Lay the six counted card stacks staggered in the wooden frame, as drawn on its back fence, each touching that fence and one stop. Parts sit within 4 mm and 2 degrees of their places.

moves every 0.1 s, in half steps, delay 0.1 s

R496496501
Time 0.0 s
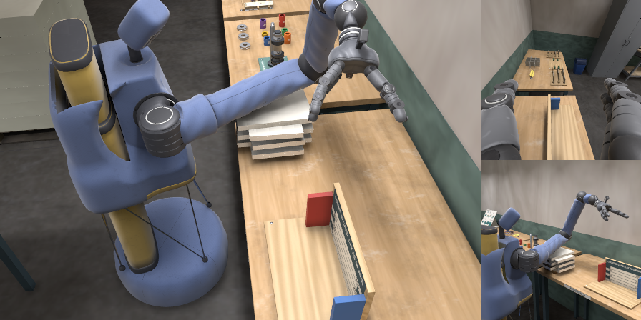C544 R556644432493536407400492504152t500408677i515590678m485590678e551702575

Rt500498499i500503499m500503499
Rt500490494i500510495m500510495
R498498502t500481487i500520488m500520488
Rt500477482i500524484m500524484
Rt500481485i500520486m500520486
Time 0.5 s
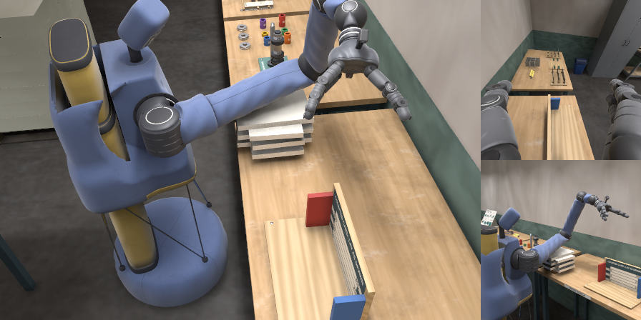C544 R556645432493536407400492504152t500392666i515607669m485607669e551702575

Rt500489491
hold
hold
hold
B499503500
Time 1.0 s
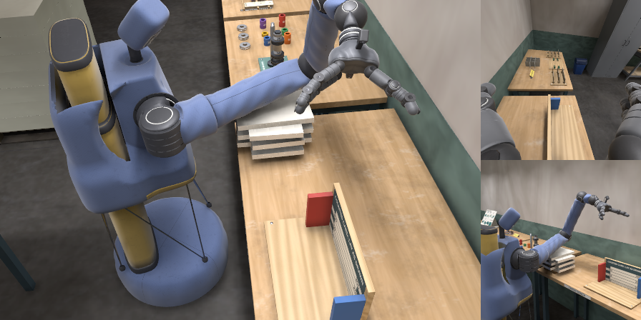C544 R556645432493536407400492504152t500381657i515618660m485618660e551702575

B496510500
B493520500
B489530500
B486539500
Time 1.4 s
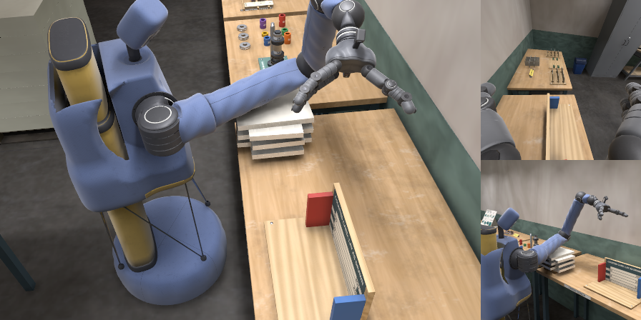C544 R552645436493536407400492505152t500381657i515619660m485619660e546702581

B482547500
B480554500
B478559500
B477563500
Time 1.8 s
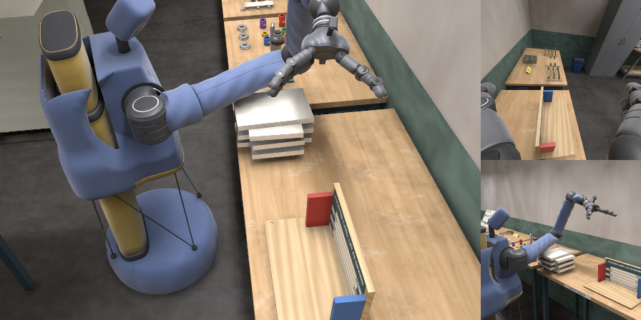C544 R540645451493536407400492505152t500381657i515619660m485619660e536702594

B475566500
B475566500
B476565500
B477562500
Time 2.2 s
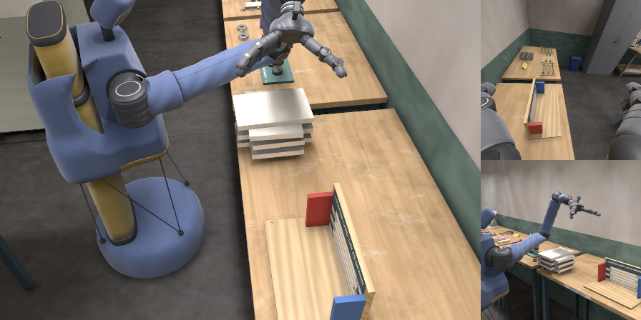C544 R519644476493536407400492504152t500381657i515619660m485619660e513702621

B479557500
B481551500
B484544500
B487535500
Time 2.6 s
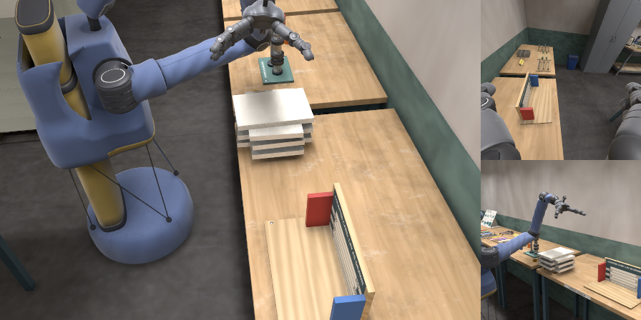C544 R505645492493536407400492504152t500381657i515619660m485619660e501702635

B490526501
B494516500
hold
hold
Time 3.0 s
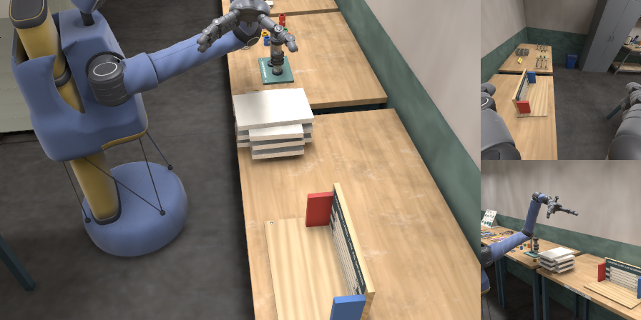C544 R497644502493536407400492504152t500381657i515619660m485619660e493702644

hold
hold
hold
hold
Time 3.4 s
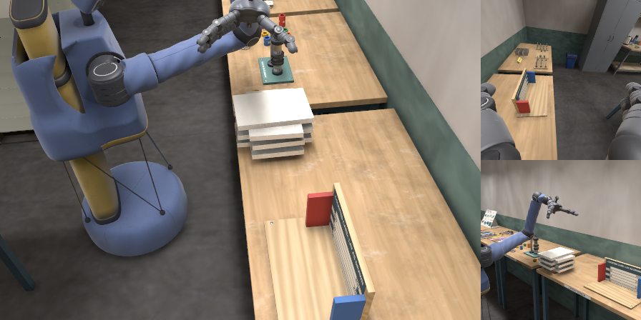C544 R498645502493536407400492504152t500381657i515619660m485619660e493702645

hold
hold
B495503506
B482509518
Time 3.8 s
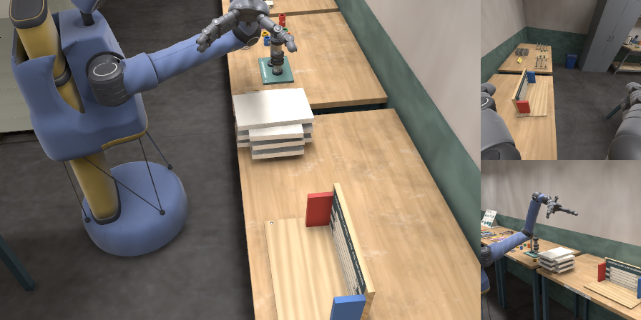C544 R497645502493536407400492504152t500381657i515619660m485619660e492702646

B467515532
B457519542
B453521547
B455520544
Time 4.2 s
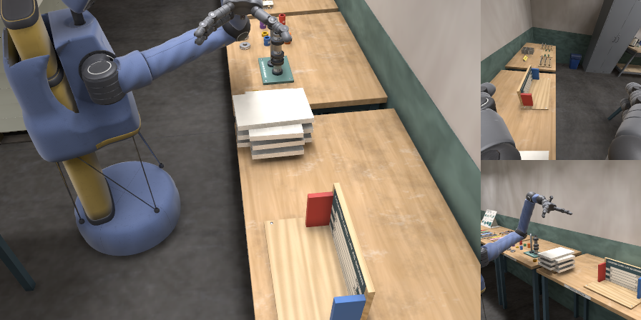C544 R494644517501536407400493497152t500381657i515619660m485619660e478702659

B464516536
B479510521
hold
hold
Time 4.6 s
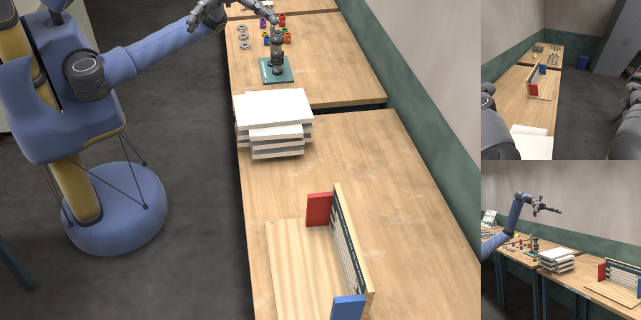C544 R488644535510536407401493486152t500381657i515619660m485619660e458703674

hold
hold
hold
hold
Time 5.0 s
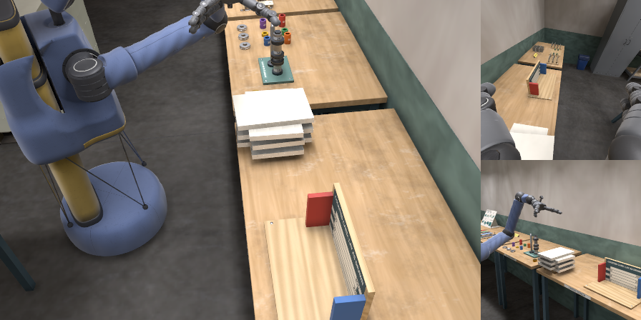C544 R489645535510536407401492486152t500381657i515619660m485619660e458702674

hold
hold
R496496501
hold
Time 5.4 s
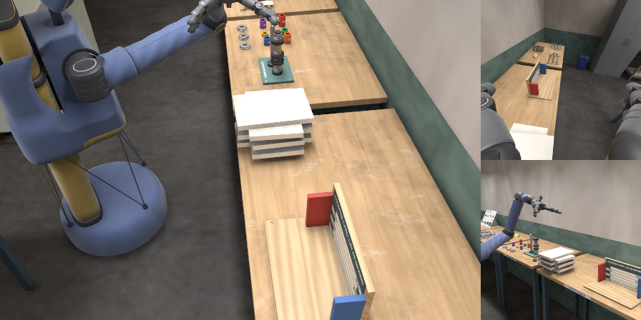C544 R489645535510536407401492486152t500381657i515619660m485619660e458702674

R496498501
R499506504505504495500
R502514509513510488500
R504522511518516483500e478454516
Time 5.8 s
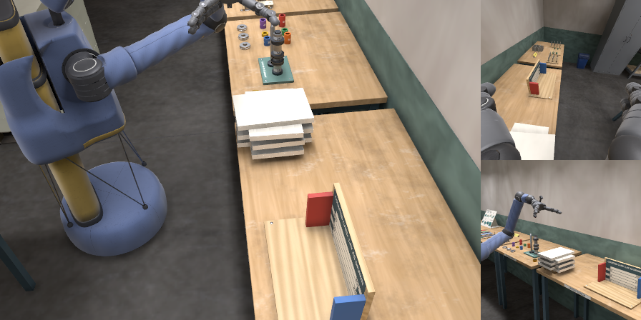C544 R489646536509539408401497489152t500381657i515619660m485619660e457700675

R505528513522520480500e466436526
R507530516523522478500e467434522
R507532516523522478500e476438509
R507532514525520479500e469428510
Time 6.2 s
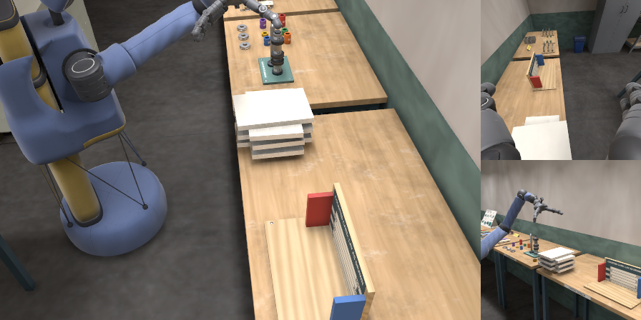C544 R490653538502550413401510503152t500381657i515619660m485619660e452691679

R507532514525520479500e461414510
R505530515525522479500e462414505
R505530513523522478500e464416499
R506532511523520478500e460412496
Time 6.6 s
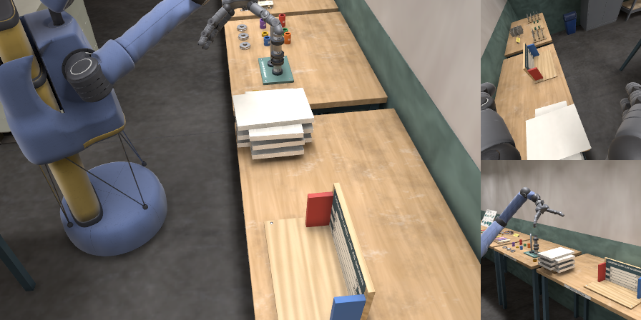C544 R493661542498565424406525524152t500381657i515619660m485619660e443671681

R505532513525520479500e463414490
R505530515525520479500e462414484
R505532513525520479500e459412479
R505530513525520477500e466420477
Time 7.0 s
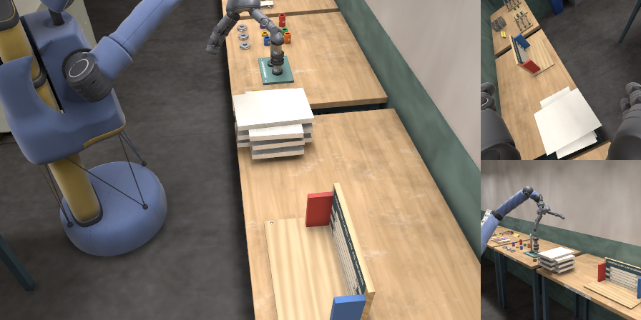C544 R495669545498577436416533543152t500381657i515619660m485619660e434653679

R505530515525522479500e475432472
R505532515525522479500e471430472
R505534513523520478500e463426470
R503532513523520476500e468432469
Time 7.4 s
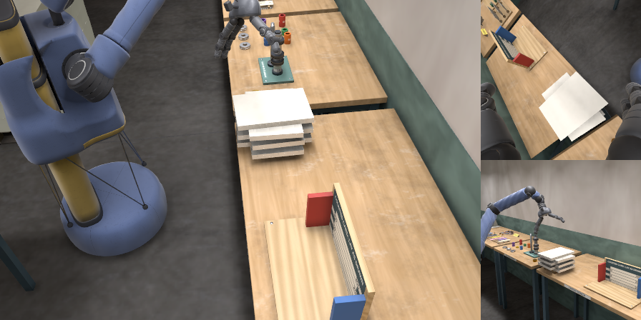C544 R497677548502587450430537561152t500381657i515619660m485619660e427638674

R503532513525522477500
R505532513525522479500
R505534513523520478500
R505534513523520478500
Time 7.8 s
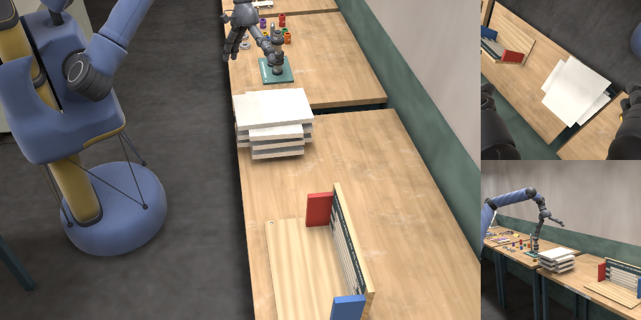C544 R499685551509593464447535577152t500381657i515619660m485619660e423629669

R503532513523520478500
R502532513525522479500
R503534513525522477500
R503534515523520476500
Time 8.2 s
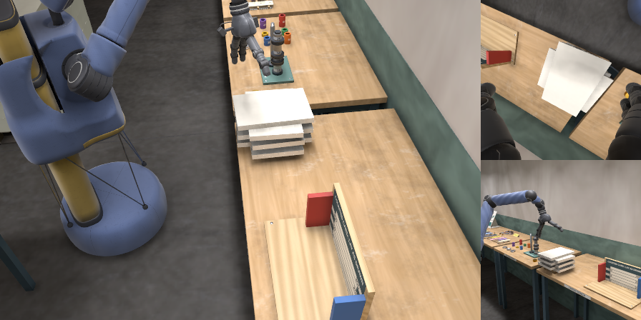C544 R500691554518595476464529589152t500381657i515619660m485619660e421624666

R503534515523520478500
R505532515523520478500
R504530511523520478500
R502526511518516483500
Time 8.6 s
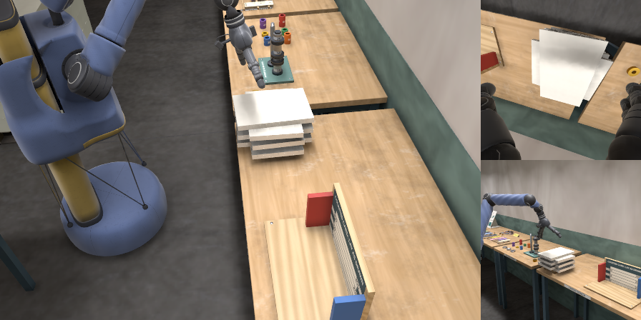C544 R502699557530594488482518597152t500381657i515619660m485619660e419621663

R500518508513512488500
R499506506507506493500
hold
R496496499
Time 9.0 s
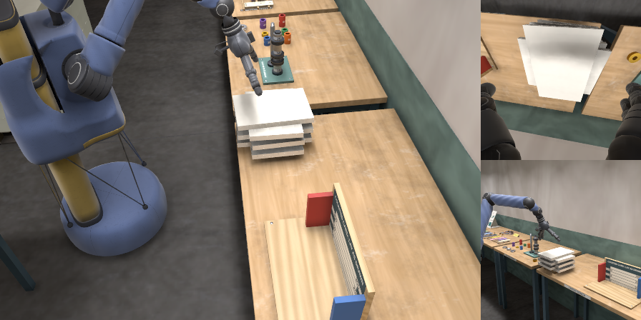C544 R503703559537593493490511599152t500381657i515619660m485619660e418619661

Re501498494
hold
hold
hold
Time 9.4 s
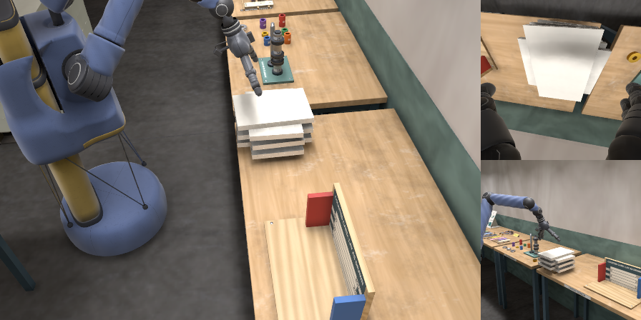C544 R503702558537593493490511599152t500381657i515619660m485619660e418618661

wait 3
R494496501
hold
hold
R498496502
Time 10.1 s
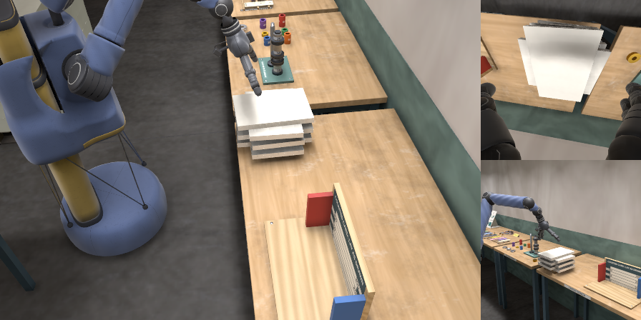C544 R502702559537593493490511599152t500381657i515619660m485619660e417618661

hold
R498498500t500502501
R507512497501500506500i500498501m500498501e509490477
R517528495503500515500t500504503i500496502m500496502e517480457
R530544494505500526500t500506504i500496503m500496503e544492444
R540554492504498529500t500502502i500497501m500497501e572512439
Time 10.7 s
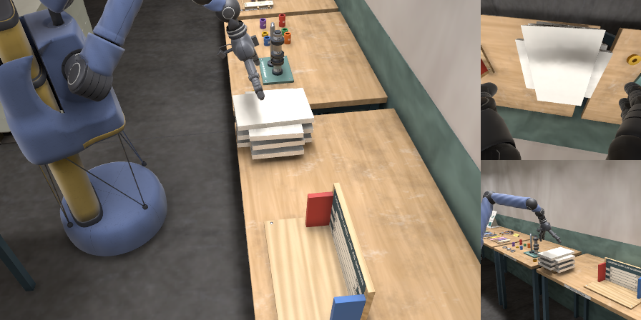C544 R506708558527596495489508599152t500384659i515615662m485615662e421616654

R544562493506498532500t500503503i500496502m500496502e578514428
R540562492506498530500t500502502i500497502m500497502e563500413
R528560493505500526500t500501501i500497501m500497501e552504425
R517558495503500517500t500503503i500496503m500496503e551518451
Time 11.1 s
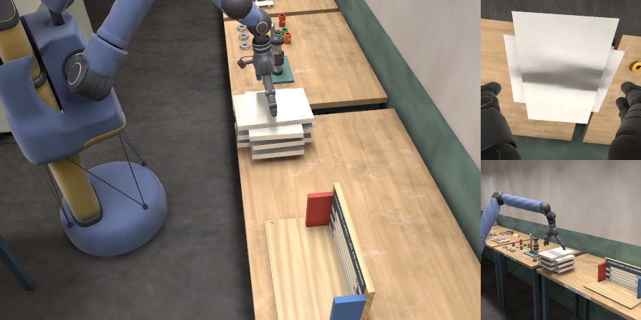C544 R514722556505600499487502599152t500387662i515612664m485612664e434617639

R508552500502500511500t500503503
R502542502t500504503i500495504m500495504
R498522502t500505504i500495504m500495504
R496504501500500500500
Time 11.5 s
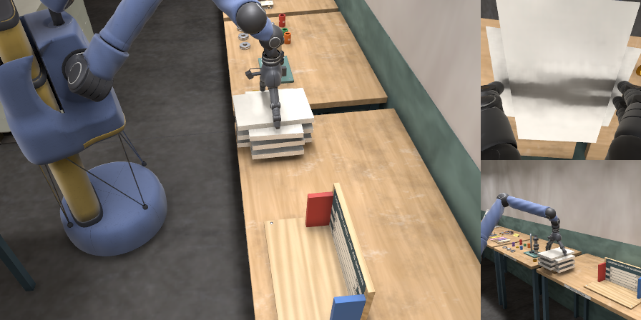C544 R515731556500600500487500599152t500391665i515606668m485606668e439621636

Rt500503503
Rt500504502i500495503m500495503
Rt500503502i500496503m500496503
Rt500505504i500495504m500495504
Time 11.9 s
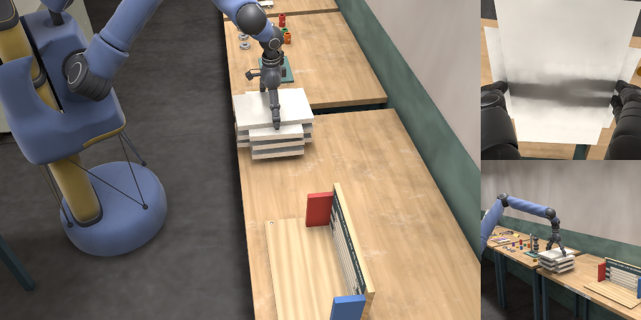C544 R515731556500600500487500599152t500396668i515602671m485602671e439621636

Rt500502502i500501500m500499501
Rt500504503i500501499m500500499
Rt500507504i500492504m500492504
Rt500519508i500482508m500482508
Rt500531511i500472511m500472511
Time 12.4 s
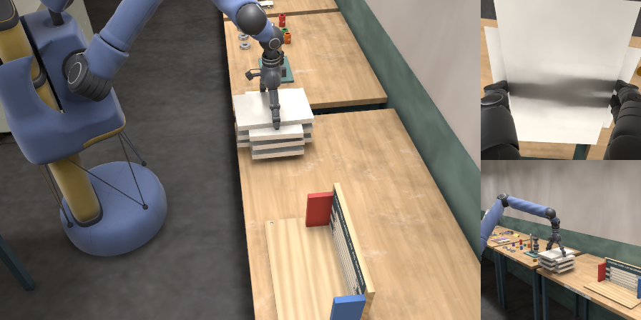C544 R515731556500600500487500599152t500399671i515601672m485601672e439621636

Rt500533511i500473510m500472510
R498492500t500533511i500473509m500472509
R498484500t500533511
R498470502
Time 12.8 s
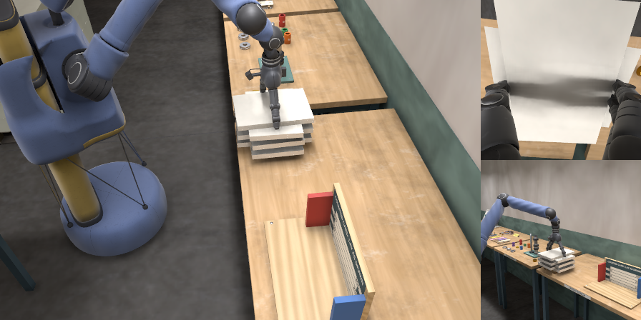C544 R515731556500600500487500599152t500400672i515599673m485599673e439620636

R496458501
R496464501
R496476501
hold
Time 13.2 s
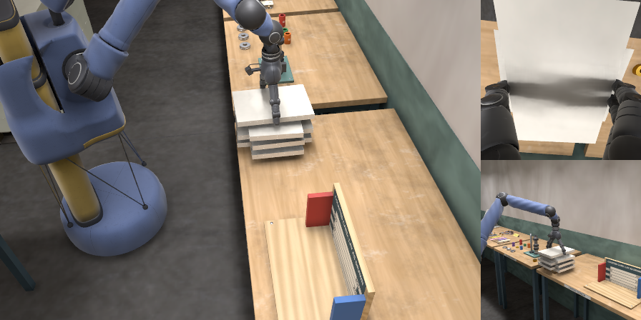C544 R515726556500600500487500599152t500399672i515598673m485598673e437618635

hold
R491482476500490500500
R484472450500480500500
R477466422500472498500
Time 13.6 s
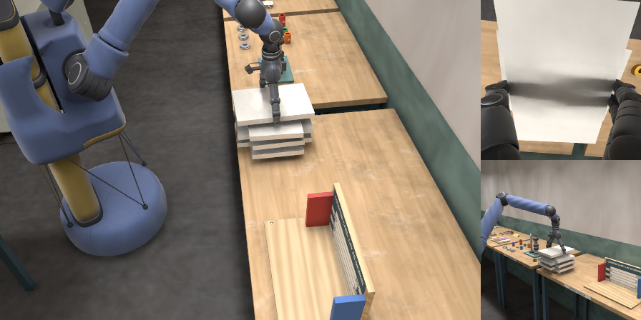C544 R515725554500600500484500599152t500400672i515598673m485598673e437618634

R474466409500466500500e512484433
R471470400500464500500e507476418
R472476396500464500500e514486419
R477484395498464500500e531506427
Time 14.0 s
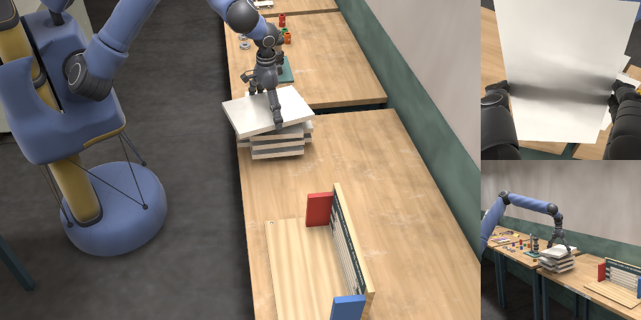C544 R510719536500600501461499592152t500399672i515598673m485598673e438614622

R479492394498462500500e539516428
R481500394498462500500e536516422
R481504394498464500500e519502408
R483508394498466500500e517504406
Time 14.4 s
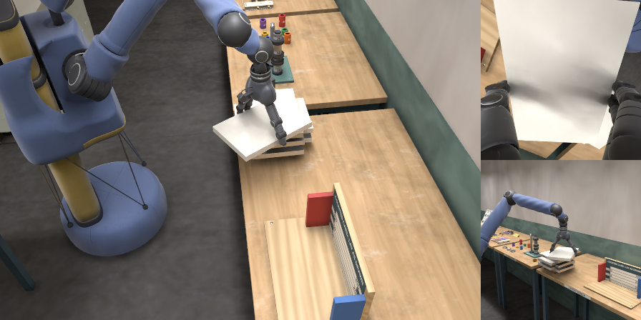C544 R506719514500600501437499578152t500399672i515598673m485598673e444615607

R483510392498466500500e529518408
R489518394498464500500i500475509e541534410
R491522396498464500500e541540408
R492526398498464500500e537544408
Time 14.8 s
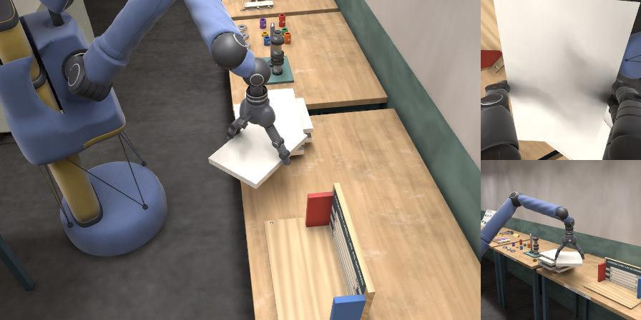C544 R503723491500600501419499559152t500399672i515598673m485598673e448617589

R492524398498464498500e528540404
R494528401498464498500e509526396
R496528401498464500500e507528395
R498530408498464500500e514540403
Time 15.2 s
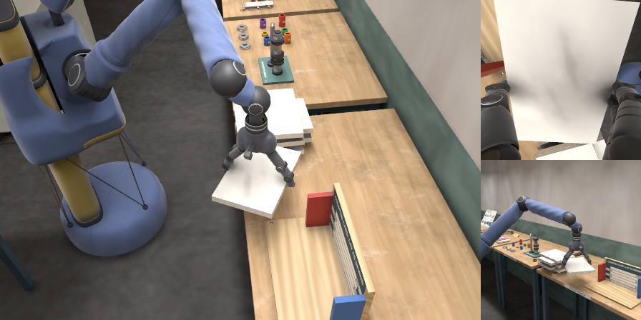C544 R502731467500600501405499531152t500399672i515598673m485598673e453625565

R502534413498464498500m500472510
R503536417498464498500
R504538419498464500500
R506544420498470500500
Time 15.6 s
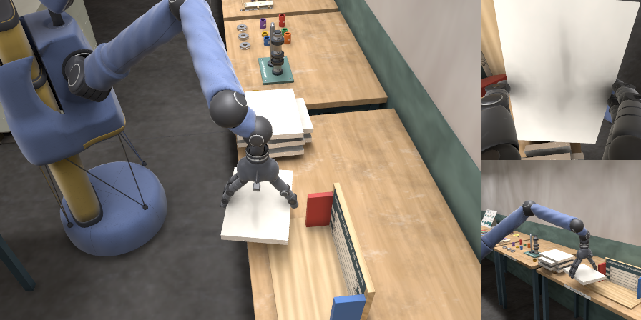C544 R503738450500600501400500508152t500400672i515599673m485598674e455632552

R510550422500480498500
R509544436500490498500
R506532458
R504510482
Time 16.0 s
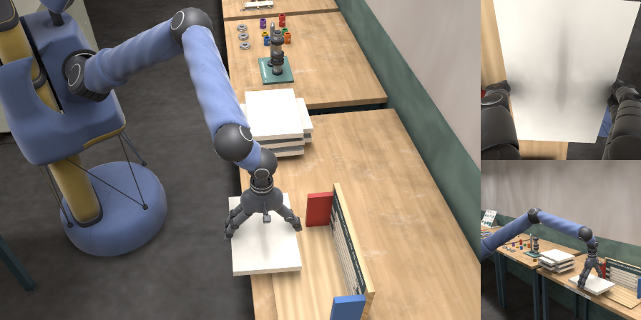C544 R505749434499600501400499491152t500400672i515599673m485598674e456644534

hold
hold
hold
hold
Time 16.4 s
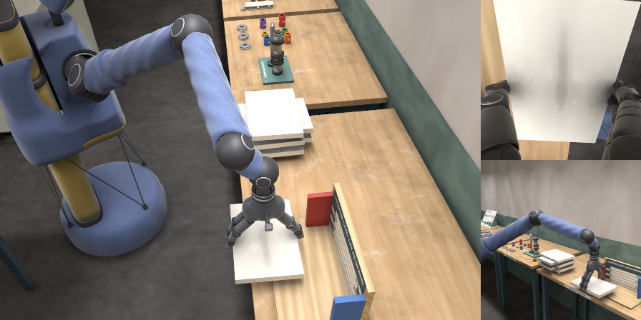C544 R505751432500600500400500491152t500400672i515599673m485598674e456646532

hold
Rt500534511i500476508m500471509
hold
hold
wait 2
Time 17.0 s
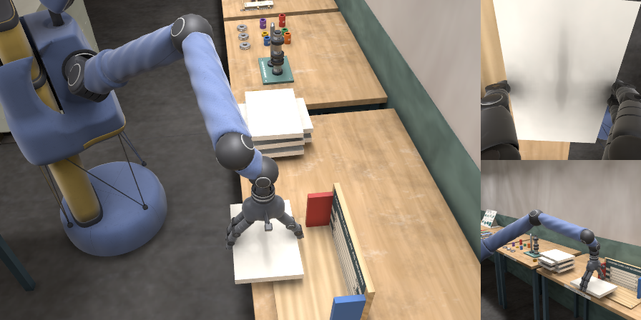C544 R505752432500600500400500491152t500400672i515598673m485598674e456646532

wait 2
R506496481
R515500456
R523504429
R527504418500498498500
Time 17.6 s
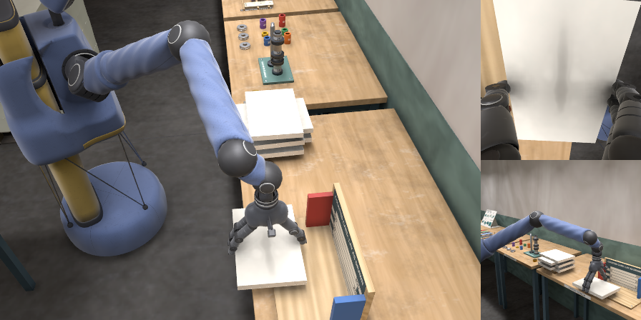C544 R508753426499600500400499491152t500400672i515599673m485598673e455648527

R531502429
R535500450
R544498476
R548500494
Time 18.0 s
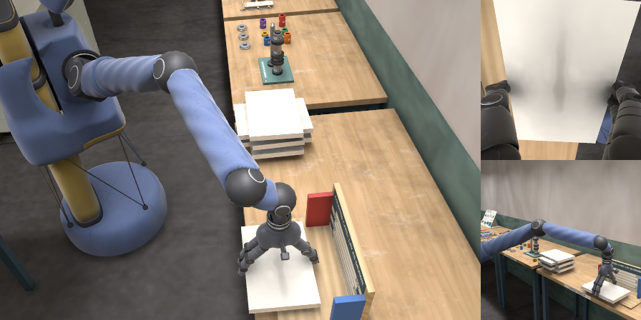C544 R515755412499600501400499490152t500400672i515598673m485598673e446658505

R551506512
R546512524
R529514526
R512516521t500525509i500483507m500478508
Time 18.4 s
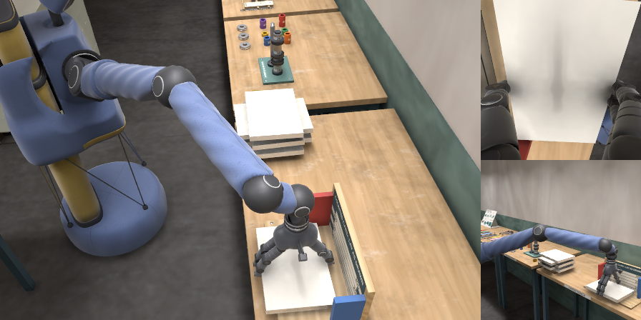C544 R526758414499600501400500491152t500400672i515598673m485598673e445666499

R502508513t500508504i500494503m500493503
Rt500499500i500501500m500501500
Rt500498499i500502499m500502499
Rt500498498i500503498m500503498
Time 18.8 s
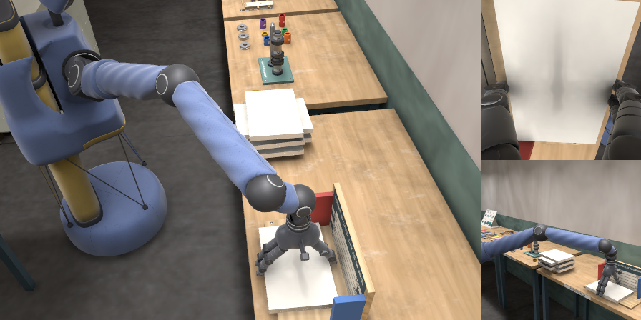C544 R527760415500600500400500491152t500397671i515600673m485600673e447666501

Rt500497497i500504497m500503497
Rt500495496i500505495m500505496
Rt500496497
Rt500498499i500502499
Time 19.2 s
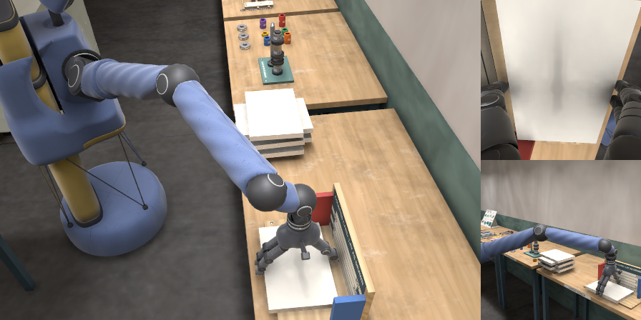C544 R527760416500600500400500490152t500393667i515605668m485605669e447666501

Rm500501500
R497494504500500498500
R495482503501500484500t500501500m500499500
R491468504502498470500m500499500
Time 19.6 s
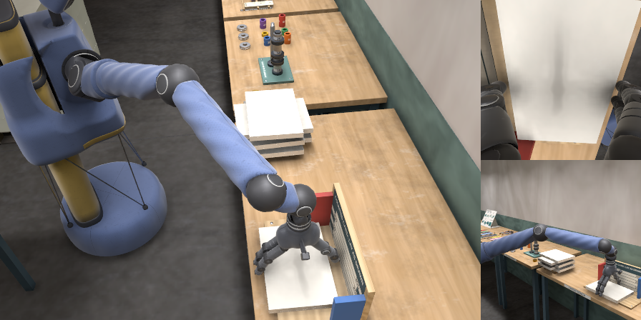C544 R527759416504600501401504491152t500393667i515606669m485606669e448664503

R485458505504500462500
R485460503504500460500
R484468497504500460500
R482470496504500460500
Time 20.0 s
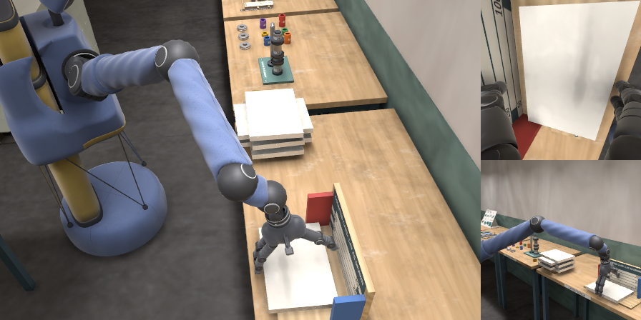C544 R526752416532595504406532491152t500393667i515606669m485605669e447651511

R482470498504500460500
R482470500504500460500e463470482
R488472500504500462500e461478474
R496476499503500466500
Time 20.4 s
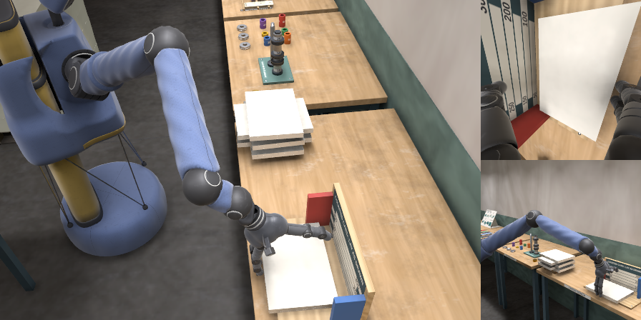C544 R524747416555583506417555492152t500393667i515606669m485605668e442644512

R516484503502500478500
R533494507i500498501
R544498507i500496502m500497502
R534498505i500496502m500497502
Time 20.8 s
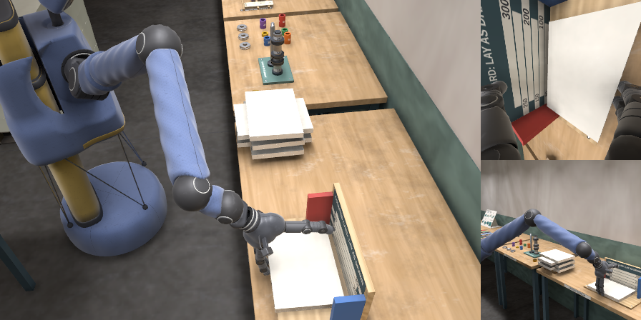C544 R529744416564576506424565493152t500393667i515609667m485609666e438642509

R514496503i500494503m500495503
R490496500i500494502
Ri500494503m500495503
Rm500498501
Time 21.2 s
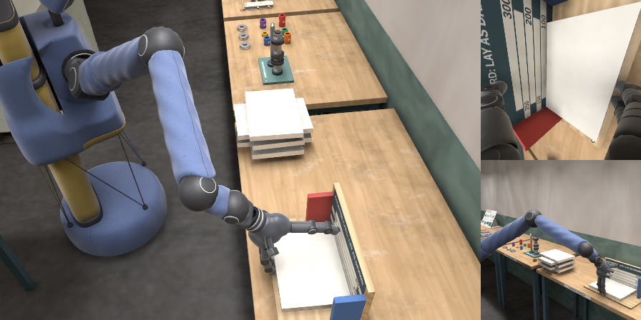C544 R530744416565576506424565493152t500393667i515605668m485605669e439643509

R498496502i500499501m500501500
hold
R495494503
R482476509498500500500
R470458516494502501500t500498499i500502499m500502498
R469448543487506503500i500503498
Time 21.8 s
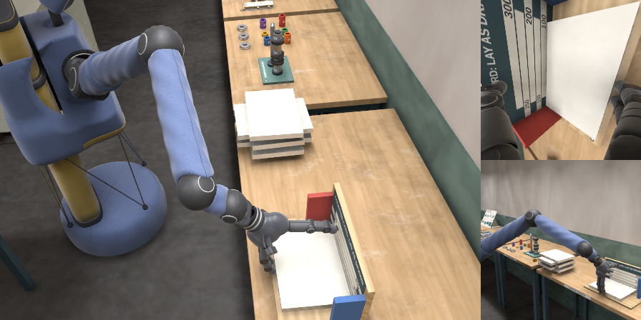C544 R528742417565576506425565492152t500393667i515604669m485606669e439638513

R476454567480508506500i500504498e538448616
R486460587476508507500t500497498i500504497m500502498
R487464593476510507500
R488466598476510507500t500497497i500503497m500503497
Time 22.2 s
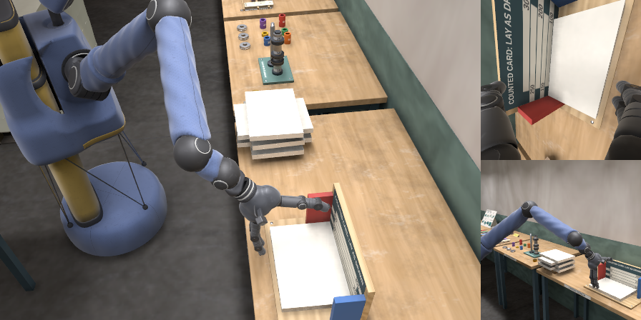C544 R524734429563578494422562488152t500391666i515607667m485608667e445629534

R487464603478508508500t500498498m500502498
R487464605480508508500t500498498i500503498m500503498e527490665
R486464607482508507500e517494659
R486466607485506505500t500498499i500502499m500502499e510500649
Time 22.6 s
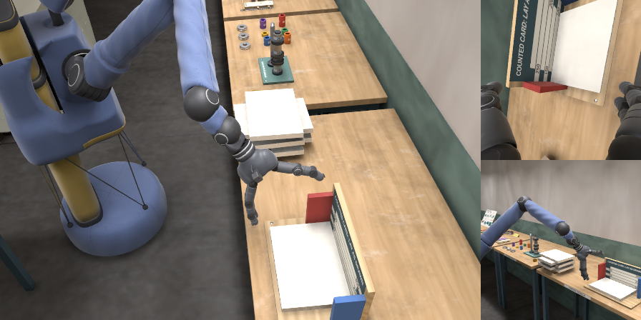C544 R522728449558578477419556484152t500388663i515610665m485610665e452623571

R488468608489504504500e503504637
R488470608493504503500t500499499e493502625
R487472605e483500611
R486472607e474494599
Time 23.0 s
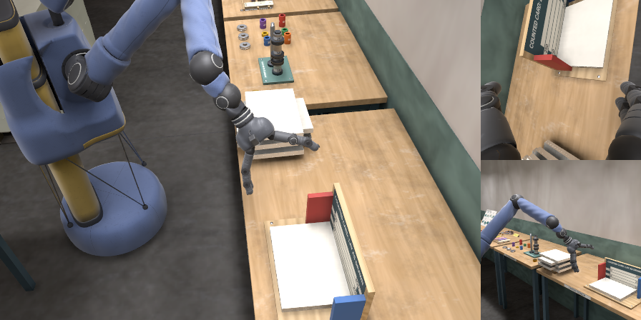C544 R520722472556577468417553482152t500387662i515612664m485612664e452622602

R486474607506498499500
R486474607508498500500
R485478605510498502500
R486480607511498504500e460488565
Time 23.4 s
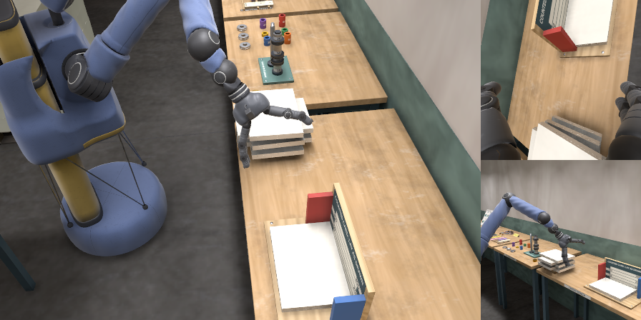C544 R517717494556577470417553483152t500387661i515612664m485612664e444619622

R486480607513498505500e455486558
R486480607513498507500e456488554
R486482607514498511500
R488484608514498513500
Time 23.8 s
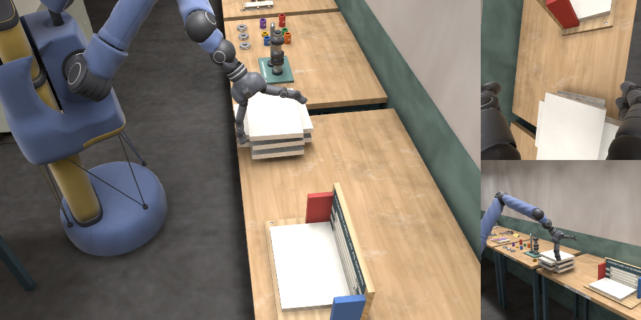C544 R515714517554581476416552486152t500387661i515612664m485612664e434617638

R488486608515496515500
R489488606515496515500e463490533
R489488604515498515500e462488525
R489488596515498515500
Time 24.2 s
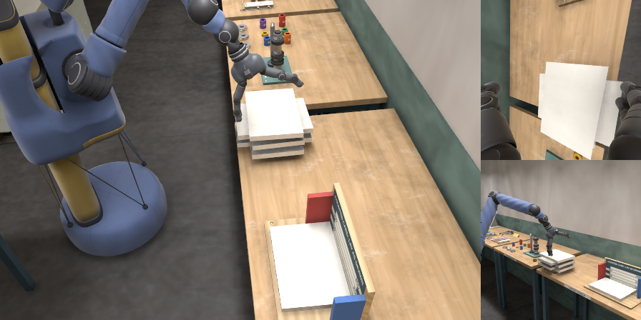C544 R513712539546588485411545490152t500387661i515612664m485612664e425616649

R493490576513498515500
R494494548508498510500
R497498524505498505500
hold
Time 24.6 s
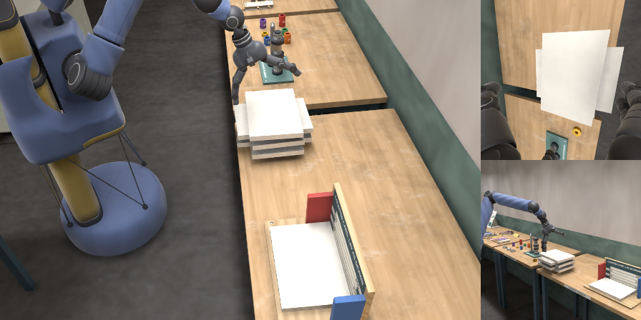C544 R511711556537592492407537492152t500387661i515612664m485612664e419614654

hold
hold
hold
R502508498501500506500
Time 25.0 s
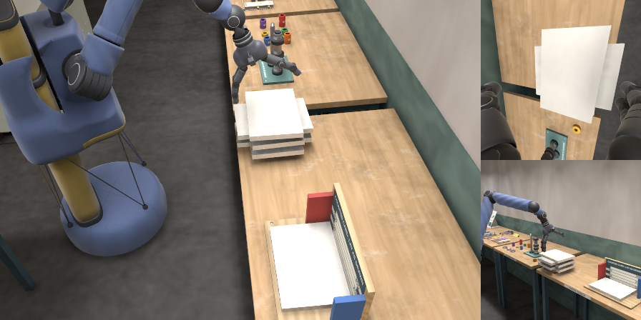C544 R511711556537593493407536492152t500387661i515612664m485612664e419614654

R507522497503500515500
R513538497505500526500t500502502i500498501m500498501
R517546495504500529500i500499501m500499501
R519550496506498532500t500504503i500497502m500497502e565520442
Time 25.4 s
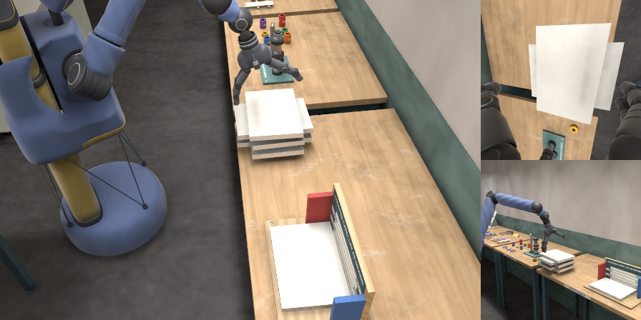C544 R513717556524597496403524493152t500387662i515611664m485611664e428617647

R517550497506498530500t500504503i500496503m500496503e564520436
R513554497505500526500t500506504i500495503m500495503e562524447
R508556500504500519500t500502502i500497503m500497503e557530463
R504550503502500511500t500499500i500499500m500499500e544528476
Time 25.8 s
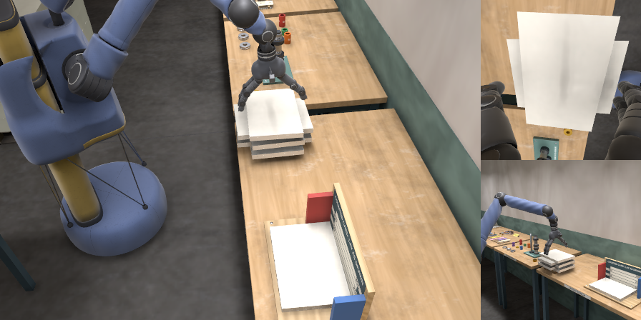C544 R516729555504600499400504493152t500392666i515607667m485607667e439621637

R498540500501500506500t500508504i500492504m500493504
R496520501t500502502i500497502m500497502
Rt500508504i500494503m500494503
Rt500516508i500488506m500488506
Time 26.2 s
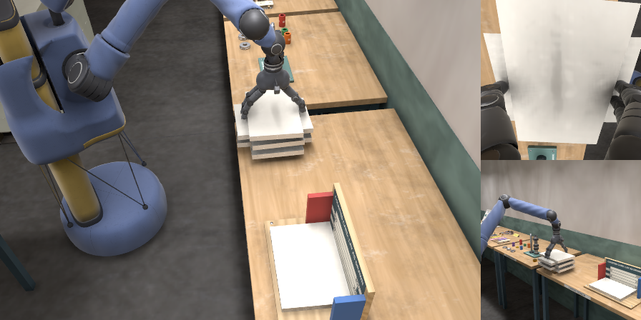C544 R516736555499600500400499493152t500397669i515602669m485603669e442624636

Rt500523509i500483507m500483507
R498498500t500525509i500480508m500481508
R498498500t500526509i500479508m500479508
R498492500
R498484502i500478508
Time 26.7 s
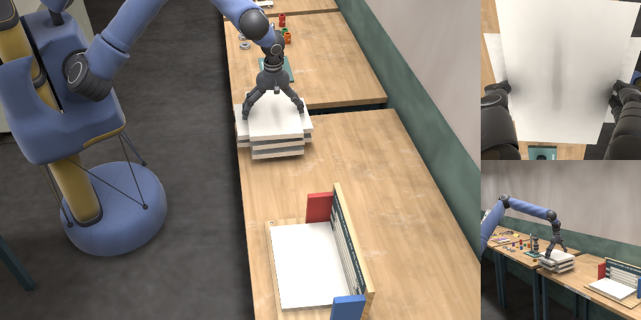C544 R516736555500600500400500493152t500402672i515600671m485600671e442624636

R498470502
R496458501
R496464501
R496476501
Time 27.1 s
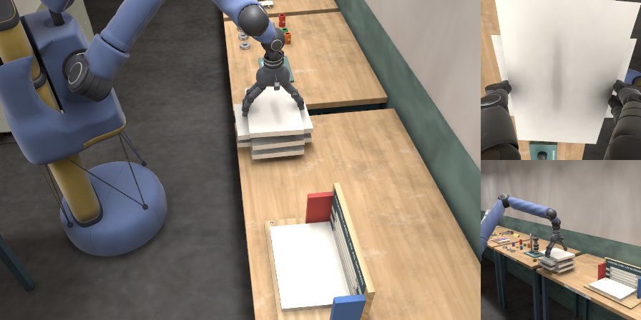C544 R516731555500600500400500493152t500402672i515599671m485599671e440621636

hold
hold
R493490472
R486486440
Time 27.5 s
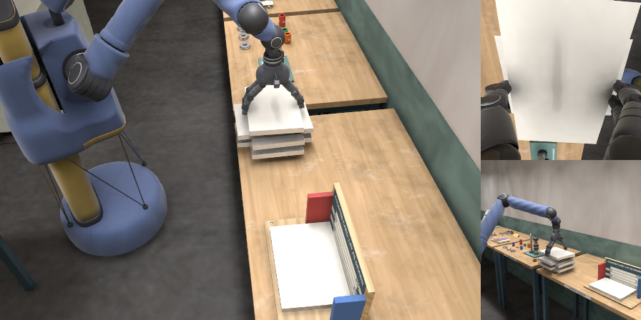C544 R516730555500600500400500493152t500402672i515599671m485599671e440621636

R478486410
R477488395
R476490387e533502417
R477494385e532502413
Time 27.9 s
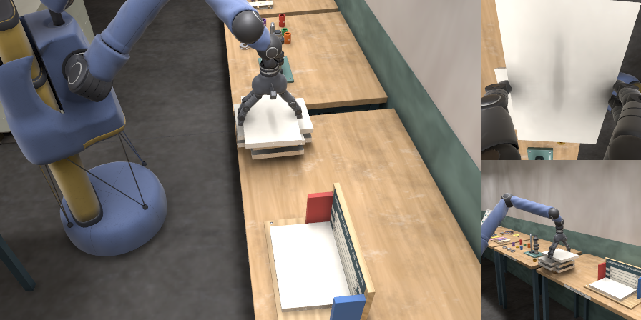C544 R513729536500600500400500493152t500402672i515599671m485599671e444620625

R476496387e532506413
R478498387e533510411
R480502388498498500500e531514408
R481504386e530516404
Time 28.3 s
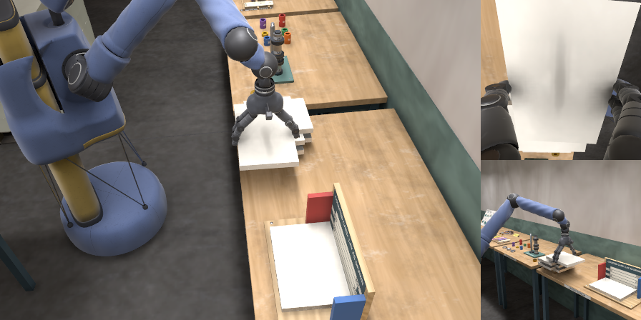C544 R508730509500600500400500492152t500402672i515599671m485599671e451621604

R482506388e526520401
R484506387e523522397
R486508387e522524394
R486510387e518524391
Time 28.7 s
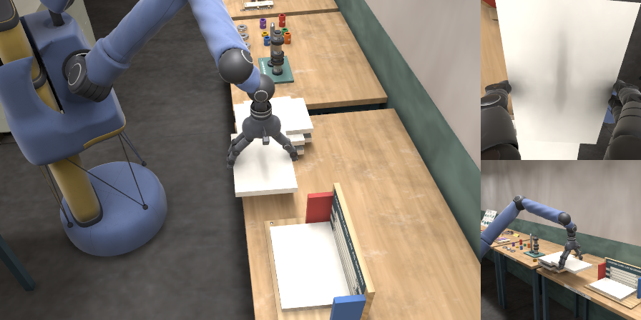C544 R506733488500600500400500491152t500402672i515599671m485599671e454623589

R488512387e515528389
R492512388e510532384
R497512387e504534380
R498514389e500536380
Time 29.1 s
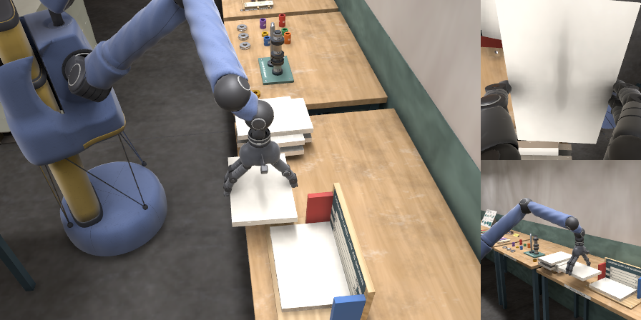C544 R504737464500600501400500492152t500402672i515599671m485599671e455628567

R502514388e495540376
R506516389e488544371
R512516390498498500500e482552368
R518518391e475558362
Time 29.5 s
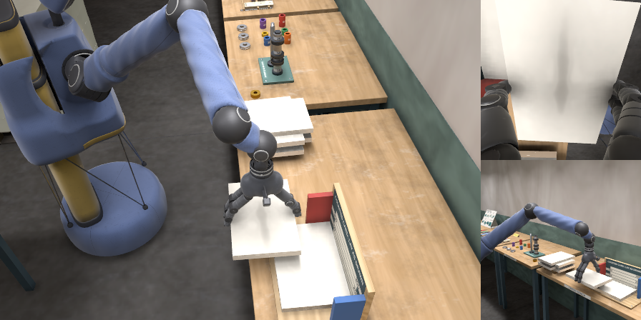C544 R505741440499600501400499491152t500402672i515599671m485599671e453634543

R528518395
R539520400
R553520411
R564520425t500524508i500477508m500479508e453602360
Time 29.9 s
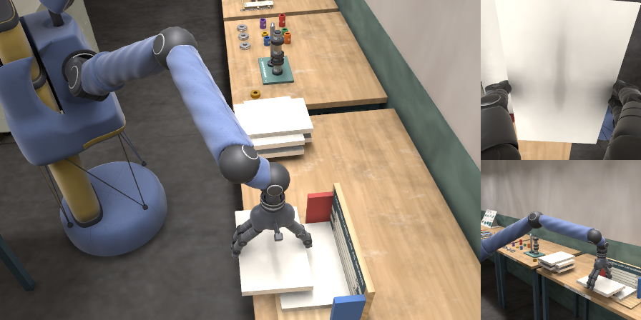C544 R512747418498600500400498491152t500402672i515599671m485599671e447646516

R568518445e463610382
R565516462e478618408
R548514477499500496500e490604437
R528516485t500519507i500484507m500485506e494580458
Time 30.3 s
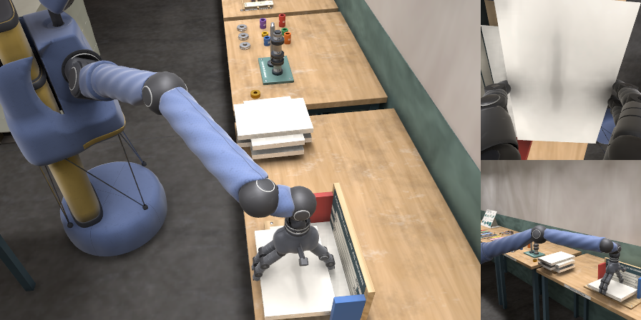C544 R526754406498600500400498491152t500401671i515598672m485598672e439670490

R511506494t500506503i500495502m500495502e500552478
Rt500499500i500501500m500501500e501536486
Rt500497498i500502498m500502498
Rt500497497i500503497m500503497
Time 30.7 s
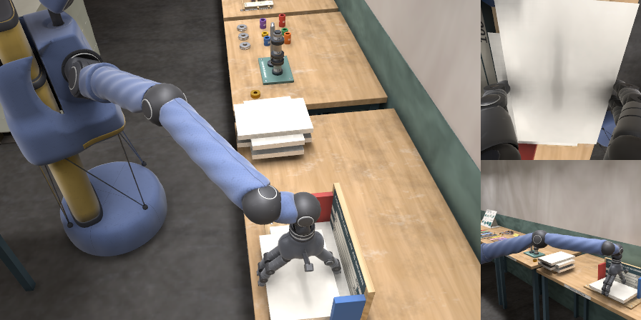C544 R528755404500600500400500491152t500399670i515601671m485601671e438674488

Rt500498498m500502498
R497494505500500498500
R495480505501500484500t500496498i500501500
R491468506502500470500t500496497i500501500m500502499
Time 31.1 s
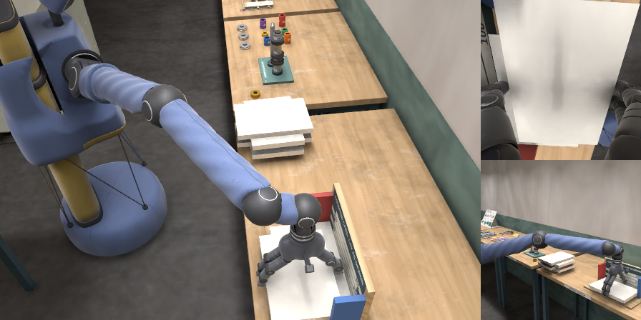C544 R528755404502600500400502491152t500397668i515603668m485603669e438674488

R487458505504500462500t500496498i500502500
R487460505504500460500t500499500i500502500m500502500
R485466501504498460500t500503502i500500501m500500501
R484468501504498460500t500500501i500501500m500501500
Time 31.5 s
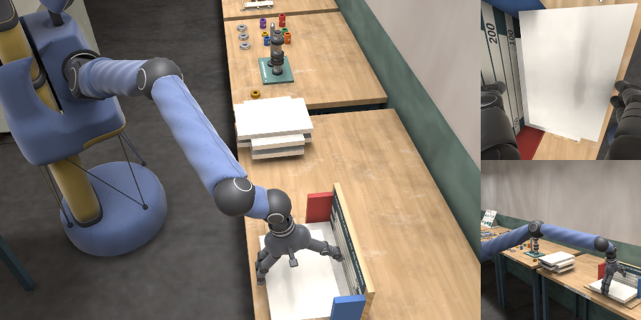C544 R527747405529596503405529491152t500393666i515605668m485605668e437658496

R486470499504500460500t500506504i500494503m500495503
R494472501504500460500t500498499i500501500m500501500e483486492
R506474501504500462500e493506486
R520478504505500464500t500497498e499520484
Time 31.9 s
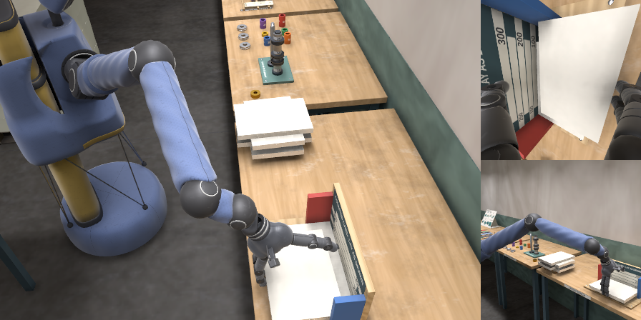C544 R526741404557582505418557492152t500394668i515607668m485608668e433647500

R531486506503500476500m500498501e504526482
R532494504i500497501m500497501
R516494503501500496500
R492496500m500496502
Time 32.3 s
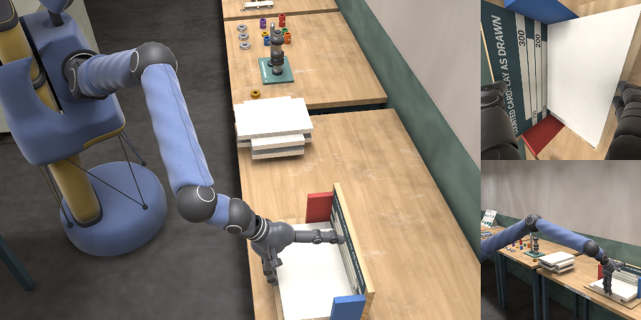C544 R532739405564576506424565493152t500393667i515608667m485608667e434648499

Ri500495502
Ri500497502
R498496502i500500501m500499500
hold
R495492503
R482476509498502500500m500500501
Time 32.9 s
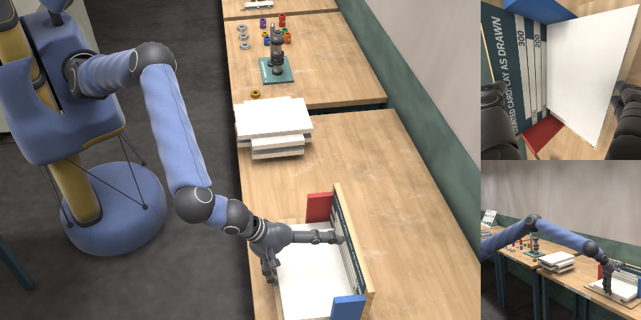C544 R531739405565576506425565493152t500393667i515606669m485605668e433648499

R468458518498506502500t500498498i500502498m500502499
R467452542495514503500i500502498
R477462565495520505500t500498499
R484470578493524507500t500498499i500502498m500503498
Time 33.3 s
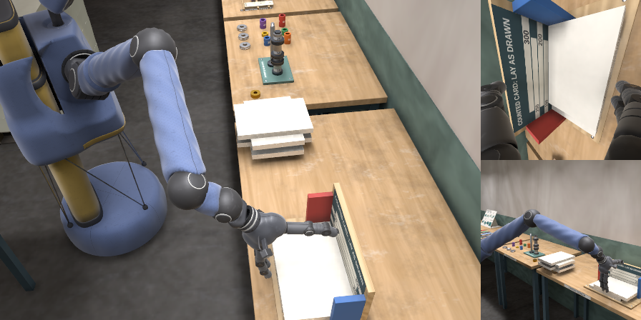C544 R526732411565576500424565497152t500392665i515607668m485606668e438635515

R485476585493528507500t500498499
R484476589493530507500t500498498i500502498m500503498
R484474599493530505500t500498498i500502498m500502498e538462653
R482472607495532503500i500502498m500502498
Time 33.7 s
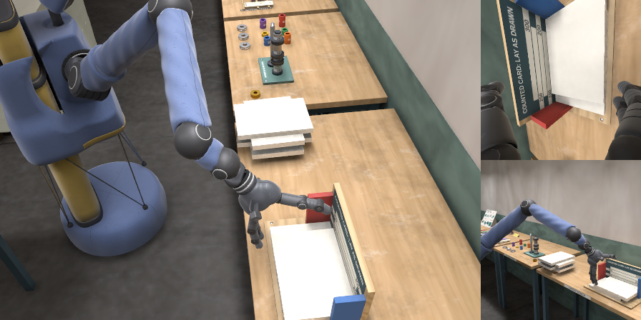C544 R523728426561578486422562507152t500390664i515608666m485609666e445626539

R481472612498532500500t500498498i500502498m500502498
R483474611502532498500i500503498m500502498
R484478609505530497500i500502499e499484633
R482478609507528495500
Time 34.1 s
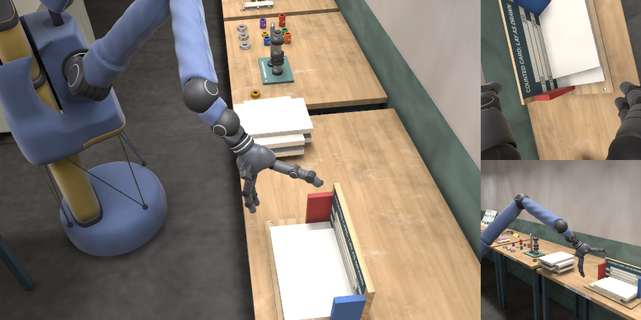C544 R520723451556577470427563526152t500387662i515611664m485611664e448617581

R481478611512526492500
R481478611514526491500t500499499m500502499
R482480609518524491500e467480589
R482482609522524490500i500501500e458474575
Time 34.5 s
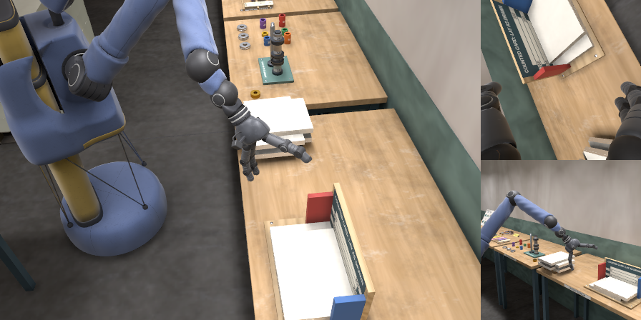C544 R517720471555576466437565542152t500387662i515612663m485611664e444614600

R482484607527522489500e454474564
R482486609526522491500e455478562
R482486609528522493500
R484486609529522496500
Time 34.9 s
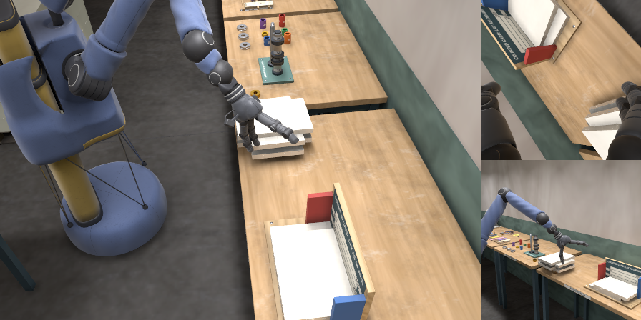C544 R514717497555578470452559565152t500386661i515613663m485612663e431607621

R482490609529522498500
R482490609529522500500e451484549
R484492609530524502500e450484545
R482492607530524504500e453488539
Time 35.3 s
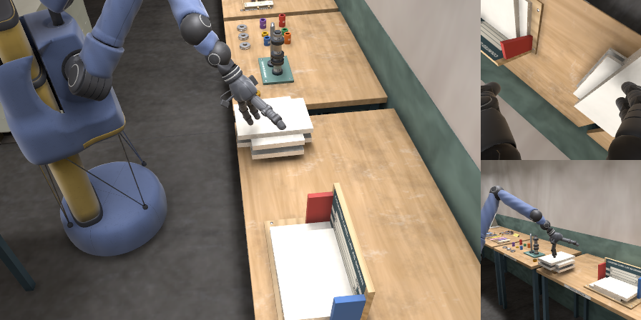C544 R511716517553581476464547581152t500386661i515613663m485612663e422605631

R484494607529524506500e458492536
R485494605529522510500e461492531
R485496601528522512500e465492523
R486498597528522512500e468492516
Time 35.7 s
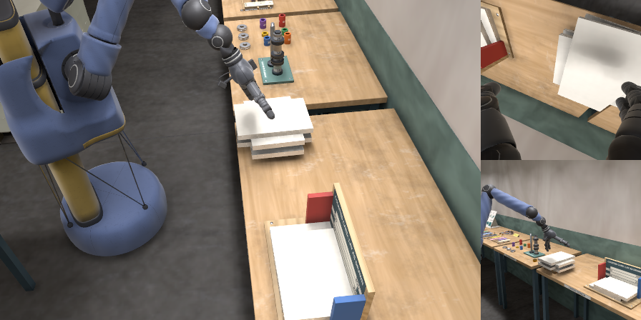C544 R507715542545588485481526595152t500386661i515613663m485612663e409602643

R488498579522520511500e478492508
R490498559516514509500
R493498533509506506500
hold
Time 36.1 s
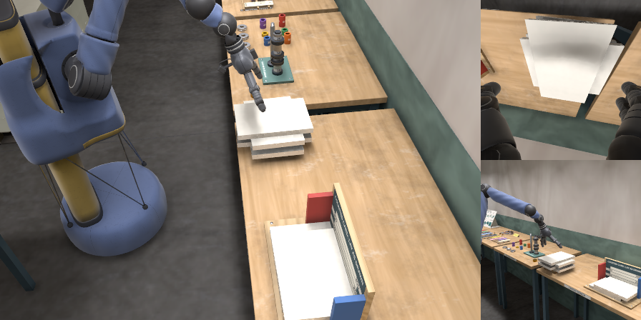C544 R505716557537592492492511599152t500386661i515613663m485612663e404601645

R498496502502500500500
hold
hold
hold
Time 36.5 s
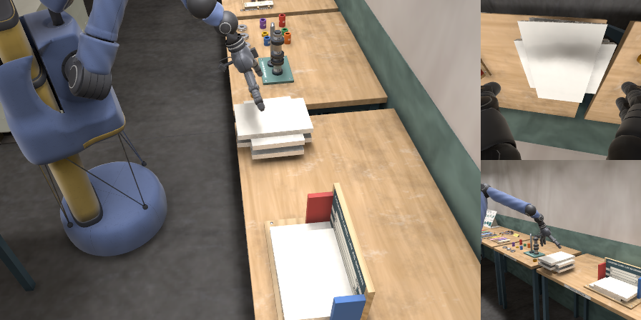C544 R505716558537593493493510599152t500386661i515613663m485612663e404601645

R506508499501500506500
R515522495503498515500t500499499i500501499m500499500
R526540491505498526500t500503502i500498502m500496503
R533548490504498529500t500502502i500498501m500499501
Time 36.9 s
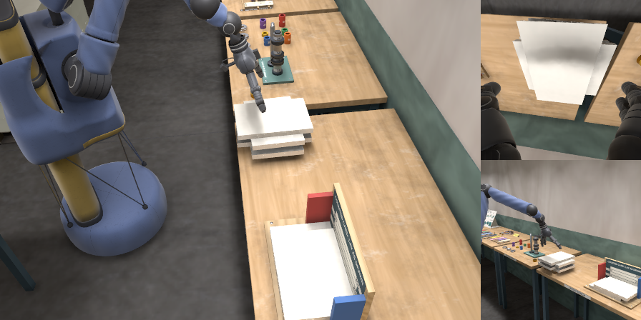C544 R507718557532594494492509599152t500386661i515613663m485612663e408601642

R533552490504498531500t500505503i500496503m500495503
R530550492506498532500t500500501i500499500m500498502
R524552493505498526500t500502503i500496503m500498502e576528436
R515556495504500519500t500501502i500494505m500497503
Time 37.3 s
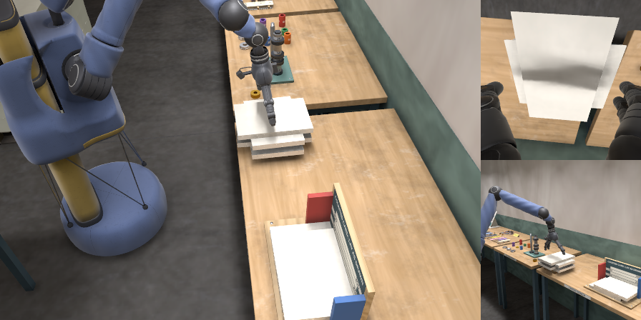C544 R514731555507600499489502599152t500389663i515610665m485608666e428608628

R504550499502500511500t500505504m500496503
R500540502501500504500t500506504i500495503m500496503
R498520502t500514507i500490504m500490505
R498504500500500500500t500502501i500499500m500499500
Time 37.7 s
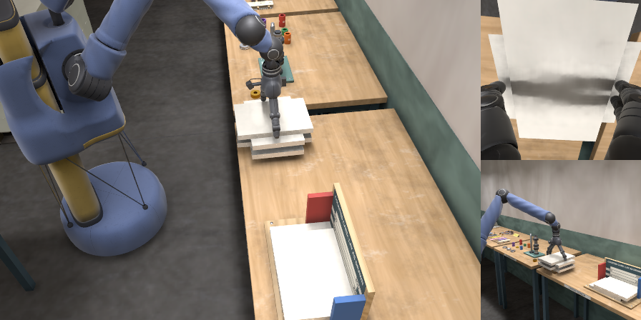C544 R515741555500600500489500599152t500394668i515604670m485604669e435612626

R496498499
Rt500498499i500501500m500500501
Rt500512506i500490505m500489505
Rt500525510i500480508m500479509
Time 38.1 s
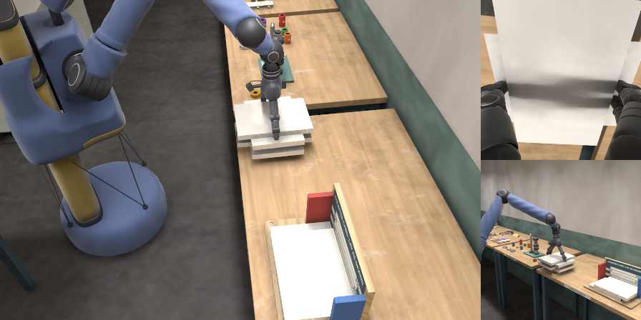C544 R515742555500600500489500599152t500396668i515603670m485603670e435612626

Rt500497498i500502499m500502499
Rt500505503i500495503m500495503
Rt500517507i500485506m500485506
R498494500t500529510i500476509m500475509
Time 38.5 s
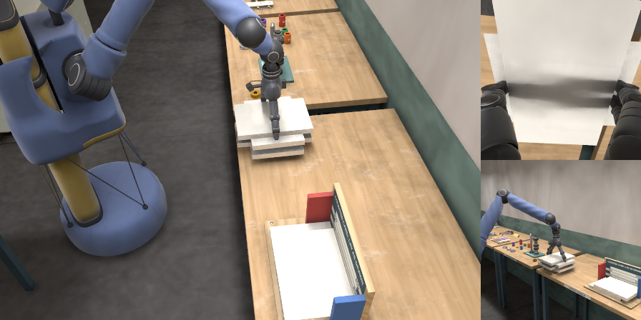C544 R515742555500600500489500599152t500399670i515601671m485601671e435612625

R498490500
R498482500t500528510i500477509
R498468502
R498456502
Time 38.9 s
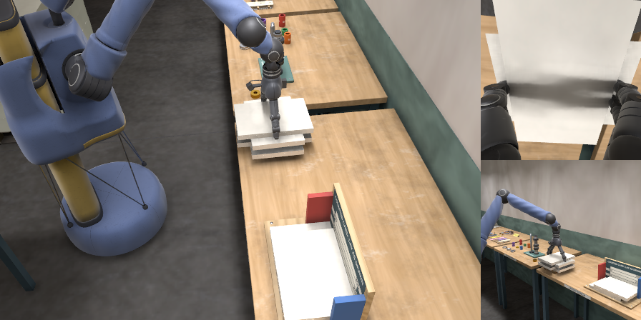C544 R515741555500600500489500599152t500401671i515599672m485599672e435612625

R496466501
R498478502
hold
hold
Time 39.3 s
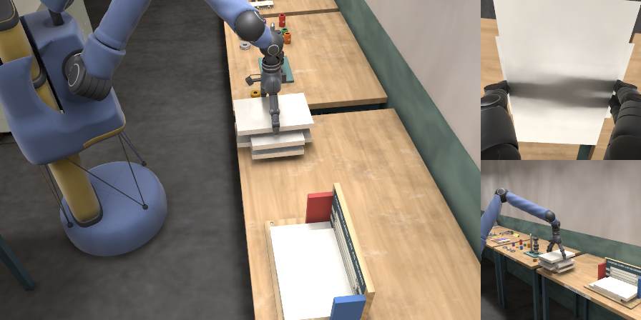C544 R515736555500600500489500599152t500400671i515599672m485599672e432610625

R489490473500490500500
R483486445500480500500
R476486416500472500500
R475488401500466500500
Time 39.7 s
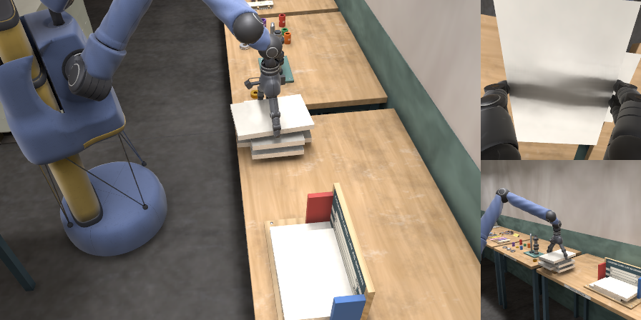C544 R513735545500600500476500597152t500400671i515599672m485599672e435610621

R475490393500464500500
R477490391500464500500
R479490392498464500500e539518428
R481492392498466500500e538520426
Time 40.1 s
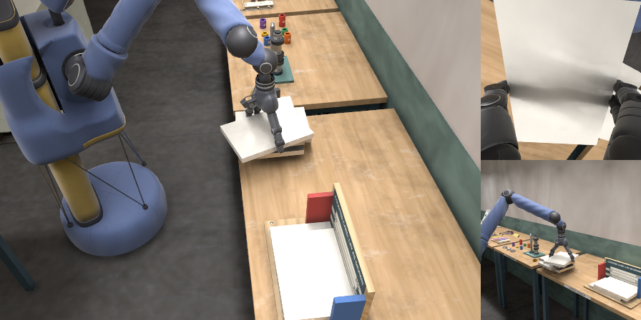C544 R509734525500600501454499589152t500400671i515599672m485599672e440612612

R484496390498468500500e538524422
R486498391498468500500e539528418
R486500391498468500500e538530416
R486498391498470500500e535530411
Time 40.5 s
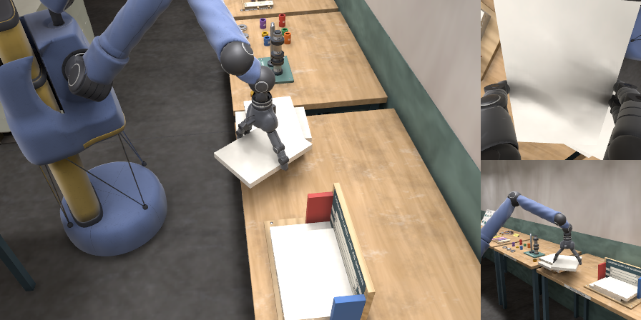C544 R506735499499600501431499572152t500400671i515599672m485599672e448617593

R488498391498470500500e529532406
R490500392498470500500i500478508m500476509e526534403
R492502390498470498500e523536399
R494502391498472498500e519536396
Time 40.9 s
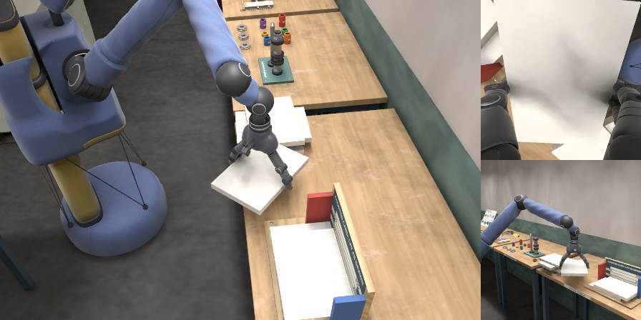C544 R504736476499600501417499555152t500400671i515599672m485599672e452623574

R493502392500472500500e514538393
R496502391498472500500e510542390
R500504392498470498500e505544387
R502504392498470498500e499548384
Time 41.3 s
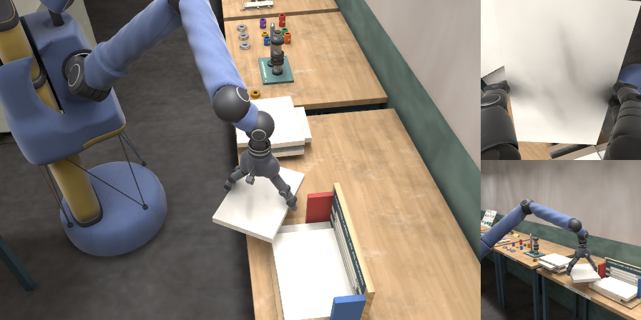C544 R504738456499600501408499538152t500400671i515599672m485599672e454628558

R504504393498468500500e494552378
R508506393498468500500e485556372
R515506395500466498500e476562368
R521508398498464498500e461556361
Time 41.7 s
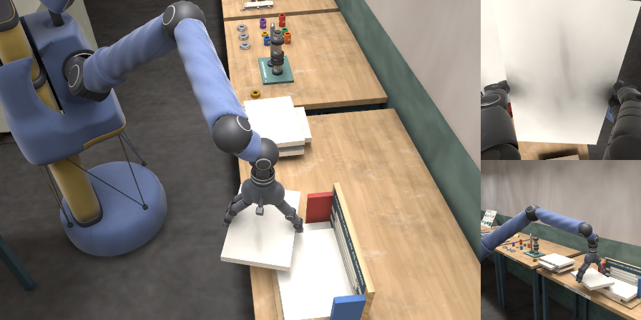C544 R505741433498600501401498515152t500400671i515599672m485599672e452637535

R529508408498466498500e454562364
R538508422498472498500e457580369
R552508445498482498500e467590383
R561510470e475590405
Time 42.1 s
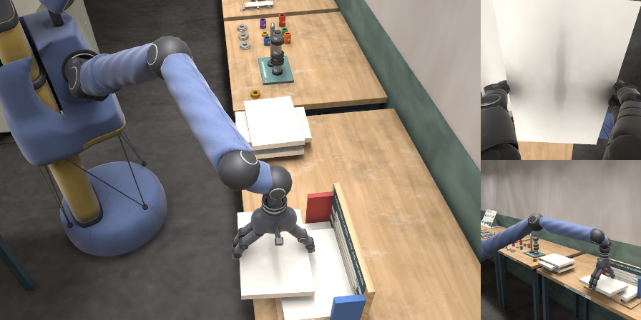C544 R512744414498600500400498492152t500400671i515599672m485599672e443649509

R564510499e492578439
R557512520e508562471
R539512528e516540493
R517516526t500521508i500484506m500482507e515526499
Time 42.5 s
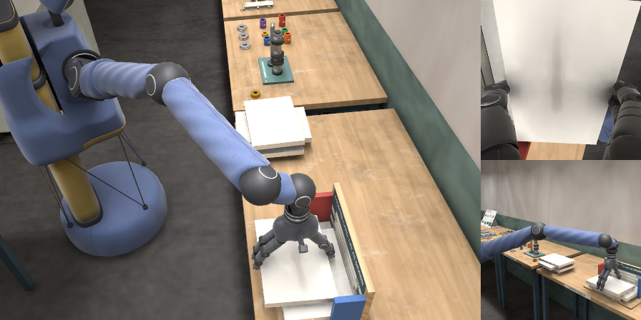C544 R525748413499600500400499491152t500400671i515599672m485599672e441662497

R503508515500498498500t500507503i500495502m500494502e507520495
Rt500499500i500501500m500501500e498522487
Rt500498498i500502498m500502498
R497498504t500498498i500503497m500503497
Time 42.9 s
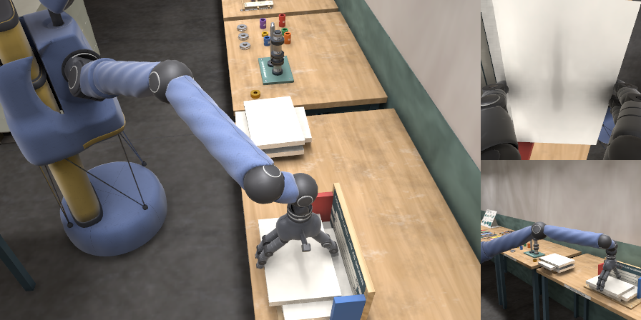C544 R527750415500600500400500490152t500397670i515601672m485601672e443662500

Rt500498498i500503497m500503497
R495496503500500498500
R493484503501500484500t500498499
R491468504502500470500t500498499i500501500m500501500
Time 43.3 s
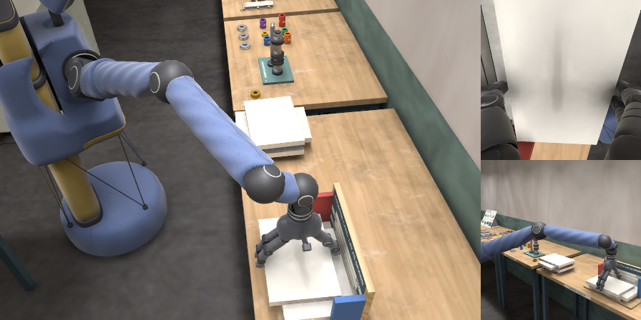C544 R527750416501600501401501490152t500396668i515603669m485603669e443662500

R489456506504500462500t500498499i500502500m500502500
R487458503504500460500t500498499
R484466499504500460500
R484468497504500460500m500501500
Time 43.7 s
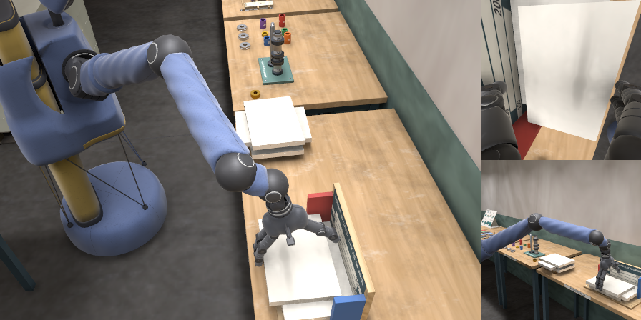C544 R526743416528596503405528490152t500394667i515606669m485605669e443649509

R488468500504500460500
R494470501504500460500
R505472503504500460500
R516474503503500464500i500499500m500499500
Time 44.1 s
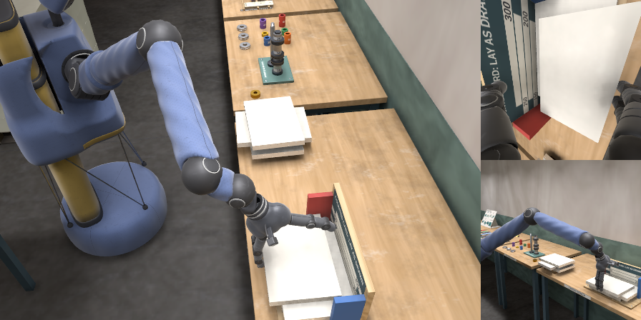C544 R525737416554584505417554492152t500393667i515608668m485608668e438639512

R527484506503500476500m500497501
R531492506i500497501
R516496503i500497502m500497501
R494496501i500496502
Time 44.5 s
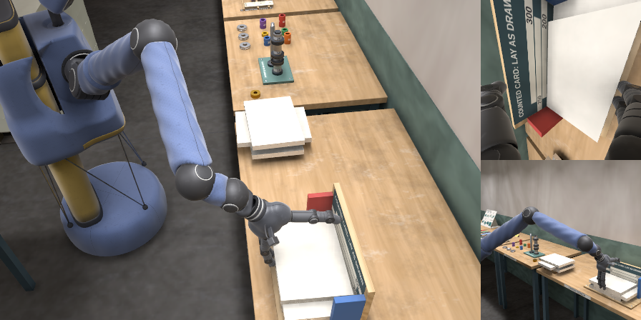C544 R531734417565576507424565492152t500393667i515608666m485608667e435637510

R485496501m500496502
hold
Ri500501500m500500501
Rm500501500
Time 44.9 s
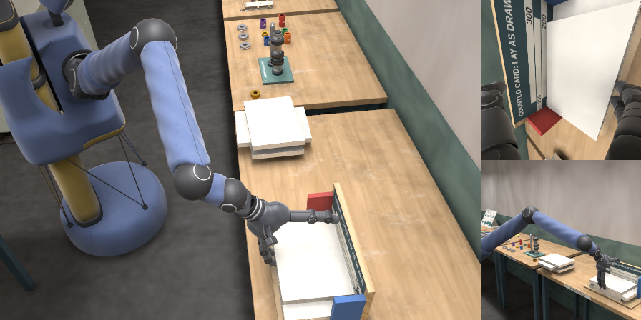C544 R530734417565576507425565493152t500393667i515605669m485605669e434637510

R496496499
hold
hold
R496496499
hold
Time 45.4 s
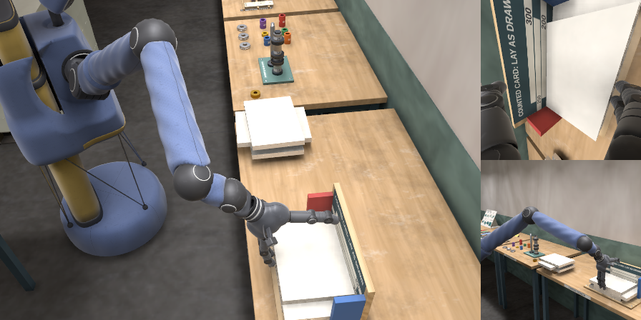C544 R530734416565576507425565493152t500393667i515606668m485605669e434637510

hold
hold
R480474510496500501500
R465456523491502502500t500498498i500502498m500502498
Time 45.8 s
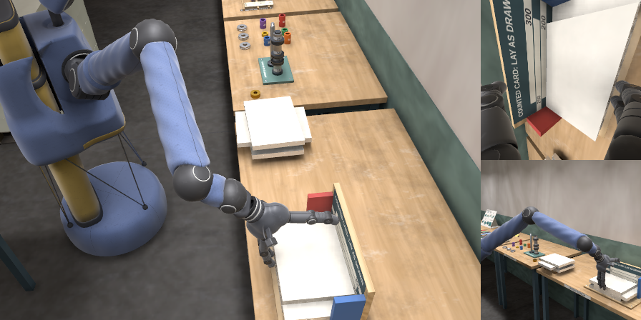C544 R530734416565576507425565493152t500393667i515606668m485606669e434637509

R466456554485506505500e525448589
R478474579478508506500t500498499
R487486593474510509500t500497498i500502498m500503498
R487492602474510509500t500498499
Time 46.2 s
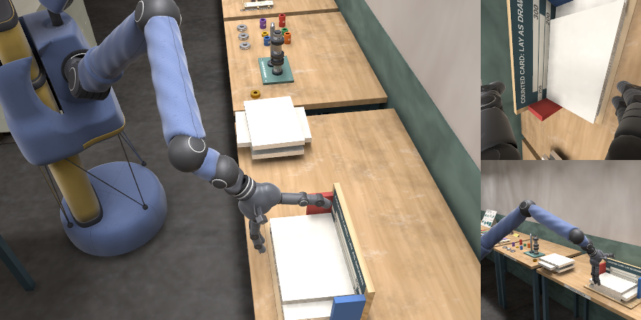C544 R524727426564577497423563489152t500391665i515608667m485607667e439626529

R488492608474508509500t500497498i500503498m500503498
R485490613476508507500e544496674
R485490615478508508500t500498498i500503498m500503498e531502668
R484490617482506507500
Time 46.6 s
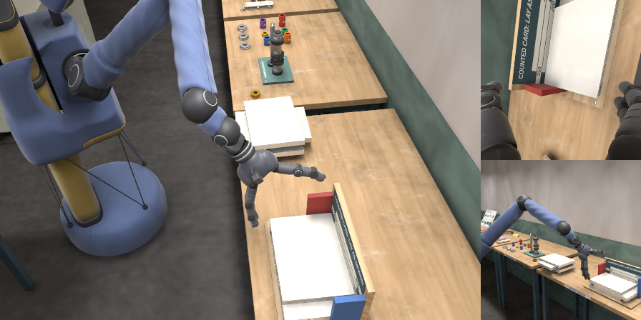C544 R521727450558578476419556482152t500388663i515610665m485610665e451621576

R486490618487504505500t500499498
R486490618491504502500t500499499i500501499
R487490616e488506618
R485490613502500502500e478496598
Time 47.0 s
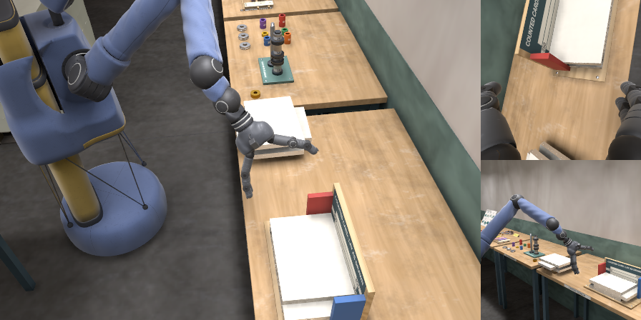C544 R519725471556576468417552480152t500387661i515612663m485612664e452622601

R485488613506498501500e473492584
R487488616508496502500e468492577
R487492616510496502500e465492570
R487490614511496504500e462492566
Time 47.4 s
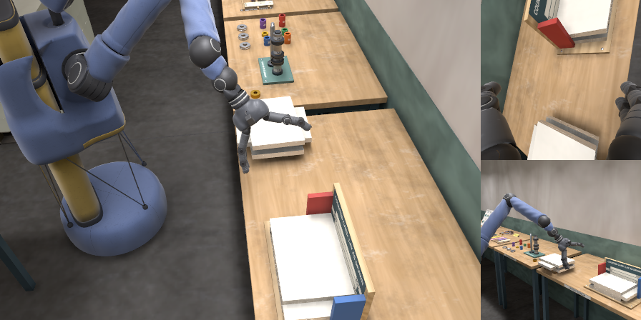C544 R517724496556577470417552480152t500386661i515612663m485612664e445620622

R485488613513496509500e460492563
R485488613514496511500e461494559
R487488614514496513500e460492555
R487488612516496513500e459492551
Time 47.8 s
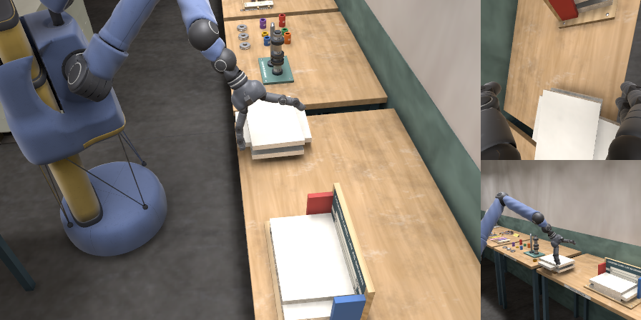C544 R514723523552583478415549483152t500386661i515612663m485612664e433618641

R487488614515496515500e460494545
R487490612517496518500e464494537
R490490606515498517500e468492528
R491490582513498515500
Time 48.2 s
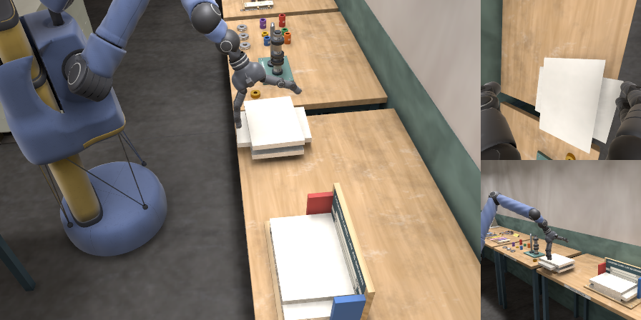C544 R511721546543590488410541486152t500386661i515612663m485612664e424617652

R494490558510498512500
R497494526
R498498508
hold
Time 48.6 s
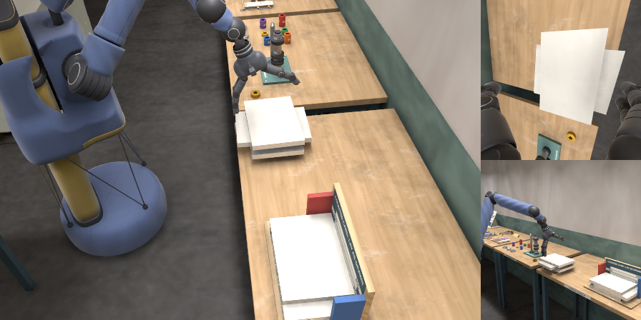C544 R511721556537593492407535487152t500386661i515612663m485612664e421616654

hold
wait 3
R498498502
R500498502
hold
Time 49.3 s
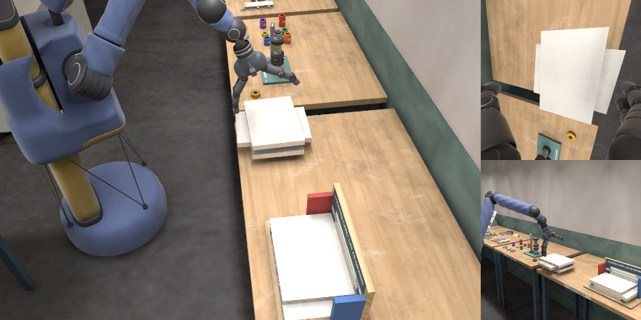C544 R511721557536593493407535487152t500386661i515612663m485612664e421616653

hold
hold
R502508500501498506500
R506522499503498515500i500499501
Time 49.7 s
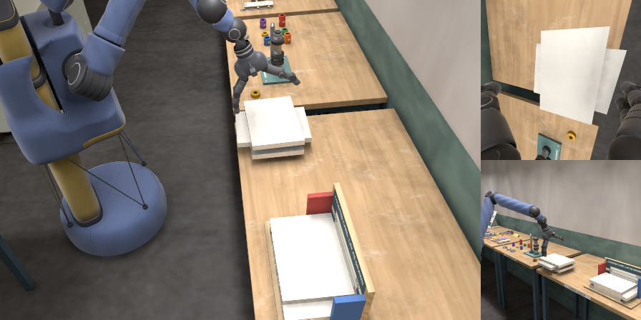C544 R511722557535593494407534487152t500386661i515612663m485612664e422616653

R515536497505498524500t500502502i500497502m500498501
R517544495504500529500i500499501m500499501
R519550498506498532500t500504503i500496502m500497502
R518552500506498530500t500503503i500497503m500496503e565524440
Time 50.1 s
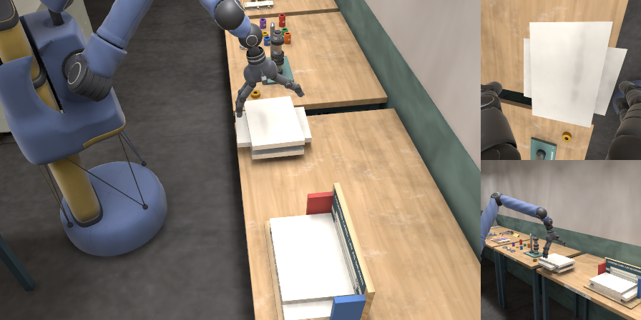C544 R514730556519598496403518487152t500388663i515610665m485611664e431619647

R513554498505498526500t500505504i500496503m500495503
R506554499502500519500t500513507i500490505m500489506
R502550500502500511500t500502501i500499501m500499501
R500540502501500504500t500509505i500494504m500494504
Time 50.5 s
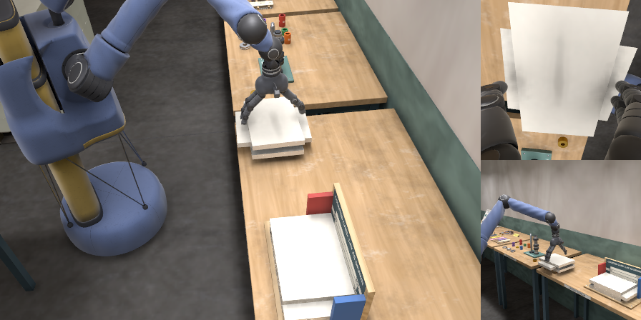C544 R517742556502600500401501486152t500397669i515603669m485603669e442624638

R498522502502500502500t500497499i500503500m500501500
Rt500503502i500497502m500496502
Rt500512505i500489505m500488505
Rt500501501i500496503m500502499
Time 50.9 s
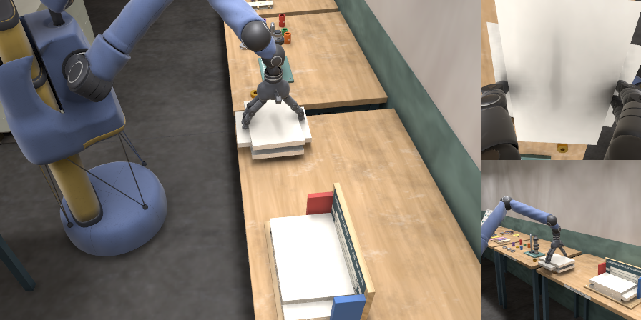C544 R517746556500600500401500486152t500400671i515602671m485601670e445627637

Rt500495497i500502499
Rt500505503i500494503m500496502
Rt500519508i500483507m500484507
R496496499t500530511i500475509m500477509
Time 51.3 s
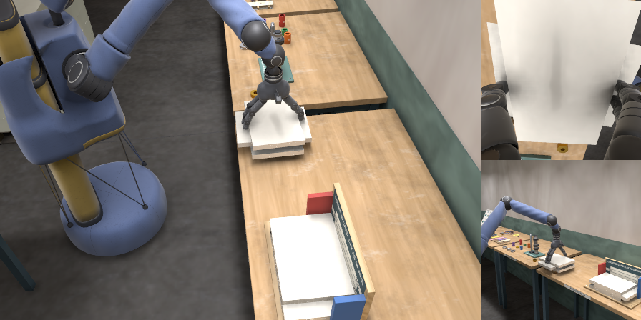C544 R517746556500600500401500486152t500399671i515601671m485601670e446627637

R496490499
R498482500t500528510i500476509m500479508
R498468502
R496458501
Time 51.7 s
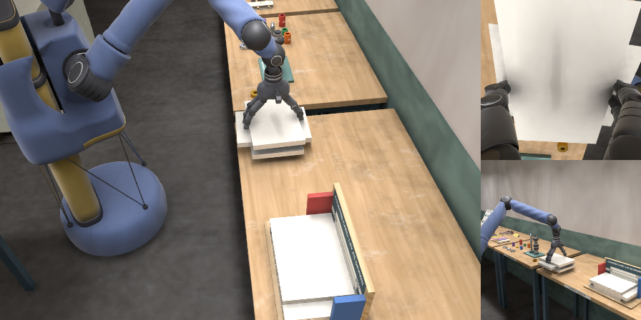C544 R517745556500600501401500486152t500401672i515599672m485599672e445627636

R496466501
R498478502
hold
hold
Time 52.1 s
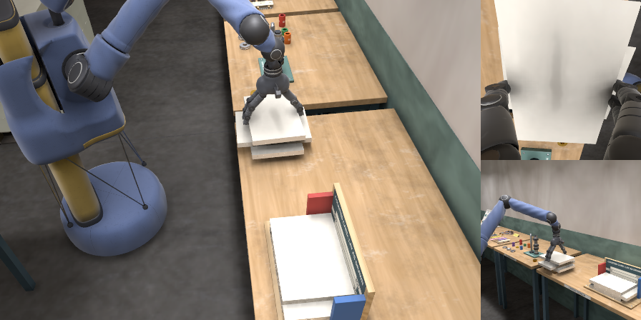C544 R517740556500600500401500486152t500401672i515599672m485599672e443624636

R491492472e513500476
R483492441e521500457
R478492410e529500439
R477492395e533504429
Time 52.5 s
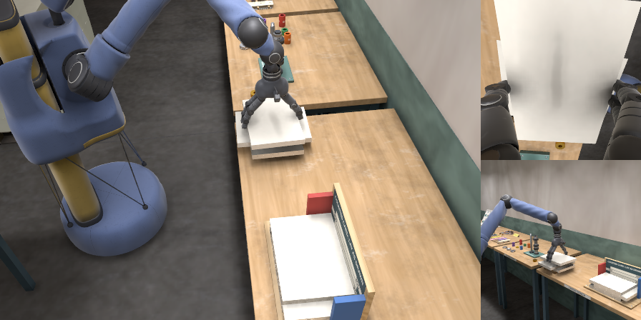C544 R514740545500600501401500486152t500401672i515599672m485599672e446624630

R476492389500502500500e533504421
R476492389e531506417
R476492389e532506415
R478492387e530508412
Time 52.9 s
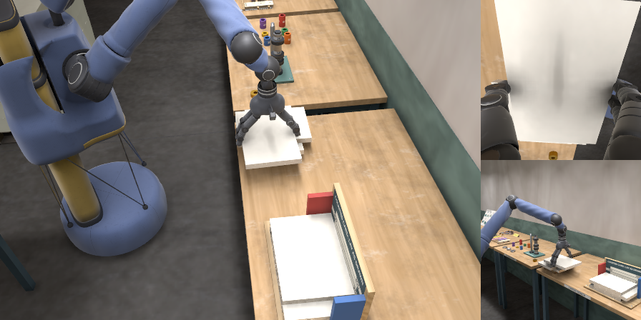C544 R510740525500600501401500487152t500401672i515599672m485599672e450624617

R481492386498502500500e527510408
R480492388e524512405
R482492388e520512402
R484492387e519514398
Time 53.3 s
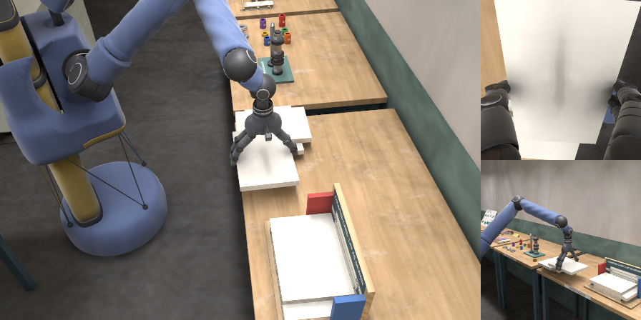C544 R507740501500600501401500487152t500401672i515599672m485599672e454625599

R486492387e515516395
R486492387e510516392
R488492387498502500500e504518389
R493492386e501522386
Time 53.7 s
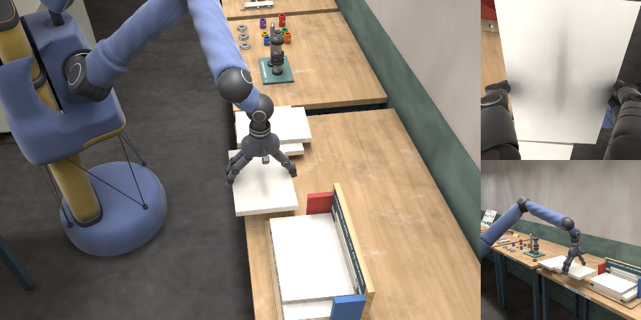C544 R504740477500600501401500487152t500401672i515599672m485599672e456627578

R495492387e497524383
R497494387m500481507e492526380
R501494388e487530375
R504494389498502498500e482536370
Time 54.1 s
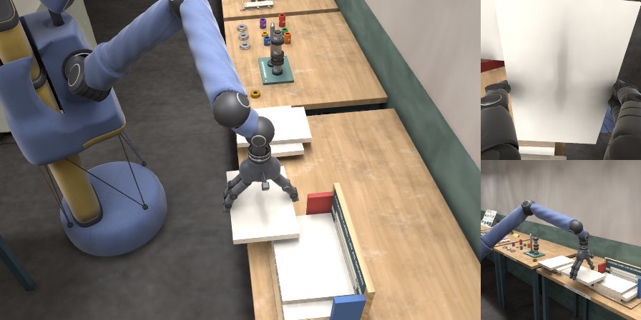C544 R504740453499600501401499488152t500401672i515599672m485599672e455630556

R513494388e474542366
R519494389e467548361
R528494393e461558353
R539494400e455572350
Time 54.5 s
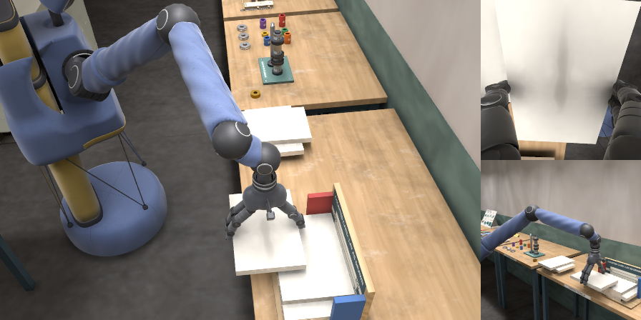C544 R507740429499600501401499489152t500401672i515599672m485599672e448637530

R553496411e451588351
R562498427e452596364
R568500447498502498500e468606387
R567502463e486620409
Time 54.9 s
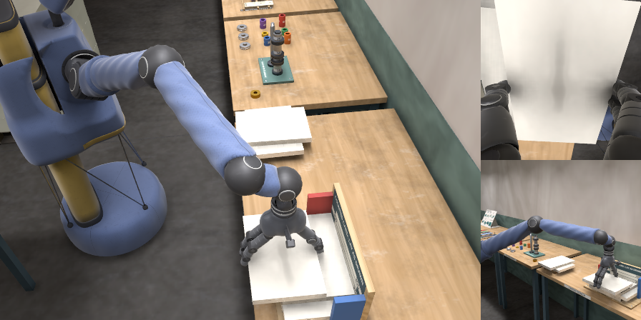C544 R520742409499600501401499489152t500401672i515599672m485599672e437656496

R550506476e500608439
R528516483t500523508i500481507m500485506e504588460
R512508492t500508503i500493503m500494502e504554478
Rt500499500i500501500m500501500
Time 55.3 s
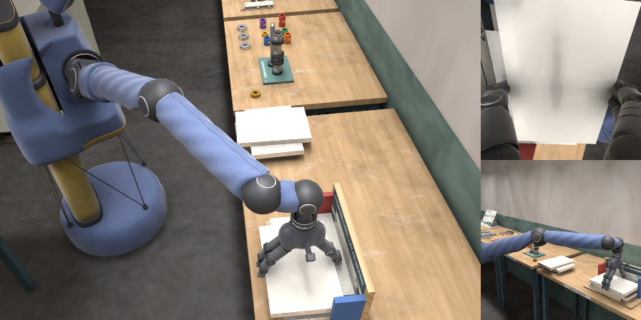C544 R528745405500600501401500490152t500401672i515600672m485600671e436669489

Rt500497499i500501499m500501499
Rt500497498i500503498m500503498
Rt500497498i500503498m500503498
R497498505t500498498i500502498m500502498
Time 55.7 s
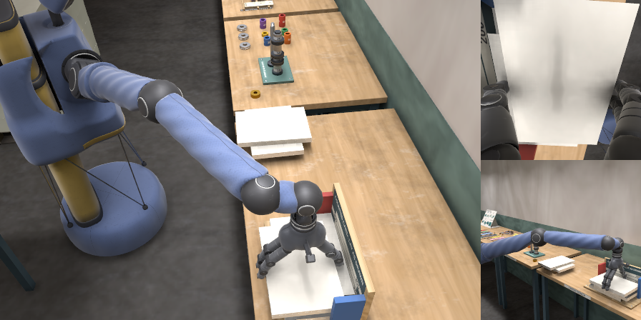C544 R528745404500600500400500490152t500398670i515603670m485602670e436670488

Rt500496497i500501499
R495494505500498498500t500496497i500501499m500501500
R493484505501498486500t500497498i500502499
R491470504502500470500m500502500
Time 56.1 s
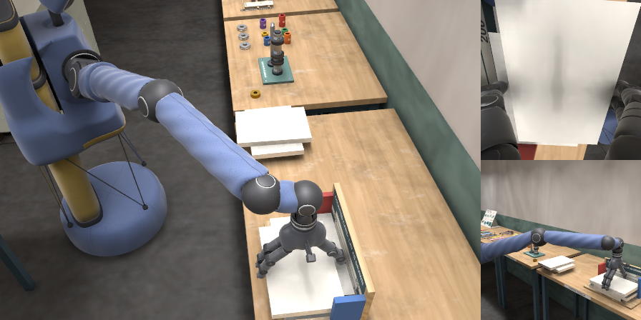C544 R528745404501600500401501489152t500394667i515604669m485604668e436670489

R489458504504500460500
R487458503506500460500t500499499i500502499
R485468501506500460500t500502501i500499501m500498501
R486472499504500460500t500500501i500500501m500499500
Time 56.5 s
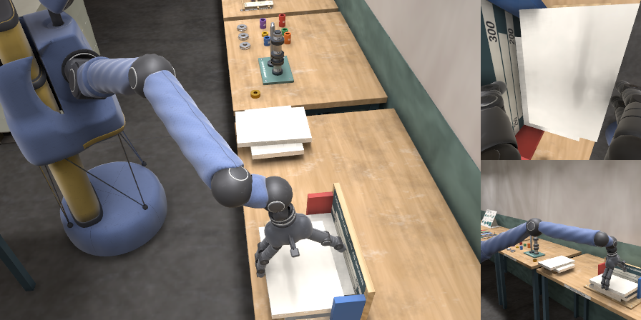C544 R527737405528596503405528490152t500393666i515606668m485606668e433654494

R488470500504500460500t500503502i500497502m500496502e486474507
R492468500504500460500t500508504i500493503m500492504e492490500
R502472500504500462500t500499500i500500499m500501500e495502493
R516474503505500464500t500497499i500501500m500501500e491510484
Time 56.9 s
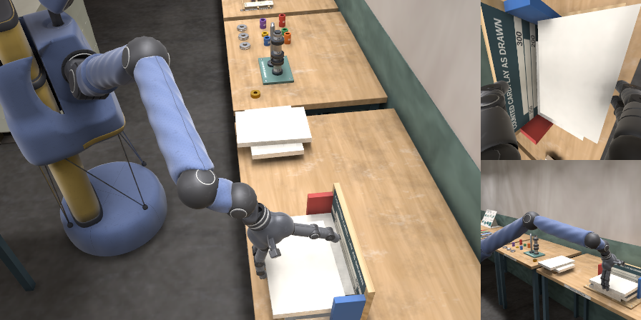C544 R526732404554584505417554491152t500398669i515604669m485604669e430644499

R528482504503500476500i500502499e502524482
R532492504e517538485
R519498506501500496500e517534487
R495498503m500496502
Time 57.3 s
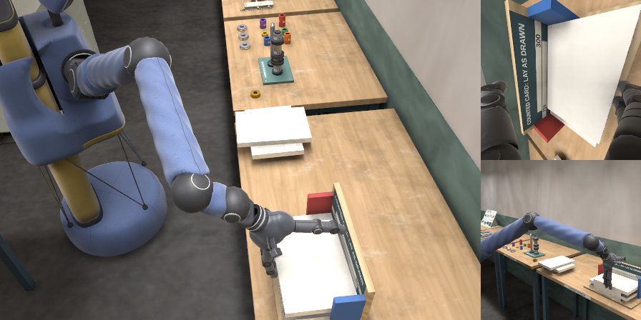C544 R532729405565576507424565492152t500393668i515608667m485609667e432645500

R486496499i500496502
Ri500497502
Ri500499500m500499500
hold
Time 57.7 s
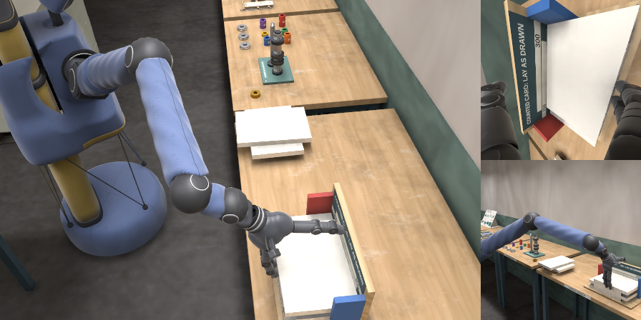C544 R531729405565575507425566492152t500393668i515605668m485605669e432645500

R495494503
R482478509498502500500m500501500
R468462518498506502500t500498498i500502499m500503499
R467462540495514503500
R475476564493522507500m500501499
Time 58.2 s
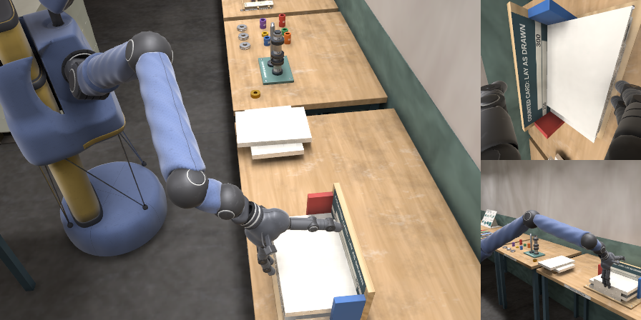C544 R527725407565576504425565494152t500392667i515606668m485607668e433636509

R484490580492526509500t500498498i500503498m500502498
R485494591493528507500
R483498594493530505500t500497498i500503498m500503498
R481498602495532505500m500502498e545472660
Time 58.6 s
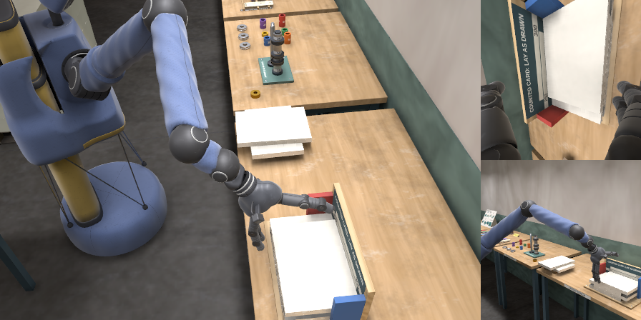C544 R524724421562578490422563504152t500390665i515608666m485608666e442627532

R481498611495534503500t500497498i500503498m500502498e537478661
R481496614498534500500
R483496613503532496500t500498498m500502498
R483498611507530495500
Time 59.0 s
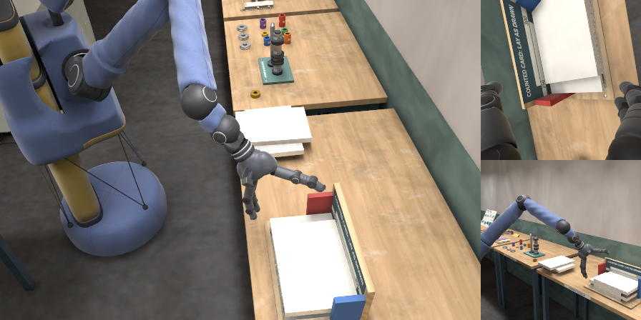C544 R521724443558577473425563520152t500387663i515611664m485611664e449620568

R483500611509528494500i500501499
R481498611512528492500m500501500e487492612
R481498611516526491500e478486598
R480496608520524490500e471484582
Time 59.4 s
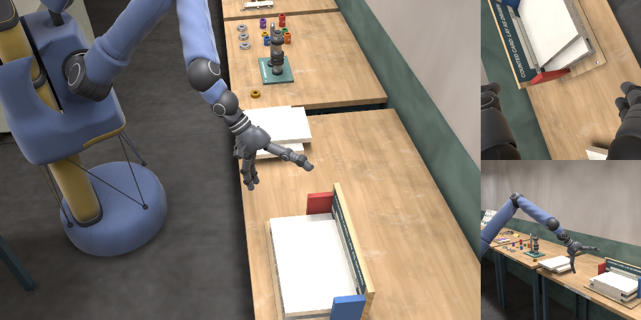C544 R518725466556576466435565539152t500386662i515612664m485611664e448618595

R482498609524524491500e467482571
R482498607526522491500e462480564
R484498609526522491500e461480561
R482498609528522493500
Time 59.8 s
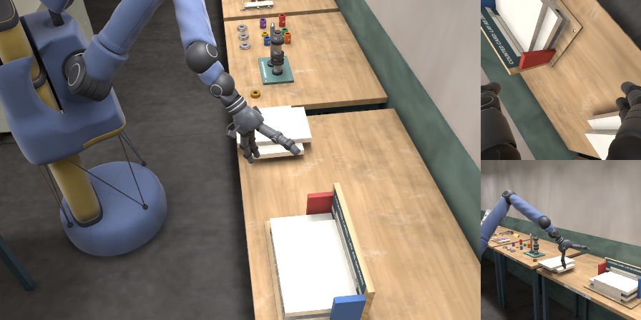C544 R514725489556577468449562560152t500386662i515612663m485612663e440613613

R482498609529522496500
R482498609531524498500e459486553
R484496609531524500500e455486550
R484496607530524502500e455488548
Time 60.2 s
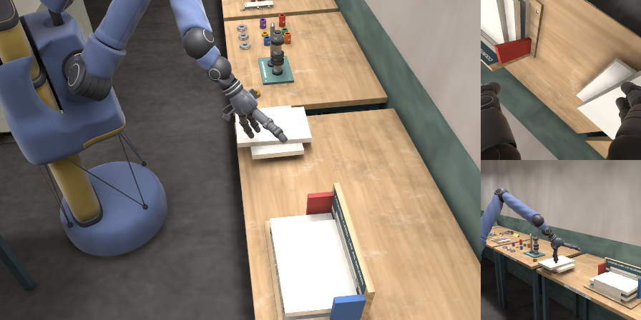C544 R511725512554580475463550579152t500386662i515612663m485612664e430609627

R483498605529522506500e458490545
R483498603529522508500e461490539
R485496601529524510500e462490535
R486496597526524511500e465492530
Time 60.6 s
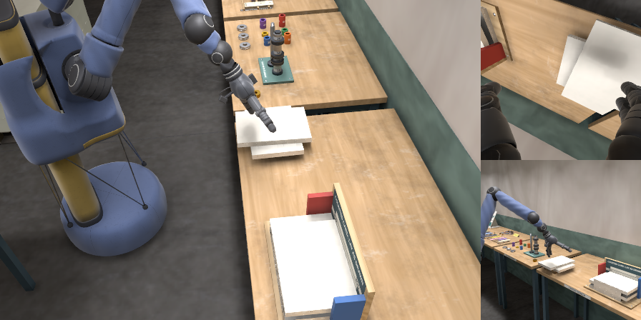C544 R508726534548586483478531592152t500386662i515612663m485612664e420607639

R485496593524522511500e469492522
R489496575520518510500
R491496555517514508500
R494498529
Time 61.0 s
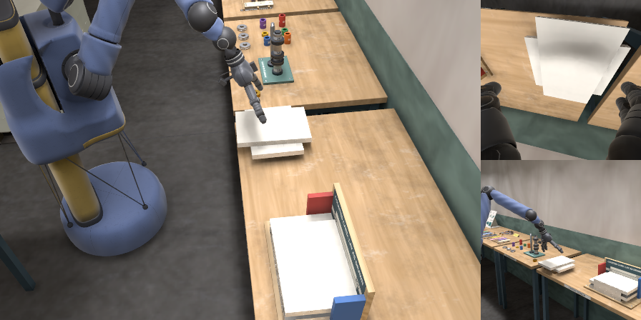C544 R505726553539591490492514599152t500386662i515612663m485612664e412605646

R496498509504502503500
hold
hold
hold
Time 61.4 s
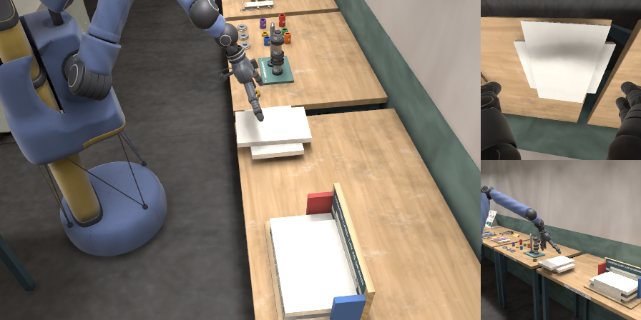C544 R505726557537593493496510599152t500386662i515612663m485612664e411605646

hold
R506508499503498507500
R515522497503498515500t500501500i500499500m500499500
R526540495505500524500
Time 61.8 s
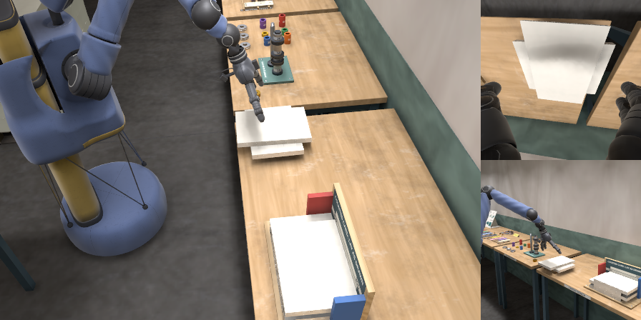C544 R506727557534594494494508599152t500386662i515612663m485612664e412605645

R532548494506500530500m500501499
R534550493506498532500t500503502i500498501m500499501
R532550494506498532500t500501501i500498502m500497503e581532435
R523554497505500526500t500502503i500497503m500495504e571532443
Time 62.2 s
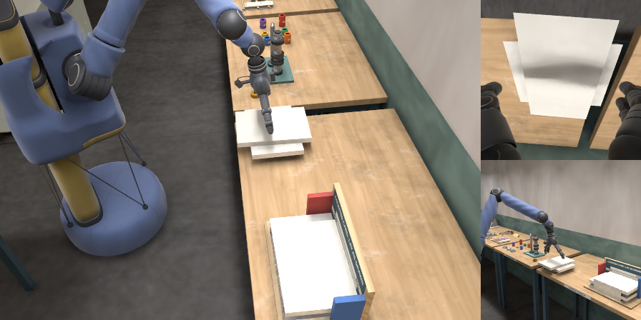C544 R512738556513599498492503600152t500388663i515610664m485612664e427610636

R515556497505500517500t500502502i500497503m500494504
R506550499502500511500t500504503i500497503m500495504
R500540500501500506500t500503501i500499500m500498501
R498520502t500508505i500495503m500494503
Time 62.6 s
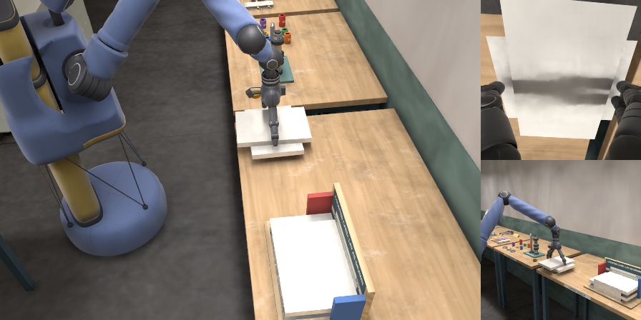C544 R515750555500600500492500600152t500391665i515607668m485606668e438616627

Rt500501501i500498502m500499501
R498496502t500500501
Rt500499500i500499501m500499501
Rt500511506i500490505m500489505
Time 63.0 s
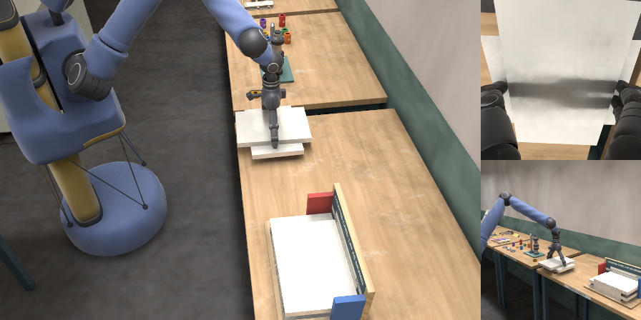C544 R515752555500600501492499600152t500394667i515605669m485604669e440618627

Rt500502502i500496503m500496503
Rt500503502i500501499m500502499
Rt500503502i500496502m500497502
Rt500517507i500486506m500486506
Rt500528510i500476509m500476509
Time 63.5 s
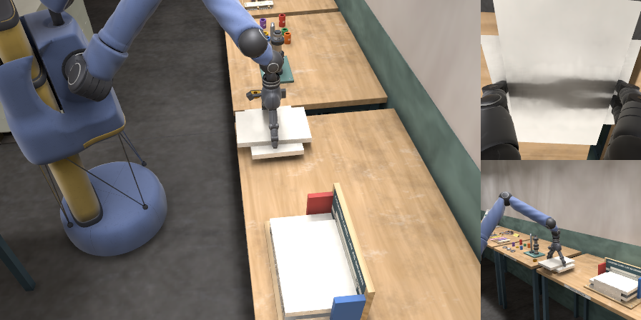C544 R515752555500600501492499600152t500399671i515602671m485602671e440618627

Rt500528509i500476509m500476508
R498496500t500528510i500475510m500475509
R498490500m500476509
R498482500i500475509
R498468502t500529510
R496458501
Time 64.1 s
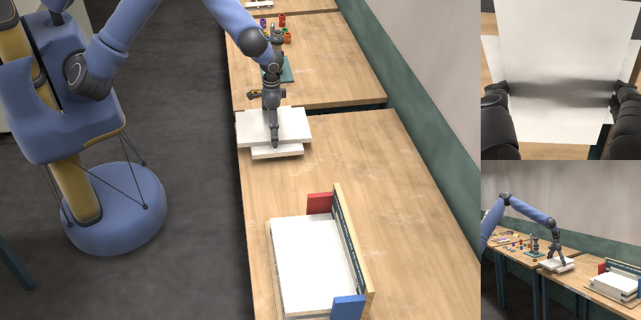C544 R515751555500600501492499600152t500400671i515599672m485599672e440617627

R496466501
R496478499
hold
R498492500
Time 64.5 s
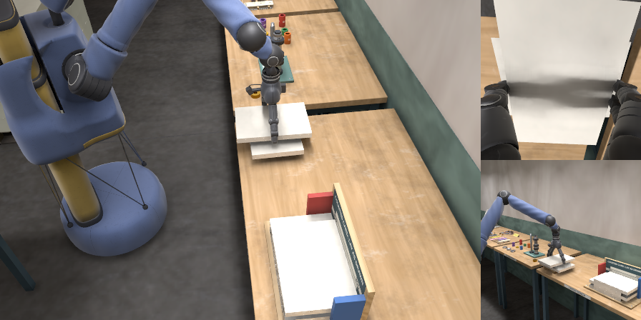C544 R515746555500600500492500600152t500400671i515599672m485599672e437615627

R496492497500498500500
R495486476500490500500
R490478449500482498500
R485472421500472498500
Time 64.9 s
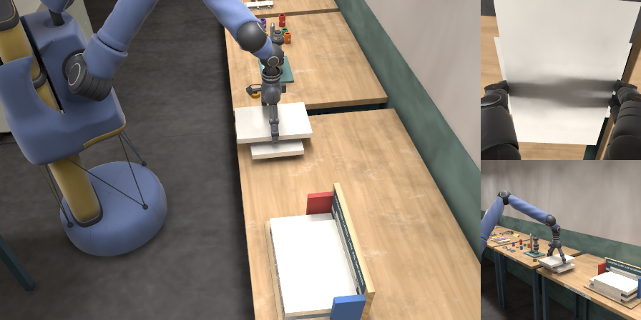C544 R515745553500600500489500599152t500400671i515599672m485599672e438615626

R483468405500466500500
R480468396500462500500
R479472392498462500500
R479474392498464500500e531512429
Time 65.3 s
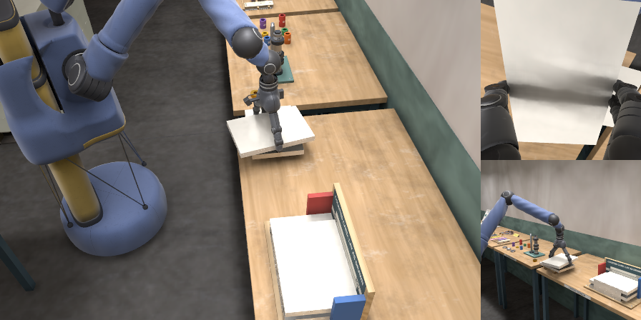C544 R512740535500600501466499594152t500400671i515599672m485599672e442615616

R479476392498466500500e530512422
R479480392500466500500e531516419
R479482392498466500500e531520417
R481484392498468500500e530522414
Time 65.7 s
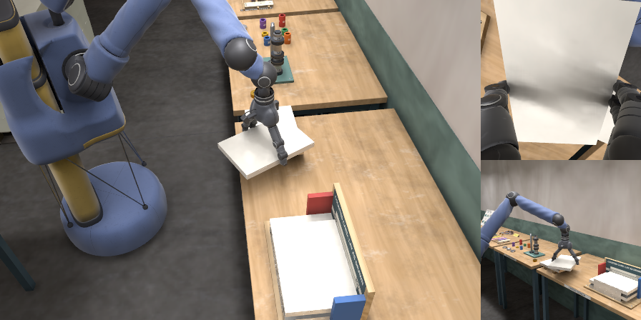C544 R508737512500600501443499582152t500400671i515599672m485599672e447617602

R484484390498470500500t500530510i500477508m500478508e526522411
R486486391498470500500e524524405
R486488389498468500500e520526402
R488490391498468500500e518530400
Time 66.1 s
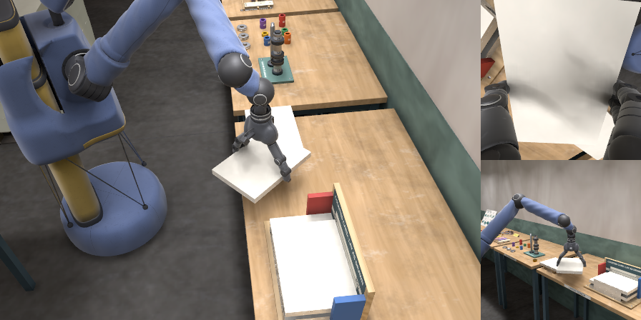C544 R505735488500600501425499566152t500400671i515599672m485599672e451620584

R490490390498470500500e515532395
R492490390500470500500e508532389
R494490389500470498500e503534386
R498492391498470498500e499538385
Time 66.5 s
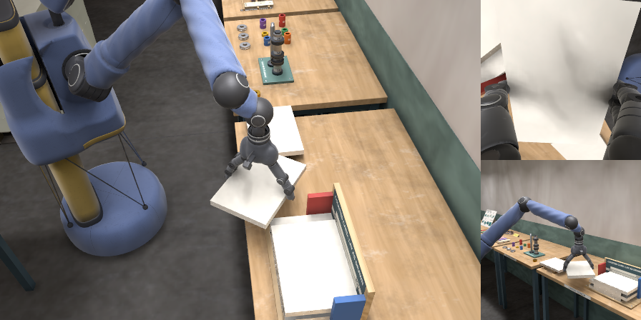C544 R503734465499600501412499547152t500400672i515599672m485599672e453626564

R500494392498470500500e493542382
R506494391498468500500e485542374
R508494389498466498500e468536365
R515494395500464498500e459544361
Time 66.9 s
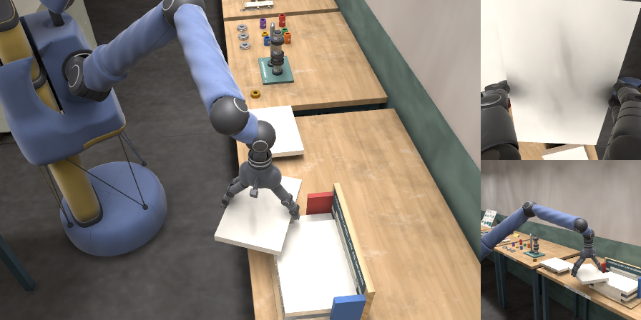C544 R504734439499600501402498522152t500400672i515599672m485599672e449634534

R520496400498464498500e461560359
R533496409498468498500e461578359
R543500421498472498500e455584362
R554500444498480498500e457584379
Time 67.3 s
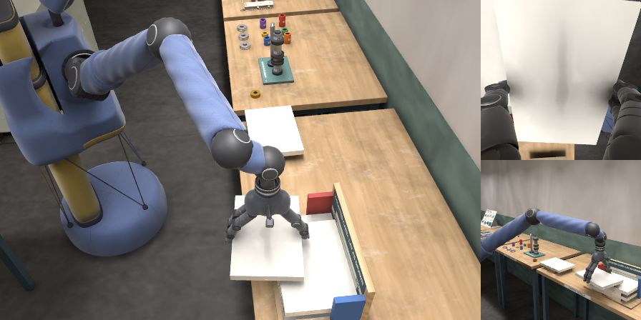C544 R510735418498600501400498496152t500400672i515600672m485599672e439646507

R560500467e472586407
R564500499498498498500
R559506520
R541510529
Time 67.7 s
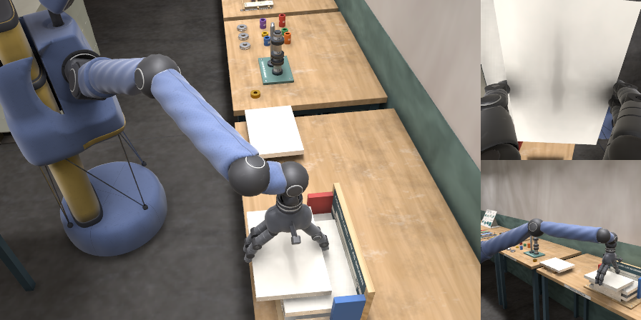C544 R523737412498600501401498489152t500400672i515599672m485599672e437658496

R520516524t500522508i500483507m500483507
R503510515t500507504i500494503m500494503
Rt500499500i500501500m500501500
Rt500498498i500502498m500502498
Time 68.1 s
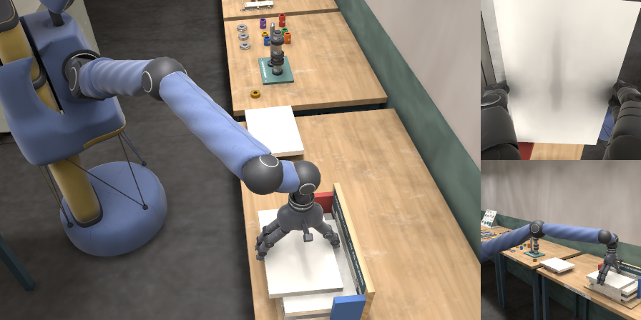C544 R527740415500600500401500490152t500399671i515600672m485600672e440658498

Rt500498498i500503497m500503497
Rt500498498i500503497m500503497
R495494503500500498500i500503498m500503498
R493482505501500484500t500497498m500501499
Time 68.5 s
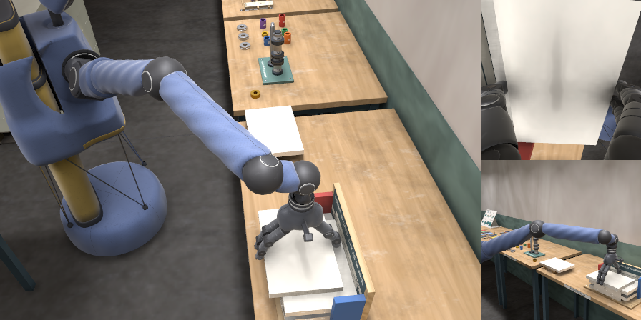C544 R527740416499600500401499490152t500396669i515603669m485603669e440658498

R491468504504500468500i500501500m500501500
R487458505504500462500
R485460501504500460500t500499499m500501500
R488464500504500460500t500499500m500501500
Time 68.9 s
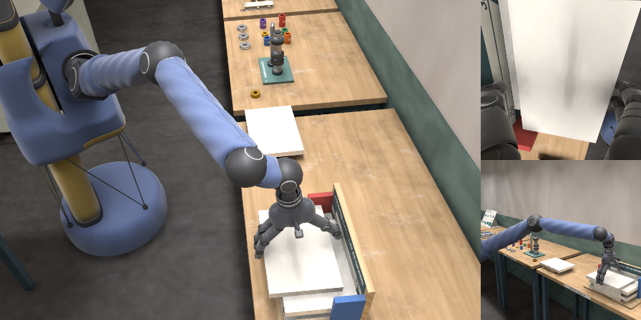C544 R527736416517598502402518490152t500394667i515605669m485605669e439648505

R486468497504500460500
R488470498504500460500i500501500
R492470500504500460500
R504472503504500462500e480490488
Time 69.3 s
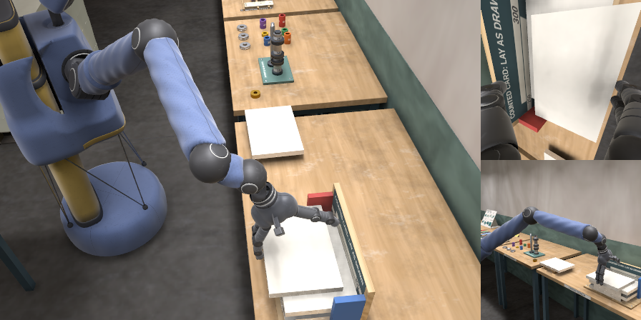C544 R525728416548588505413548491152t500393667i515606668m485606668e433634510

R514474503503500464500i500498501e495506487
R529484506503500476500e505520485
R532492504i500496502m500497502
R514496503i500496502m500496502
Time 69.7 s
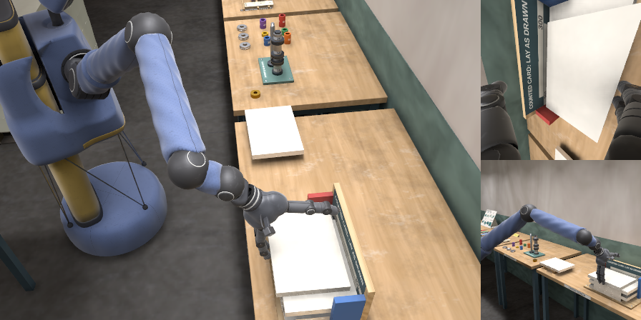C544 R530724416564576507424565492152t500393667i515608667m485608667e432634510

R490496500i500495502
Rm500496502
R491496502i500499501m500499501
Ri500501500m500501500
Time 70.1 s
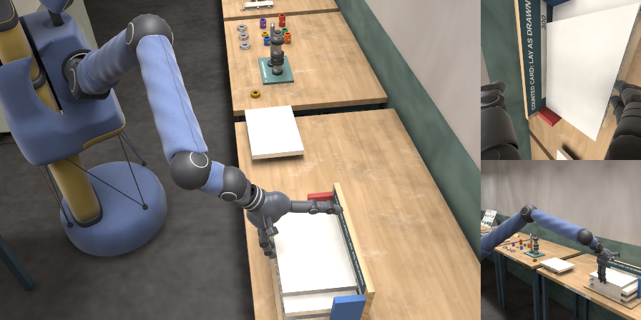C544 R530724416565576507424565492152t500393667i515604669m485604669e432634510

Ri500502499m500501499
R494492501m500501499
R480476510496502501500
R467462524491502502500t500498498i500503498m500503498
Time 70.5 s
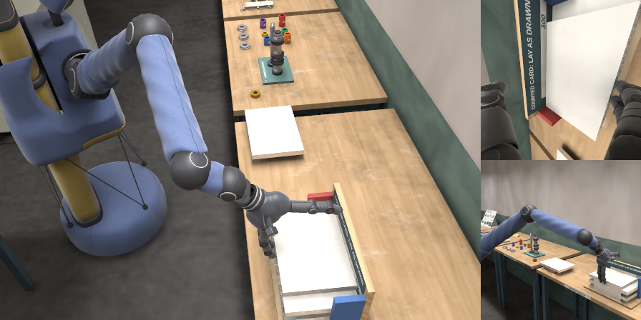C544 R529724416565576507425565492152t500393667i515605669m485605669e432634510

R468464555483504505500
R478486577478508506500t500498498
R487500595474510509500t500497498i500502498m500503498
R487506603474510509500m500502498e565484672
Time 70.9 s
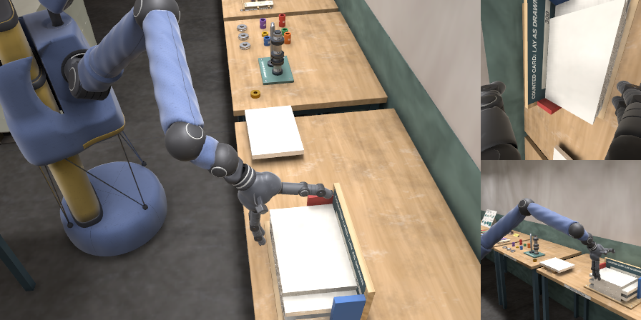C544 R524719426563577497423563488152t500391665i515608667m485607667e438624531

R487504612474510509500t500497497i500503497m500503497e557494679
R485504615476508507500t500498498m500502498e549506678
R484506617478508508500t500498498i500503498m500503498e542516672
R484508617482506507500
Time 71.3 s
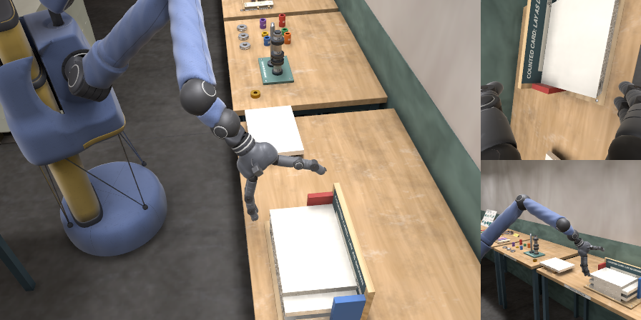C544 R522721448559578478419556483152t500388663i515610664m485610665e450621570

R487508616487504505500t500498499i500502499m500502499
R487506616493504505500
R487506616498502502500e493512615
R485506613502500500500e482502596
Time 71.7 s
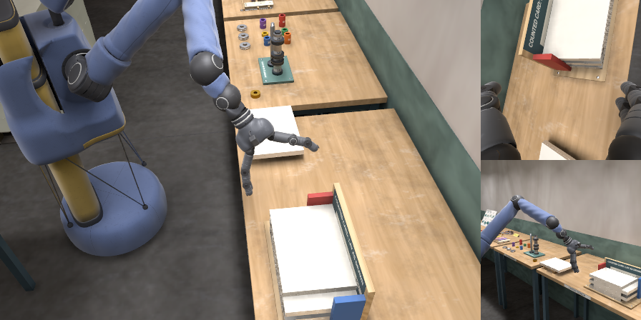C544 R519724472555577468417551480152t500386662i515612663m485612664e453624603

R483506613506498501500e477498583
R485506613510496502500e475498574
R487506614512496502500e471498570
R487506614511496504500e470498567
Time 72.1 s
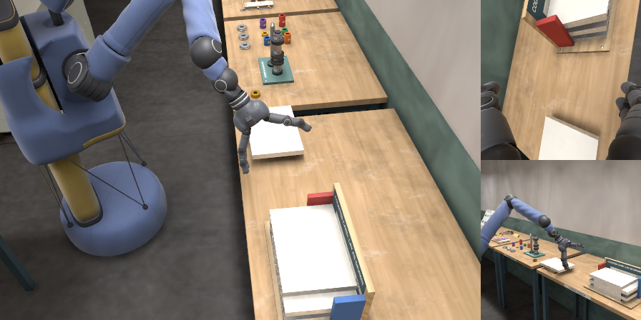C544 R516726499555578471417552481152t500386661i515612663m485612663e446623627

R487506614513496509500e468498565
R487504614514498511500e469500561
R487504612514498513500e468500557
R487506612514496513500e467500552
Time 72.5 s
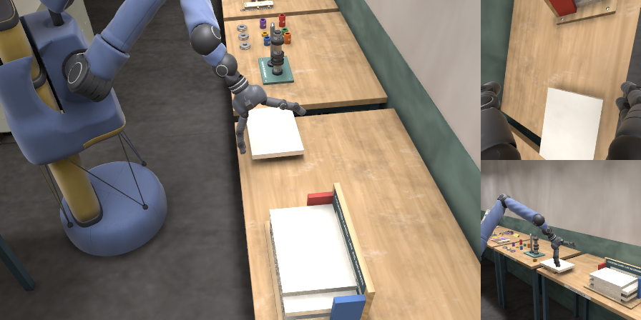C544 R514728520552582478415550483152t500386661i515612663m485612663e440623639

R485506611515496515500e468500547
R487504612517496518500e470498539
R489502602515498517500e473496531
R492502580513498515500
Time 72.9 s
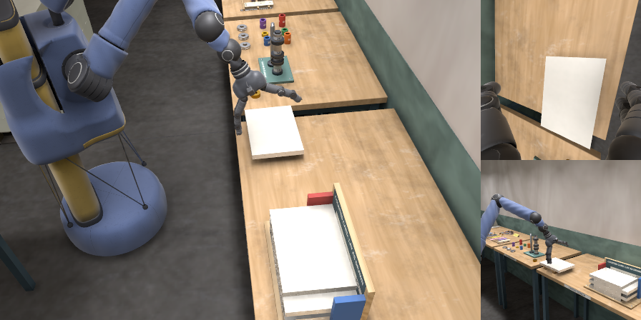C544 R512730544544589487410542486152t500386661i515612663m485612663e432622651

R493500552510498512500
R497498526
hold
hold
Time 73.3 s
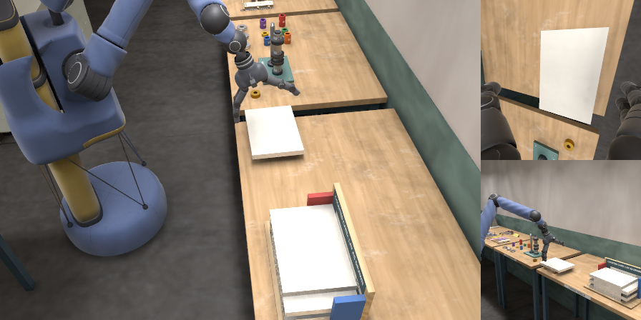C544 R511731556536593493407535488152t500386661i515612663m485612663e428622655

hold
hold
R502508498501500506500
R509522498503500515500t500501500i500499500m500499500
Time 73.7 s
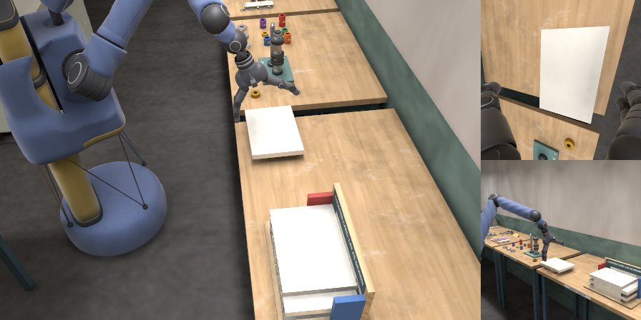C544 R511731556536593493407535488152t500386661i515612663m485612663e428622655

R515538497503500523500
R517546495505498527500t500502501m500501500
R517550497506498532500i500500501m500499500
R517550495506500530500t500503503i500497503m500496504
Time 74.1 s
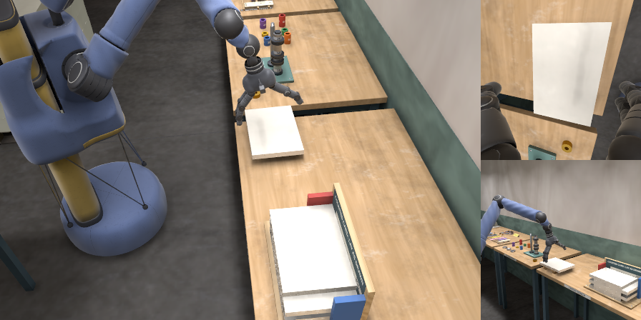C544 R514738555522598496403521488152t500387662i515610664m485612663e437626649

R513554497505500524500t500503503e557528448
R508556500505498517500t500504503i500495504m500495504e550530457
R502548500502498511500t500505504i500495504m500495504
R500538500501500506500t500503502i500498501m500495502
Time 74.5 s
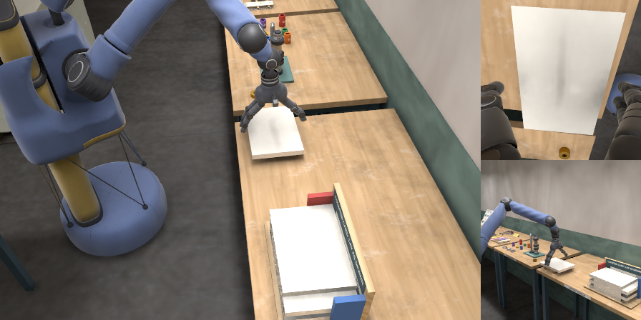C544 R517752555502600500401502488152t500391665i515607667m485607667e449633639

R498520502t500512506i500491504m500489505
R498506502t500502501i500498501m500497502
Rt500509505i500492505m500492505
Rt500511506i500489506m500488506
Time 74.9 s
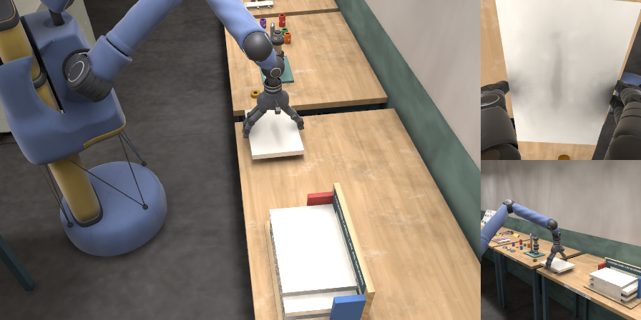C544 R516756555500600500401500488152t500399670i515602670m485602670e451634638

Rt500523509i500480508m500480508
R498496500t500526509i500478508m500477508
R498492500t500528510i500477509m500476509
R498484500
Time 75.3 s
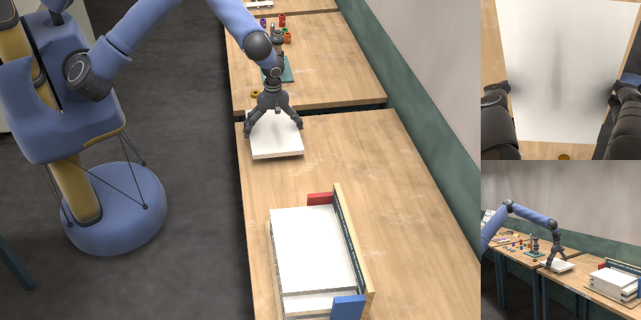C544 R516756555500600500401500488152t500401671i515599672m485599672e451634638

R498470502
R498458502m500478508
R496464501
R496476499
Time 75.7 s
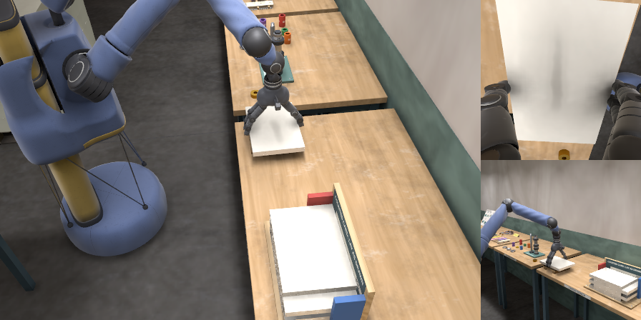C544 R516751555500600500401500488152t500400671i515598673m485598673e448632638

hold
hold
R493480474
R487466446
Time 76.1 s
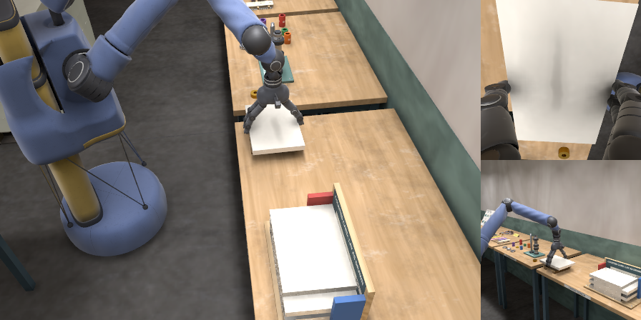C544 R516749553500600500401500488152t500400671i515598673m485598673e449631637

R480454416e514480433
R477450401e514478423
R475448391e515480415
R477454391e518486414
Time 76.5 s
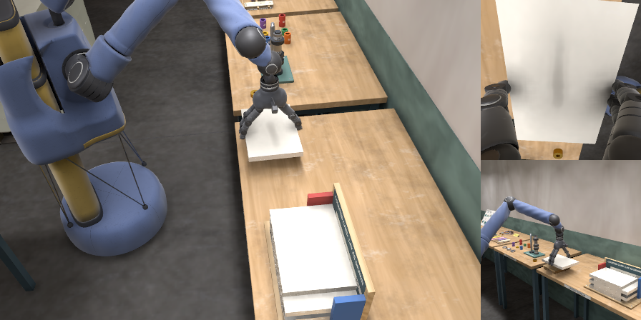C544 R512741533500600500401501488152t500400672i515598673m485598673e450626623

R477460391i500480507e518490410
R478464389e519494408
R478468387e518496404
R479470385498502500500e514498401
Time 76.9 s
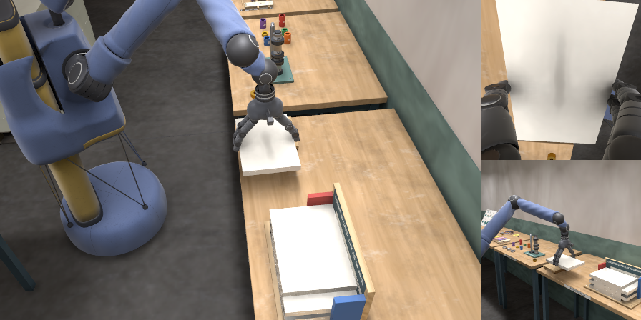C544 R509735513500600501401500488152t500400672i515598673m485598673e452624610

R481474386e513502397
R482476386e510504394
R484478387e508506389
R487480385e505510387
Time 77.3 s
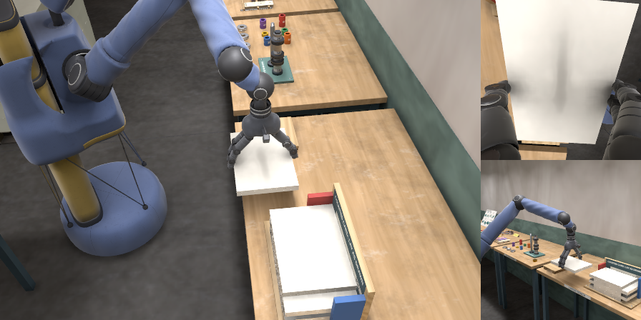C544 R505731489500600500401500488152t500400672i515598673m485598673e453623590

R491482384e502512382
R493484384e497516377
R495486385e493520374
R499488385e490526369
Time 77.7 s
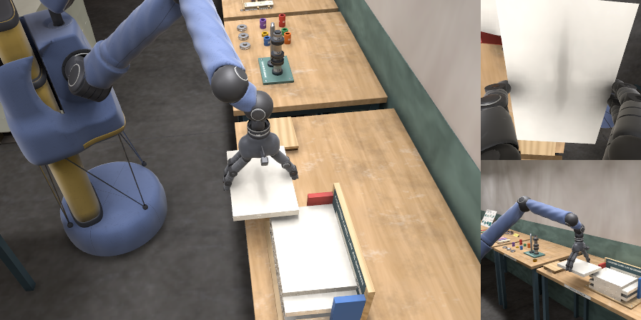C544 R504729464500600501401500488152t500400672i515598673m485598673e452624567

R503488384e485530366
R507490385498502500500e476536360
R515492385e468544355
R521494388e461554349
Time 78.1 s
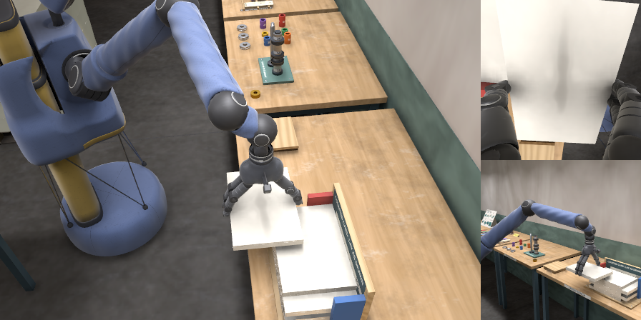C544 R505728440499600501401499489152t500400672i515598673m485598673e448629541

R528496395e458564348
R534496405e452578347
R546498415e452592353
R556502426e459604369
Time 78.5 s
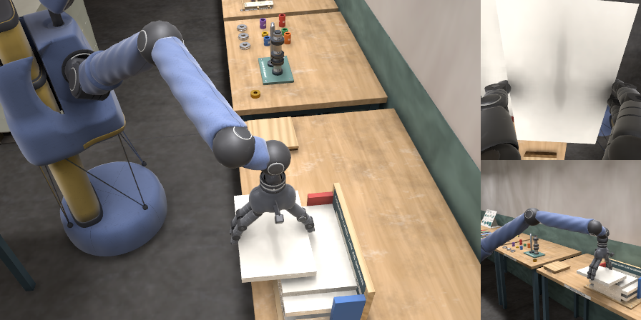C544 R512729418499600500401499489152t500400672i515598673m485598673e438640512

R564506446e481606402
R566508467e506614432
R553510480e517604455
R531518486t500526509i500482506m500480507e517586469
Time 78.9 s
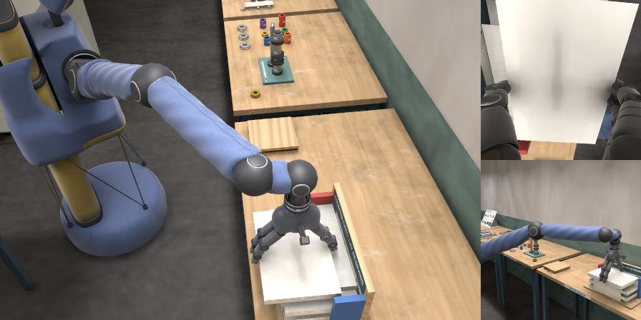C544 R525732406499600501401499489152t500400672i515598673m485598673e433659492

R512512492t500512505i500492503m500491504e510558480
Rt500499500i500501500m500501500e508536489
R500500500500500500500t500497498i500501499m500501499
Rt500497497i500502498m500502498
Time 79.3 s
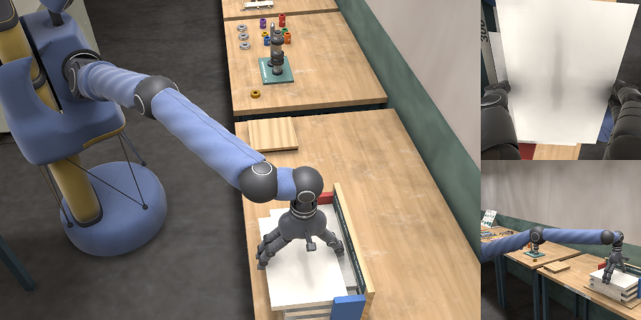C544 R528734404501600500401501489152t500399671i515601671m485601672e434667488

R497500504t500496497i500503497m500503497
hold
R494486507500500488500
R493472507502500472500
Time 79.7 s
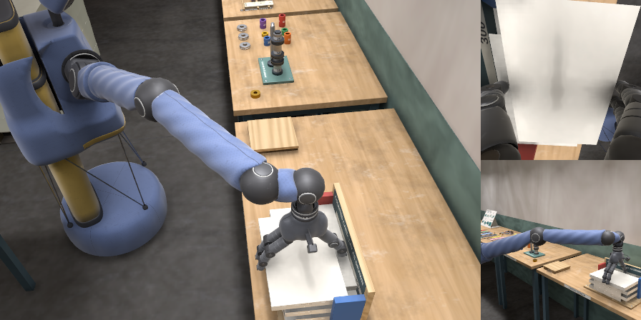C544 R528735404501600500401501490152t500395668i515604669m485604669e435668488

R489460506504500462500t500498498i500499501
R487460505504500460500t500498499i500500501m500500501
R487468503506500460500i500501500m500501500
R485470501506500460500
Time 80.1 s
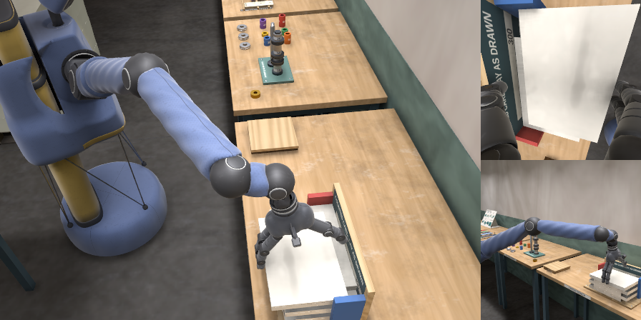C544 R528728405527596502404527490152t500393667i515604669m485604669e429652492

R488472500504500460500e484468509
R492472500504500460500e496484509
R502474502504500462500i500499501e504500503
R512474502504500462500m500498501e502508492
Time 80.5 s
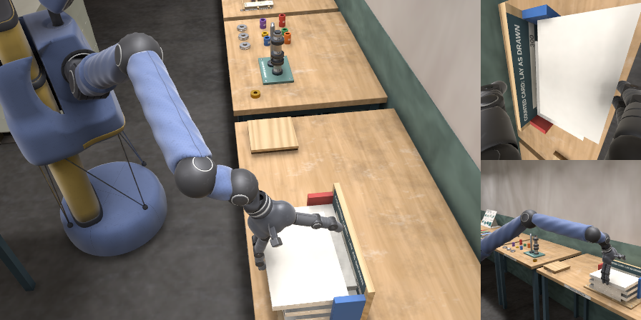C544 R526722405553585505416553491152t500393667i515607667m485607667e426641498

R524482503504500472500i500496502m500496502e503520486
R532490504503500486500m500496503e506530481
Ri500496502m500496503e504528480
R496496501m500496503
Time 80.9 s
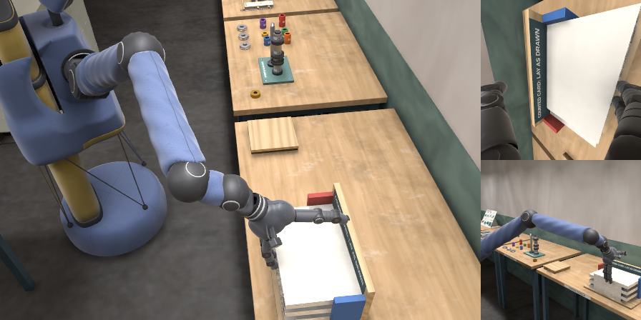C544 R532719405565576507424565493152t500393667i515607667m485608667e427641499

R488496500i500495503m500494503
R490496500i500495503m500495503
Ri500497502m500496502
Rm500497501
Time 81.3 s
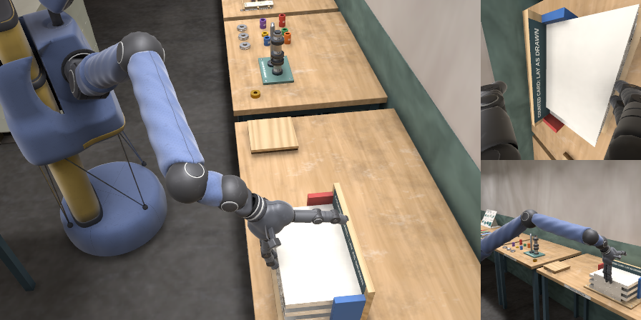C544 R531719405565576507425565493152t500393667i515604669m485604670e427640499

Ri500499500m500498500
R482492500498500500500i500500501m500499500
R459484500496500499500t500499499i500502499m500501499
R436474501487504503500t500496497i500506496m500506496
R425466505478508508500t500499499i500503498m500504498
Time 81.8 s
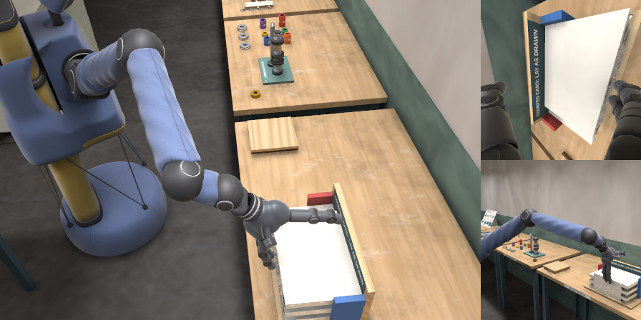C544 R526718405565576505425565492152t500392666i515604670m485603669e427635505

R425460509471510512500t500494495i500508494m500509494
R429462508469510514500t500499499i500502498m500503498
R440472504473510513500t500494495i500507495m500507495
R454480503480508510500m500505497
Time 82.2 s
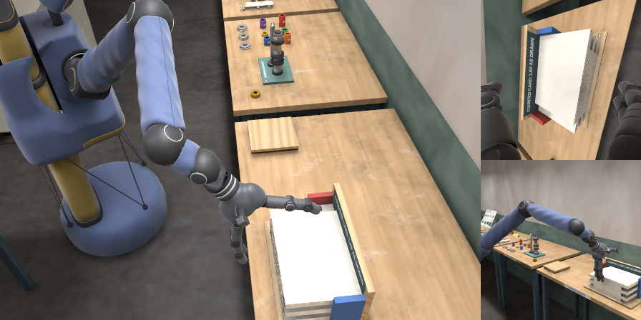C544 R512712406560579488420559485152t500388663i515610665m485610665e434626522

R471488502489506506500
R487492502495502503500
R494496501
hold
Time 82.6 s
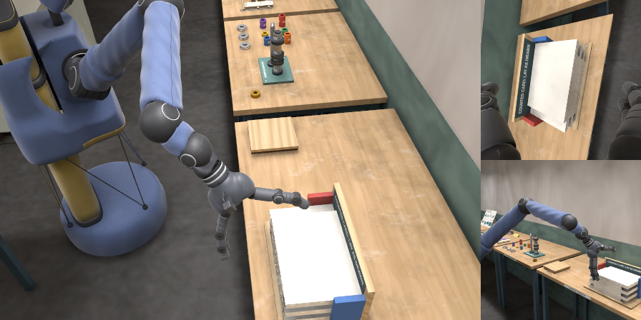C544 R506709406556580478417553483152t500384660i515615662m485615662e439624532

hold
hold
hold
hold
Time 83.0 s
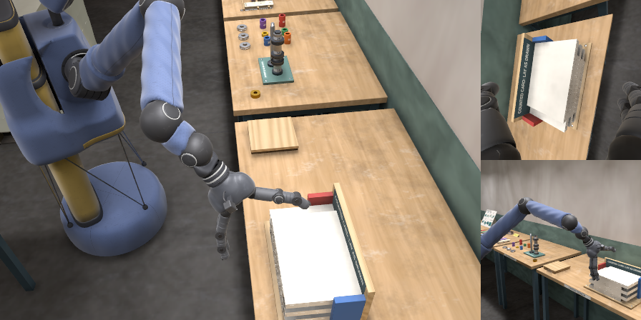C544 R506710406556580478417553483152t500384660i515615662m485615662e439624533

hold
R498494502
hold
hold
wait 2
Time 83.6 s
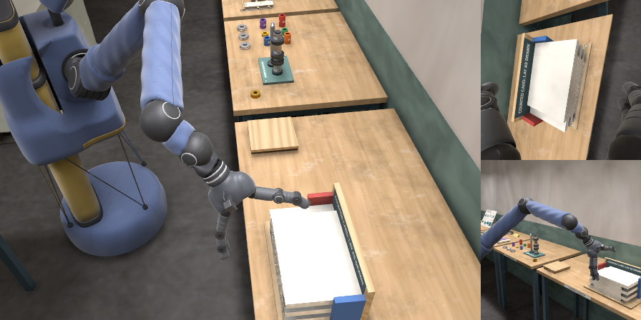C544 R506709406556580478417553483152t500384660i515615662m485615662e439624533

hold
hold
hold
hold
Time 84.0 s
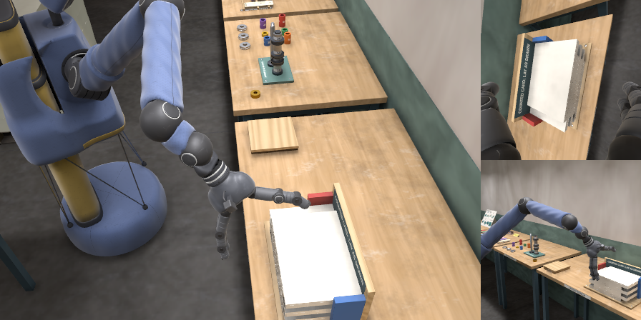C544 R506709406556580478417553483152t500384660i515615662m485615662e439624533

hold
hold
hold
hold
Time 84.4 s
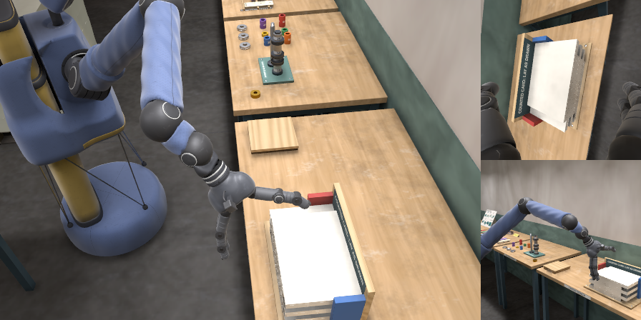C544 R506709406556580478417553483152t500384660i515615662m485615662e439624533

done
